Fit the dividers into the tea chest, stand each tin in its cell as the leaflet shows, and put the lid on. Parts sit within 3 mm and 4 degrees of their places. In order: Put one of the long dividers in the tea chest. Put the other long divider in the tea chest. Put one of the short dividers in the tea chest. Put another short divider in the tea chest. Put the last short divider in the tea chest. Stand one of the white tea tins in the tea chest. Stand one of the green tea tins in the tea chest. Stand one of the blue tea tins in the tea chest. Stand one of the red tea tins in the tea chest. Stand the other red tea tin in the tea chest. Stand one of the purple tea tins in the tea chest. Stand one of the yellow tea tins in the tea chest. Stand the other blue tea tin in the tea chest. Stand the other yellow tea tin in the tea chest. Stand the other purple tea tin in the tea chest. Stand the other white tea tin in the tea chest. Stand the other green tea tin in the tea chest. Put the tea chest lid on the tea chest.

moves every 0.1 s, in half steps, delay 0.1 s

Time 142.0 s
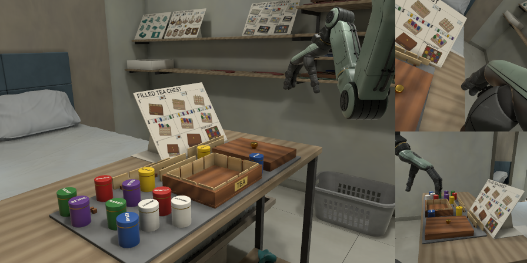C515 R596539552500600500448500585115t519487648i527625649m505626650r484626645e609537464

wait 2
Ri501500500m501500500r500488501
Ri502500500m502500500r500451492
Ri503500500m502500500r502429465
Rm502500500r503439437
Rr503470444
hold
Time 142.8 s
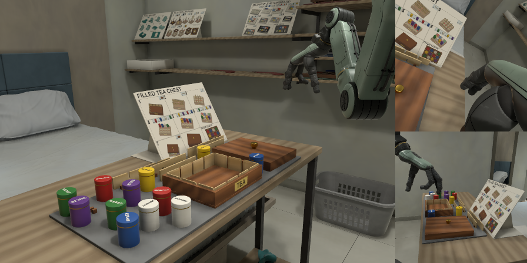C515 R596539552500600500448500585115t519487647i530625649m507626650r485554612e609537464

Rr500500491
Ri500499500
R488504496t500504501i500494501m500496500
R468510488500498500500t500507501i500491501m500493500r500500499
R442518478500496500500t500510501i500489500m500490500
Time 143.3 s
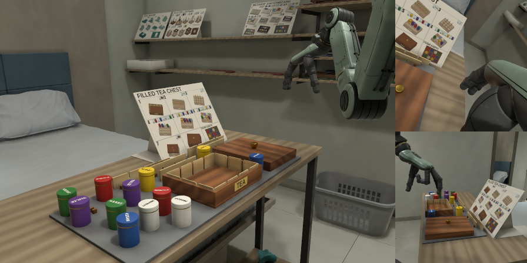C515 R594540552500600500448500585114t520489648i530621650m508624650r487548580e608538463

R420524470500496500500t500510500i500489500m500489500
R408528466500496500500t500510500i501489500m500489500
R404530464500494500500t500511500i501490500m500489500
R402530464500494500500t500511500i500489500m500489500
R404530466500494502500t500512500i500489500m500489500
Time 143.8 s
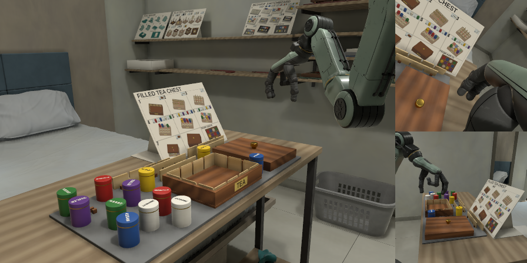C515 R573546544501600500444501583084t520503649i531605650m508609650r486548580e602541455

R404530464500494502500t500511500i500489500m500489500
R404530464500494502500t500510500i500489500m500489500
R404530464500494502500t500510500i500489500m500489500
R404530466502494502500t500509500i500489500m500489500
R404532466502494502500t500509500i500489500m500489500
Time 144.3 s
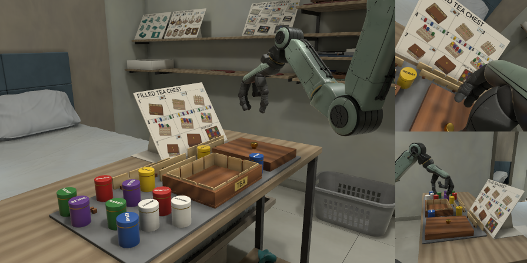C515 R547554535501600499440501580051t520520649i531588650m508591650r486548580e595543446

R404532464500494502500t500510500i500494500m500489500
R404530464t500510500i500494500m500493500
R404530466500496502500t500510500i500496500m500495500
R404530466500494502500t500504500m500496500
R404528466500494502500t500504500
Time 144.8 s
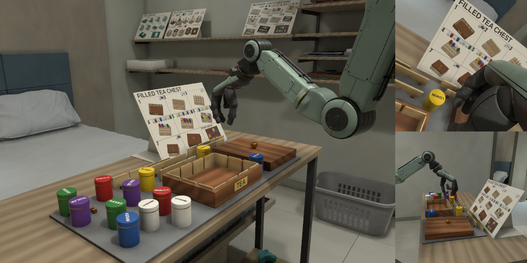C515 R517564524501600500436501577021t520535649i531575650m508577650r486548580e588543443

R404528466500494502500t500507498i499495499m500495499r500500499
R404530464500494502500t500501500i500499500m500499500r500500501
R404530464500494502500t499500500r500500501
R404530466500494502500t500498501r500500501
R404530468500494502500i500501500
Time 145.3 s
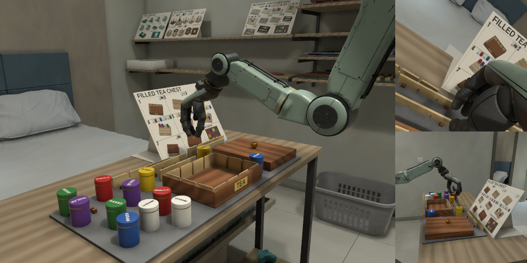C515 R493572515501600499432501573015t520539648i531573650m508573650r486548580e579541444

R404530466
R404528466502496502500
R404528466502494502500
R404530468500494502500
R408532468500494502500
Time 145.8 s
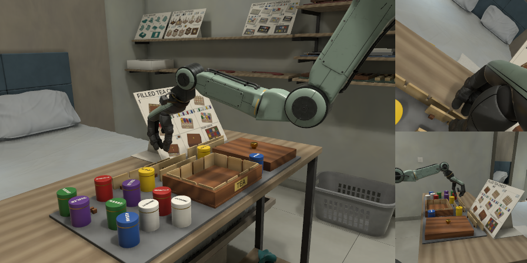C515 R464581504501600500428501569016t520538649i531574650m508574650r486548580e561533446

R426532476
R452530484500498502500
R476520492
hold
R500500502
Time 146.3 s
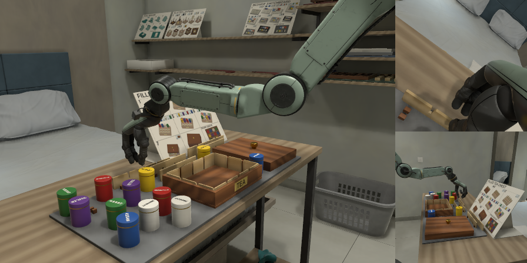C515 R449588499501600500426501567016t520538649i531574650m508574650r486548580e552528446

hold
hold
hold
R502520502
R502540502
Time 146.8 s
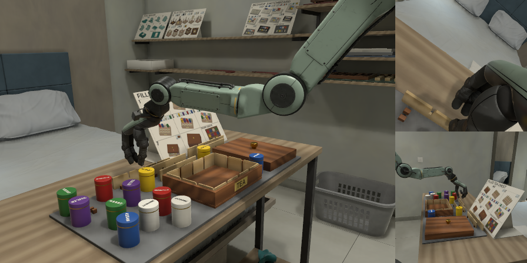C515 R449589499500600500426500567016t520538649i531574650m508574650r486548580e552528446

R502548500
R500542500500498502500
R500524500
hold
hold
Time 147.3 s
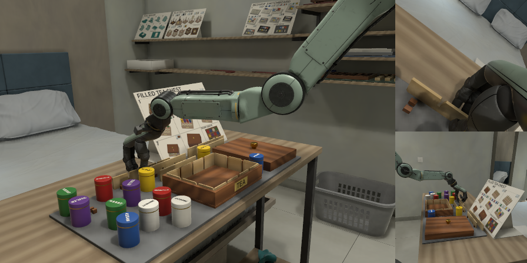C515 R449599499500600500425500567016t520538649i531574650m508574650r486548580e552528447

hold
R500500500t500502500i500498500m500498500
Rt500506500i500495500m500495500
Ri500495500
Rt500505500i500495500m500495500
Rt500505500i500494500m500495500
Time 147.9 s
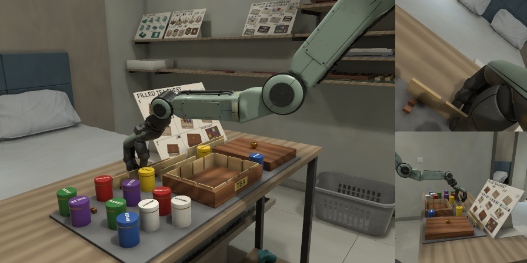C515 R449599499500600500426500567008t520543649i531570650m508570650r486548580e552528447

Rt500505500i500495500m500495500
Rt500501500i500494500m500494500
Rt500505498i499498499m500498499r500500499
Rt501510496i499496498m500497497r500500497
Rt501516494i498496497m500496496r500500496
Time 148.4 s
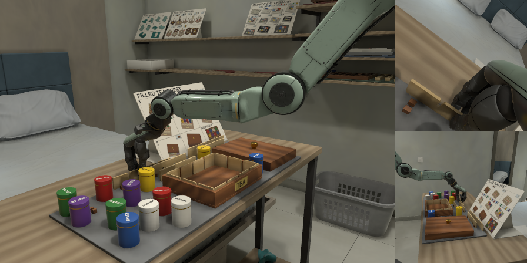C515 R449598499500600500426500567002t520544649i531565651m508565651r486548580e552528447

R500496500t501514495i499495497
R500478500t501513496i499493497m499494497r500500496
R500456500m499493497
R502432500r500500497
R508414498i498493498r500501497
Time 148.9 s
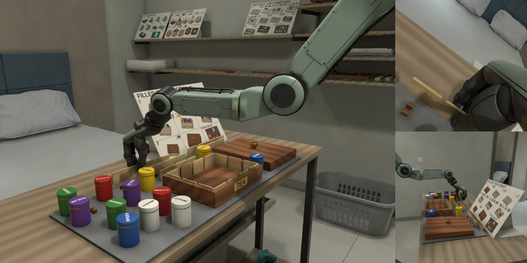C515 R449592499499600500426500567000t520547648i531566650m508566650r486548574e553529446

R526416492
R546428486500500500500r500501497
R570454478502498500500
R590484472r500501497
R598504470500498500500
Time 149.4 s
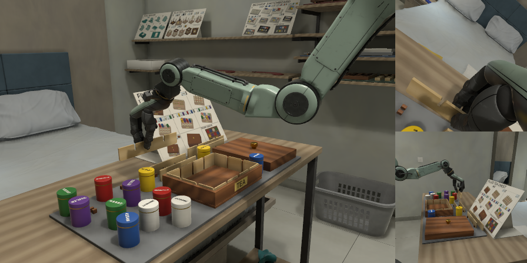C515 R459574496498600501425498566000t520547649i531566650m508566650r486550570e562534443

R600510470500498500500
R600514468500498500500r500502499
R598516468500498500500
R600516470502498500500
R600514470502498500500
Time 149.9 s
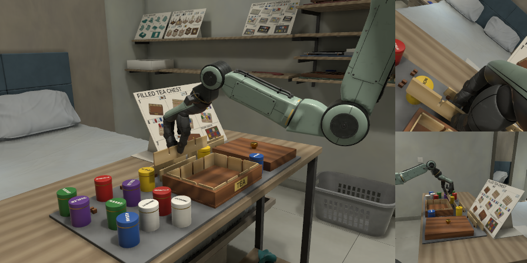C515 R486576488496600502424496565000t520547649i531566650m508566650r486552568e587544432

R598516470500498500500
R594518470500498500500
R572522476
R546524486
R522518494
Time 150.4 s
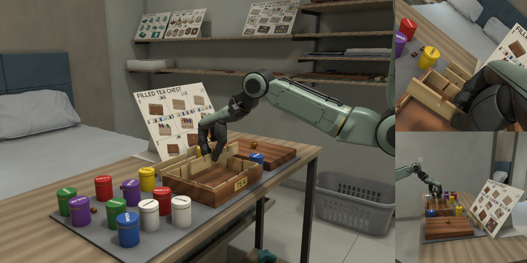C515 R510580480495600504423494564000t520547649i531566650m508566650r486552568e610546419

hold
hold
hold
Rr499499502
hold
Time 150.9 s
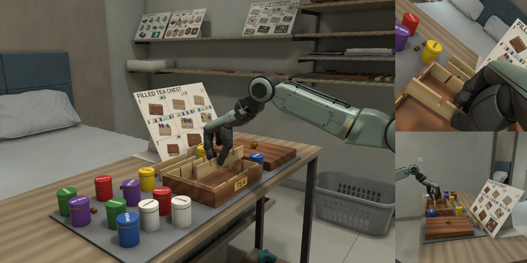C515 R513583479495600503423494564000t520547649i531566650m508566650r486552568e613546417

hold
Rr500499502
hold
hold
Rr500499501
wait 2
R500504498502498498500
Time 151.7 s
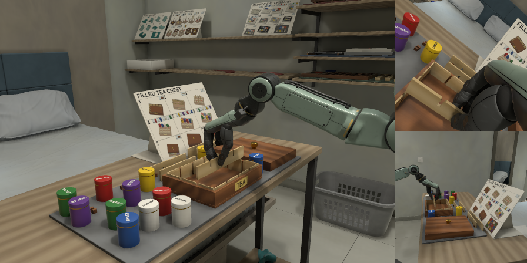C515 R513583479496600503423494564000t520547649i531566650m508566650r486549572e613546417

R500508498504498496500
R500514498
R500518500
R500516500
R500514500
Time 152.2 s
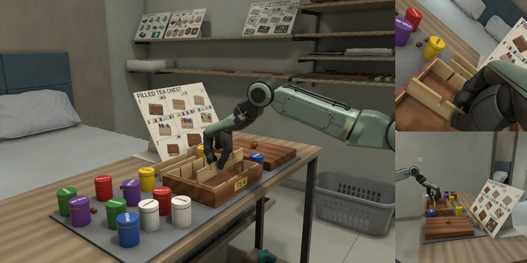C515 R513586479497600505422495563000t520547649i531566650m508566650r486549572e613546417

R500510498
R498506498
R498506498498500502500
R500506500
R502508502498500502500
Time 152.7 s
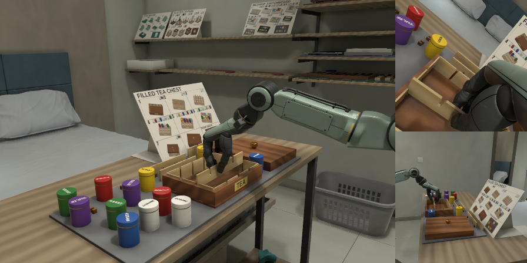C515 R513589479497600504423495563000t520547649i531566650m508566650r486549572e614546417

R502512502498500502500
R500520500
R500524500
R500524500
R500522500
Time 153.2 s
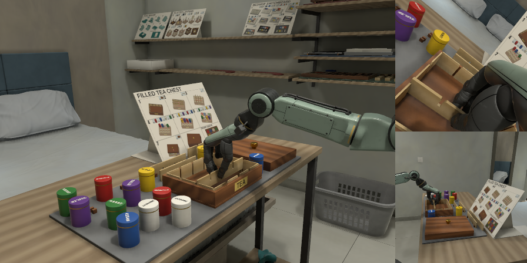C515 R513593479496600503423495563000t520547649i531566650m508566650r486549572e614546416

R500514500
R500508500
hold
hold
Rt501510497i499495498m500495498r500499501
Rt500503499i500498499m500498499r500499500
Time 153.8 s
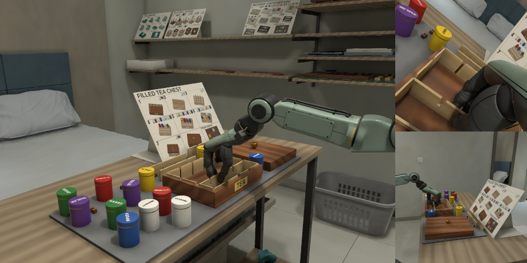C515 R513596479496600503423495563001t520546649i531566650m508566650r486549572e615546416

Rt500499500i500501500m500501500r500501500
Rr500501499
Rt500499500i500501500m500501500
Ri500501500m500501500
Rt500497500i500503500m500503500
Rt500493500i500507500m500506500r500499503
Rt500494500m500506500r501499505
Rr501499506
Rr501500505
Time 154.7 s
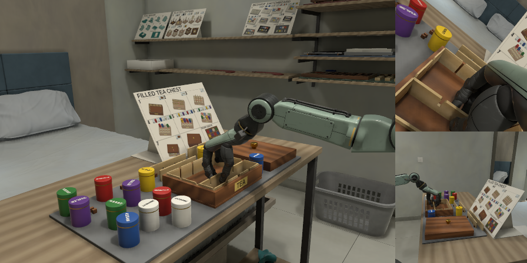C515 R513596479496600503423495563016t519539649i531574650m508573650r486549575e615546416

hold
R500498500r500500502
R500486500
R500470500
R500452500
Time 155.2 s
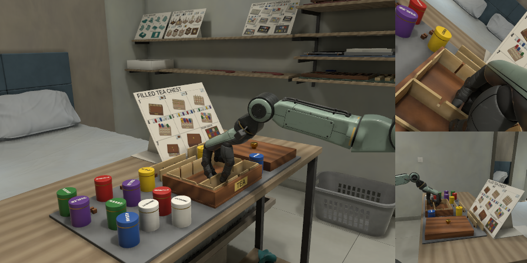C515 R513595479496600503423495563017t519538649i531575650m508574650r487548579e615546416

R500442500
R500448500
R500464500
R500482500
hold
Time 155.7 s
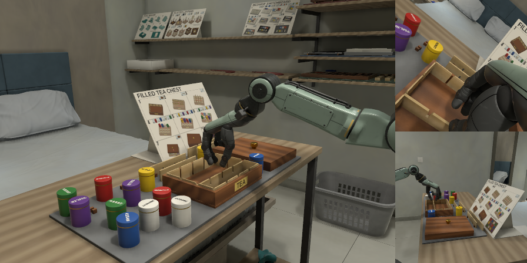C515 R513582479495600503423494563017t519538649i531575650m508574650r487548579e613546417

hold
hold
R500498500
Re498512502
Re496522502
Re494530504
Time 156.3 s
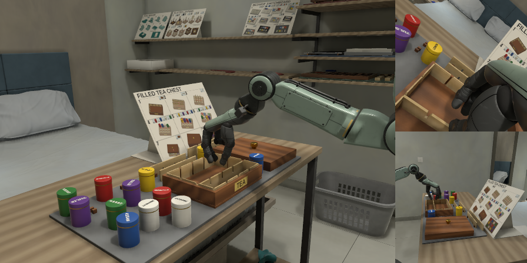C515 R513581479495600503423494563017t519538649i531575650m508574650r487548579e612548417

R500498502e490534506
Re488538508
Re488540508
Re486540508
Re486538508
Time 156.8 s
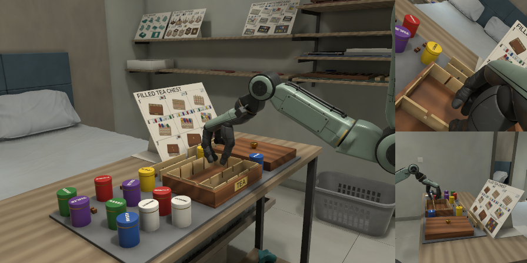C515 R513581479495600503423494563017t519538649i531575650m508574650r487548579e609559419

R500500500e486536508
Re488532508
R500502500e490524506
Re492516504
hold
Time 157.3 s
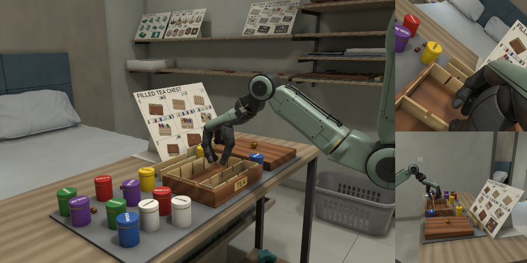C515 R513581479495600503423494563017t519538649i531575650m508574650r487548579e607565421

hold
R500500504
R502502522
R504502544502500498500
R506504572504502496500
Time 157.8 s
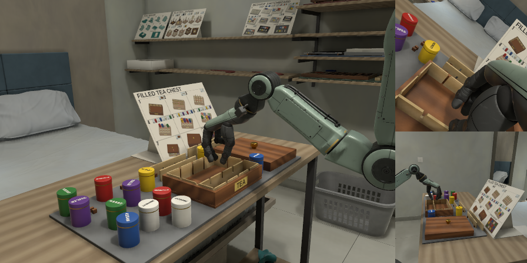C515 R513582482496600503423495563017t519538649i531575650m508574650r487548579e605566422

R508504594504502494500
R510504604504500494500
R510502606506500494500
R510502604506500494500
R510504604506500494500
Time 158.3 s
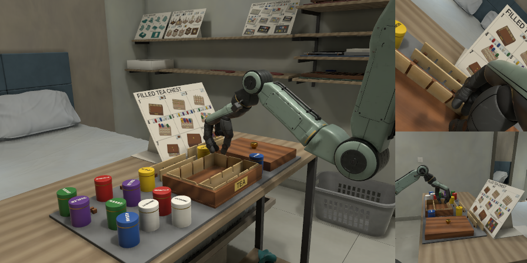C515 R516583509501600507423497563017t519538649i531575650m508574650r487548579e595565432

R510504606506502496500
R510502606506502496500
R510502606506500494500
R508504604508500494500
R508504604508502494500
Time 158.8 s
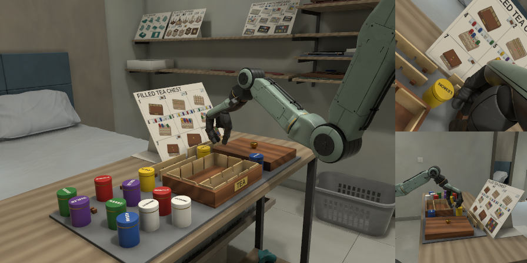C515 R520584541507599511423498563017t519538649i531575650m508574650r487548579e585559453

R508504604506502494500
R510502606506500496500
R510502606508500496500
R508504604508500494500
R508504604506500494500
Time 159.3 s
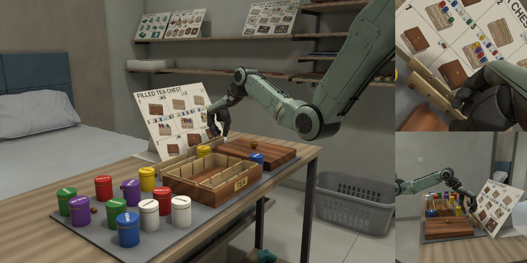C515 R522585568512598515423500564017t519538649i531575650m508574650r487548579e581552468

R508504602506500496500
R508508596508500496500
R506514572
R502518544504500498500
R500514518
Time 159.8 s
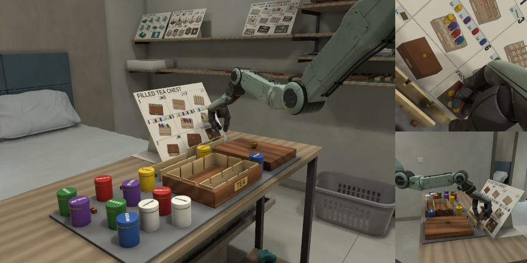C515 R525587592516597518423501564017t519538649i531575650m508574650r487548579e577538487

R498504504
hold
hold
hold
hold
R498520498
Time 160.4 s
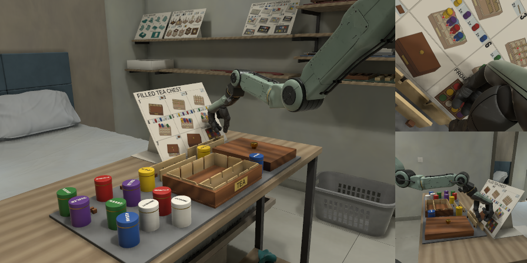C515 R525588594517597519423500564017t519538649i531575650m508574650r487548579e576536489

R498540498502502500500
R498548498
R498542498
R500526498
hold
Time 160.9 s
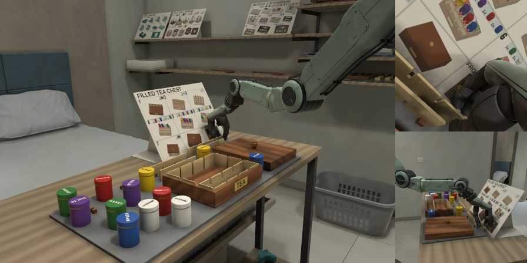C515 R525598594517597520423500564017t519538649i531575650m508574650r487548579e576536488

hold
hold
Rt500502500i500497500m500498500
Rt500505500i500494500m500495500
Rt500505500i500494500m500495500
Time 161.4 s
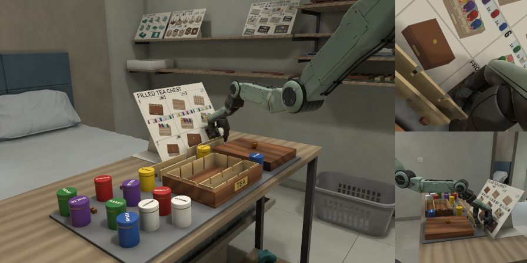C515 R525599594517597520423500564013t520540649i531572650m508572650r487548579e576537488

Rt500505500i500493500m500495500
Rt500505500i500493500m500495500
Rt500505500i500493500m500495500
R500500502t500500499i499498499m500495500
R510500512t500504498i499496498m500499499
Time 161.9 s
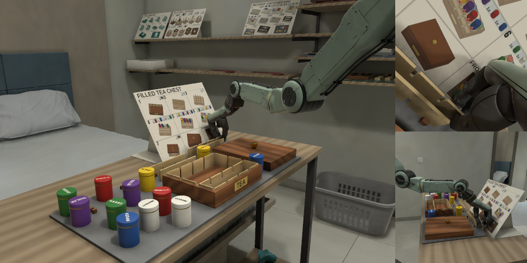C515 R525599594517596520423500564002t520544649i532565651m508565651r487548579e576537488

R520500522t501510497i498495498m500498498r500500498
R524500526t501515496i499493498m500497497r500500496
R524500526m499495498
R524500526i498492497m499494497r500500496
R524498526m499493497r500500497
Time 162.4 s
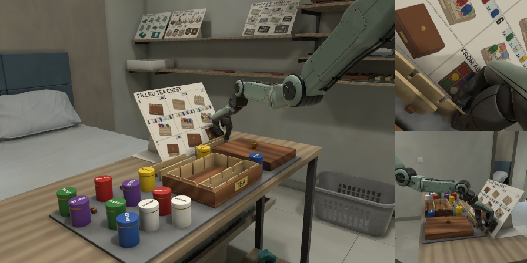C515 R530599599517597520423500564000t519546649i532564651m508566650r487548576e577533492

R524498526r500500497
R522500526t502513496r500501497
R522500526
R520500522r500501497
R512498512
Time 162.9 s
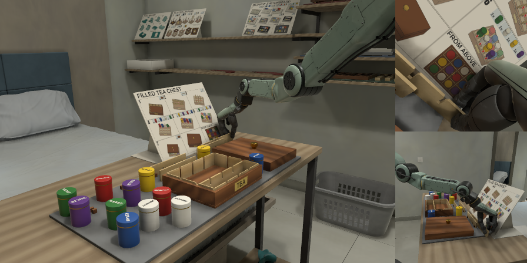C515 R537599607517597520423500564000t519546649i531564650m508566650r487550571e580525500

Rr500501497
hold
R500500500
Rr500501499
Rt501510497i499495498m500495498
Rt500503499i500498499m500498499
R500500500t500499500i500501500m500501500r500499501
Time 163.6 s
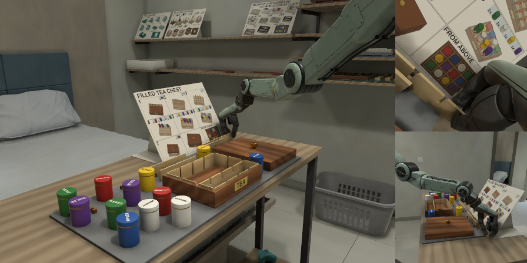C515 R537599608517597520423500564000t519546649i531564650m508566650r487551567e580525500

hold
Rt500499500m500501500
Ri500501500m500501500
Rt500497500i500503500m500503500
Rt500493500i500508500m500506500r500499503
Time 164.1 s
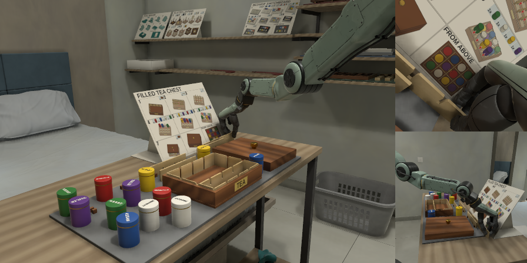C515 R537599608517597520423500564004t519543649i531566651m508567650r487550568e580525500

Ri500508500m500506500r500499506
Rt501497500r500498507
Rr500499507
Rr500500505
R500496500r500500504
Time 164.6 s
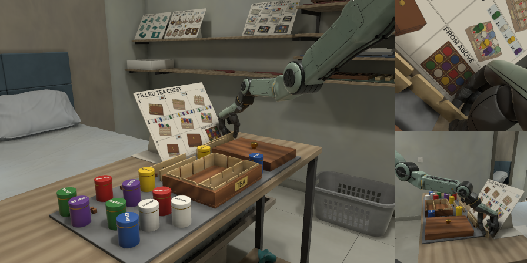C515 R537599608517597520423500564017t519538649i531574651m508574650r487548576e580525500

R498482498498500502500
R494466492496498504500
R482452476490498508500
R468450458484498512500
R458464446478496516500
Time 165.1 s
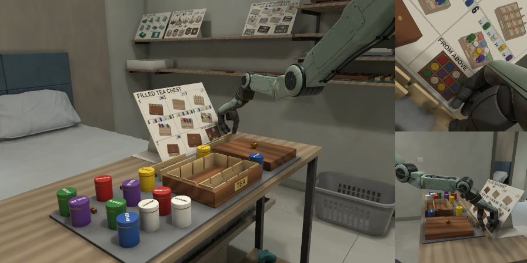C515 R534590604512598515423499563017t520538649i531574651m508574650r487548580e580528497

R456482446476494516500
R466500458482496512500
R478510474488498510500
R490510486
hold
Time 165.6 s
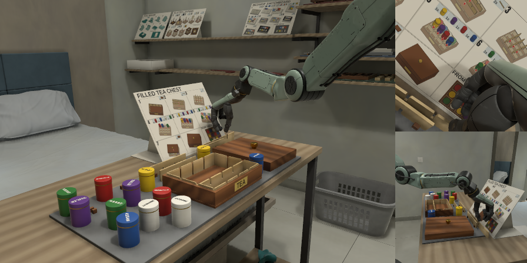C515 R525588593501600501421500561017t520538649i531574651m508574650r487548580e580530496

R500500498498500500500
hold
R500504500
R502520496
R504538494500500502500
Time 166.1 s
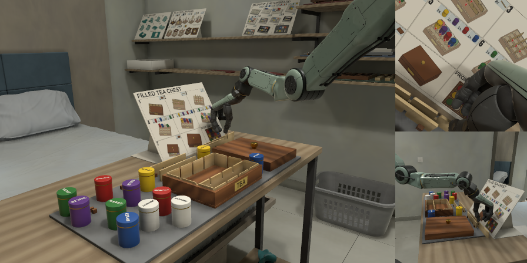C515 R525589592500600500421500561017t520538649i531574651m508574650r487548580e580529496

R504546494
R502542500
R500526500
hold
hold
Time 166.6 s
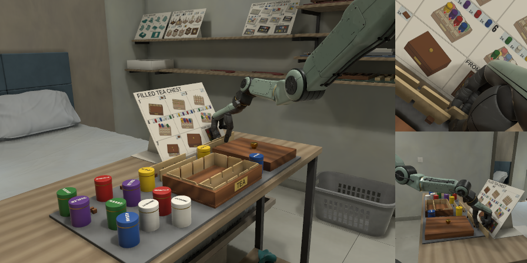C515 R526599591500600500421500561017t520538649i531574651m508574650r487548580e580530496

hold
R500500500t500504500i500494500m500496500
Rt500506500i500493500m500494500
Ri500492500
Rt500505499i500492499m500494499
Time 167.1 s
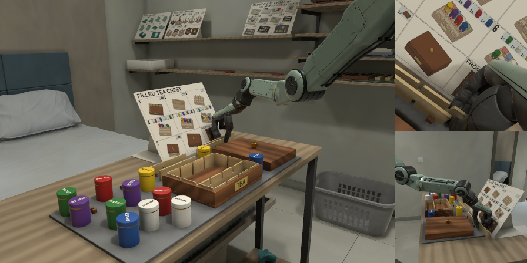C515 R526599591499600500421500561008t520542649i531569651m508570650r487548580e580530496

Rt500505500m500494500
Rt500501500i499497499m500495500
Rt500502499i499497499m500500499
Rt501508497i499496498m500499498r500500498
Rt501513495i499494498m500497497r500500496
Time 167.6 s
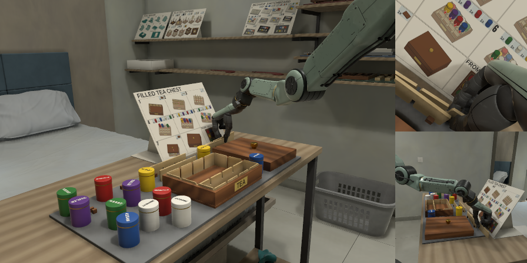C515 R526599591499600500421500561002t520543649i531564650m508565650r487548580e580530496

Rt501513496i498493498m499495498
R500488500r500500496
R500468500r500500497
R500440498r500500497
R498416492m500496498r500501497
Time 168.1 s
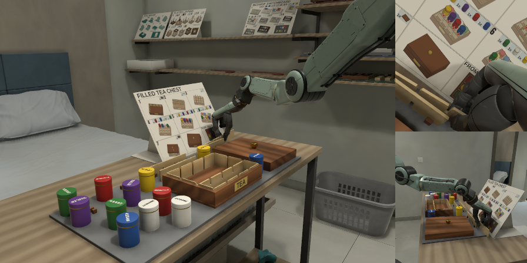C515 R526594591499600500421500561000t519545648i531564651m507565649r487548574e581531495

R496416476
R492436452i499493497r500501497
R488456438500500500500
R484476420r500501497
R482494404498502500500
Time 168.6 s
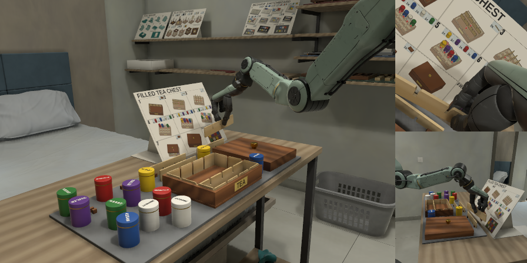C515 R524577582499600501421498561000t519545648i531563650m508565649r487549570e581538488

R482504396498502502500
R482506394500500502500i498494498r500502499
R482506394
R480508394498500500500
R480508396498502502500
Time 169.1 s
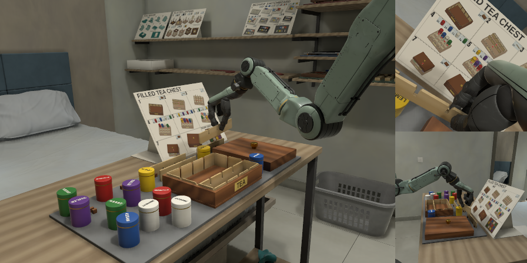C515 R519576555498600502422497562000t519545648i531564650m508565649r487552567e583553467

R480508396
R482506394500500500500
R482506394500500500500
R480506394
R480506396498500502500
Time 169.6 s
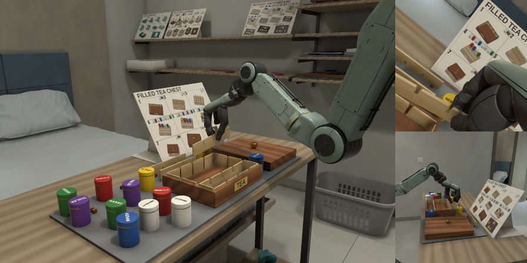C515 R514578526497600503422495563000t519545648i531564650m508565649r487552567e587561447

R482510398500502502500
R484512404
R486516426
R492520454
R496514478498500502500
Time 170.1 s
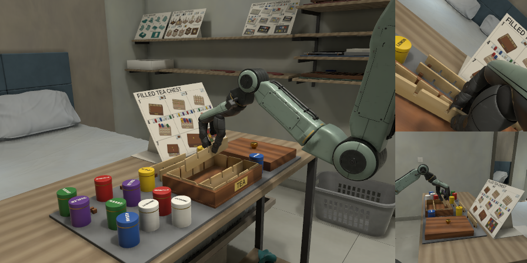C515 R509581500496600504423494564000t519545648i531564650m508565649r487552567e595565431

hold
R500500500
R500500500
Rr499499502
hold
Rr499499503
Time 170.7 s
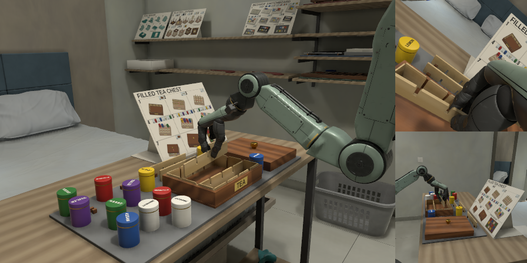C515 R509583497495600504423494564000t519545648i531564650m508565649r486552568e596565429

Rr500499502
hold
Rr500499501
Rr500499501
hold
hold
R500500500
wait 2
R500502500498502502500
R500502500496504504500
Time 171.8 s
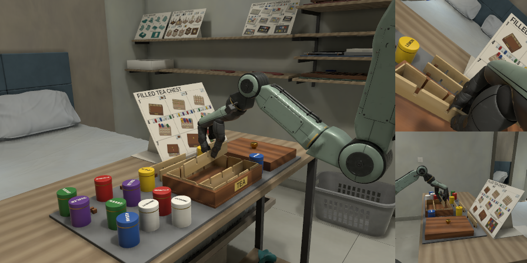C515 R509583497495600503423494564000t519545648i531564650m508565649r486549572e596565429

R500502500496506504500
R498502500496506504500
R498504500496506504500
R500504500496504504500
R500510500498502502500
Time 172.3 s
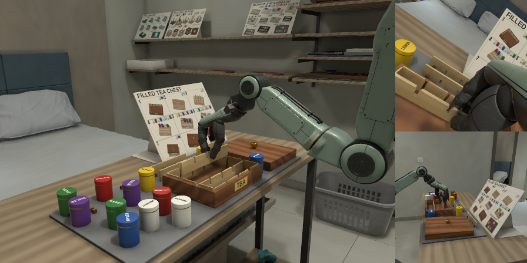C515 R508584497491600500427494568000t519545648i531564650m508565649r486549572e597566429

R500516500
R500516500
R500514500
R502510502
R504506502502500500500
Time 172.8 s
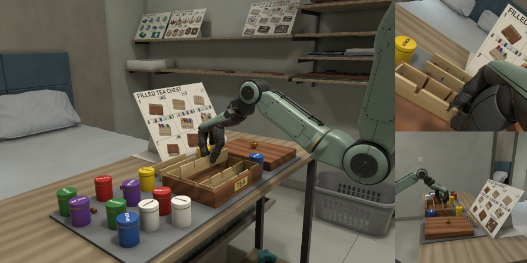C515 R508588497491600499427494569000t519545648i531564650m508565649r486549572e598566428

R502506502502500498500
R500506500502500498500
R498508500504500498500
R498512498
R500520500
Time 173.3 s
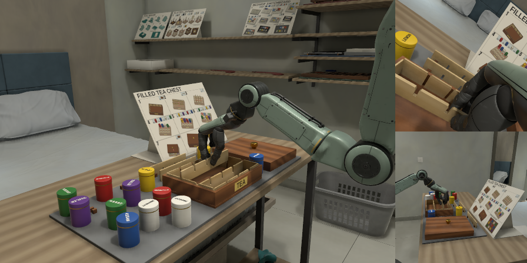C515 R508590497492600502427493568000t519545648i531564650m508565649r486549572e599566427

R500524500
R500524500
R500522500
R500516500
R500510500
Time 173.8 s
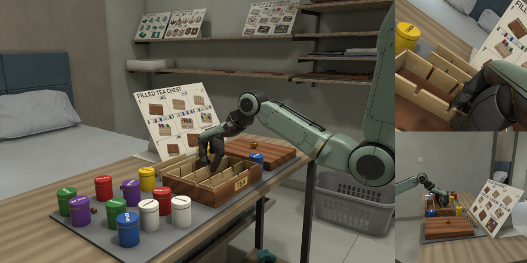C515 R508596497492600502427493568000t519545648i531564650m508565649r486549572e601566426

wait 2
Rt501509497i499495498m500497498r500499501
Rt500503499i500498499m500499499r500499500
Rt500499500i500501500m500501500r500501500
Rr500501499
Rt500499500i500501500m500501500
Rt500499500i500501500m500501500
Rt500497500i500503500m500503500
Rt500493500i499508500m500507500r500499503
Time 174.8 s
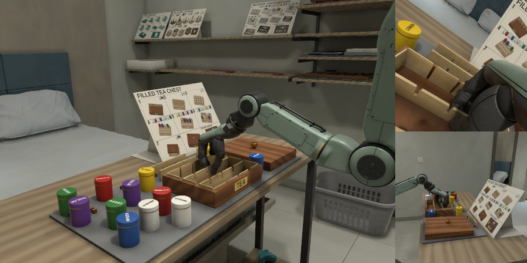C515 R508596497492600502427493568005t519542649i531566650m508568649r486550571e601566426

Rt500494500i500509500r501499505
Rt500497500r501499506
Rt501501500i500503500r500500505
hold
R500496500r500500502
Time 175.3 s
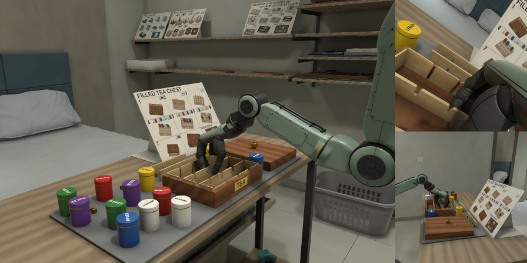C515 R508596497492600502427493568017t519538649i531575650m508574649r486548578e601566426

R500480498
R498460500
R484442510500500496500
R466436522502500494500
R442462538504498492500
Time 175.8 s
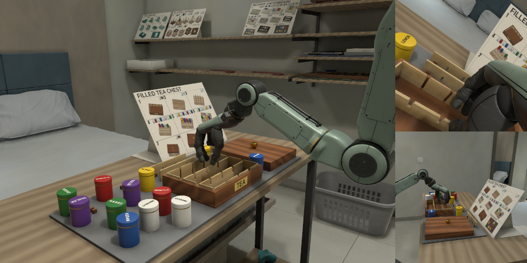C515 R506586499493600502427493568017t520538649i530575650m508574649r487548579e597566429

R422496550506496490500
R414512554506496488500
R414516554506496488500
R416514554506496490500
R420512550508496490500
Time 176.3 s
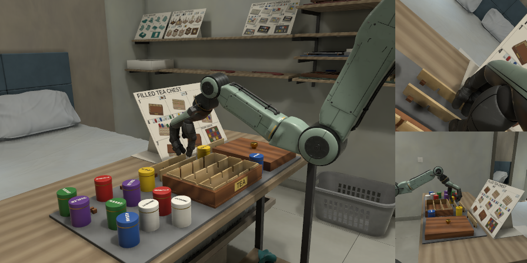C515 R483587514505600507424499565016t520538649i530575650m508574649r487548579e572557446

R438510540506496494500
R458508528504498496500
R480504514
hold
R502502500502498502500
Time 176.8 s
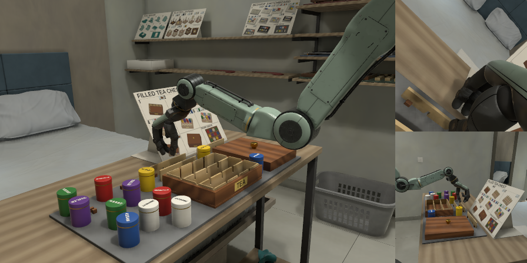C515 R473588521510599510423501564016t520538649i530575650m508574649r487548579e562552452

hold
hold
R498520500
R498540498
R500548498
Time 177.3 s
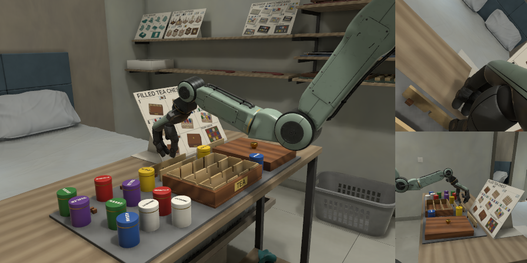C515 R473593521509599510423500564016t520538649i530575650m508574649r487548579e563552451

R500542500
R500524500
hold
hold
Rt500501500i500497499m500499500
Rt500505500i500494499m500496500
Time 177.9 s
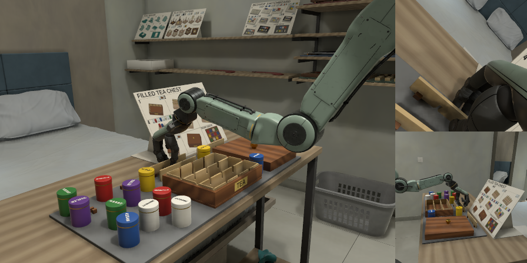C515 R473598520509599511423500563016t520539649i530574650m508574649r487548579e564553450

Ri500494500
R500500500500502500500t500504500m500496500
Rt500504500i500496500m500496500
Rt500504500i500495500m500496501
Rt500504500i500495500m500496500
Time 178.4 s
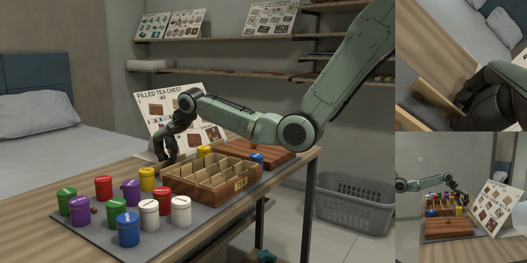C515 R473598520509599511423500564003t520545649i531567650m508568650r487548579e564553450

Rt500499500i500500499m500495500
Rt500503499i500498499m500499499
R502502500t500508497i499496498m500498498r500500499
Rt501514496i499494499m500497498r500500496
Rt501514496i499493498m500495498
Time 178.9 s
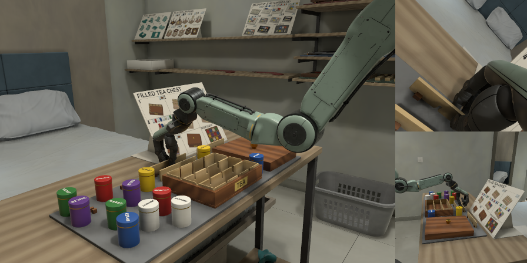C515 R473599520509599511423500564001t520546648i531566650m508566649r487548578e564553450

R500496500t501513496r500500496
R500478500m499494497r500500497
R500452498500498500500r500500497
R506428490500490500500r500501497
R514416482498480500500
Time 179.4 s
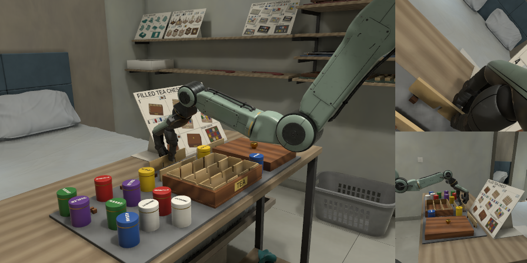C515 R473591520509599511422500563000t520546649i531565650m508566650r487549573e564553451

R520440474496472500500i498493497r500501497
R522472468496464502500
R524492464496462500500r500501497
R524498464496462500500
R524500464496462500500
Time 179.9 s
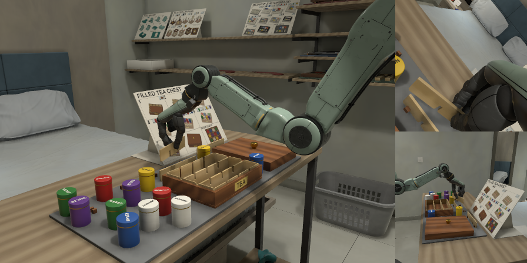C515 R478580512504599511407500537000t520546649i531565650m508566650r487550569e568555450

R524500464496462502500r500501499
R524500464496462502500
R526502464496462500500
R524500466496462500500
R524500464498462500500
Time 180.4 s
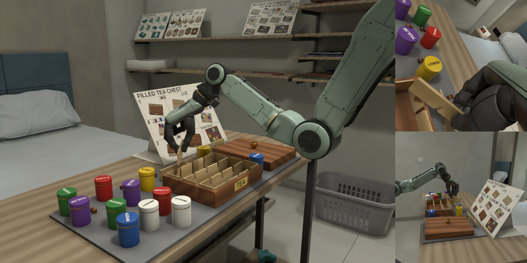C515 R485580502499600510400499502000t520546649i531565650m508566650r487551568e574558449

R524500464498462502500
R524500464498462502500
R524500464498462502500
R524500466500462500500
R524500464500462500500
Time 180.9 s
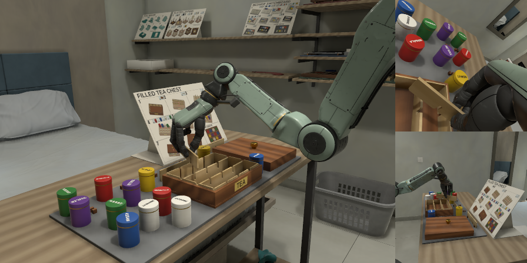C515 R492580491494599509407497463000t520546649i531565650m508566650r487551568e578559448

R524500464500462502500
R524502464500462502500
R524502464500462500500
R524502464500462500500
R522504466502464502500
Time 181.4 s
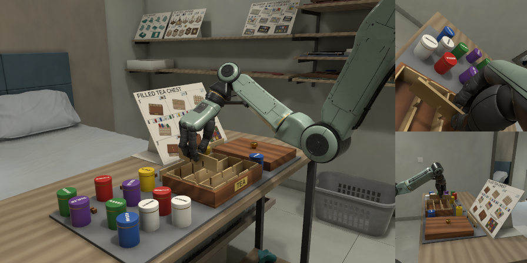C515 R498580482489599507424497435000t520546649i531565650m508566650r487551568e579560447

R516512474502472502500
R510518482500482500500
R506512492
R502504498
hold
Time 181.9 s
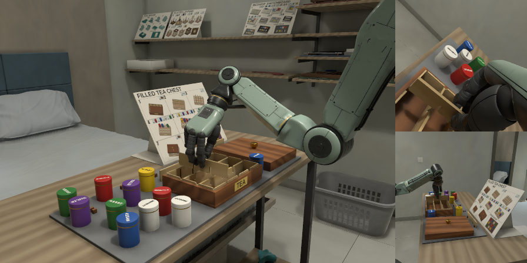C515 R501583477487599506437497423000t520546649i531565650m508566650r487551568e580560446

hold
Rt502513496m500495498r499499503
hold
hold
Rr500499502
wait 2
Rr500499501
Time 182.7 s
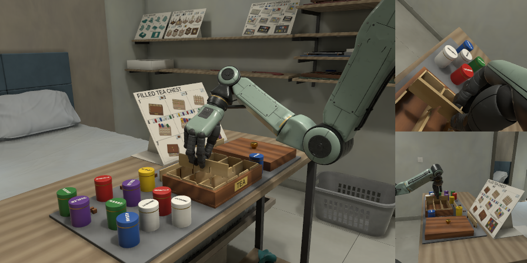C515 R501582477487599506437497423000t520546649i531565650m508566650r486549572e580560446

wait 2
R498504498500502498500
R496506498498504496500
R496504498498504496500
R498502500500504496500
R500508500500502498500
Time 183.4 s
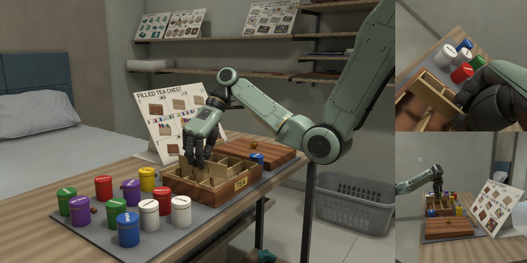C515 R500584477490599506435498424000t520546649i531565650m508566650r486549572e580560446

R500516500
R500518500
R500514500
R500510502
R498506502502500502500
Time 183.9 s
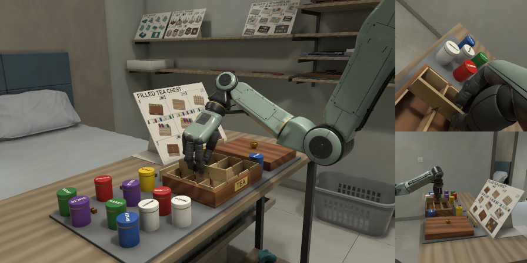C515 R500588477491599506434498425000t520546649i531565650m508566650r486549572e581560445

R498504500502500504500
R500506500504500504500
R502510500504500504500
R500514500
R500520500
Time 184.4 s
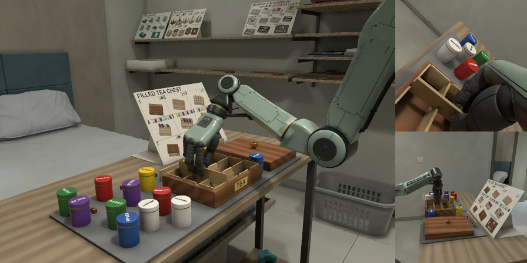C515 R500590477488599508434498425000t520547649i531565650m508566650r486549572e582561443

R500526500
R500526500
R500522500
R500514500
R500508500
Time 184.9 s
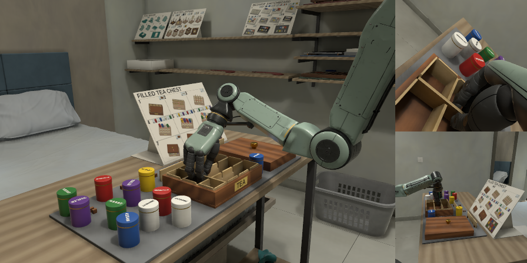C515 R500596477488599508434498425000t520546649i531565650m508566650r486549572e584562442

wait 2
Rt501506498i499496499m500497499r500499500
Rt501500500i500499500m500499500r500499500
Rt500499500i500501500m500501500r500501500
Rr500501500
Rt500499500i500501500m500502500
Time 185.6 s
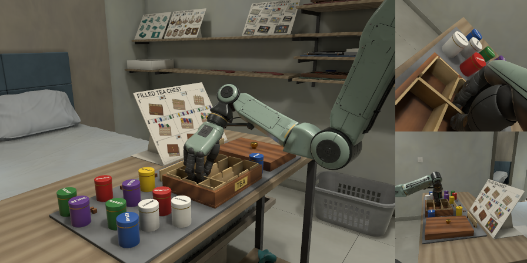C515 R500596477487599508434498425003t520545649i531566650m508567650r486549572e584562442

Ri500502500
Rt500495500i500506500m500505500
Rt500494500i500507500m500506500r500499504
Rr501499505
Rr501500506
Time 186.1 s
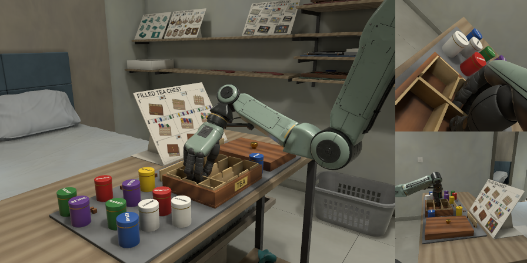C515 R500596477488599508434498425012t520541649i531571650m508572650r486549573e584562442

hold
hold
R500488500r500500501
R500468500500502500500
R496452508500510500500r500500501
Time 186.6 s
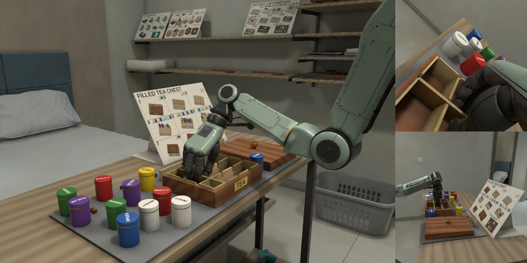C515 R500595477488599508434498425017t520538649i531574650m508574650r487549579e584562442

R490446518500522498500t499500500
R486456524498530496500
R486478526498534496500
R486494528500536498500
R484498528502536498500
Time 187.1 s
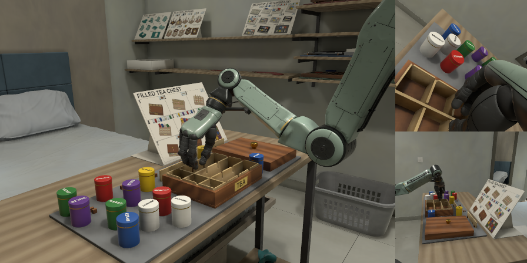C515 R497584483492599510418499443017t519538649i531574650m508574650r487549580e582561444

R484498528502536498500
R484498528502536498500
R484500528502536498500
R484500528504536498500
R486498528504534498500
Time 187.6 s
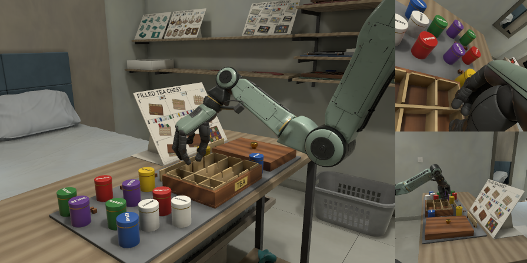C515 R494584490498599512404502472017t519538649i531574650m508574650r487549580e581561444

R486498528504534498500
R484498528506536498500
R484498526506536500500
R486498526506534500500
R486498526506534500500
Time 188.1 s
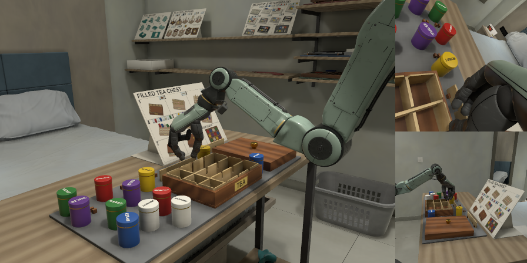C515 R489584499505599515401504509017t519538649i531574650m508574650r487549580e578560443

R484498528506536500500
R484500528508536498500
R484500526508534498500
R484498526508534500500
R484502526508534500500
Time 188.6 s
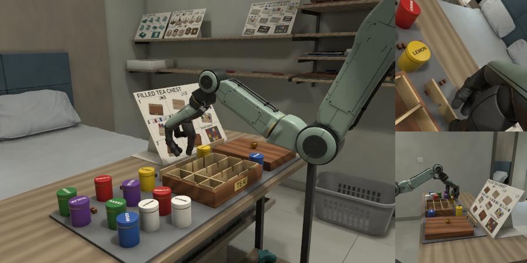C515 R486583506511598517408504539017t519538649i531574650m508574650r487549580e574559444

R486506528508534500500
R488516522508528500500
R492528514506518500500
R496526506504508500500
R500514502
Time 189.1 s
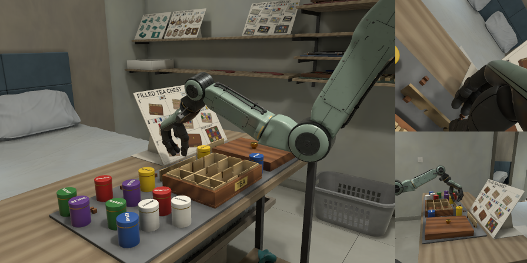C515 R482587512517597519422501563017t519538649i531574650m508574650r487549580e569557444

hold
R500500500
hold
R500510500
R500530500
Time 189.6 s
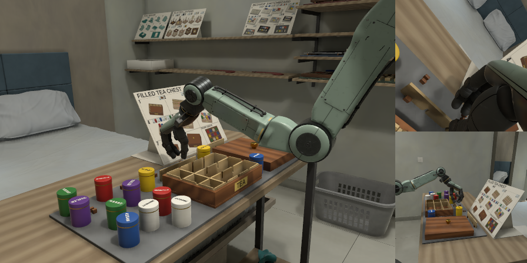C515 R482589512517597520423500564017t519538649i531574650m508574650r487549580e570557443

R500544500
R502546498500502502500
R502534498
R500514498
R500502500
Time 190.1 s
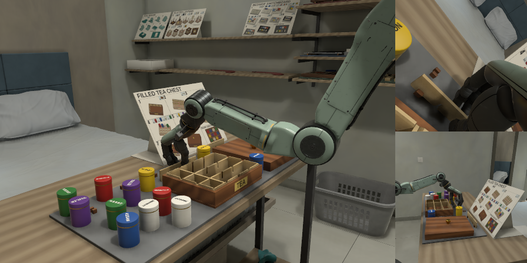C515 R482599512516597520423500564017t519538649i531574650m508574650r487549580e572558442

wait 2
Rt500505500i500495500m500496500
Rt500506500i500494500m500494500
Rt500506500i500494500
Rt500506500i499493500m500494500
Rt500505500i500493500m500494500
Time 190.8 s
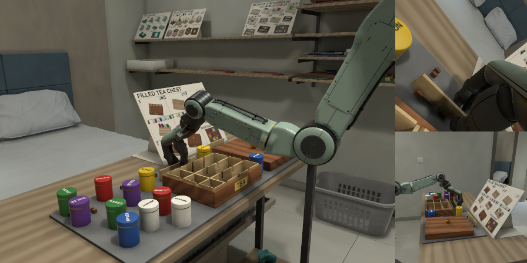C515 R482599512516597520423500564005t519544649i531568650m508569650r487549580e572559442

Rt500506499m500494499
Rt501505498i499497498m499498498r500500499
Rt501511496i498495497m499497497r500500497
Rt502515495i498494497m499495497r500500496
Rt502513495i498493497
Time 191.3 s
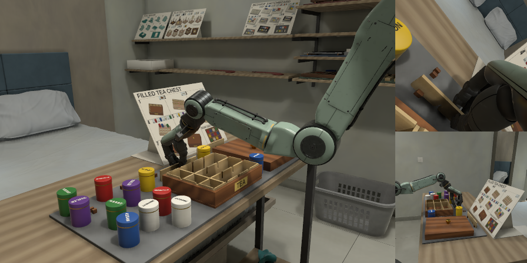C515 R482599512516597520423500564001t519546649i531566651m508566650r487549579e572559442

R500488500i498492497m500494497r500500497
R500468500r500500497
R502442498500494500500r500500497
R508420494498488500500r500500497
R514424490496480500500r500501497
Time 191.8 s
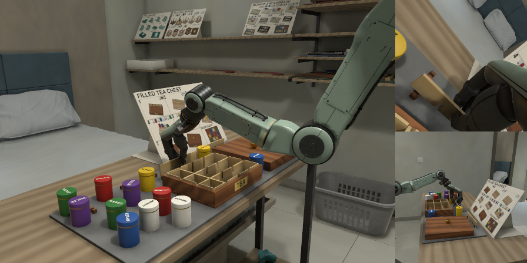C515 R482592512516597520422499563000t519546648i531565650m509566650r487549573e571558442

R518452484494472500500
R522478482494466500500r500501497
R524492482494466502500
R524496482494466502500
R524498482494464500500r500501498
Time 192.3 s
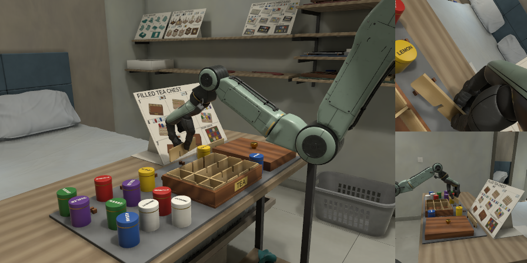C515 R487580508509598520409500540000t519546648i531565650m509566650r487550569e575559444

R524498484494464502500
R524498484496466502500
R524498482496466502500
R524498480496464502500
R524498482498464502500
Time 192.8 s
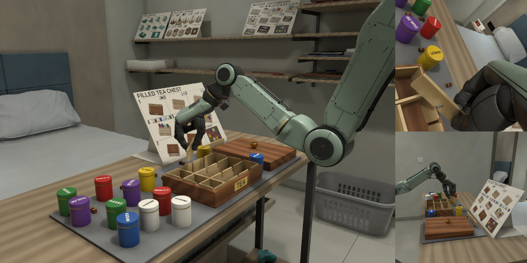C515 R494579502500598518400499504000t519546648i531565650m509566650r487551567e582561444

R522498484498466502500
R522498484498466502500
R524498482500466502500
R524498482500466502500
R524498482500466502500
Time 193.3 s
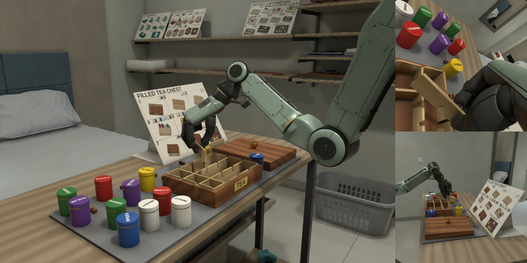C515 R500578497491598517404496471000t519546648i531565650m509566650r487551567e584561445

R522498482502466502500
R522498482502466502500
R522498482502464502500
R524498484502464502500
R524502484502466502500
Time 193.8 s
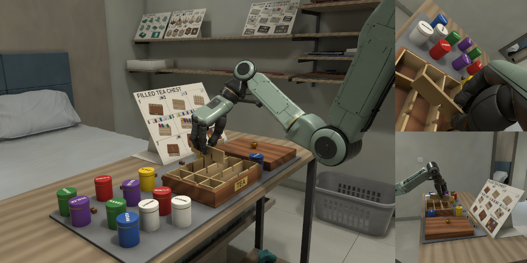C515 R505578493484597515417495444000t519546648i531565650m509566650r487551567e585561446

R522506482504468502500
R518516486504474502500
R510528492502482500500
R506526496500490498500
R502512498
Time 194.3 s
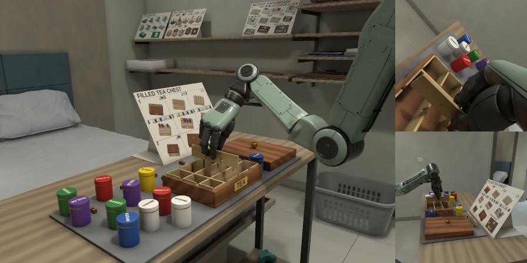C515 R510581489478596514435496424000t519546648i531565650m509566650r487551567e587562446

R500502500500500500500
hold
hold
Rt501513497r499499503
hold
Rt501513496
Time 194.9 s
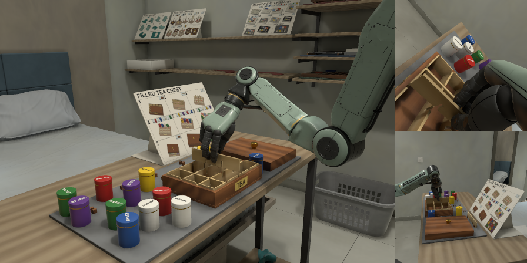C515 R510583488478597513437496423000t519546649i531565650m509566650r486550569e587562446

Rr500499502
hold
hold
hold
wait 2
R498504500498502496500
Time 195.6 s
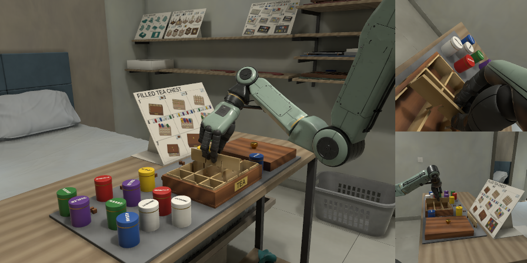C515 R510583488478597513437496423000t519547649i531565650m509566650r486549571e587562446

R498508498496504490500
R498512498498504492500
R498516500
R500516500
R500514500
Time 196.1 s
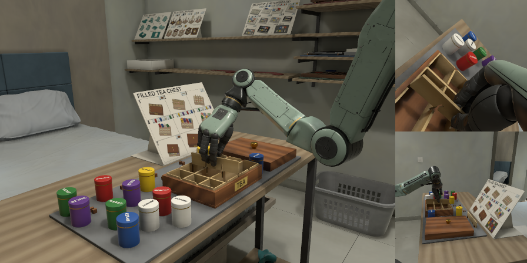C515 R510586488483598512435498424000t519547649i531565650m509566650r486549571e586562446

R500510500500500502500
R498506502502500502500
R498506502502500502500
R500508498502500504500
R502510498504500504500
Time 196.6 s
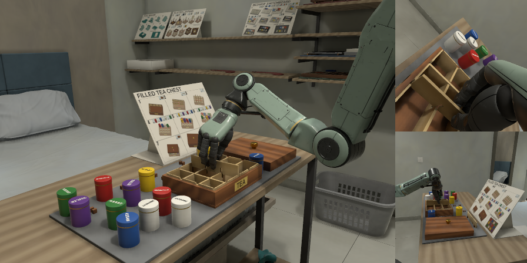C515 R510588489481597513435497424000t519547649i531565650m509566650r486549571e587562445

R502512498
R502518500
R500524500
R500526500500500502500
R500522500
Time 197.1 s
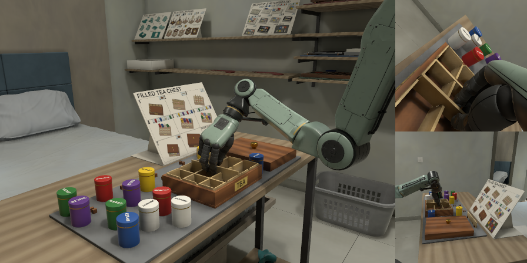C515 R510593488480597514435498424000t519547649i531565650m509566650r486549571e589563443

R502514500
R502508498
R500504498
R500502500
hold
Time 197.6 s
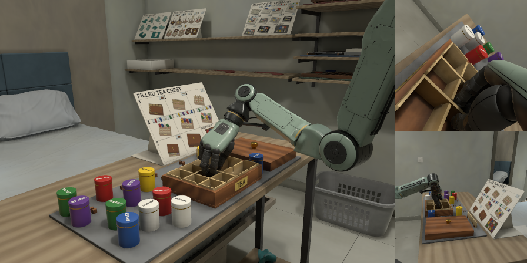C515 R510596488479597515435497424000t519547649i531565650m509566650r486549571e590563441

hold
Rt501510497i499494498m500495498r500499501
Rt500503499i500498499m500498499
Rt500499500i500501500m500501500r500501500
Rr500501499
Rt500499500i499501500m500501500
Ri500501500m500501500
Rt500497500i500503500m500503500
Rt500493500i500507500m500506500r500499503
Rr500499505
Rt501496500r500499506
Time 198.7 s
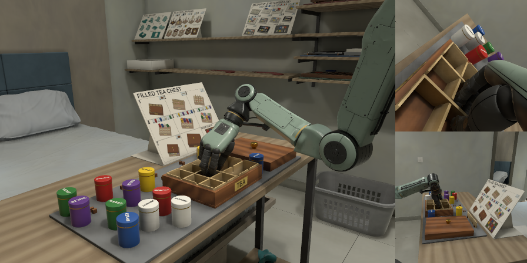C515 R510596488479597515435497424012t519541649i531571650m509572650r486549573e590563441

Rm499501500r500500505
hold
R500496500r501500502
R500478502
R500456506498504500500
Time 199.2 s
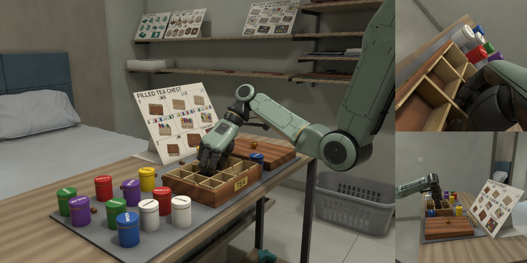C515 R510596488479597515435497424017t519538649i531574650m508574650r487548579e589563442

R500438522494512500500
R500434542490522502500
R500458558486530502500
R502486564484532502500
R502500566486534502500
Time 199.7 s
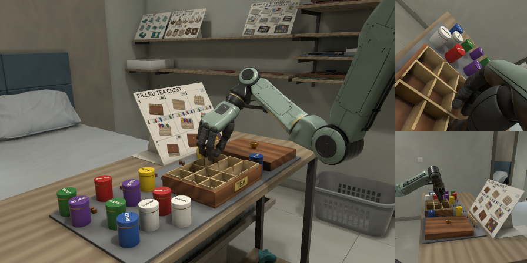C515 R510582498480598510422490438017t520538649i531574650m508574650r487548579e587560450

R502502566486536502500
R502504564486534502500
R502504566486534502500
R500504566486536500500
R500502566488536498500
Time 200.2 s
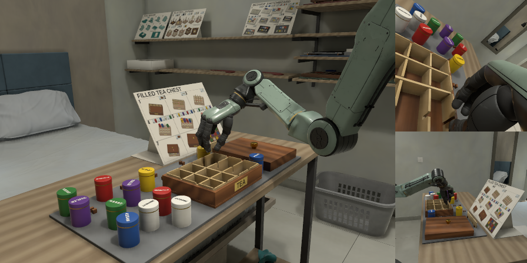C515 R511583514480598502408482465017t520538649i531574650m508574650r487548579e587558456

R502502564488534498500
R502504564488534498500
R502504566488536498500
R502504566488536498500
R500504564488534498500
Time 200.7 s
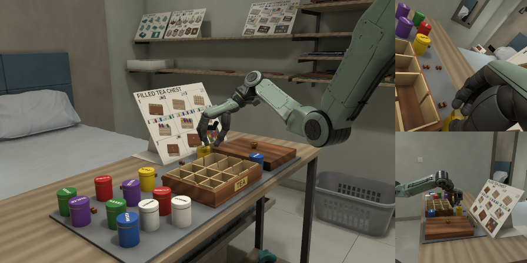C515 R511584532482598495402482500017t520538649i531574650m508574650r487548579e586555465

R500502566488536496500
R502502566486536496500
R502502566488534496500
R500504566488534494500
R500504564488536492500
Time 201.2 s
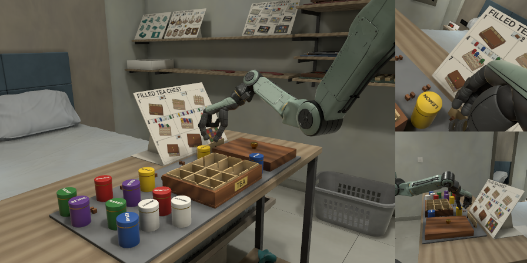C515 R512585552482597486408489537017t520538649i531574650m508574650r487548579e583548476

R500506564488534492500
R502508560490532494500
R502514546492526494500
R500518530496516496500
R498514514500508498500
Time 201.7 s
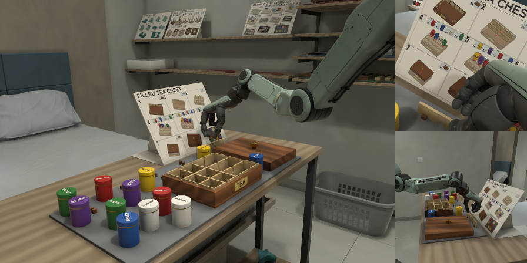C515 R512587566483596480421499561017t520538649i531574650m508574650r487548579e581542484

hold
hold
hold
R500520498
R500542498
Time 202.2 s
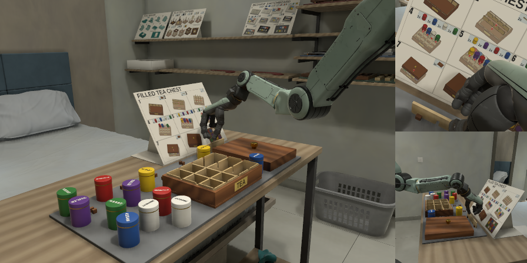C515 R512589568483597480423500564017t520538649i531574650m508574650r487548579e580541484

R500548498
R500542500
R500524500
hold
R500500500
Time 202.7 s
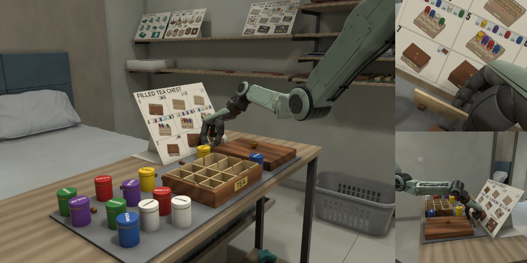C515 R512599568483597480423500564017t520538649i531574650m508574650r487548579e580541484

hold
Rt500502500i500497500m500498500
Rt500505500i500494500m500495500
Rt500505500i500494500
Rt500505500i500493500m500495500
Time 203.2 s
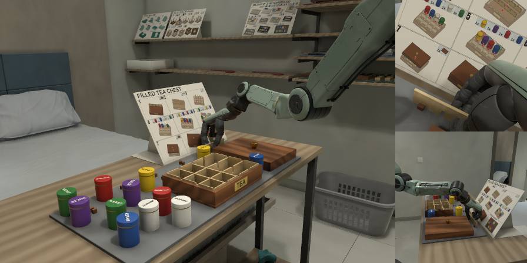C515 R512599568483597480423500564011t520541649i531571651m508571650r487548579e580542484

Rt500505500i500493500m500495500
Rt500505500i500494499m500495500
R500496500t500500499i500498499m500495500
R500478500t500505498i499496498m500498499
R500454498t501511496i499494498m500497497r500501497
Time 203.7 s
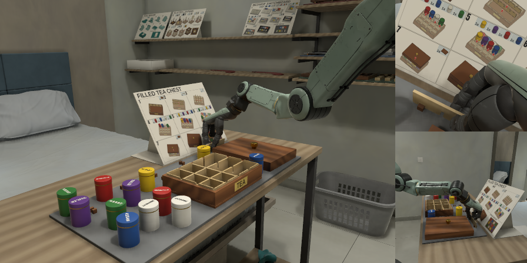C515 R512598568483597480423500564002t519543649i531565650m508565651r487548579e580542484

R500424496500502500500t502515495i498493497m500496496r500500496
R502408490500506498500i498493498
R502418474500516496500r500500497
R504442460500526496500m499494498r500500497
R506468450502532496500r500500497
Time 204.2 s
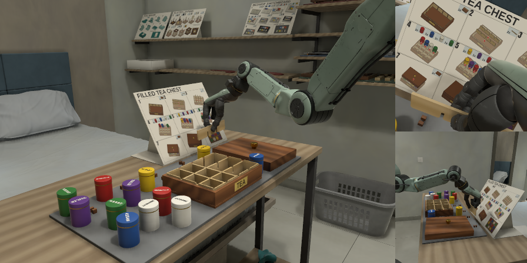C515 R512578564483597483429500571000t519546648i530564651m509566649r487548575e580544481

R506488444502534494500t502512496r500500497
R506500444500534494500r500501497
R506504444500536496500
R506504444502536496500r500501497
R506504444502536496500
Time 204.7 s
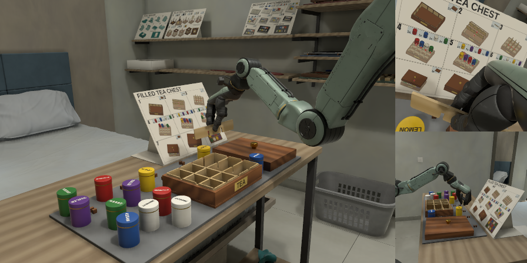C515 R514575549482598491456500590000t519546648i530564651m508566650r487549570e581554464

R506504444502536496500
R506504442502536496500r499502499
R504504444502536498500
R506504444502536498500
R506504444502536498500
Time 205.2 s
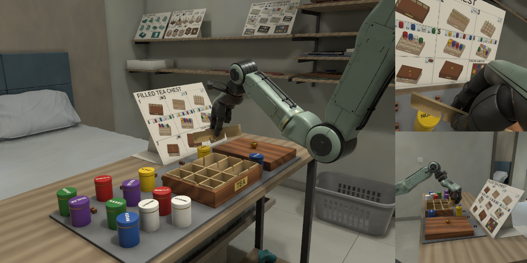C515 R516576533482598501493498600000t519546648i530564651m508566650r486551568e584561446

R506502444502536500500
R506504444502536500500
R506504444500536502500
R506504444500536502500
R506502444502536502500
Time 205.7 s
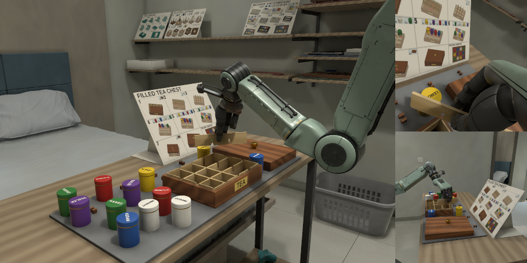C515 R518576519482598508524496597000t519546648i530564651m508566650r486551568e585563438

R506504444502536502500
R506504446500536504500
R504508446500534504500
R504514448502534504500
R504524460500526502500
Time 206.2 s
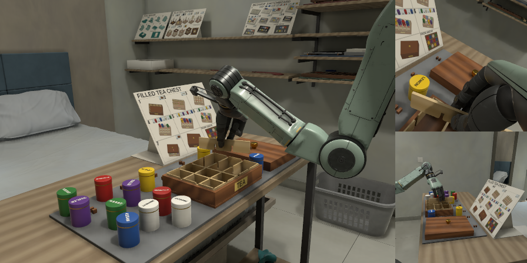C515 R519577505482597517556495583000t519546648i530564651m508566650r486551568e584563433

R504534474498516502500
R502526488498508500500
R500510496
R500500500500500500500
R500500500
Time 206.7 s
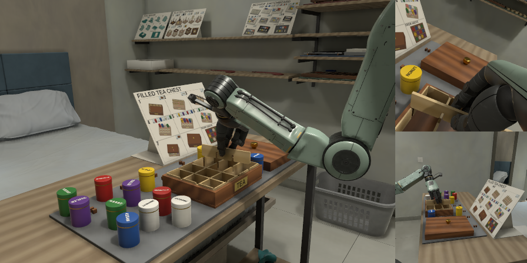C515 R520582500483597520564496576000t519546648i530564651m508566650r486551568e585564431

Rr500499502
hold
Rr500499503
hold
Rr500499502
hold
Rr500499501
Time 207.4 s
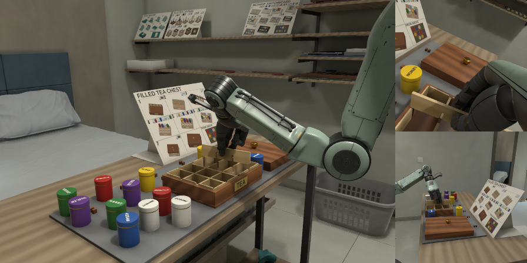C515 R520582500483597520564496576000t519546648i530564651m508566650r486549572e585564431

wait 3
R500504498502506496500
R498506496504510494500
R498506498502508494500
R498504498502506496500
R500510500
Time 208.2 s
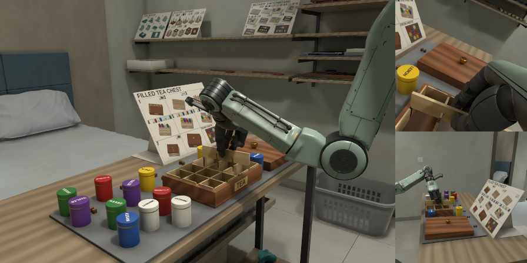C515 R520583500487597522568492573000t519546648i530564651m508566650r486549572e583563431

R500516500
R502516500
R500514500
R498510502
R498506502500500502500
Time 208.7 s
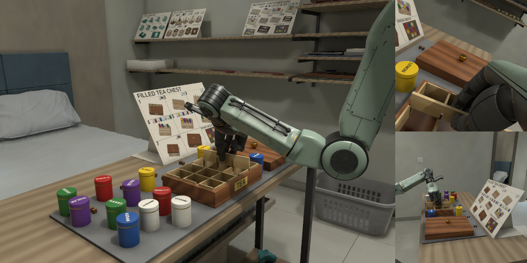C515 R520587500488597523569491572000t519546648i530564651m508566650r486549572e584564431

R500506500502500504500
R502508498504500504500
R502510498
R502512500502500502500
R500518500
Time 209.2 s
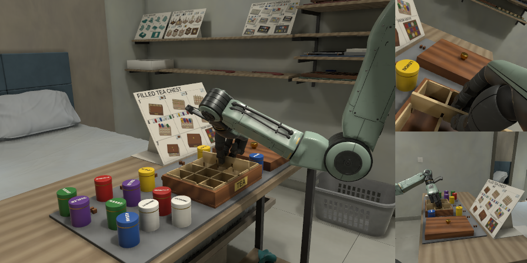C515 R520590500486596525569492572000t519546648i530564651m508566650r486549572e586564430

R500524500
R500526500
R502522498
R502516498
R500508500
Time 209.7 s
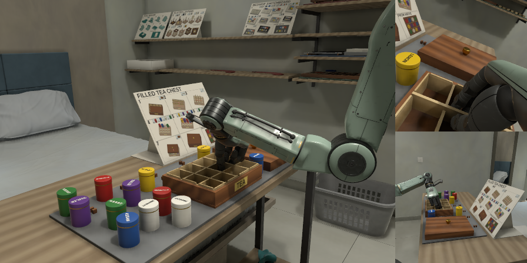C515 R520595500485596525569492571000t519546648i530564651m508566650r486549572e588564429

hold
R500500500
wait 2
R500486500
R500470500
R500460500
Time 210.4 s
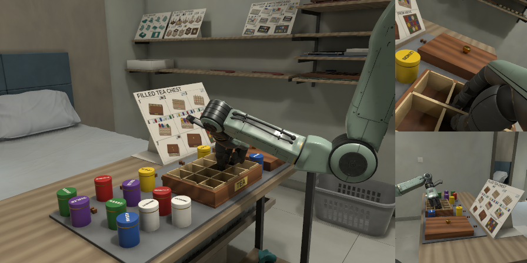C515 R520595500485596525569492572000t519546648i530564651m508566650r486549572e588564429

R500458500
R500456500
R500456500
R500462500
R500470500
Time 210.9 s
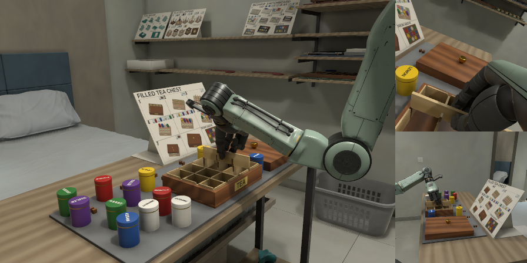C515 R520584499485596525569492572000t519546648i530564651m508566650r486549572e585564430

R500482500
hold
hold
hold
R500516502498500496500
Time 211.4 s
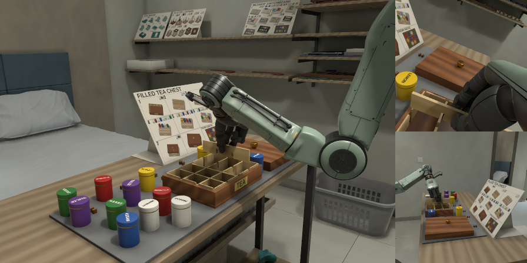C515 R520579499485596525569492572000t519546648i530564651m508566650r486549572e583563431

R500530502496500494500
R500528500
R500522498
R500518498
R500514500
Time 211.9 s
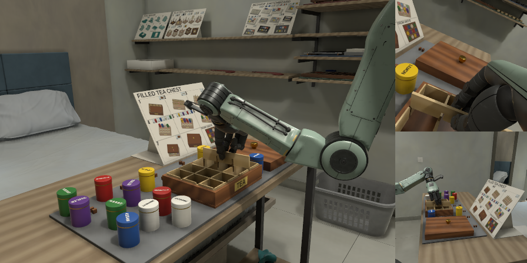C515 R520586499488596523569491572000t519546648i530564651m508566650r486549572e584564431

R498510502
R498506502
R500506500502498502500
R502508500504500504500
R502510498504500504500
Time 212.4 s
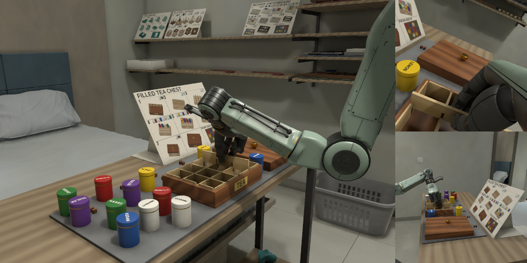C515 R520589500487596525569491572000t519546648i530564651m508566650r486549572e585564430

R502512498
R502518500500500502500
R500524500
R500526500
R500522498
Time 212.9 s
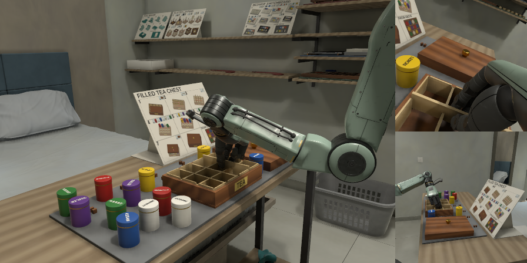C515 R520593500485596525569492572000t519546648i530564651m508566650r486549572e587564429

R500514500
R500508500
hold
hold
R500500500
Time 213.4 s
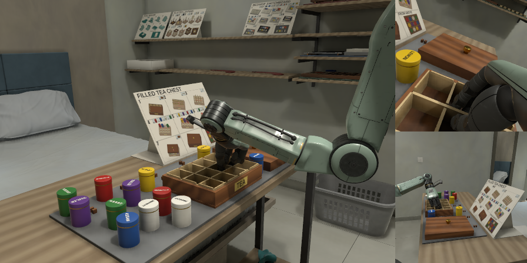C515 R520596500485596525569492572000t519545648i530564651m508566650r486549572e588565429

hold
Rt502509497i499495498m500496498r500499501
Rt501503499i500498499m500499499r500499500
Rt500499500i500501500m500501500r500501500
Rr500501499
Rt500499500i500501500m500501500
Ri500501500m500501500
Rt500497500i500503500m500503500
Rt500493500i499508500m500507500r500499503
Ri500508499r500499505
Rt500496500r500499506
Rt501500500r500500505
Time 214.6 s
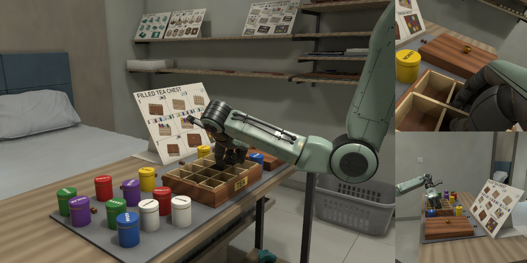C515 R520596500485596525569492572015t519538648i530572650m508573650r486548574e588565429

Rt500501500
R500498500
R500484500
R500468500
R500452500
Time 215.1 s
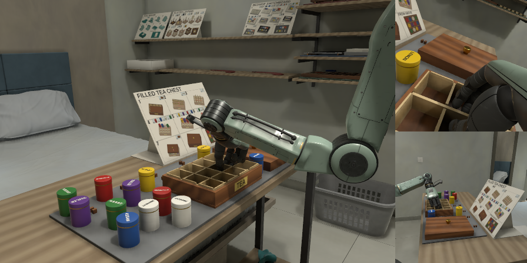C515 R520594500485596525569492572017t519538648i531575650m508574650r486548579e587564429

R500442500r500500501
R500450500
R500464500
R500482500
hold
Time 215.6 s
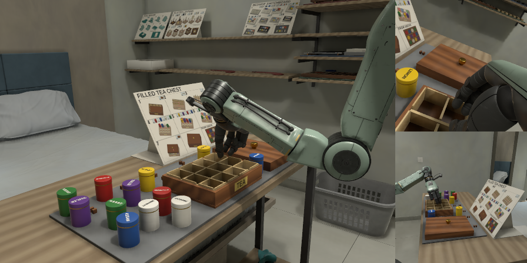C515 R520582499485596525569492572017t519538648i531575650m508574650r486548580e584564430

hold
hold
Rt500495501i500507502m500496497
Rt500479503i498524504m498483483
Rt500462502i496538502m499479462
Rt500456498i492539497m500485451
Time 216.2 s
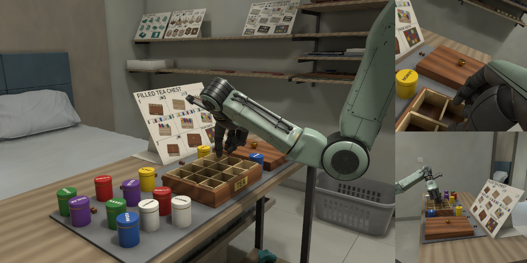C515 R520582499485596525569492572031t519526651i530590653m506563639r486548580e584564430

Rt501468496i494528495m501495463
Ri493514496m501499481
Rm501498492
Rm500500494
R498498498t499506501i499498500
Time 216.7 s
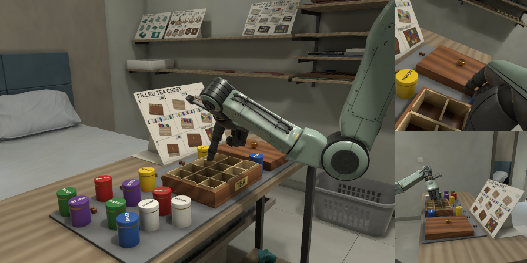C515 R520582499485596525569492572082t520488648i520625648m508552591r486548580e584564430

R490498486500494498500t499510501i499495501m500501498
R478500470500486494500t500512501i500493501
R464500450498478490500t500511500i500491501
R452498436496472490500t500511500i500490501
R446498428496468490500t500511500i500489500
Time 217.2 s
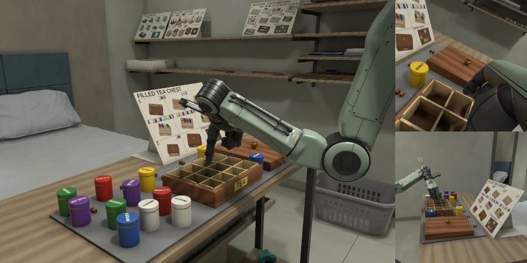C515 R514581491487597523559489580063t520502649i520615650m508553590r486548580e583564429

R446500426496466488500t500511500i500489500
R446500426496466490500t500511500i500489500
R446498426494468490500t500504500i500489500
R446498426492468490500t500503500i500495500
R444498426492466492500t500502500i500495500
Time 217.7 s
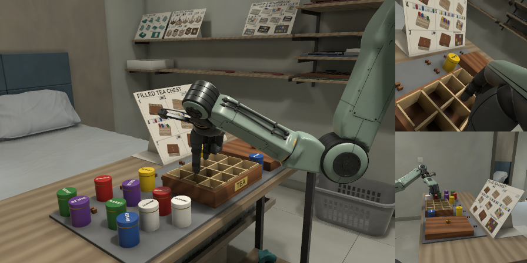C515 R498581468492599515527487595040t520515649i520597650m508553589r486548580e577562424

R444498426494466492500t500498500i500499500
R446498426494466492500t500502500i500495500m500500499r500500499
R446500426492466494500t500501500i500499500m500500501r501500500
R446500428492466494500i500498500m500499500
R446498428492466494500t500507499i500493499m500500498r500500498
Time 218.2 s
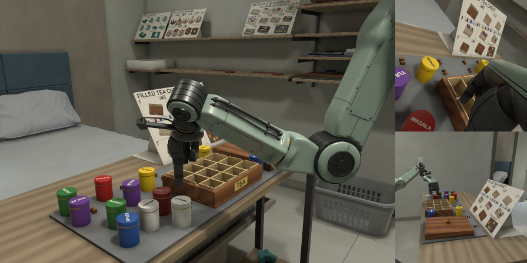C515 R484581449496600509498491600037t519517649i520594650m508553590r487548580e571560420

R446498428492466494500t500501500i499500500m500500499r499500500
R446502428492466496500i500502500m500500501
R450504434492468496500m500500502r500500501
R464510450492476498500
R476516468494486500500
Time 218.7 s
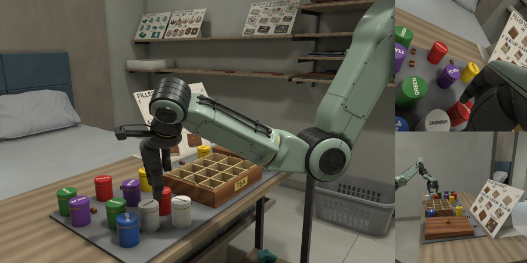C515 R470582430500600502467498595036t519518649i519594650m508552590r486548579e563557415

R490512486
R498504498498498500500
hold
hold
R500514500500500502500
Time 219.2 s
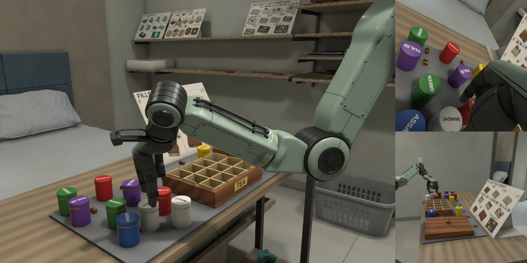C515 R468584427501600500463500593036t519518649i520595650m508552590r486548579e562556414

R500528498
R500532498
R500528498
R500516500
hold
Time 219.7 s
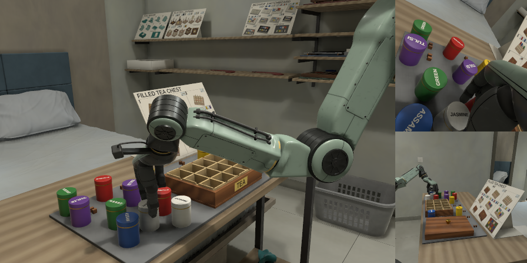C515 R468590427500600500463500593036t519518649i520595650m508552590r486548579e564557415

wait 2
R500500500t500504500i500497500
Rt500506500i500493500
Ri500490500
Rt500504500i500495500
Rt500504500i500501500
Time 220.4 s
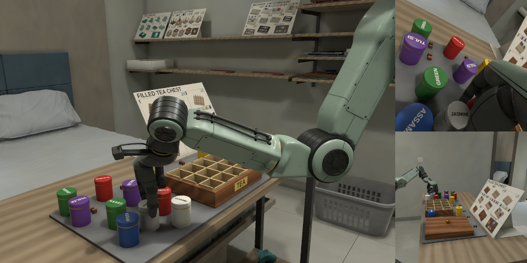C515 R468591427500600500463500593028t519523649i520588650m508552590r486548579e565557415

Rt500502499i500497499m500500499
Rt501506499i501491499m500500497r500500498
Rt501510498i502486498m500499496r500500496
R500488500t501512498m500500496
R500468500t501513498i502487498m500500496r500500496
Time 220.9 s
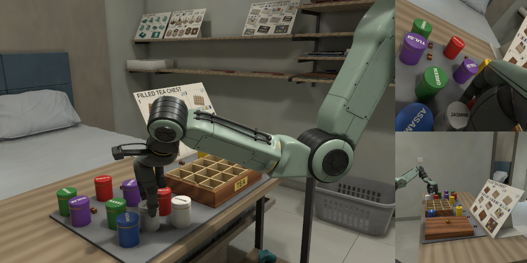C515 R468590427500600500463500593026t520524649i520586650m508552587r486548577e564557415

R502440504m500500496r500500497
R504414508t501513498i501487498m500500496r500500497
R512412526500498500500m500500496r500501497
R524428554500496500500
R536454578500494498500m500500496r500501497
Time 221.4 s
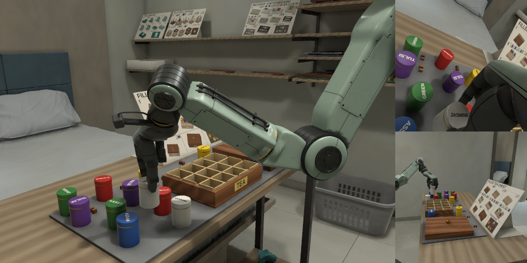C515 R469574429499600500462500593026t520524649i520586650m508552581r486549572e561556415

R542482592500492498500
R546500596500490500500m500501497r500501497
R546506596500492500500
R546506596502492500500
R544504594502492500500m500501499r500501499
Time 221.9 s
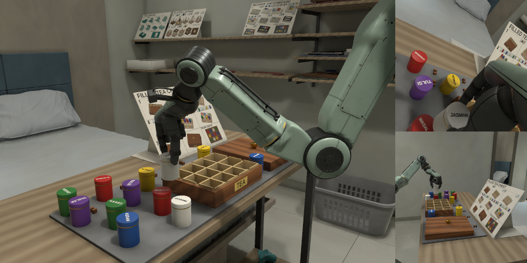C515 R481568454500600499455501590026t520524649i520586650m508553577r486550568e569560424

R544504596502492500500
R544506596502492500500
R546506596500492500500
R546504596500492500500
R544506594502492500500
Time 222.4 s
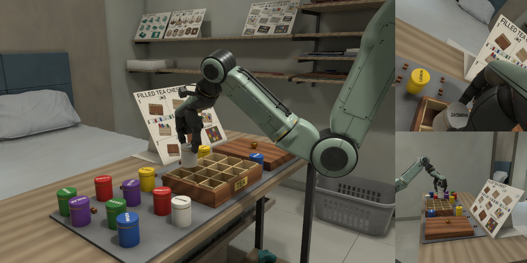C515 R494570483500600499447501585026t520524649i520586650m508554576r486551567e579562434

R542510592502492500500
R536514576502494500500
R526516552502496500500
R514516528
R506508510
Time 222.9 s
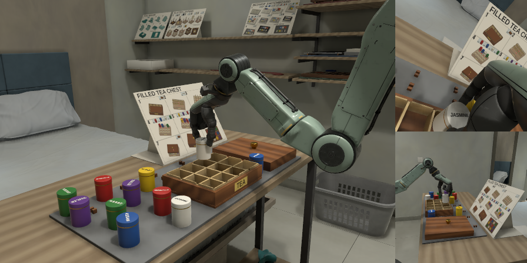C515 R503573502500600499442501582026t520524649i520586650m508554576r486551567e583562438

hold
hold
R498518500
R498538500
R498550500
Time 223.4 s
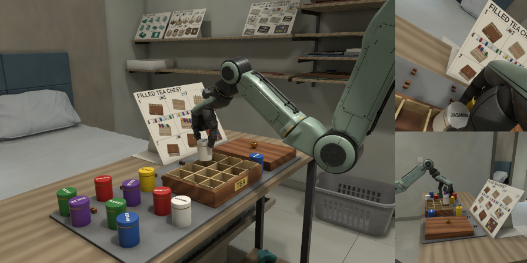C515 R504577504500600500442500582026t520524649i520586650m508554576r486551567e585563437

R500552500
R500542500
R500528500
R500514500
hold
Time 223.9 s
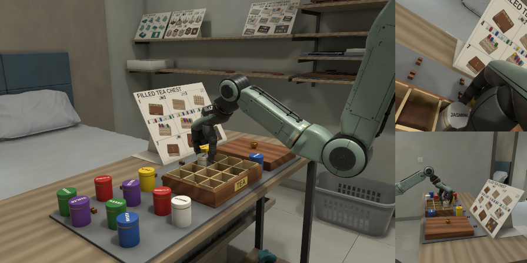C515 R504588504500600500442500582026t520524649i520586650m508554576r486551567e588564435

hold
Rt500510498i501491498
Rt500503500i500497500
Rt500499500i500501500
hold
Rt500499500i500501500
Ri500501500
Rt500497500i500503500
Rt500493500i500508500m500499504r500499503
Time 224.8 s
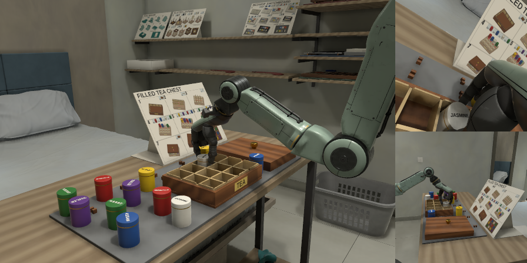C515 R504588504500600500442500582030t519522649i519588650m508554576r486551567e588564434

Rt500494500i500506500m500499507r500497507
Rt500498500m500500507r500498509
Rt500501500m500500507r500498508
Rm500500507r500500505
R500496498m500499506r500500503
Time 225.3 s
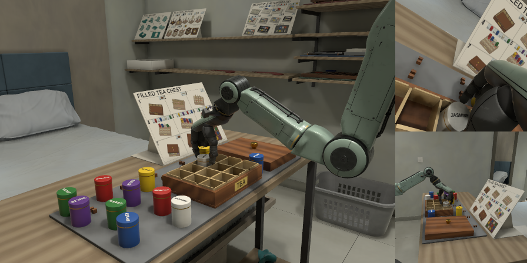C515 R504588504500600500442500582038t519517649i519594650m508553583r486549576e588564434

R496480496
R484464490500496500500r500500501
R458460476500490500500
R434470458500484500500
R416482448500482500500
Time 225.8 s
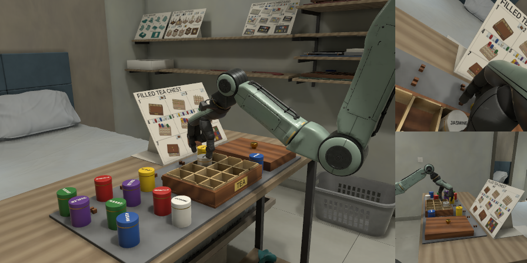C515 R499582501500600500439500580036t519518649i519594650m508552589r486548579e585563436

R412494444500480500500
R412500444500480500500
R412502446500480500500
R412500446500480502500
R412500446498480502500
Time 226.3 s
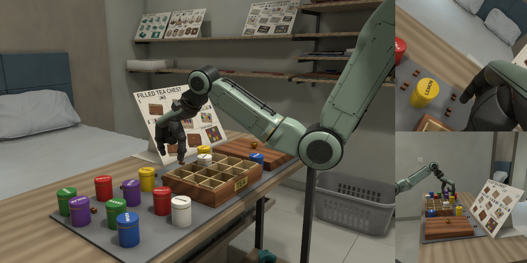C515 R475580486501600501426500567036t519518649i519594650m508552589r486548579e571559437

R412502444498480502500
R410502444500480502500
R412500446500480502500
R412500446500478502500
R412500446500478502500
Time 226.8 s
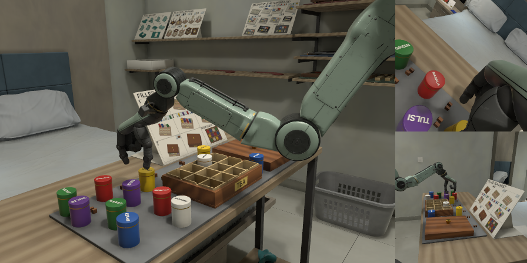C515 R451580471501600500414501552036t519518649i519594650m508552589r486548579e556552436

R412500444498480502500
R412500446498480502500
R412502446500480502500
R414504446500482504500
R420506452500482504500
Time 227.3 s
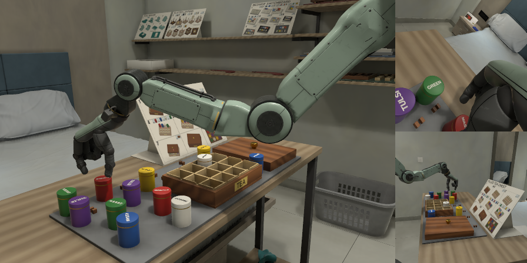C515 R424581454502600500405501532036t519518649i519594650m508552589r486548579e535537434

R440512464500486502500
R462516478500492502500
R482512490
hold
hold
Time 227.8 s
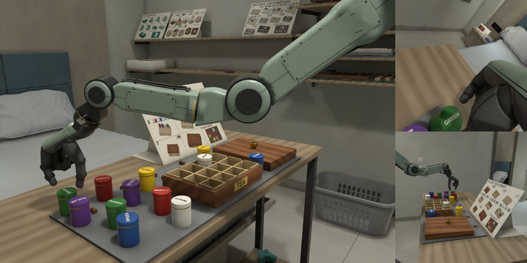C515 R412583446501600500403501523036t519518649i519594650m508552589r486548579e527529432

hold
hold
R500502502
hold
R500500502
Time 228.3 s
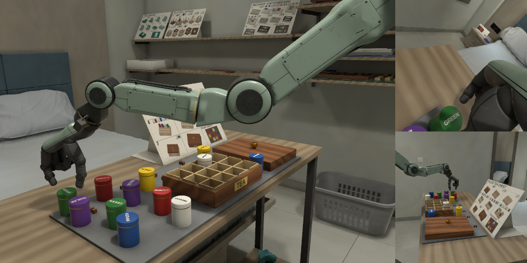C515 R412584447500600500403500524036t519518649i519594650m508552589r486548579e527529433

hold
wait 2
R500514498
R500528498
R500532498
R500528500500498502500
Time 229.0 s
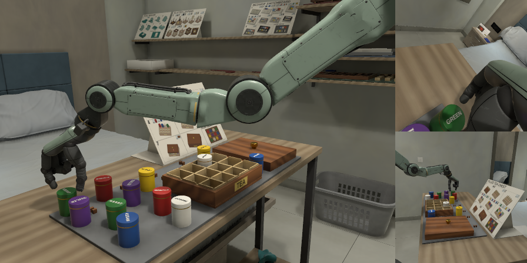C515 R412587447501600500403500524036t519518649i519594650m508552589r486548579e527529433

R500516500
hold
hold
hold
hold
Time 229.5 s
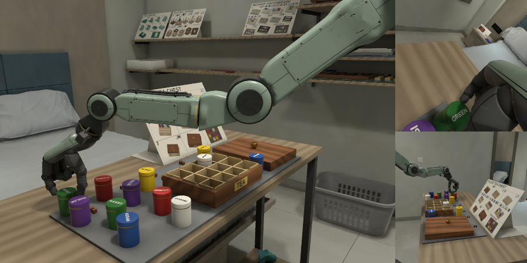C515 R411591447500600500403500523036t519518649i519594650m508552589r486548579e527530433

hold
R502500498
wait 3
Rt500503500i500495500
Rt500507500i500494500
Rt500510500i500494500
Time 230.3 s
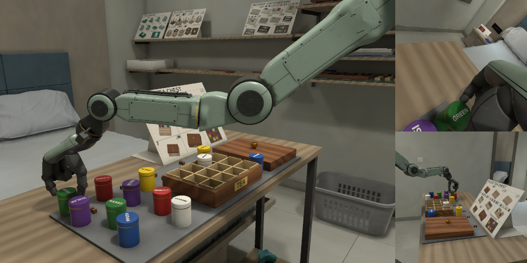C515 R412591446500600500403500523036t519518649i519594650m508552589r486548579e528530432

Rt500504500i500493500
Rt500504500i500498500
Rt500501499i500494499
R500500500t501507498i501491498m500500497r500500498
Rt501512498i502486497m500500496r500500496
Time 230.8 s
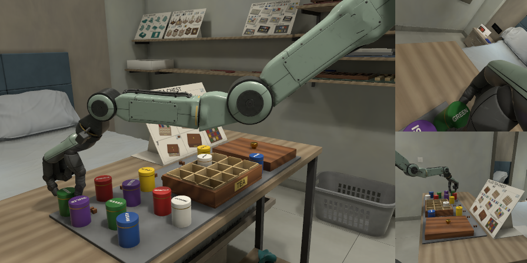C515 R412591446500600500403500523027t519524649i519588650m508552589r486548579e528530432

R500486500t501513498
R502464500t501513498m500500496r500500496
R510442506500502500500t501513498m500500496r500500497
R524424518m500500496r500500497
R544426532500504500500m500500496r500501497
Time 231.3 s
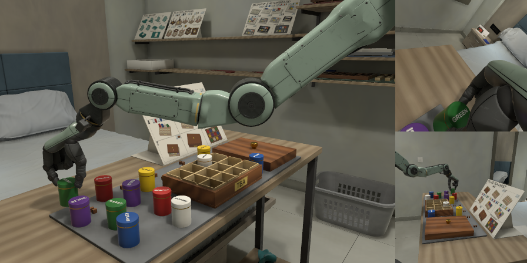C515 R413581447499600500403499524026t519525648i520586650m508552583r486549574e529531432

R566448544500506498500
R580470554498506498500m500500496r500501497
R586482560498506498500
R590488562500506498500m500501497r500501497
R590490562500508498500
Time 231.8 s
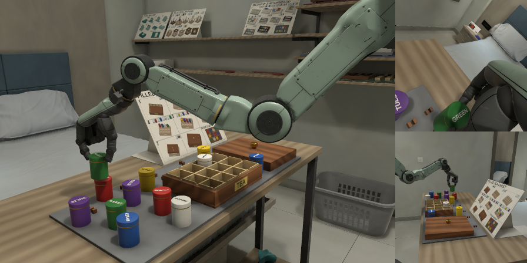C515 R435570462498600500404499529026t519525649i520586650m508553577r486550569e544544438

R590492562500508496500
R590492562500506496500m500501499r500501499
R592492562500506498500
R592492562500508498500
R590490562500508498500
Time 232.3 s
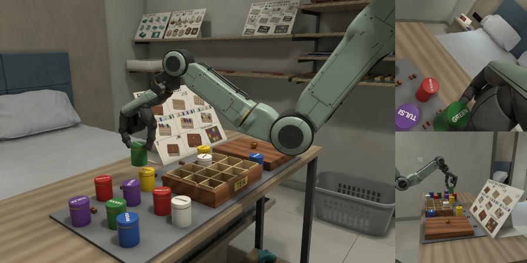C515 R458568477499600500406499535026t519525649i520586650m508554575r486551567e556552442

R590490562500506498500
R592492564500506496500
R592492564500508496500
R590490562500508498500
R590492562500508498500
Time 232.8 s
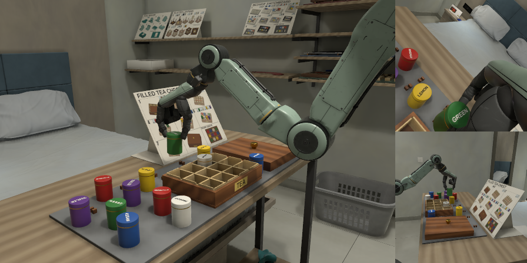C515 R483565494499600500409499542026t519525649i520586650m508554575r486551567e569557446

R592492562500508498500
R592494562500508498500
R586502560500506498500
R578526556500506498500
R562546542500506498500
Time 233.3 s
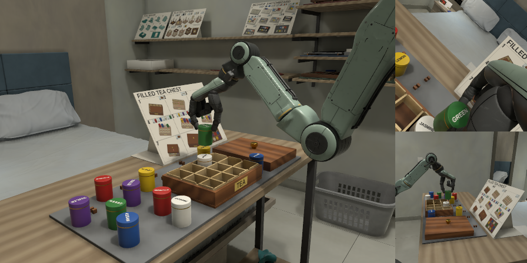C515 R507564511499600500412499548026t519525649i520586650m508554575r486551567e580559449

R534552522
R512542508
R502520502
hold
hold
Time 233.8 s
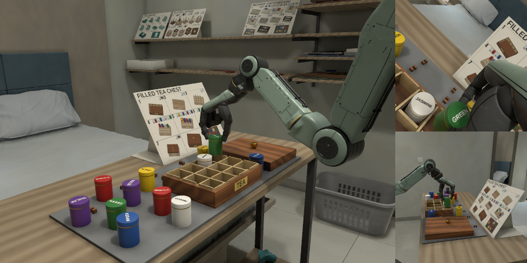C515 R513574515500600500413500549026t519525649i520586650m508554575r486551567e587562446

R500518498
R500538498
R500550500
R502552500
R502544500
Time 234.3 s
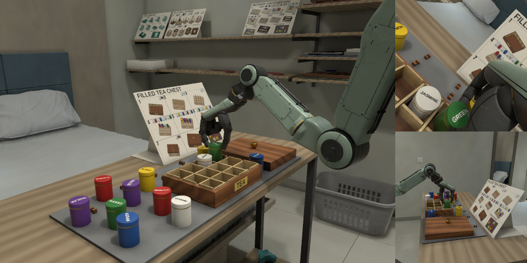C515 R513583515500600500413500549026t519525649i520586650m508554575r486551567e589563443

R502528500
R500512498
hold
R500500500
hold
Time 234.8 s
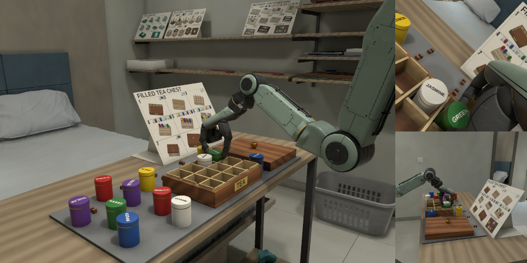C515 R513588515500600500413500549026t519525649i520586650m508554575r486551567e591563441

Rt501510499i501491499
R500500500t500503500i500497500
Rt500499500i500501500
hold
Rt500499500
Rt500499500i500501500
Rt500497500i500503500
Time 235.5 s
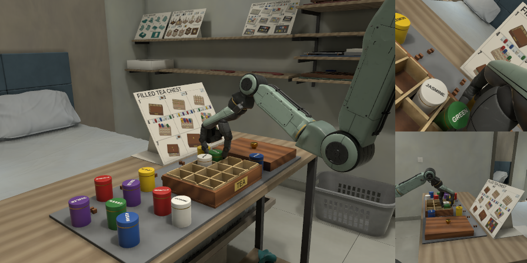C515 R513588515500600500413500549029t519523649i520588650m508554575r486551567e591563441

Rt500494500i500506500m500499504r500499503
Rt500495500m500498508r500497507
Rt500497500i500503500m500499510r500497509
Rm500499509r500498508
Rm500500506r500500505
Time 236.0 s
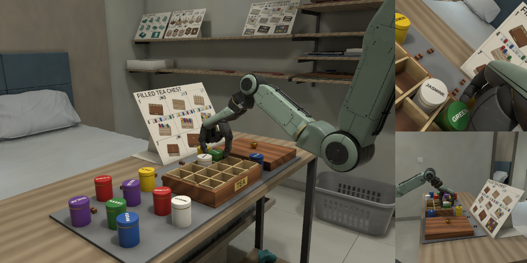C515 R514588515500600500413500549036t519518649i520594650m508552584r486548575e591563441

R500496498r500500503
R498480494m500500502
R492466486t500501500r500500501
R478462460500496500500
R464468432500494500500
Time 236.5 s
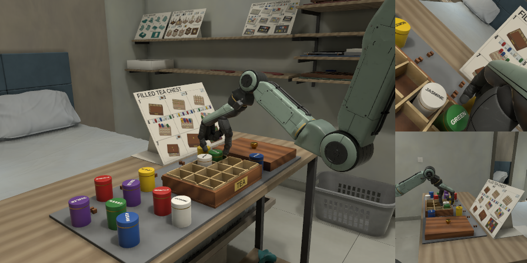C515 R512583512500600500413500549036t519518649i520594650m508552589r486548579e589563441

R454480414500494500500
R452492410498494500500
R452500410498492500500
R452502410498492500500
R452502410500492500500
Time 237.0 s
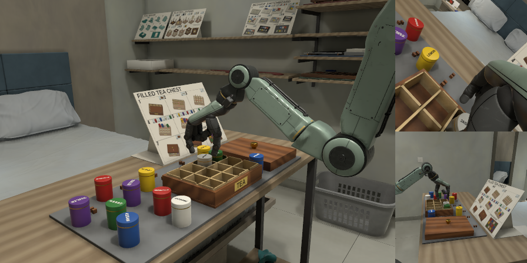C515 R501580491500600500410500544036t519518649i520594650m508552589r486548579e589564435

R452502410500492500500
R454502410498492500500
R454500410498492502500
R452500410498492502500
R452500410498492500500
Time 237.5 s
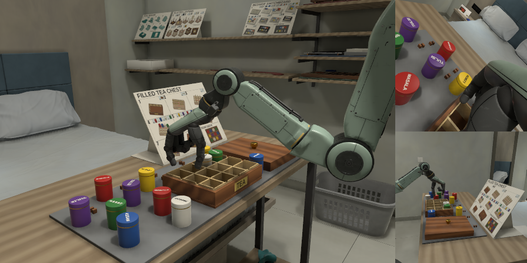C515 R486580464500600501407500537036t519518649i520594650m508552589r486548579e586564429

R452500410500492500500
R452500410500492502500
R452502408498492502500
R452500410498492500500
R454500410498492500500
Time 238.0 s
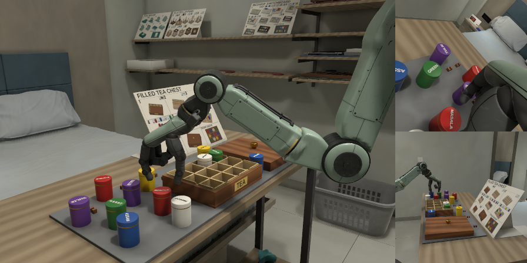C515 R474580441500600501405500531036t519518649i520594650m508552589r486548579e580563425

R452500410498492502500
R454504412500494502500
R458506418500494500500
R468512438498494500500
R480516462
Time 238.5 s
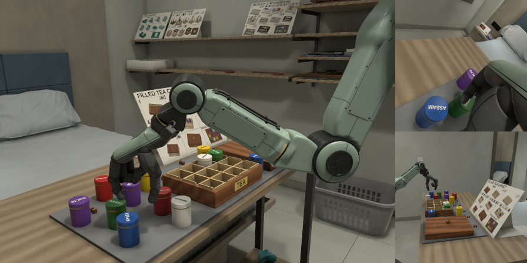C515 R461581417501600501403501525036t519518649i520594650m508552589r486548579e569560419

R492512484
hold
hold
hold
R500514500
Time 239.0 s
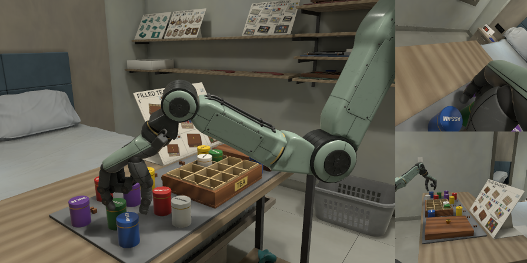C515 R459583411501600500403501523036t519518649i520594650m508552589r486548579e568559418

R500528500
R500534500
R500530500500500502500
R500516500
hold
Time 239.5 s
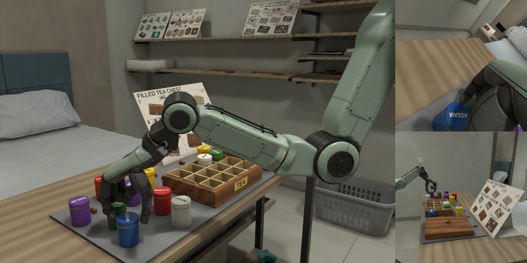C515 R459591411500600500403500523036t519518649i520594650m508552589r486548579e570560418

hold
Rt500502500i500498500
Rt500505500i500495500
Rt500508500i500491500
Rt500504500i500495500
Rt500504500i500495500
Rt500501499
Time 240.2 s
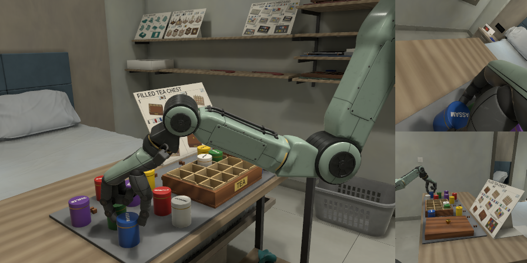C515 R458591411500600500403500523027t519524649i519588650m508552589r486548579e570560418

Rt501506499i501492499m500500498r500500498
Rt501511498i502488498m500499496r500500496
R500496500t501513498i502487497
R500478500t501514498i502487497m500500496r500500496
R502454502m500500496r500500497
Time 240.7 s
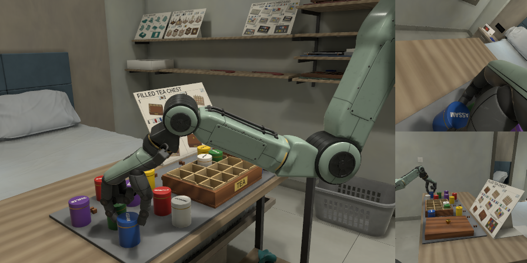C515 R459590411500600500403500523025t520524648i520586650m508551586r486548576e570560418

R506430512i501488498m500500496r500500497
R512414526m500500496r500501497
R522428552
R534454578m500500496r500501497
R540478594
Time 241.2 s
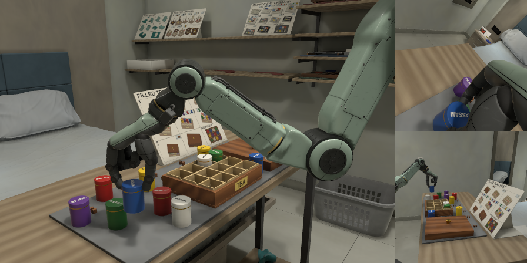C515 R463571422499600500403499523025t520525649i519586650m508552579r486549571e568559421

R544494598i502486498m500501497r500501497
R544500598500502498500
R542502596
R542502596i502487497m500502499r500502499
R544500598
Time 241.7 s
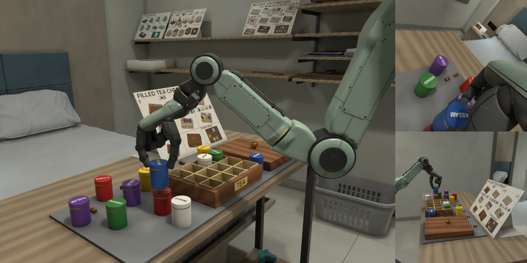C515 R475570449500600499403500524026t520525649i520586650m508553576r486551568e575561430

R544502598
R542500598
R542500598502502500500
R542502596
R542504594
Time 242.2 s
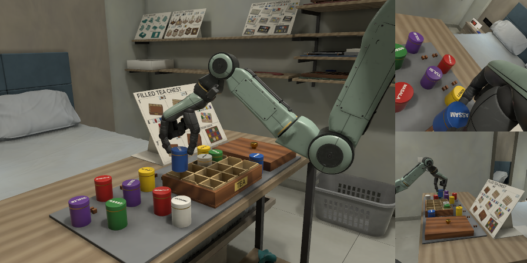C515 R486571474499600500403499524026t520525649i520586650m508554576r486552567e579562436

R538506590502502498500
R528512568
R518518542
R510512518
hold
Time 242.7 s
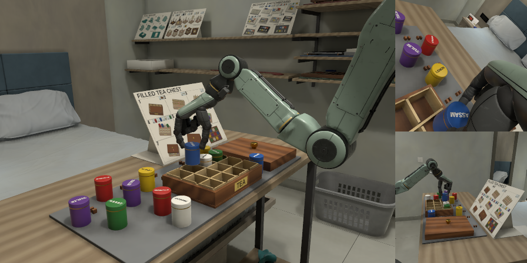C515 R494574492500600500403500525026t520525649i520586650m508554576r486552567e581561442

hold
R500500500
R500504500
R500520500
R498536500
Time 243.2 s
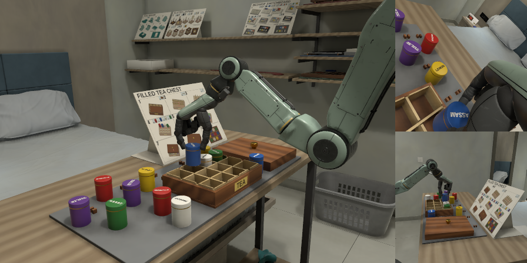C515 R494576492500600500403500525026t520525649i520586650m508554576r486552567e582562441

R498548500
R500552500
R502542500
R500528500
R500514500
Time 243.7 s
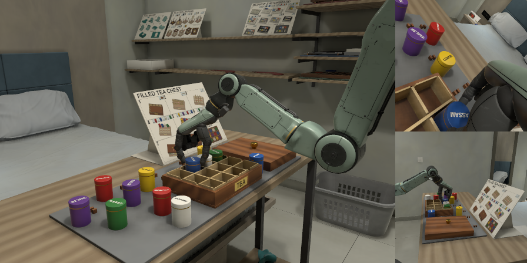C515 R494587492500600500403500525026t520525649i520586650m508554576r486552567e585563439

hold
hold
Rt500507499i500493499
R500502500498500500500t500499500i500499500
Ri500501500
hold
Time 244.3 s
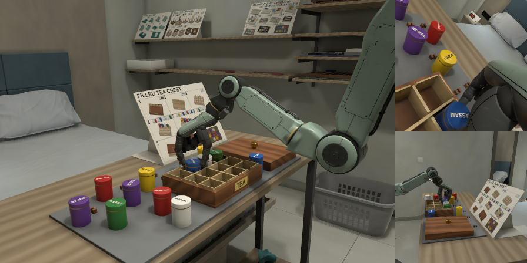C515 R494588492500600500403500525029t519523649i519587650m508554576r486552567e586563438

Rt501500500i500501500
Rt500499500i500502500
Rt500495500i500506500m500500501r500500501
Rt500494500i500509500m500499506r500498505
R500500500t500496500m500499507r500499506
Rt500499500i500503500m500500507r500499506
Ri500499500m500500507r500499506
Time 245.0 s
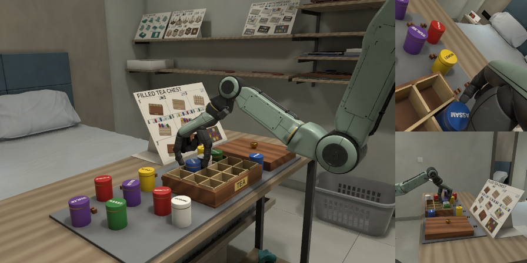C515 R494588492500600500403500525038t520517649i520595650m508553581r486551571e586563438

Rm500499506r500498505
R498490500m500499505r500498505
R496470498
R478456492
R452450480500502500500
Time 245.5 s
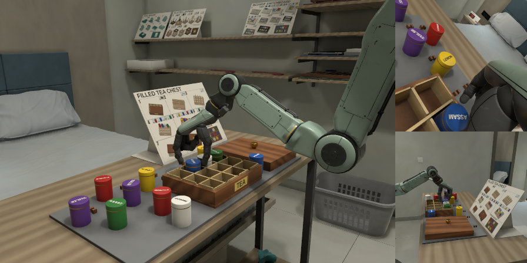C515 R494585492500600500403500525036t520518649i520594650m508552589r486548579e585563439

R426462470
R412484466500502500500
R406498462500502500500
R406504462500504500500
R406506462
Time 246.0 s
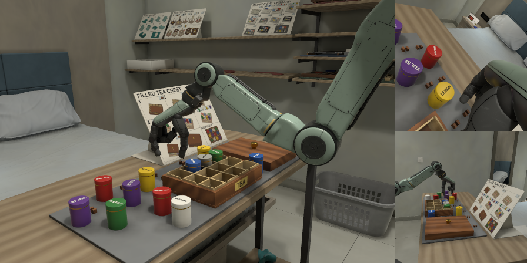C515 R474578484501600500404501527036t520518649i520594650m508553589r486548580e571558442

R406506462502502502500
R404504462
R406506462500502502500
R408508462500504502500
R410510464
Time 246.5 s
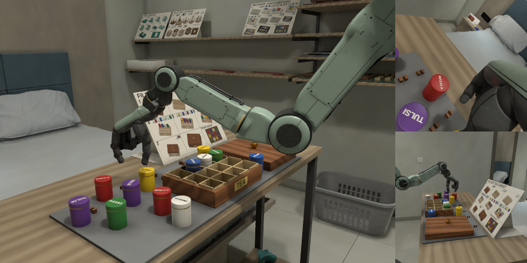C515 R448579474502600500404502530036t520518649i520594650m508553589r486548580e553550441

R426514470
R450518480500502504500
R474516490
R490508498
hold
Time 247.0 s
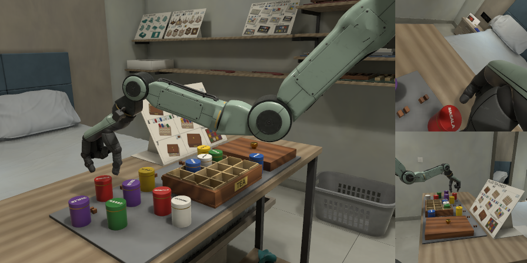C515 R430583467501600500405501531036t520518649i520594650m508553589r486548580e541542439

hold
hold
R500516500
R500530498
R502534498
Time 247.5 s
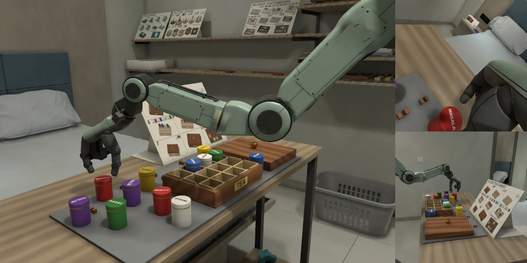C515 R430585467500600500405500532036t520518649i520594650m508553589r486548580e542542439

R500528500
R500516500
hold
R502500500
hold
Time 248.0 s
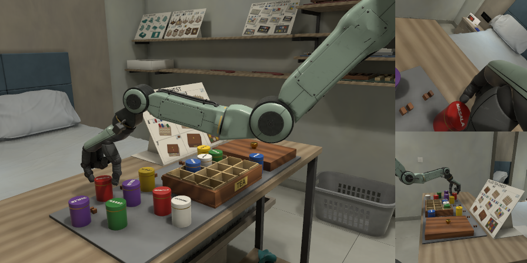C515 R430591467500600500405500532036t520518649i520594650m508553589r486548580e543543439

Rt500502500i500498500
R500500500t500505500i500495500
Rt500508500i500492500
Rt500505500i500495500
Rt500504500i500495500
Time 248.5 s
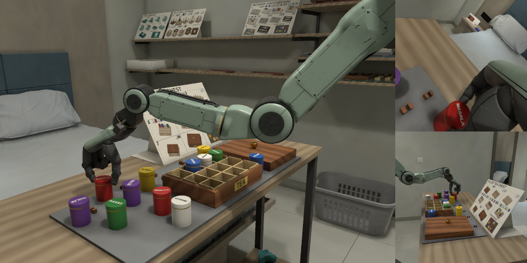C515 R430591467500600500405500532028t520523649i520589650m508553589r486548580e543543439

Rt500501500i500497500
Rt501506499i501493499m500500498r500500498
Rt501511498i502488498m500499496r500500496
R500498500t501512498i502487498
R500482500t501513497i502486497m500500496r500500496
R502460500m500500496r500500497
R508434502m500500496r500500497
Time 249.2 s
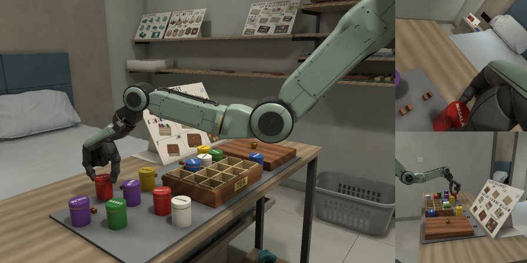C515 R430588467500600500405500532025t520525649i520586650m508552584r486549575e543543439

R518420504t501514498i501487498m500500496r500501497
R542428512
R568446518m500500496r500501497
R586470524500502498500
R592490526m500501497r500501497
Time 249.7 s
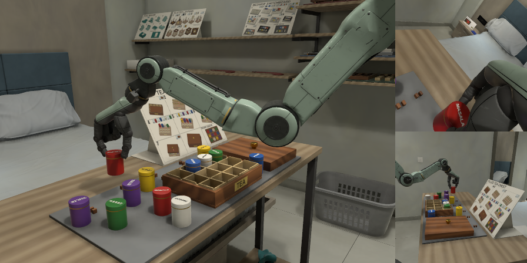C515 R441571469499600500405499532025t520525649i519587650m508552579r486550570e546546440

R596502524
R596502524
R596504526m500501499r500501499
R594504526500502498500
R592506526
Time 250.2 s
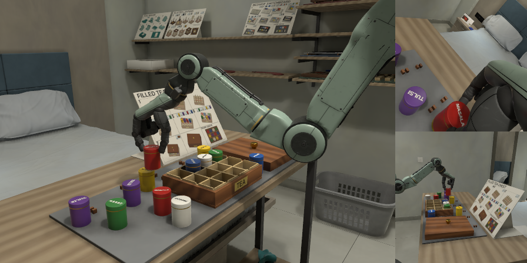C515 R467571476499600500405499533026t520525649i519587650m508554576r486551568e564556440

R586510522
R564516516
R540518510
R518512506
hold
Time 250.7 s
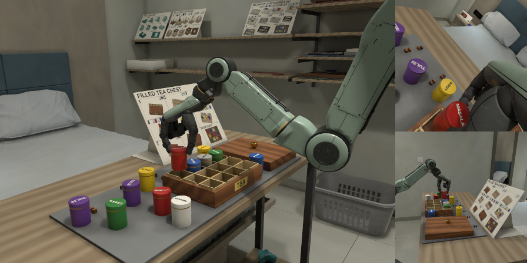C515 R485574480499600500406499533026t520525649i519587650m508554576r486551568e578561438

hold
R500500500500500498500
hold
R500502500
R500518500
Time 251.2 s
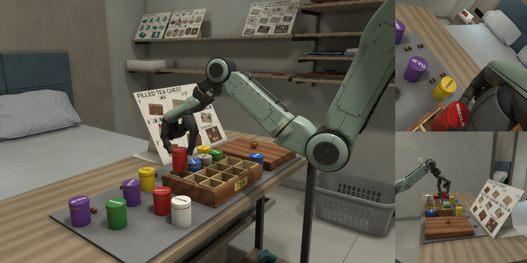C515 R485574480500600500406500533026t520525649i519587650m508554576r486551568e578561438

R502538500500502500500
R502550500
R500552500
R500542500
R500528500500500502500
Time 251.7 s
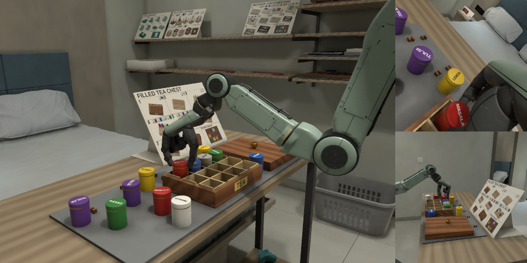C515 R485586480501600500406501534026t520525649i519587650m508554576r486551568e582563435

R502514500
hold
hold
hold
Rt500510498i502490498
Rt500503500i500496500
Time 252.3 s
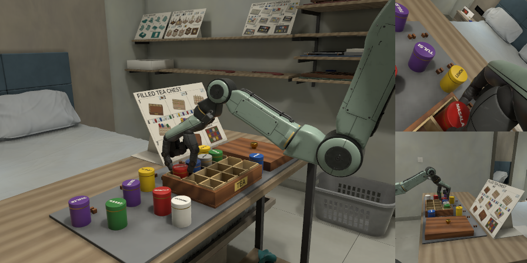C515 R485588480500600500406500534026t520525649i519587650m508554576r486551568e584563434

Rt500499500i500501500
hold
Ri500501500
Rt501500500i500501500
Rt500497500i500503500
Rt500493500i500508500m500499504r500499503
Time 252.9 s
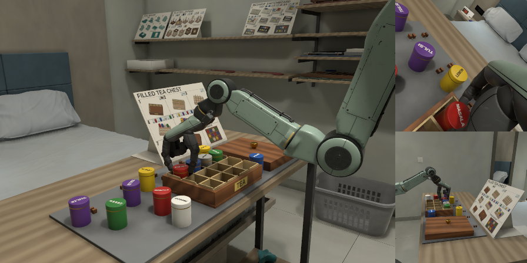C515 R485588480500600500406500534030t520522649i519589650m508554576r486551568e584563434

Ri500506500m500499507r500498507
Rt500497500i500503500m500500507r500497508
R498498500m500500507r500498508
R498482494500498500500t500501500m499500507r500499505
R496464484500494500500r500500503
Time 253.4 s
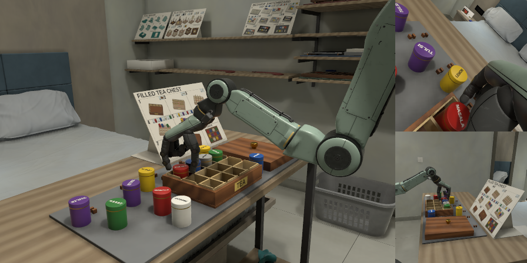C515 R485588480500600500406500534037t520517649i519595650m508553585r486548577e584563435

R486462456500486500500r500500502
R478470426500478500500m500500501
R474482410500474498500
R472494406500470500500m500500501
R472504406498470500500
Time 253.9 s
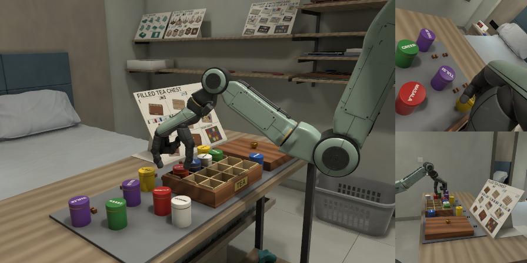C515 R480580463500600501401500516037t519518649i519595650m508553589r486548580e580562433

R474510414498474500500
R480516434498480500500
R488518458498486500500
R496512482
hold
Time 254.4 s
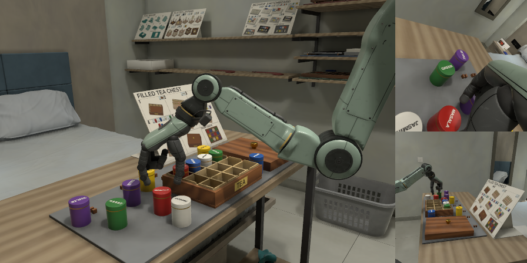C515 R474583445501600501400501497037t519518649i519595650m508553589r486548580e579562430

hold
hold
R500500500
R500508500
R500524500
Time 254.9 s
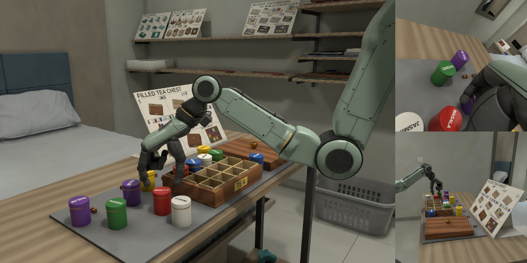C515 R474584445500600500400500497037t519518649i519595650m508553589r486548580e579562430

R500534498
R500534498
R500524500
R500512500
hold
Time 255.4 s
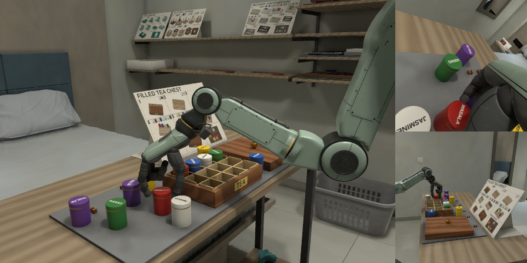C515 R474591445501600500400501497037t519518649i519595650m508553589r486548580e582563429

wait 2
Rt500503500i500496500
Rt500507500i500492500
Rt500510500i500494500
Rt500504500i500494500
Rt500499500i500497500
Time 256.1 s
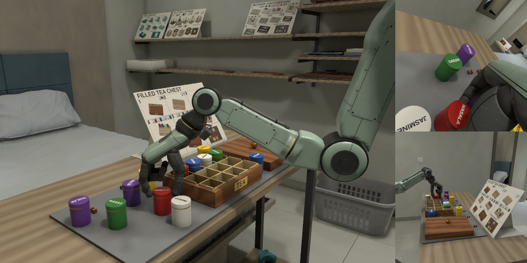C515 R474591445500600500400500497028t520524649i519590651m508553589r486548580e582563429

Rt500502499i501492499m500500499r500500499
Rt500509498i501488497m500500496r500500497
Rt501513498i502486497r500500496
R500488500t501514498i501488498m500500496
R500468500t501515498m500500496r500500496
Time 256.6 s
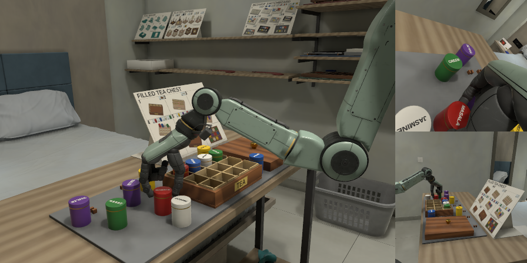C515 R474591445500600500400500497027t519523649i520586650m508553586r486548577e582563429

R504442504i501488498
R512420514t501513498m500500496r500500497
R528420532m500500496r500501497
R546440556500498500500
R560466572500496500500m500500497r500501497
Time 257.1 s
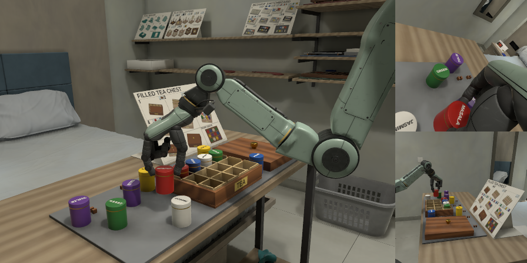C515 R477575448500600500400500497026t520524649i519587650m508553580r486548572e578562431

R568488580500496498500m500501497r500501497
R570500582
R568502582500498498500
R568504582500496498500m500501499r500502499
R570504582500496498500
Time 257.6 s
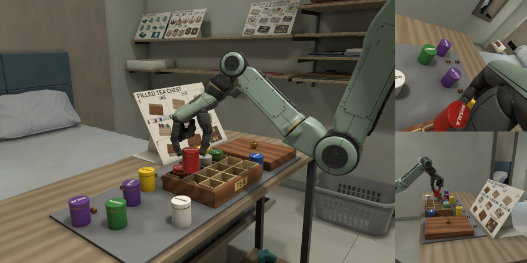C515 R495571469499600500400499494027t520524649i519587650m508554576r486550568e584563437

R570506582
R566508580500498498500
R556512566
R540516546500498498500
R522516526
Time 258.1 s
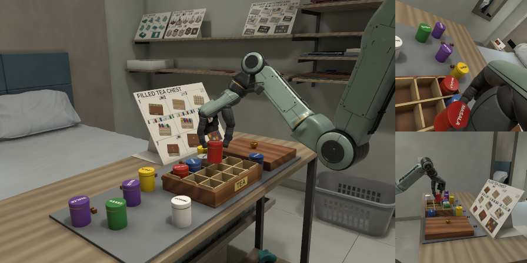C515 R513573490499600500400499491027t520524649i519587650m508555576r486552568e588563443

R508508510502500498500
R500500502502500498500
hold
hold
R500520500
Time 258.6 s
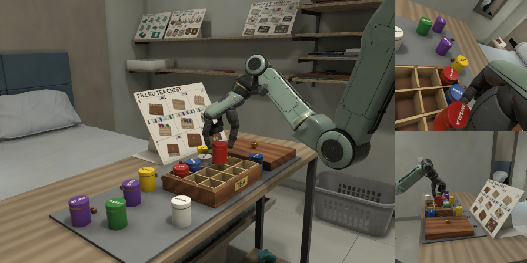C515 R515575494500600500400500491027t520524649i519587650m508555576r486552568e589563443

R498540498
R500552498
R500552500
R500542500
R502528500
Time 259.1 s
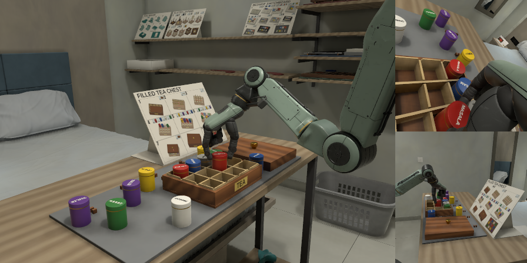C515 R515586494500600500400500491027t520524649i519587650m508555576r486552568e592564439

R502512500
R500502500
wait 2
Rt500506499i501493499
Rt501500500i500499500
Rt500499500i500501500
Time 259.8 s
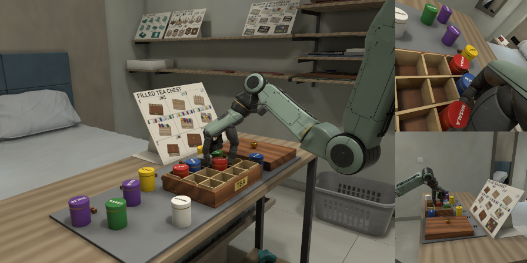C515 R515589494500600500400500491028t519524649i519587650m508555576r486552568e593564438

R500502500
Rt500499500i500501500
Ri500501500
Rt500495500i500505500m500500501r500500501
Rt500495500i500507500m500499506r500498505
Rt500496500i500505500m500500507r500497508
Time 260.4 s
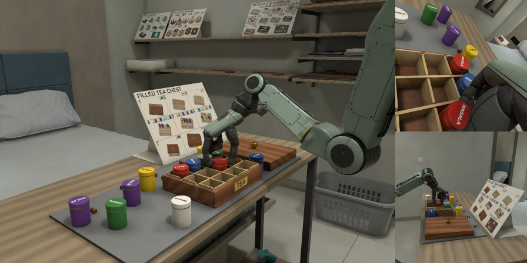C515 R515589494500600500400500491032t520521649i519590650m508555576r486552568e593564438

Rt500499500i500501500m500500507r500497508
Rm500500507r500499506
Rm500499506r500500504
R498486498m500499505r500500503
R496466498m500500502
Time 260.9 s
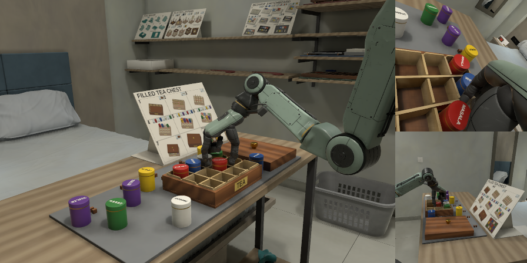C515 R515589494500600500400500491037t520518649i519594650m508553588r486549578e593564438

R482448490m500499501
R456438476500502500500
R432450462
R416478452500502500500
R408500448
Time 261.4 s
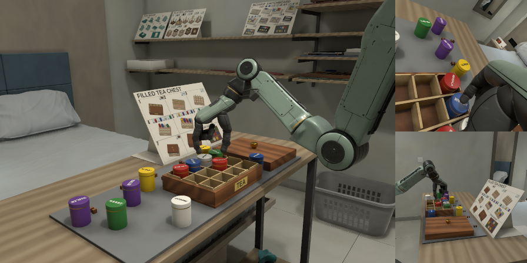C515 R504576487500600501400500492036t520518649i519594650m508552589r486548580e584562442

R406508446498502500500
R404508448498504502500
R404510448500504502500
R406510446
R406510446500502502500
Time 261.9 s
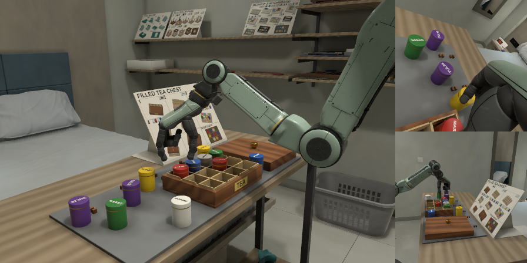C515 R478578473502600500400502494036t520518649i519594650m508552589r486548580e571559441

R408512448500504504500
R408512450
R422516458500502502500
R446522470
R472520484
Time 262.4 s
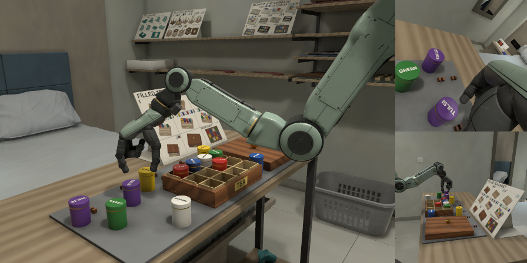C515 R454582460502600500400502497036t520518649i519594650m508552589r486548580e559553438

R492510496
R500502500
hold
hold
R500516500
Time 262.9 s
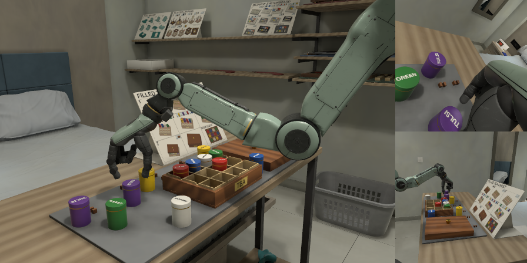C515 R452583458501600500400501497036t520518649i519594650m508552589r486548580e558553438

R500532500
R500536500
R500530500502502502500
R500518500
hold
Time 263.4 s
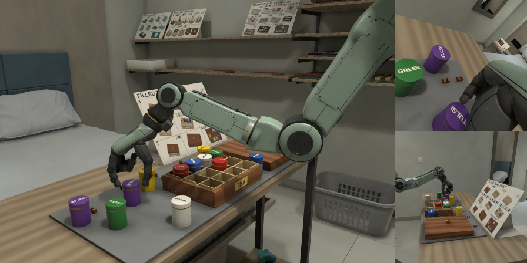C515 R452590458500600500400500497036t520518649i519594650m508552589r486548580e560555437

hold
Rt500502500i500497500
Rt500505500i500494500
Rt500509500
Rt500505500i500494500
Rt500504500i501494500
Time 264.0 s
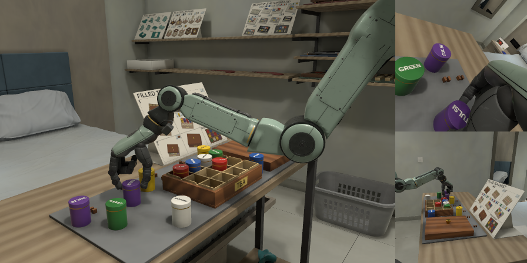C515 R452591458500600501400500498027t520524649i519589650m508552589r486548580e561555437

Rt500501499i500496499
Rt500506499i501492499m500500498r500500498
Rt501512498i501488498m500500496r500500496
R500496500t501513498i501488498
R502480500t501515497i501487497m500500496r500500496
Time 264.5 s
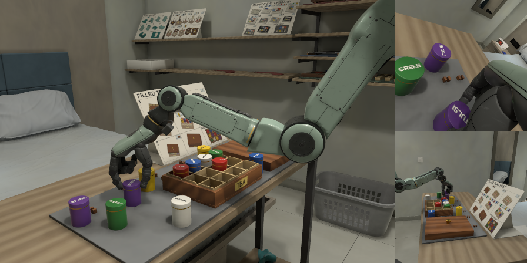C515 R452591458500600501400500498026t520524649i520587650m508552586r486548576e561555437

R506458504i502486497m500500496r500500497
R522436510500498500500m500500496r500500497
R542424518t501513498m500500496r500501497
R564436528498498498500
R580454536498496498500m500500496r500501497
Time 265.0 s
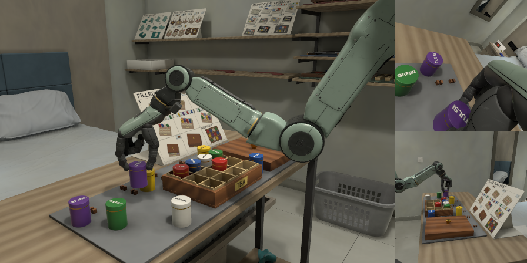C515 R460575462499600501400499497026t520524649i520586650m508552580r486549572e563555439

R588468540
R592474542500496498500t501514498m500501497r500501497
R592476542
R594478542500496498500
R594480542m500501499r500501499
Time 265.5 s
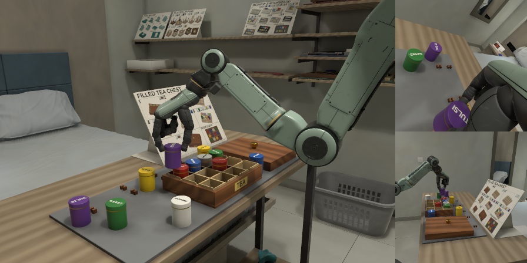C515 R485567473499600501400499493026t520524649i520586650m508553576r486550568e575560442

R592484542498496496500
R584508538
R570534532
R544546520500498496500
R518542508
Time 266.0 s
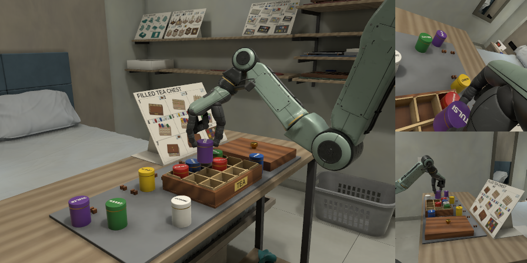C515 R505571482500600500400500491026t520524649i520586650m508554575r486551567e586563441

R504526502
hold
hold
hold
R500518500
R498538500500500502500
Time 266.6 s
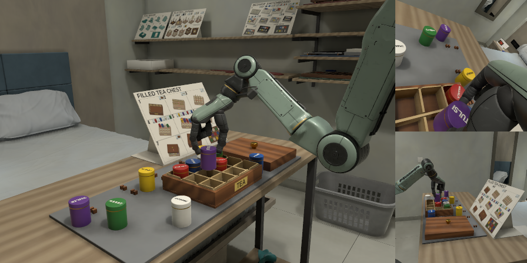C515 R506575482501600500400501491026t520524649i520586650m508554575r486551567e587563439

R498550500
R500552500
R500542500
R500528500
R500514498
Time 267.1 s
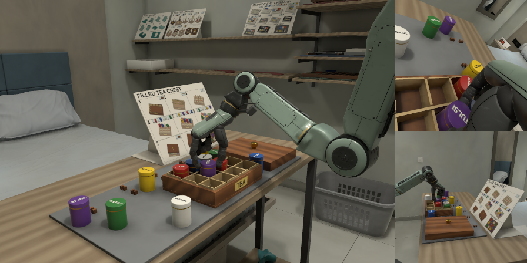C515 R506587482500600500400500491026t520524649i520586650m508554575r486551567e591564435

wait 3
Rt501507499i501493499
Rt501500500i500499500
Rt500499500i500501500
hold
Rt500499500i500501500
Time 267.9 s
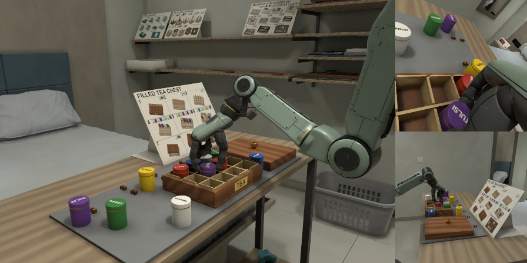C515 R506589482500600500400500491029t519523649i519588650m508554575r486551567e592565435

Rt500499500i500501500
Rt500495500i500505500m500500501r500500501
Rt500495500i500506500m500499506r500498506
Rt500496500m500498509r500499506
Rt500499500i500502500m500498509r500499506
Rm500500507r500499506
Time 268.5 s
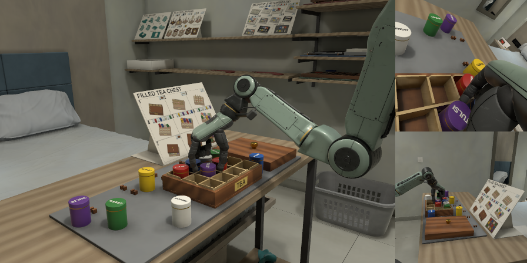C515 R506589482500600500400500491036t519518649i519594650m508552582r486550573e592565435

Rm500501505r500499506
R500488500r500499504
R498468500m500500502
R480450500
R452440500r500500501
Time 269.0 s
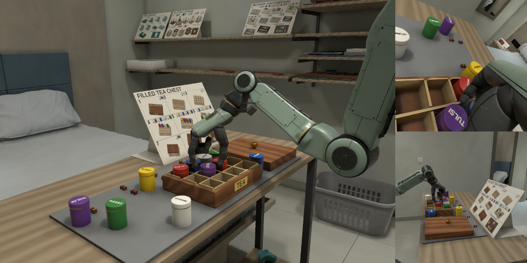C515 R505584482500600500400500491036t519518649i519594650m508552589r486549579e591564436

R424452500
R406482498500498500500
R396504498500498500500
R394512498500498500500
R396514498
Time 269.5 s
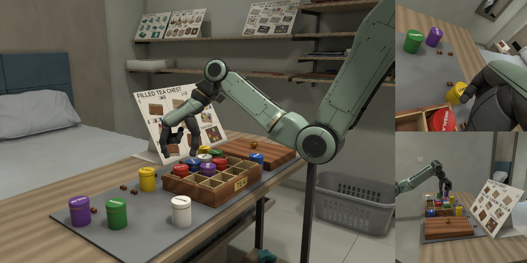C515 R481577482501600500401501490036t519518649i519594650m508552589r486549580e575559444

R400518498
R416522500
R442524500500498502500
R470520500
R490510500
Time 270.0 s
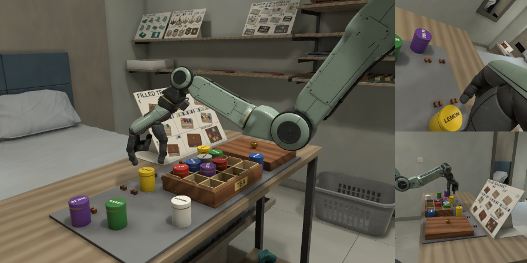C515 R460583481502600499401502488036t519518649i519594650m508552589r486549580e559551449

R500502500
hold
hold
R500516500
R500530500500500502500
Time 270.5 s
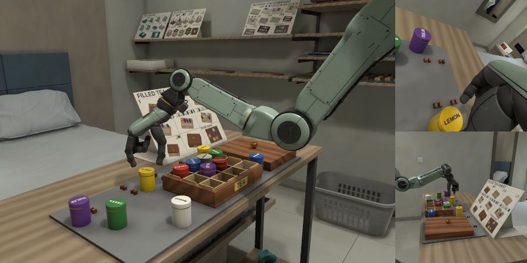C515 R459585481501600500401501488036t519518649i519594650m508552589r486549580e559551449

R500534500
R502528500
R502518500
hold
hold
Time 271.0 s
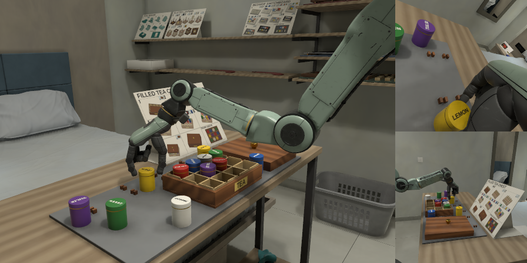C515 R459591481500600500401500488036t519518649i519594650m508552589r486549580e561552448

R500498500502502500500
hold
hold
Rt500502500i500498500
Rt500505500i500495500
Rt500509500i500491500
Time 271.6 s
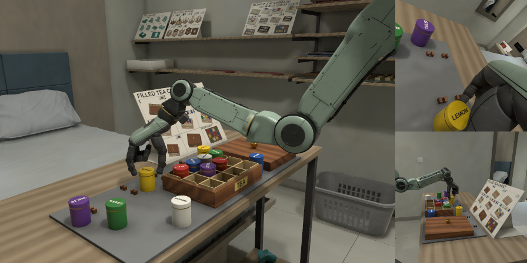C515 R459591481500600501401500489034t519520649i519593650m508552589r486549580e561553448

Rt500505500i500495500
Rt500504500i500498500
Rt500501499i500496499
Rt501506499i501491499m500500498r500500498
Rt501511498i502486498m500500496r500500496
R500496500t501513498i502487498
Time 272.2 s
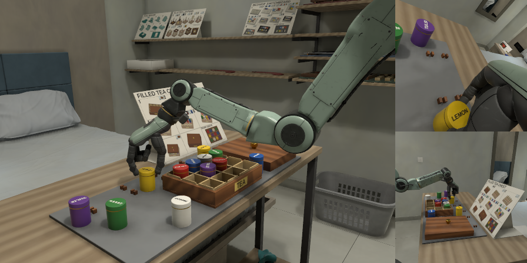C515 R459591481500600501401500489027t519524649i519588650m508552589r486549580e561553448

R500480500t501514498i502487498m500500496r500500496
R500460500m500500496r500500497
R506436498m500500496r500500497
R518420494i501487497m500500496r500501497
R538420490
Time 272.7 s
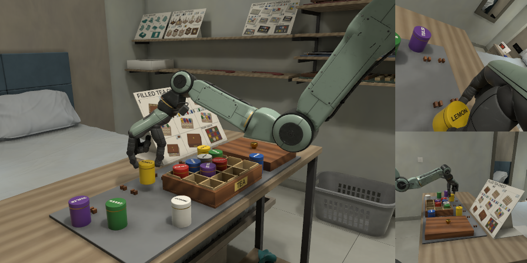C515 R460580481500600501401500489026t519525649i520587650m508552582r486549573e560552448

R560432484m500500496r500501497
R578452478
R588468476498502498500m500501497r500501497
R594480474
R592490474
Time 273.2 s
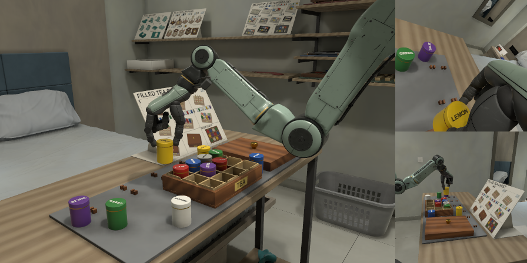C515 R476566477499600501401499490026t519525649i519587650m508553577r486550570e567556446

R582516478m500501499r500501498
R566540482
R540548490
R516540496
R504524498
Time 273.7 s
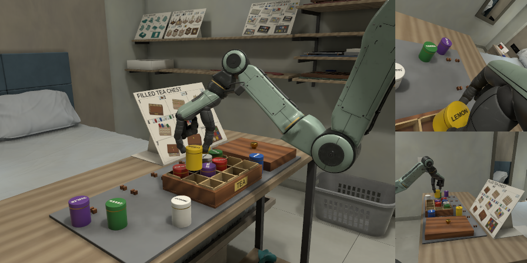C515 R496571471499600500400499490027t519525649i519587650m508554576r486552567e583563438

R500508500500502498500
hold
hold
R500518500
R500538500
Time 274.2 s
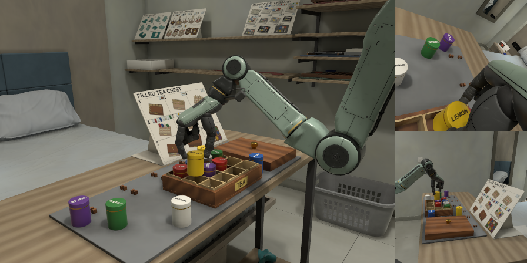C515 R496574471501600500400501491027t519525649i519587650m508554576r486552567e585563437

R502550498500500502500
R500550498500500502500
R502542500
R500528500
R500514500
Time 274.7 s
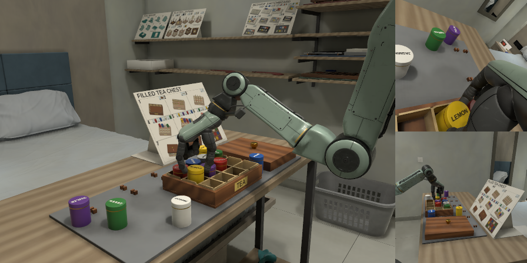C515 R496587471500600500400500491027t519525649i519586650m508554576r486552567e590564433

hold
hold
R500500500t501510498i502490498
Rt500503500i500497500
Rt500499500i500501500
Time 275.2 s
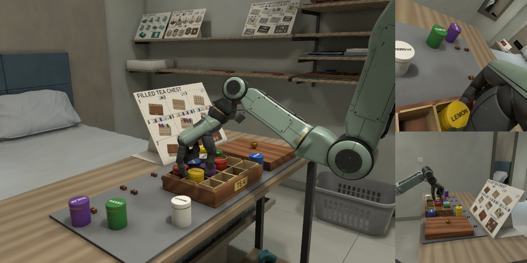C515 R496588471500600500400500491027t519524649i520587650m508554576r486552567e590564433

hold
Rt500499500i500501500
Rt500499500
Rt500497500i500503500
Rt500494500i500506500m500499504r500499504
Rt500496500m500498508r500498506
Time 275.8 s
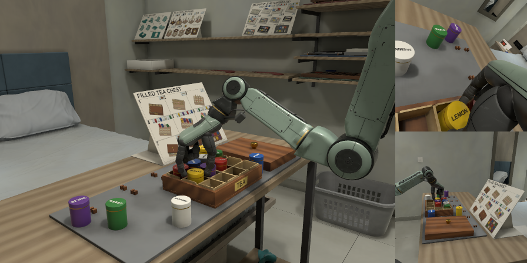C515 R496588471500600500400500491033t519520649i519591650m508554576r486551568e590564433

Ri500503500m500498509r500499507
Rm500499508r500499507
Rm500500506r500499506
R502496500r500499505
R502482502m500501502r500499503
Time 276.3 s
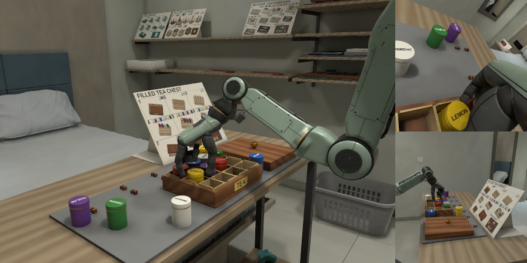C515 R496588471500600500400500491036t519518649i519594650m508552588r486549578e590564433

R508464506
R528452522500504500500m500500501
R548454538500506500500
R564472550500508500500
R574492558500510498500
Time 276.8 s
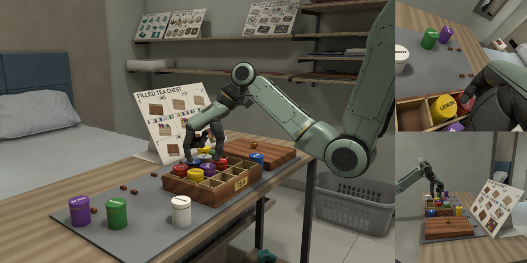C515 R504578477499600500400499494036t519518649i519594650m508552589r487548580e590564435

R578502560500510498500
R578506560500510498500
R578508560500510498500
R580508560500510498500
R580508562500512498500
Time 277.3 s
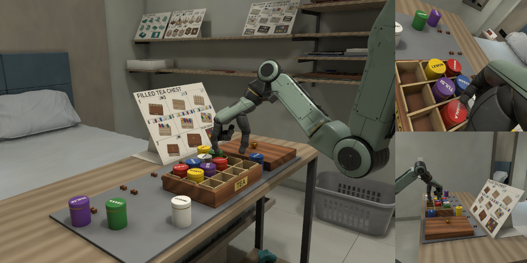C515 R525579493499600500400499504036t519518649i519594650m508552590r487548580e596565435

R578508560500512496500
R574510558500510496500
R570514554500508498500
R552518540502506498500
R532520524502504498500
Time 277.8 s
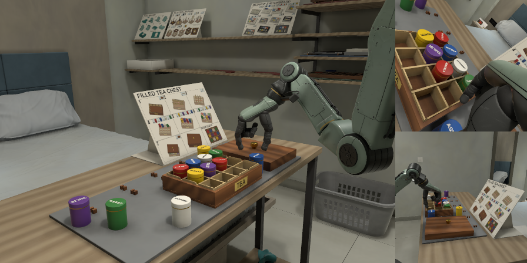C515 R545581508499600499401499513036t519518649i519594650m508552590r487548580e600565438

R516514512
hold
hold
hold
R500514500
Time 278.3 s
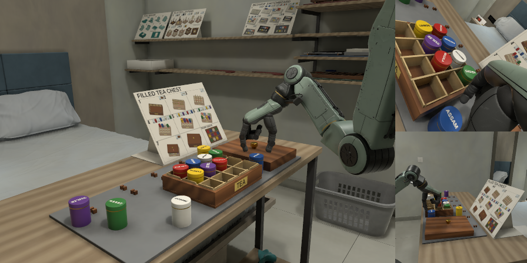C515 R548584511500600500401500514036t519518649i519594650m508552590r487548580e601565438

R498528498
R498532498
R500528498500502500500
R500518500
hold
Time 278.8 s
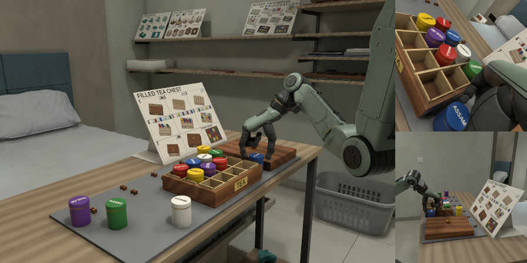C515 R548590510500600500401500515036t519518649i519594650m508552590r487548580e601565435

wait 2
Rt500504500i500496500
Rt500507500i500493500
Rt500510500
Rt500504500i500494500
Rt500499500i500499500
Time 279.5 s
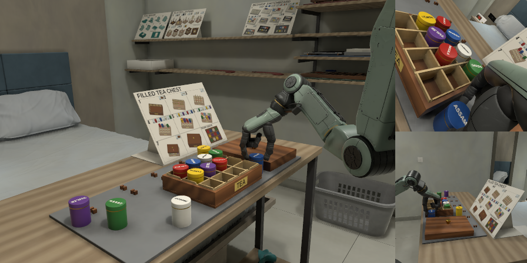C515 R548591510500600500401500515027t519525649i519589650m508552589r487548580e601565434

Rt501503499i501494499m500500499r500500499
Rt501510498i502490498m500500496r500500496
Rt501513498i502487498
R500488500m500500496r500500496
R500468500t501513498i501487498m500500496r500500497
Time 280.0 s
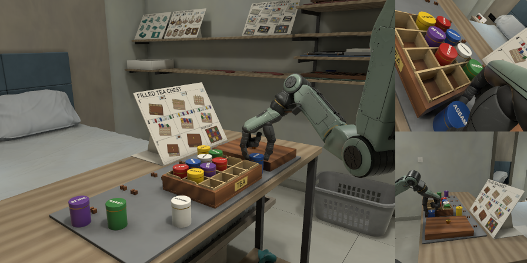C515 R548591510500600500401500515025t520525649i520587650m508552586r487548576e601565434

R500444500m500500496r500500497
R498420500m500500496r500501497
R478418496500492500500m500500496r500501497
R446440488498482500500
R420468482498476500500m500500497r500501497
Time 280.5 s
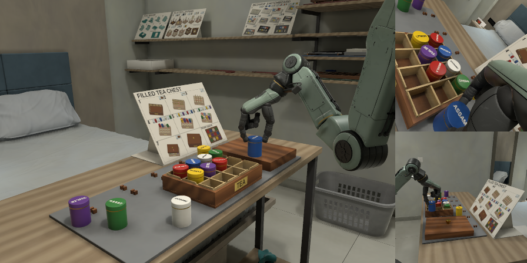C515 R545573510500600501401500511025t520525649i520586650m508552580r487549571e599564442

R410492480498474500500
R422508482500476500500m500501498r500501497
R448520488500484500500
R474518494500492502500
R492508498
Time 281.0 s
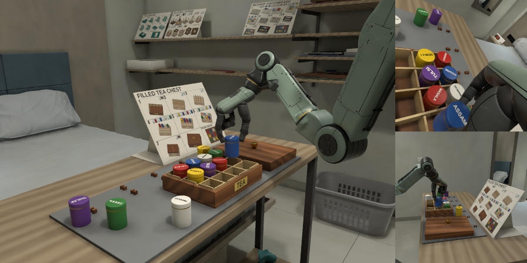C515 R525574505501600500400501491026t520525649i520586650m508553577r486551568e590561449

R498502500
hold
hold
R500518500
R500538500
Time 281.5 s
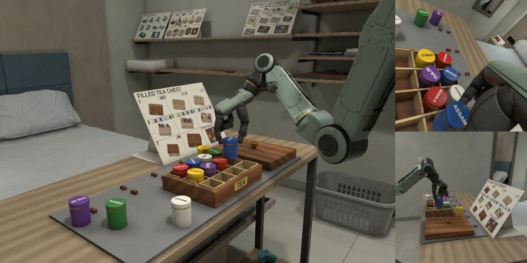C515 R525575505500600500400500491026t520525649i520586650m508553577r486551568e590561449

R498550500500500502500
R500554500
R500544500
R500528500
R500514498
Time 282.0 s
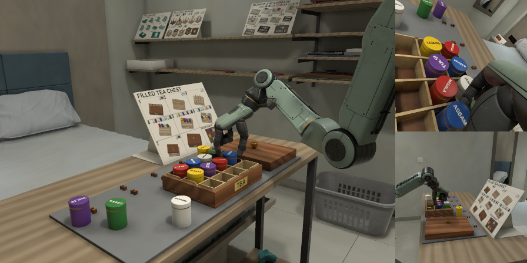C515 R525587506500600500400500491026t520525649i520586650m508553577r486551568e593563444

hold
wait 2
Rt501506499i501494499r500501500
Rt500501500i500500501r500500499
Rt500499500i500501500r500499500
Rt500499500r500499500
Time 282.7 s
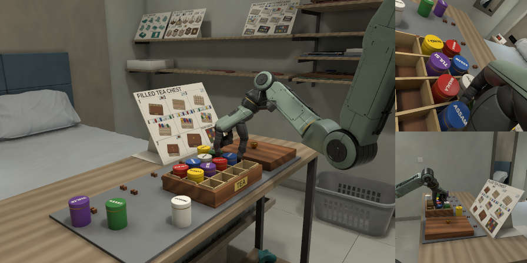C515 R525588505500600500400500491028t519524649i519588651m508553577r486551567e593563443

Rt500499500i500500499
Rt500498500i500501500
Rt500494500i500505500m500500501r500500501
Rt500492500i500507500m500499506r500499506
Rt501492500i500505500m500500507r500499509
Rt501494500m500500507r500499509
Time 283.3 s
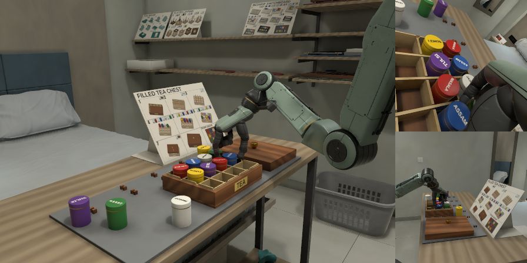C515 R525588505500600500400500491036t519518649i519594650m508552580r487549571e593563443

Rt501500500i500499500m500500507r500499506
Rt500502500i500499500r500500504
R500488502t500503500m500500504r500500502
R498466504500502500500
R488448518500508500500
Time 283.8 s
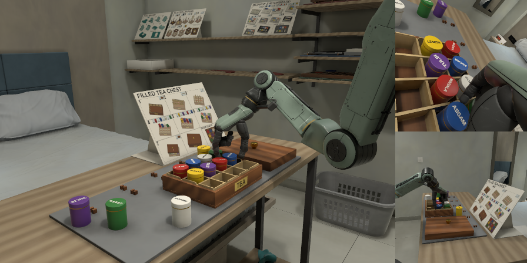C515 R525586506499600500400499491037t520517649i519594650m508552589r487549579e593563444

R470444544500516498500
R454458568500524498500
R444488582500532500500
R440512586500534500500
R442522586500534500500
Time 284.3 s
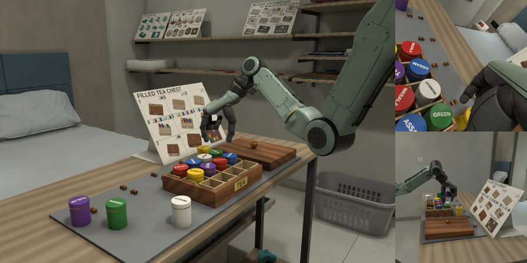C515 R514577522501600499401501513036t520518649i519594650m508553589r487549579e585558456

R452526572502528500500
R468528550504520502500
R482522528504512502500
hold
R500504500
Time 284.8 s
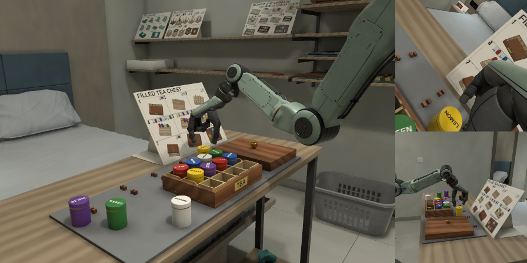C515 R504583536501600499405501531036t520518649i519594650m508553589r487549579e578553464

hold
hold
hold
R500514500
R500528498
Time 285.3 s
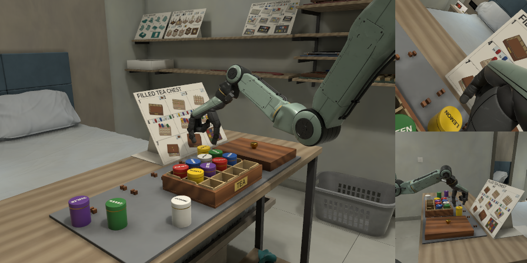C515 R504585536500600500405500531036t520518649i519594650m508553589r487549579e579554463

R500534498
R500530500
R500518500
R500506500500502502500
hold
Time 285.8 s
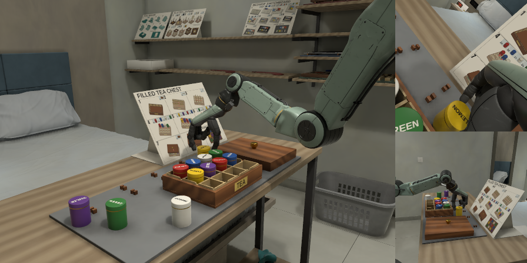C515 R504591536500600500405500532036t520518649i519594650m508553589r487549579e580555461

R500498500500500500500
hold
R500500500t500501500i500498500
Rt500505500i500495500
Rt500508500i500495500
Rt500510500i500495500
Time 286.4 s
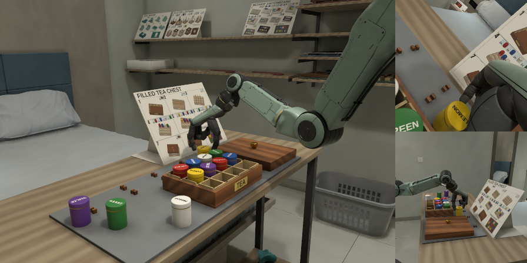C515 R504591536500600500405500532034t520519649i519592650m508553589r487549579e580555461

Rt500504500i500494500
Rt500499500i500498500
Rt500503499i501494499m500500499r500500499
Rt501509498i502490498m500500496r500500496
R500496500t501513498i502487498
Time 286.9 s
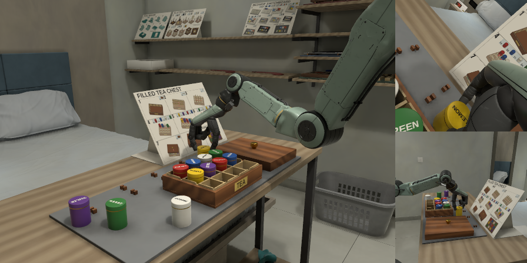C515 R504591536500600500405500532028t520523649i520588650m508553589r487549579e580555461

R500478500i501489498m500500496r500500496
R500454498t501513498i501487498m500500496r500500497
R502424494500498500500m500500496r500500497
R506406484500496500500m500500496r500501497
R518412460500490500500m500500496r500501497
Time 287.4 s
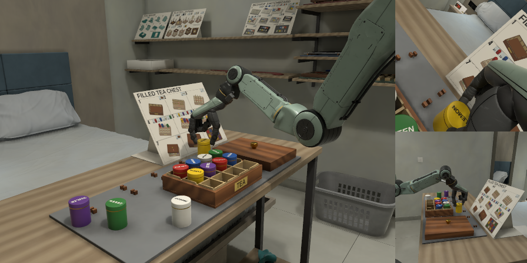C515 R504578535499600500405499531026t520525649i520587650m508553582r487549573e578553464

R530432434498484498500
R538458416498480498500m500500497r500501497
R542478406498478498500
R544488400498476498500m500501497r500501498
R544490400498476498500
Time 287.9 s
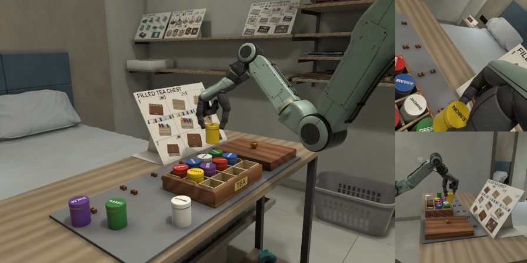C515 R512565517500600501402499517026t520525649i520587650m508553578r487550569e582557457

R544494400496476498500r500501499
R544500402496476498500
R540520410498478498500
R534542424498482500500
R522552452496488500500
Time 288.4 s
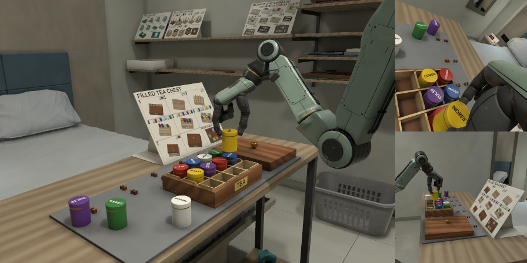C515 R525566489500600502400500494026t520525649i520587650m508554575r486551568e594564438

R508546480
R502528496
hold
hold
hold
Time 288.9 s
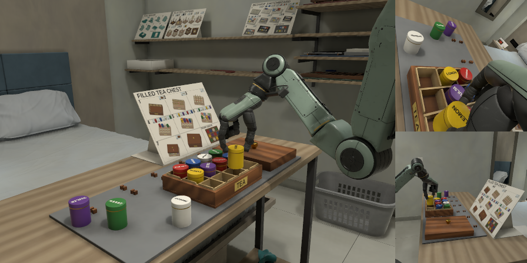C515 R527574484500600500400500491026t520525649i520587650m508554575r486551568e597565434

R498518500
R498538500
R498550500
R500552500
R500542500
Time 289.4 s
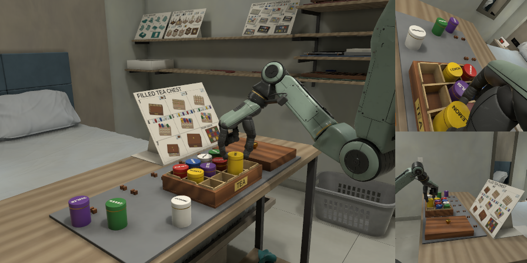C515 R527581484500600500400500491026t520525649i520587650m508554575r486551568e599566431

R500528500
R500514500
hold
hold
Rt501507499i501494499
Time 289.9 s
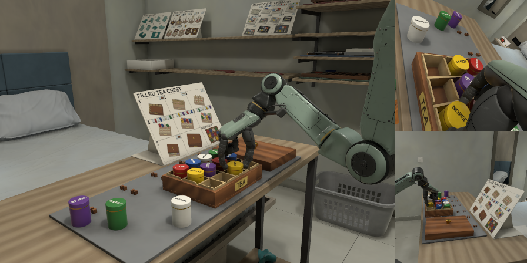C515 R527588484500600500400500491028t520524649i520588650m508554575r486551568e601566428

Rt500499500i500499500
Ri500501500
Rt500499500
Rt500499500i500501500
Ri500501500
Rt500494500i500505500m500500501r500500501
Rt500492500i500507500m500499506r500498505
Rt500491500i500505500m500498509r500499506
Rt501492500i500501500m500499510r500499506
Rt500499500m500500507r500499506
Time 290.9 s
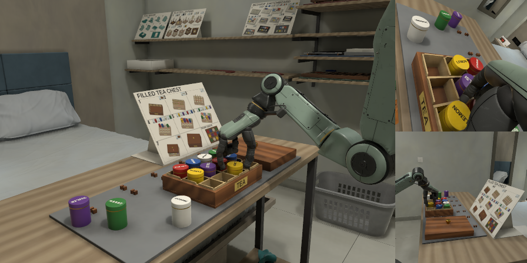C515 R527588484500600500400500491038t519516648i519595650m508552583r487550573e601566428

Rt500503500m500501505r500499506
R498488498r500499504
R496470498
R480456490
R454450476r500500501
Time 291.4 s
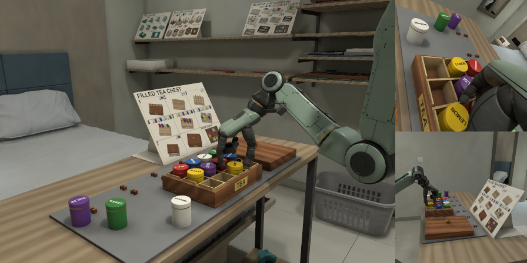C515 R526584484500600500400500491036t519518648i519594650m508553589r487549579e599566430

R430460466500502500500
R414480460
R410496454
R410502454500502502500
R410504456m500500501
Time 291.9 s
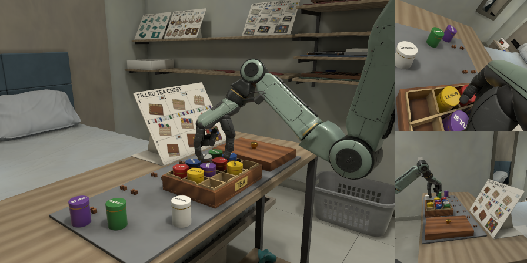C515 R507577475501600500400501492036t519518648i519594650m508553589r487549580e592565434

R410504454500502502500
R408504454
R408504456500502502500
R408504454
R408504454
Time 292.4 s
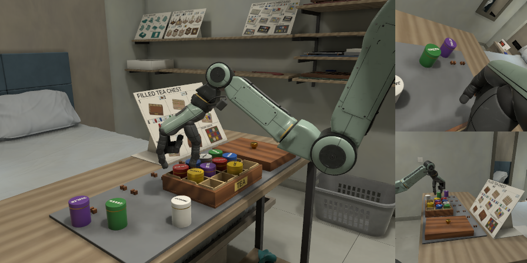C515 R482578462501600500400501494036t519518648i519594650m508553590r487549580e579562435

R410504456500502502500
R408504456
R408504456
R410504454500502502500
R410504454
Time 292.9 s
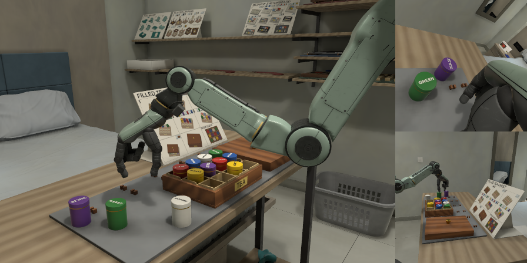C515 R454579448502600500400502495036t519518648i519594650m508553590r487549580e558554434

R408504456500502504500
R410506458500502504500
R414508458
R428512464500502502500
R450518476
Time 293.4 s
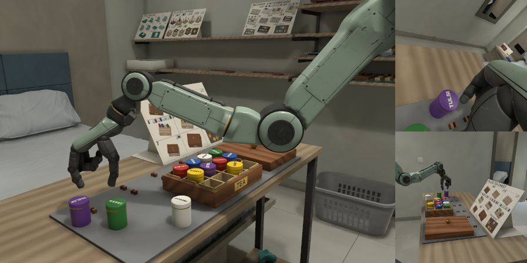C515 R432581437501600500400501496036t519518648i519594650m508553590r487549580e543545431

R474516488
R490508498
hold
hold
hold
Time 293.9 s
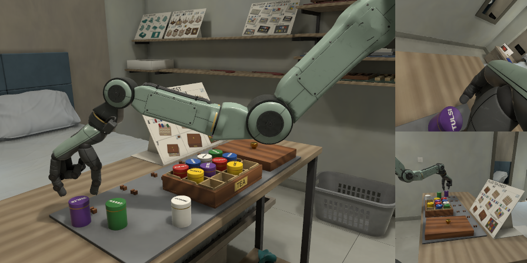C515 R424583433501600500400501497036t519518648i519594650m508553590r487549580e538541430

hold
R500514500
R500528500
R502534500500500502500
R500530500
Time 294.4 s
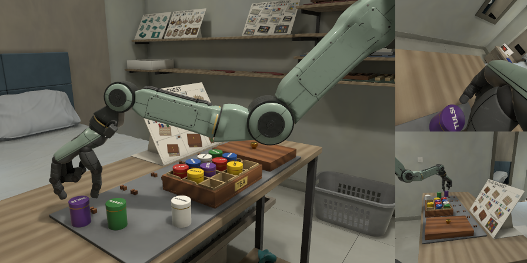C515 R424587433501600500400501497036t519518648i519594650m508553590r487549580e538541430

R500516500
hold
hold
Rt500503500i500496500
Rt500507500i500494500
Rt500510500
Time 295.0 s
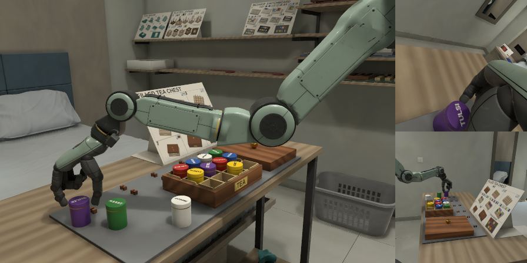C515 R424591433500600500400500497035t519518648i519593650m508553590r487549580e540542429

Rt500504500i500494500
Rt500498500i500494500
Rt500502500i500494499m500500499r500500499
Rt501508499i501491498m500499496r500500496
Rt501514498i502489498
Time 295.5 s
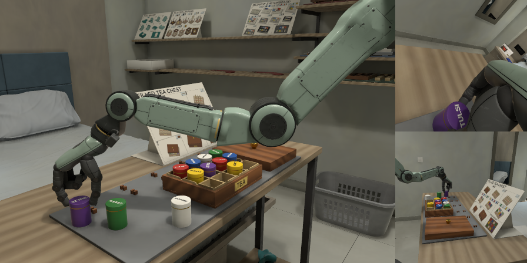C515 R424590433500600500400500497028t519523649i519586650m508553589r487549579e540542429

R502490500m500500496r500500496
R502470500t501515498i502488498m500500496r500500497
R508444506m500500496r500500497
R522422514i501487497m500500496r500500497
R546424526m500500496r500501497
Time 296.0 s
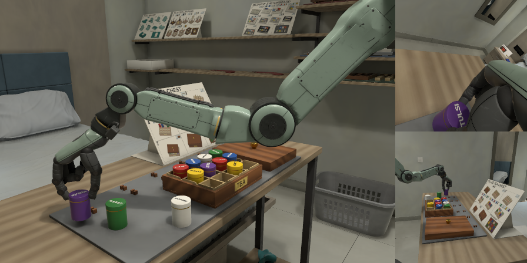C515 R426582434499600500400499497025t520525649i520586650m508552583r487549574e540542430

R570446538
R584468548500502498500m500500496r500501497
R590482552
R592490552m500501497r500501497
R592494552
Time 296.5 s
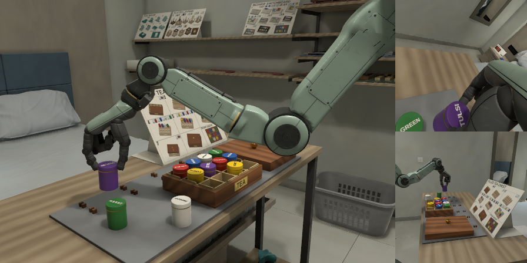C515 R443571444498600501400498498025t520525649i519586650m508552577r487550570e551550433

R592492552
R592492554
R592492554
R594492552
R594492552
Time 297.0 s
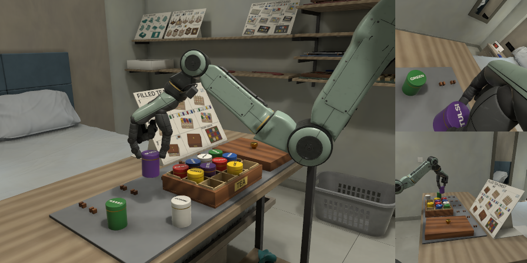C515 R471568460498600500400498498026t520525649i519586650m508553576r487551568e570559437

R592492552
R592492552498502496500
R592492552
R592492554
R592492554
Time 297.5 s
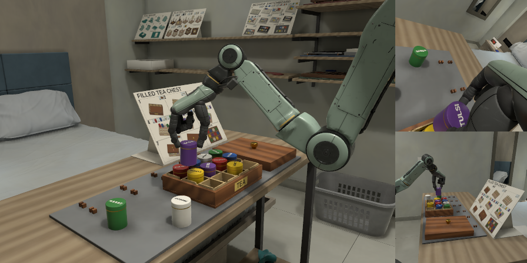C515 R494566472499600500400499499026t520525649i519586650m508553576r487551568e580562439

R592492552
R592492552
R592492552
R592496552
R588510550
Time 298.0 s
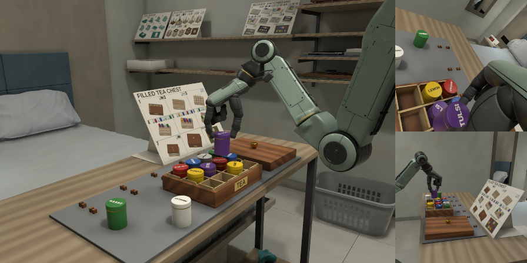C515 R522563488499600500400499499026t520525649i519586650m508553576r487551568e591563442

R576534544
R554550530
R528550514
R508536506502502498500
R502518502
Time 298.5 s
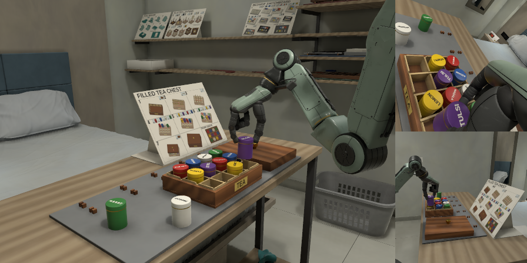C515 R536573496500600499400500499026t520525649i519586650m508553576r487551568e598565437

hold
hold
hold
R500518498
R500538498
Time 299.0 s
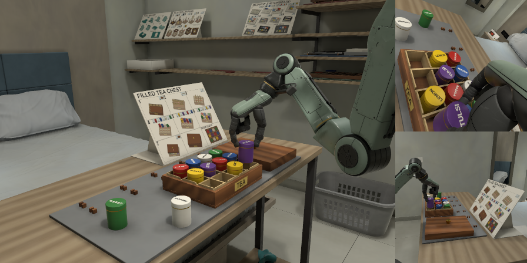C515 R537574496500600500400500499026t520525649i519586650m508553576r487551568e598565437

R500550500
R500552500
R500542500
R500528500
hold
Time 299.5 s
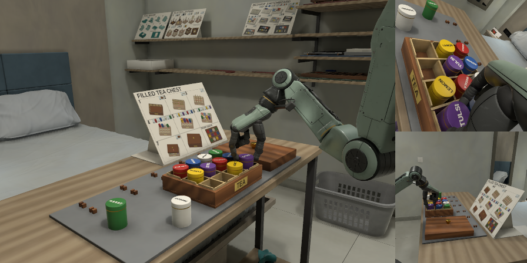C515 R536586496500600500400500499026t520525649i519586650m508553576r487551568e601566431

hold
R500502500
hold
Rt500510498i501490499r500501500
Rt500503500i500497500r500501500
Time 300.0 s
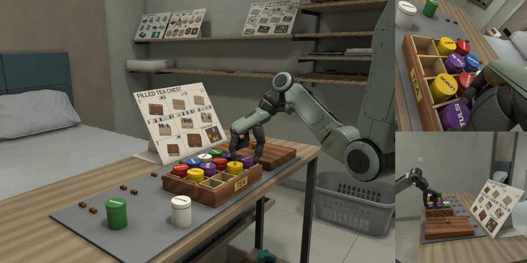C515 R536588496500600500400500499026t519525649i519586650m508553576r487551568e601566431

Rt500499500i500501500r500499500
Rr500499500
Rt500499500
Rt500499500i500500499
Rt500496500i500502500
Rt500492500i500507500m500499504r500499503
Rt500491500m500500507r500499506
Ri500504500m500501508r500497508
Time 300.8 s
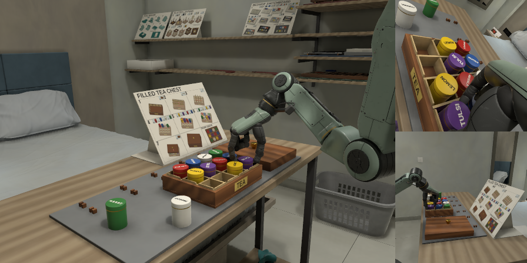C515 R536588496500600500400500499036t519518649i519594650m508553579r487550571e601566430

R500496500t500497500m500500507r500499507
R500478500t500502500i500499500m499499506r500500506
R496462496m499499505
R480462472t500503500r500500502
R460470446500498500500
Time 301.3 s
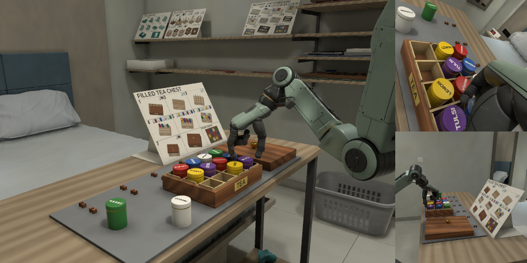C515 R536583495500600500400500500037t519517649i519594650m508552588r487549579e600566432

R446486428500496500500
R440500420500494500500
R438506418
R438506420498496502500
R440506418498496502500
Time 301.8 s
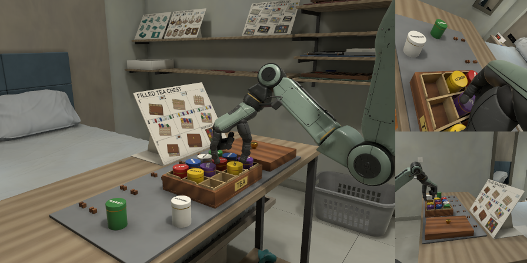C515 R518581472501600501400501496036t519518649i519594650m507552589r487548579e601566426

R438506418498496502500
R438504418498496502500
R438504418500496502500
R438506420500496502500
R438506420498494502500
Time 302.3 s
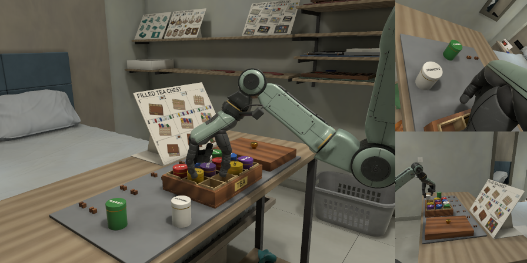C515 R501582449501600501400501492036t519518649i519594650m507552589r487548579e599566425

R440506420
R442504426498496502500
R454504440
R468502460
R484500480
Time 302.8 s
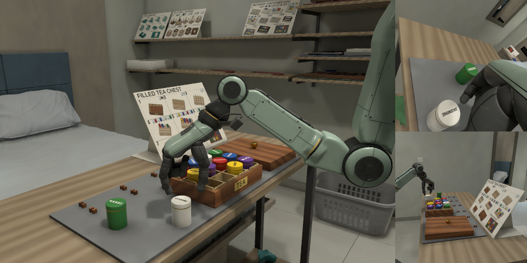C515 R489583432501600500401501489036t519518649i519594650m507552589r487548579e593565425

hold
R500500502500498502500
hold
hold
R500514500
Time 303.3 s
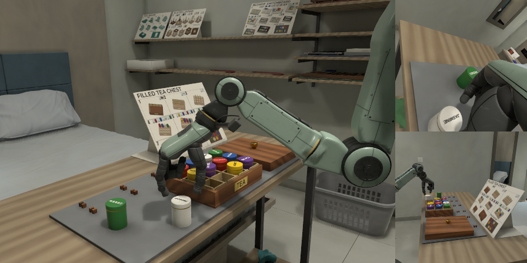C515 R487583431500600500401500488036t519518649i519594650m507552589r487548579e592565425

R500528500
R500534498
R500530498500502502500
R502518500
hold
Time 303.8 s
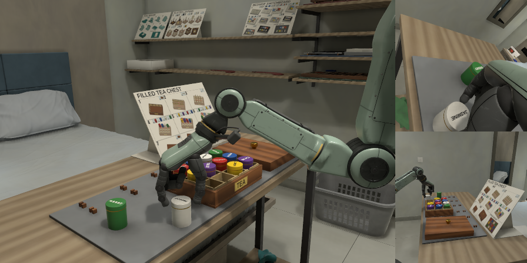C515 R487591431500600500401500489036t519518649i519594650m507552589r487548579e595566424

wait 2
Rt500501500i500498500
Rt500505500i500495500
Rt500508500i500491500
Rt500510500i500495500
Rt500504500i500495500
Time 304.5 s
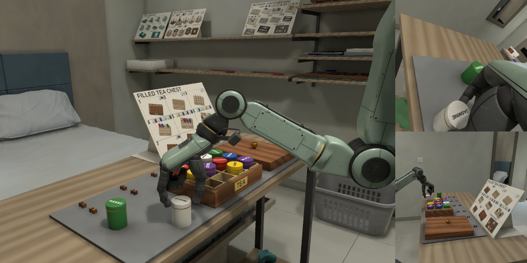C515 R487591431500600500401500489027t519524649i519589650m508552589r487548579e595566424

Rt500500499i500497500
Rt501504499i501492499m500500499r500500499
Rt501510498i502488498m501500496r500500496
R500496500t501512498i502487497
R500480502t501513498i502487498m500500496r500500496
R502460506t501513498m500500496r500500497
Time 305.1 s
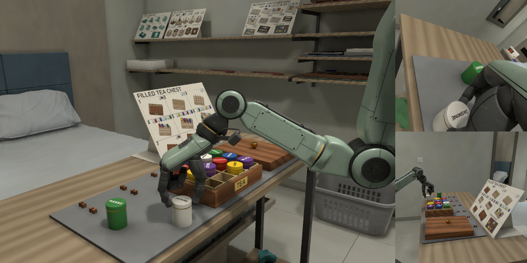C515 R487591431500600500401500489026t520524649i520587650m508552586r487548576e595566424

R514440520i501488498m500500496r500500497
R526430536m500500496r500501497
R540442556
R550460572m500500496r500501497
R556476580500502498500
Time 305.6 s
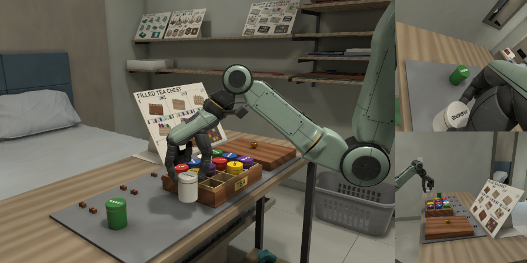C515 R493576439499600500401499489026t520525649i520587650m508552580r487549572e592565426

R558484582m500501497r500501497
R560488582
R558488580
R556494580500502496500m500501499r500501499
R552502576
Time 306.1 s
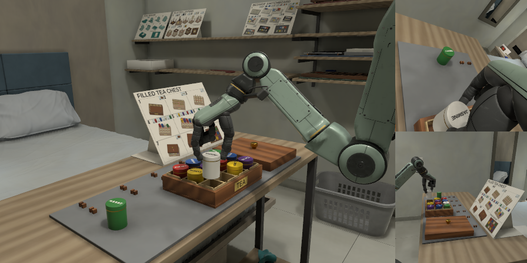C515 R508571460499600500401499490026t520525649i520587650m508553576r487550568e595565429

R538516554
R522524528
R510518510
hold
hold
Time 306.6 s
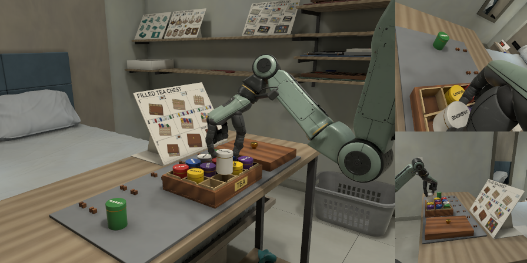C515 R517574473500600499400500491026t520525649i520587650m508554576r487551568e597565430

hold
R498518502
R498538500
R498550500502500502500
R500554500
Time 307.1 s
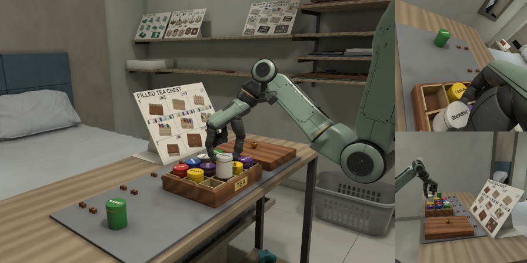C515 R517580473500600500400500491026t520525649i520587650m508554576r487551568e600566428

R502544500
R502528500
R500514500
hold
hold
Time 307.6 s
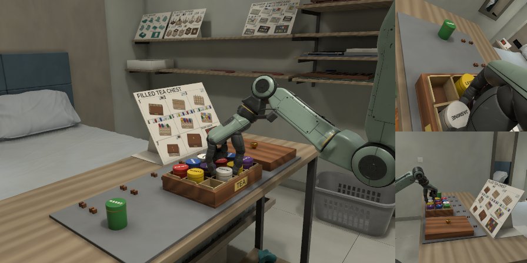C515 R517588473500600501400500491026t520525649i520587650m508554576r487551568e602566425

Rt500510498i501491498
Rt500503500i500497500
Rt500499500i500501500
hold
Rt500499500i500501500
Rt500499500
Rt500496500i500503500
Rt500493500i500506500m500499504r500499503
Rt501492500m500498508r500498507
Rt501492500m500498509r500497508
Rt500498500i500501500m500499508r500498508
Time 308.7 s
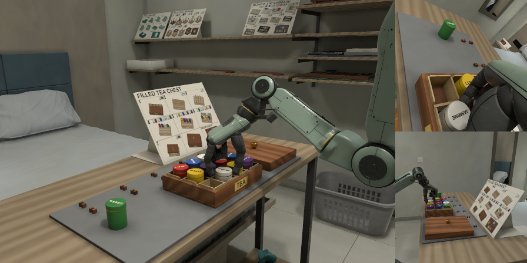C515 R517588473500600501400500491036t519518649i519594650m508553579r487550570e602566425

Rt500501500m500500506
R500496500t500503500r500500503
R496480498t500502500m500501502r500500502
R490460494
R468450480m500500501
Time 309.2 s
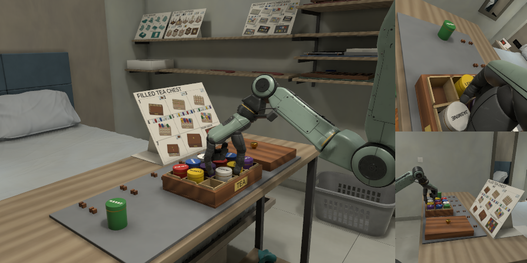C515 R516585472500600501400500491036t520518649i519595650m508552589r487548579e601566426

R442454464
R424472452
R416492446498498500500
R412502446
R412504446
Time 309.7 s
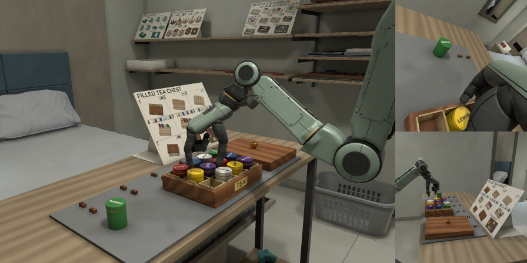C515 R501578462500600500400500490036t519518649i519595650m508552590r487548580e592565430

R414504444
R414506444
R412506446500498502500
R412506446
R412504444
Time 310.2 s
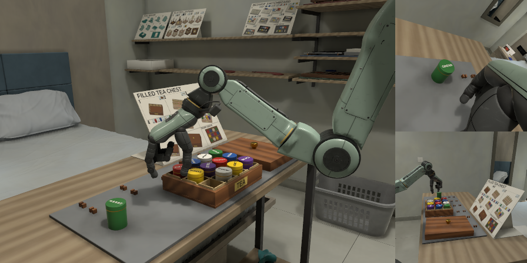C515 R476579447501600500401501489036t519518649i519595650m508552590r487548580e577562431

R414506446
R416508448
R422510450500498502500
R440516464
R464520478
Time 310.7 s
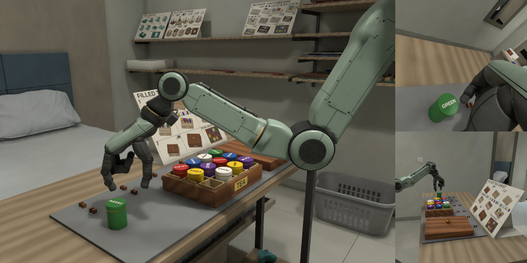C515 R453581432501600501401501488036t519518649i519595650m508552590r487548580e561556429

R484514490
hold
hold
hold
R500516502
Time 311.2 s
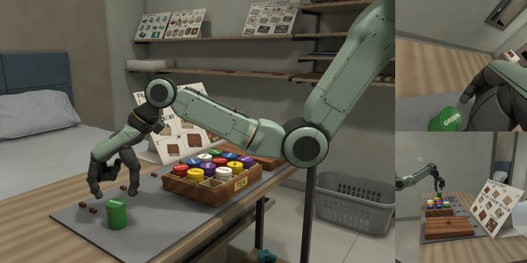C515 R448583429500600500401500488036t519518649i519595650m508552590r487548580e558554428

R500530502
R502534500
R502528500498502502500
R500516500
R500506500500500500500
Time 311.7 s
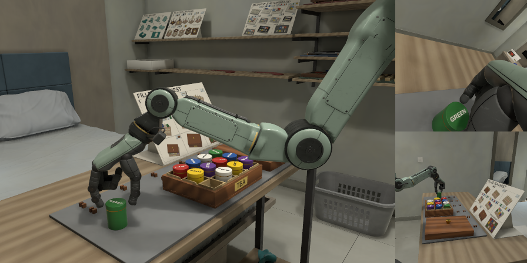C515 R448590429500600500401500489036t519518649i519595650m508552590r487548580e560555428

hold
hold
Rt500501500i500498500
Rt500505500i500494500
Rt500508500i500491500
Rt500510500i500494500
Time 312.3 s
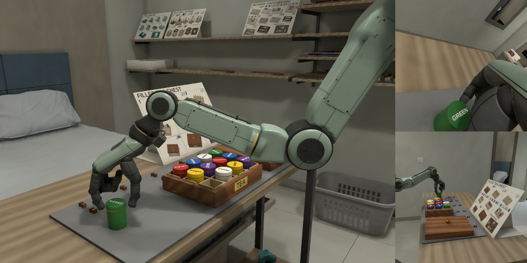C515 R448591429500600500401500489030t519522649i519590650m508552590r487548580e560555428

Rt500503500i500498500
Rt500499500i500496499
Rt500503499i501490498m500500498r500501498
Rt501510498i502486497m500499496r500500496
R500496500t501513498
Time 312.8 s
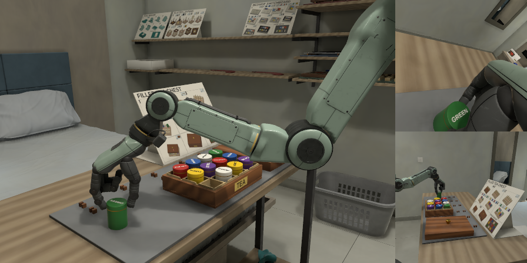C515 R448591429500600500401500489027t519523649i519586650m508552588r487549579e560555428

R502478502m500500496r500500496
R508454504t501513498m500500496r500500497
R526434514m500500496r500500497
R548426526m500500496r500501497
R572442540
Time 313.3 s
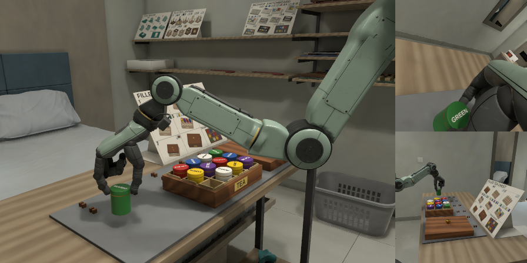C515 R454578432499600500401499489026t519524648i520586649m508551581r487549573e561556429

R588464546i501488498m500500496r500501497
R594480550
R596484552500502498500m500501497r500501497
R596484552
R596484550
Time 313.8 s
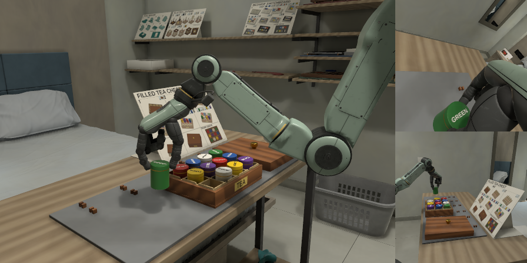C515 R479570446498600500401498490026t519524648i520586650m508552577r487550568e577562431

R596486552500500496500m500502499r500501499
R596488552
R594500550
R586514546
R558530530
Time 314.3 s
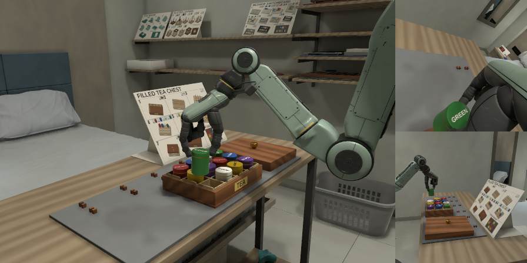C515 R504569459499600500400499490027t519524648i520586650m508554576r487551568e591565431

R528538514
R508526504
hold
R500500500
hold
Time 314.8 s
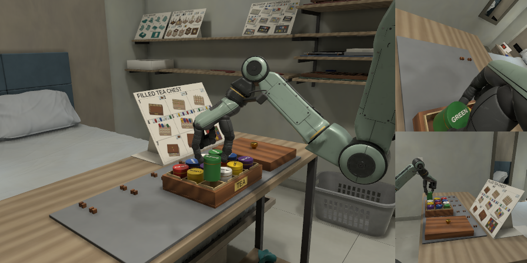C515 R508574461500600500400500490027t519524648i520586650m508554576r487551568e596565429

R500502500
R500520500500502500500
R500538500
R500550500
R502552500
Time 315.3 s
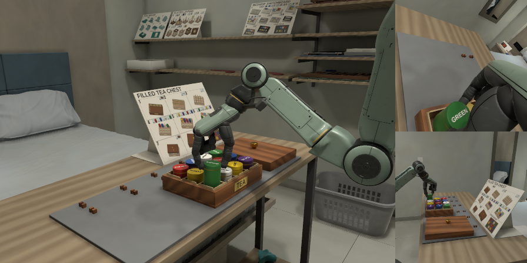C515 R507580461500600500400500491027t519524648i520586650m508554576r487551568e598566427

R500542500
R500528500
R500514500
hold
hold
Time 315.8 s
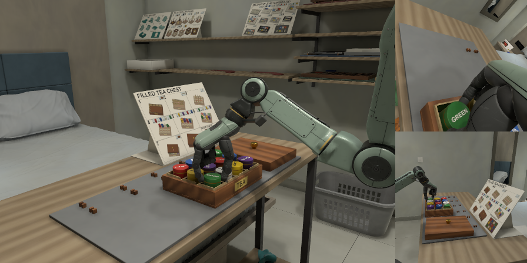C515 R508588461500600500400500491027t519524648i520586650m508554576r487551568e602566424

Rt501506499i501494499
Rt500499500i500499500
Ri500501500
Rt500499500
Rt500499500i500501500
Rt500498500
Rt500494500i500505500m500500501r500500501
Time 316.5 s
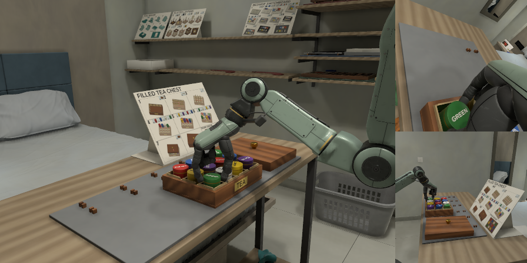C515 R508588461500600500400500491029t519523648i519589650m508554576r487551568e602566424

Rt500492500i500506500m500499506r500498506
Rt500492501m500500507r500499506
Rt500498500m500500507r500499506
R500490500t500501500m500500507r500499506
R500476500t500502500m500499506r500499506
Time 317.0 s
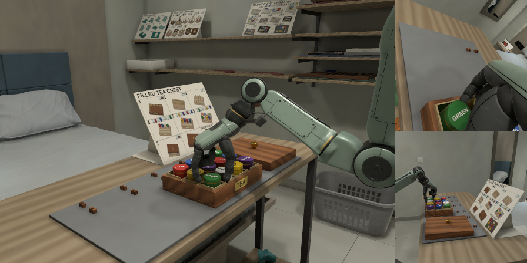C515 R508588461500600500400500491039t519516649i519595650m508554583r487550574e602566424

R500468502m500499505r500499504
R500466502
R500474500
hold
hold
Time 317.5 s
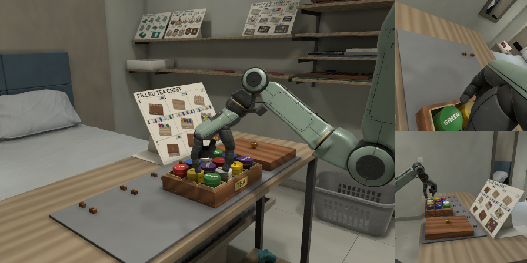C515 R508581461500600500400500491037t519518649i519595650m508553589r487549579e599566426

hold
Ri501501500m500500501
Rt500493501i502509501m499501513
Rt500482501i505520501m498515539
Rt500475500i507522501m499551556
Rt500476498i508518499m501567545
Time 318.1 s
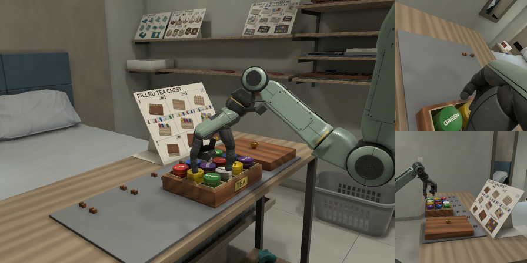C515 R508581461500600500400500491069t519501650i524613651m506567629r487549579e599566426

Ri507512498m502552520
Rm502529502
Rm500512500
Rm500507500
R502500504500502500500t500506501i500497500m500494500
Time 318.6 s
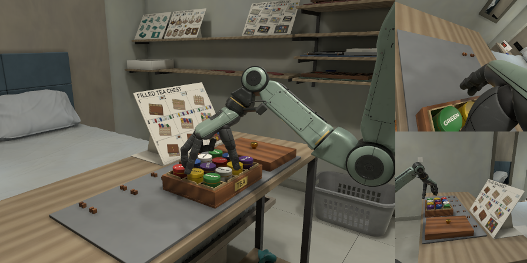C515 R508581461500600500400500491115t519487648i531625649m508624650r487549579e599566426

R506500514500508500500t500510501i500493501m500489500
R514500528500518500500t500512501i500491500m500488500
R522500544500526500500t500512500i500493499m500490500
R528498554500532500500t500511500m500490500
R530498558500534500500t500511500i500495499m500489500
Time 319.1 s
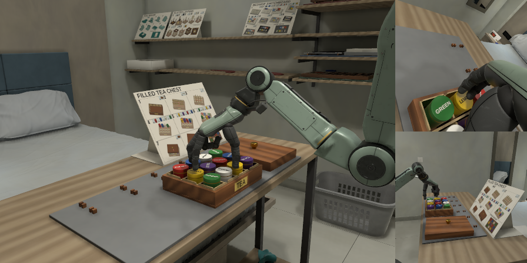C515 R511581469500600500400500506090t520502649i530612651m508611650r487549579e600566426

R530500558500534500500t500511500i500493499m500489500
R530500560502536498500t500511500i500491500m500489500
R530500560502536498500t500510500i500490500m500489500
R530500560502536500500t500509500i500489500m500489500
R530500560502536500500t500509500i500489500m500489500
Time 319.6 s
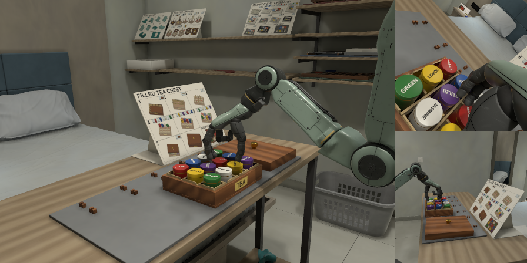C515 R521581487499600499410500543057t520519649i530599650m508592650r487549579e602566425

R530500560502536498500t500509500i500489500m500495500
R530500560502536498500t500502500i500489500m500496500
R530500560502536500500t500502500i500495500
R530498562500536500500t500499500i501500500m500499500
R530498560500536498500t500505499i500500499m500498499
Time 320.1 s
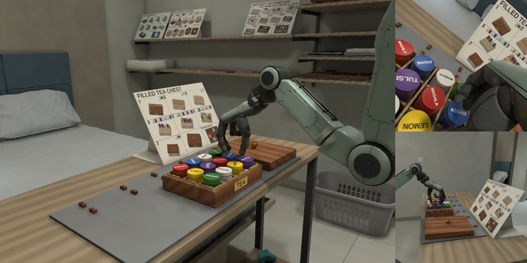C515 R528581502499600499427500568040t520525649i530586650m508585650r487549579e601566427

R530500560502534498500t500501500i500498500m500499500
R530500560502534498500t500502500i500498500
R530500560502536498500t500506499i500497500m500497500r500500498
R530500560502536500500t500501500i500499500m500501500r500500501
R528498560502536500500m500501500r500500501
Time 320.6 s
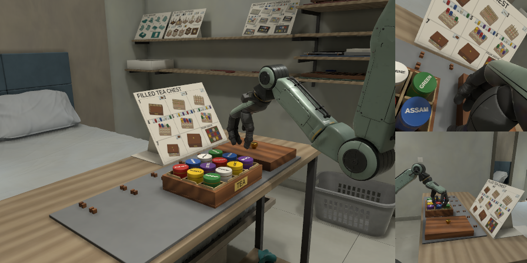C515 R537581519500600499454500589034t520530648i531584650m508582649r487549578e598565432

R530498560500536498500
R530500560500536498500
R530500560502536498500t500499500
R530500560502534498500
R528498558502534500500
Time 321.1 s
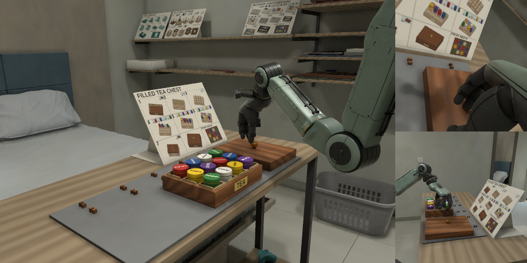C515 R546581537500600499490501599036t519528649i531584650m508584650r487549580e593563443

R528500558502536500500
R528506558500534498500
R526514552500530498500
R518524536502522500500
R510528520502512500500
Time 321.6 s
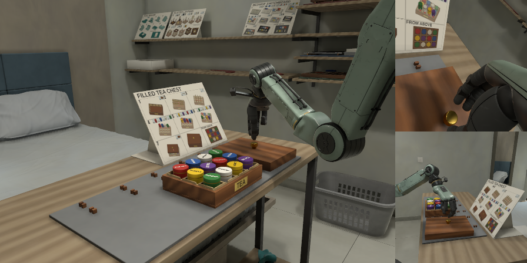C515 R553583551500600499518501598037t519528649i531584650m508584650r487549580e589561451

R502516506
R500504500
hold
hold
R500516500
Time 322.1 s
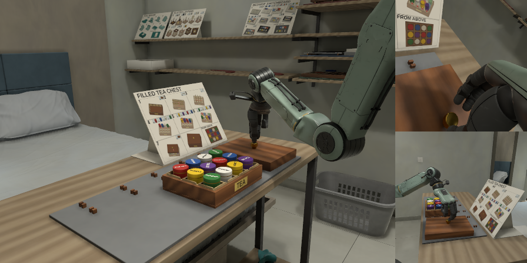C515 R554586552500600500521500598037t519528649i531584650m508584650r487549580e589561451

R500532498
R500538498
R500534498
R500520498500502500500
hold
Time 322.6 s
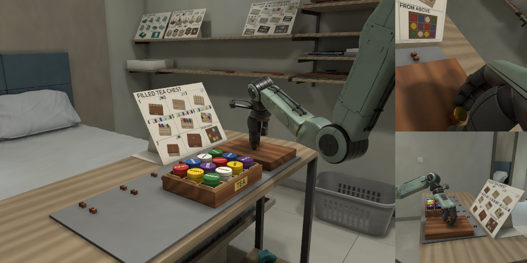C515 R554594552500600500521500598037t519528648i531584650m508584650r487549580e591561449

hold
Rt500501500i500499500m500499500
Rt500504500i500496500m500495500
hold
Rt500505500i500495500m500495500
Rt500504500i500495500m500495500
Rt500505500
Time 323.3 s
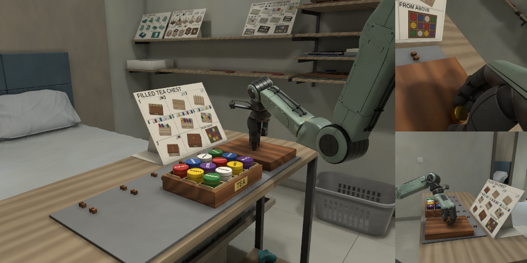C515 R554594552500600499522501598029t519531649i531580650m508579650r487549580e591561449

Rt500505500i500495500m500495500
Rt500505500i500495500m500498500
Rt500506500i500499500m500501500
Rt500502500i500499500m500499500
Rt501511497i499495498m500494498r500500498
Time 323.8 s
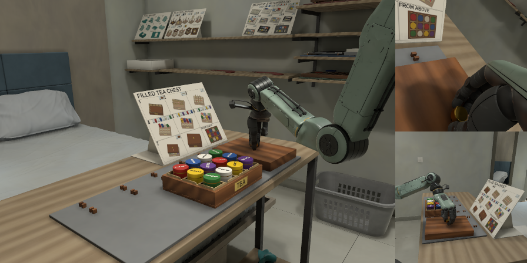C515 R554593552500600499522501598022t519535649i531576650m508576650r487549580e590561449

Rt502520494i498489497m500489496r500500496
Rt503526491i498486495m499487494
Ri498487496r500500496
Ri498487496m499487495r500500497
Rt503525492r500500497
Rm500488496r500501497
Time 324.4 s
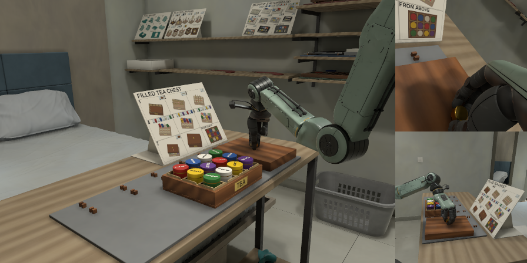C515 R554594552500600499522501598018t519537649i531574650m507573649r487549574e591561449

Rr500497501
Rm500489495r500497501
Ri498487496
Rr500498502
Rt502525491r500498502
Rr500498502
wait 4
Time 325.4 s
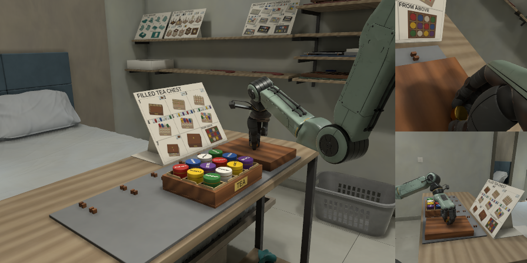C515 R554594552500600500522500598018t520536648i531574650m508573650r487544576e591561449

R500480500
R500454500
R496422498502498500500
R494402492500492500500
R484408476500482500500
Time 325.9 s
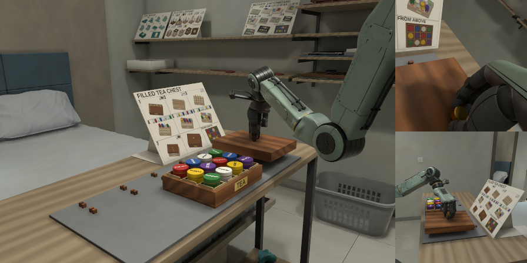C515 R553582551500600500520500598018t519536648i531574650m508573650r487544576e589561451

R474430462500472500500
R468462452500466500500
R466484448498462500500
R466494448498462500500
R466494450500462500500
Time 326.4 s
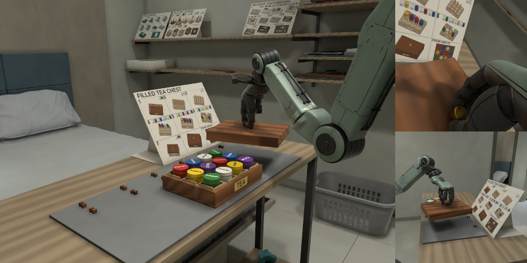C515 R546570540500600500491500600018t519536648i531574650m508573650r487544576e589561450

R466496448500462500500
R466496448498464500500
R466496448498464500500
R466494450500462502500
R466494450498462502500
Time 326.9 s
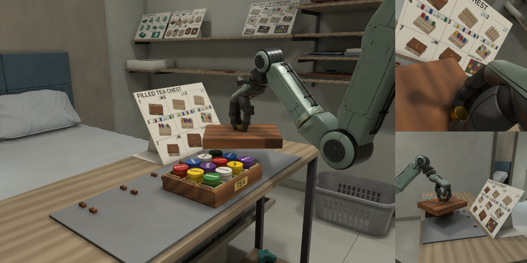C515 R536569526501600500457500590018t519536648i531574650m508573650r487544576e591563443

R466496450498464500500
R466496450500462500500
R466494448498462500500
R468494448498464500500
R466496450498464502500
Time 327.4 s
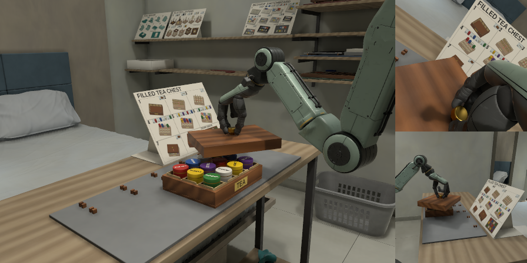C515 R527568511501600500428501569018t519536648i531574650m508573650r487544576e592564440

R466496450498462502500
R466496450498462500500
R466494448500464500500
R466496448498464500500
R468500450498464500500
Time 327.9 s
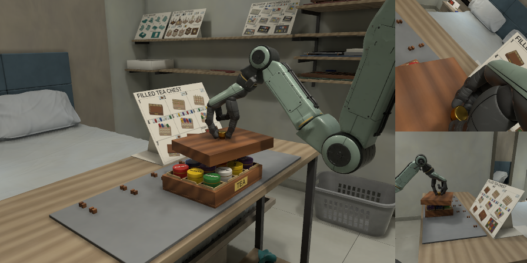C515 R517567497501600501408501540018t519536648i531574650m508573650r487544576e590564439

R470508454498466502500
R478520466498476502500
R488528480498486500500
R494518492500492500500
hold
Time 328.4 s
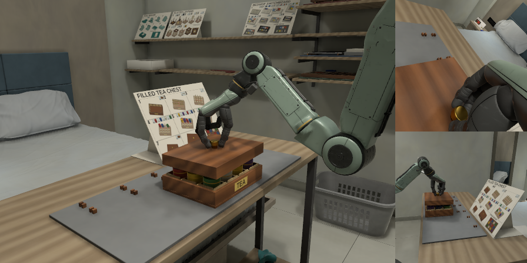C515 R511572488501600500401501517018t519537648i531574650m508573650r487544576e590564438

hold
hold
R502506500498504502500
R502516500498506504500
R500522500
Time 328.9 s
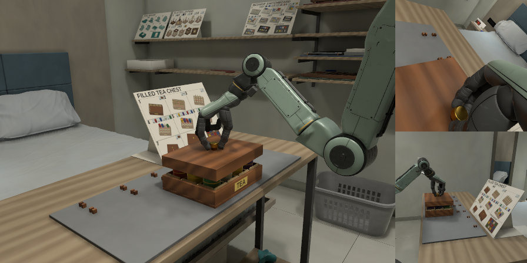C515 R511574488500600499402500518018t519537648i531574650m508573650r487544576e591564437

R500524498
R500522498
R500516500
R500512500
R500510500
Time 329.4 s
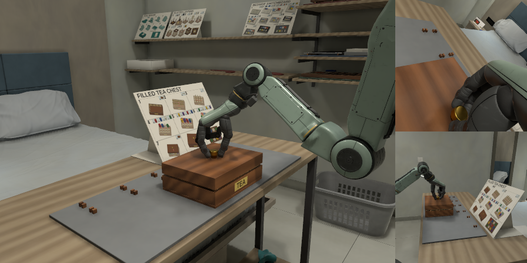C515 R511580488499600499402499519018t519537648i531574650m508573650r487544576e594565434

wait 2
R502498500
hold
R500500500t502519494i498490497m500491496r500499502
Rt500506498i499497499m500497499r500499501
Rt500499500i500501500m500501500r500500499
Rr500501499
Ri500501500m500501500
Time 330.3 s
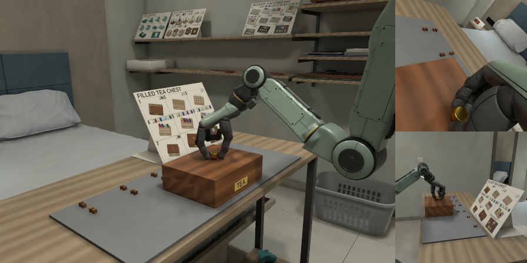C515 R511581488499600499402499519021t519534649i531575650m508574650r487543576e594565433

Rt500500499i500501500m500501500
Rt500498500i500503500m500503500
Rt500494500i500508500m500508500r500501501
Rt500490500i500510499m500512499r500503502
Rt500489500i500511500m500512500r500504503
Ri500508500m500509500
hold
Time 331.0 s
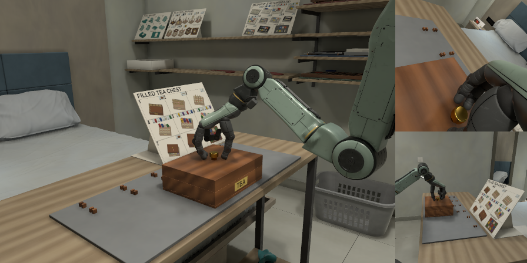C515 R511581488499600499402499519047t519523648i531589650m508589650r487547579e594565433

hold
hold
R500496500
R500476500
R500452500
R496426506
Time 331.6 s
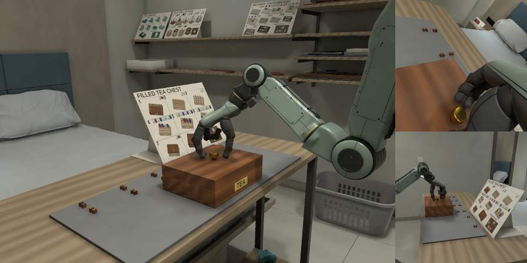C515 R511579488499600499402499519050t519521648i531591650m508591650r487548580e594565434

R490406514
R484400528500500498500
R478408536
R478428532500500498500
R484450524
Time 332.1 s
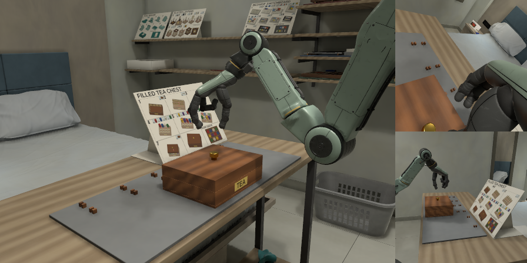C515 R508555493499600500402499519050t519521648i531591650m508591650r487548580e580559449

R494472512
hold
hold
hold
hold
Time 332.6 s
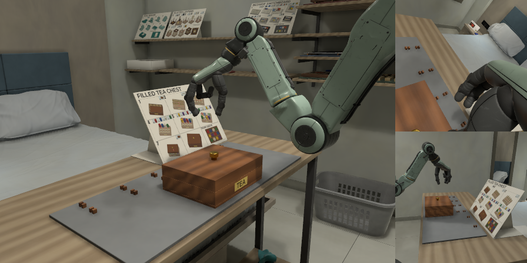C515 R506548496500600500402500519050t519521648i531591650m508591650r487548580e575556455

hold
hold
R500500500
hold
hold
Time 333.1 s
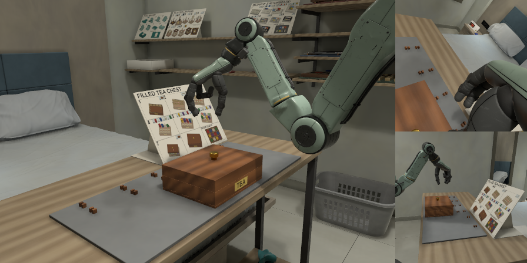C515 R506548496500600500402500519050t519521648i531591650m508591650r487548580e575556454

hold
hold
hold
hold
hold
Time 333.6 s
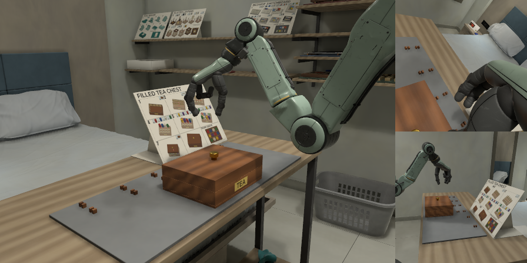C515 R506548496500600500402500519050t519521648i531591650m508591650r487548580e575556454

done
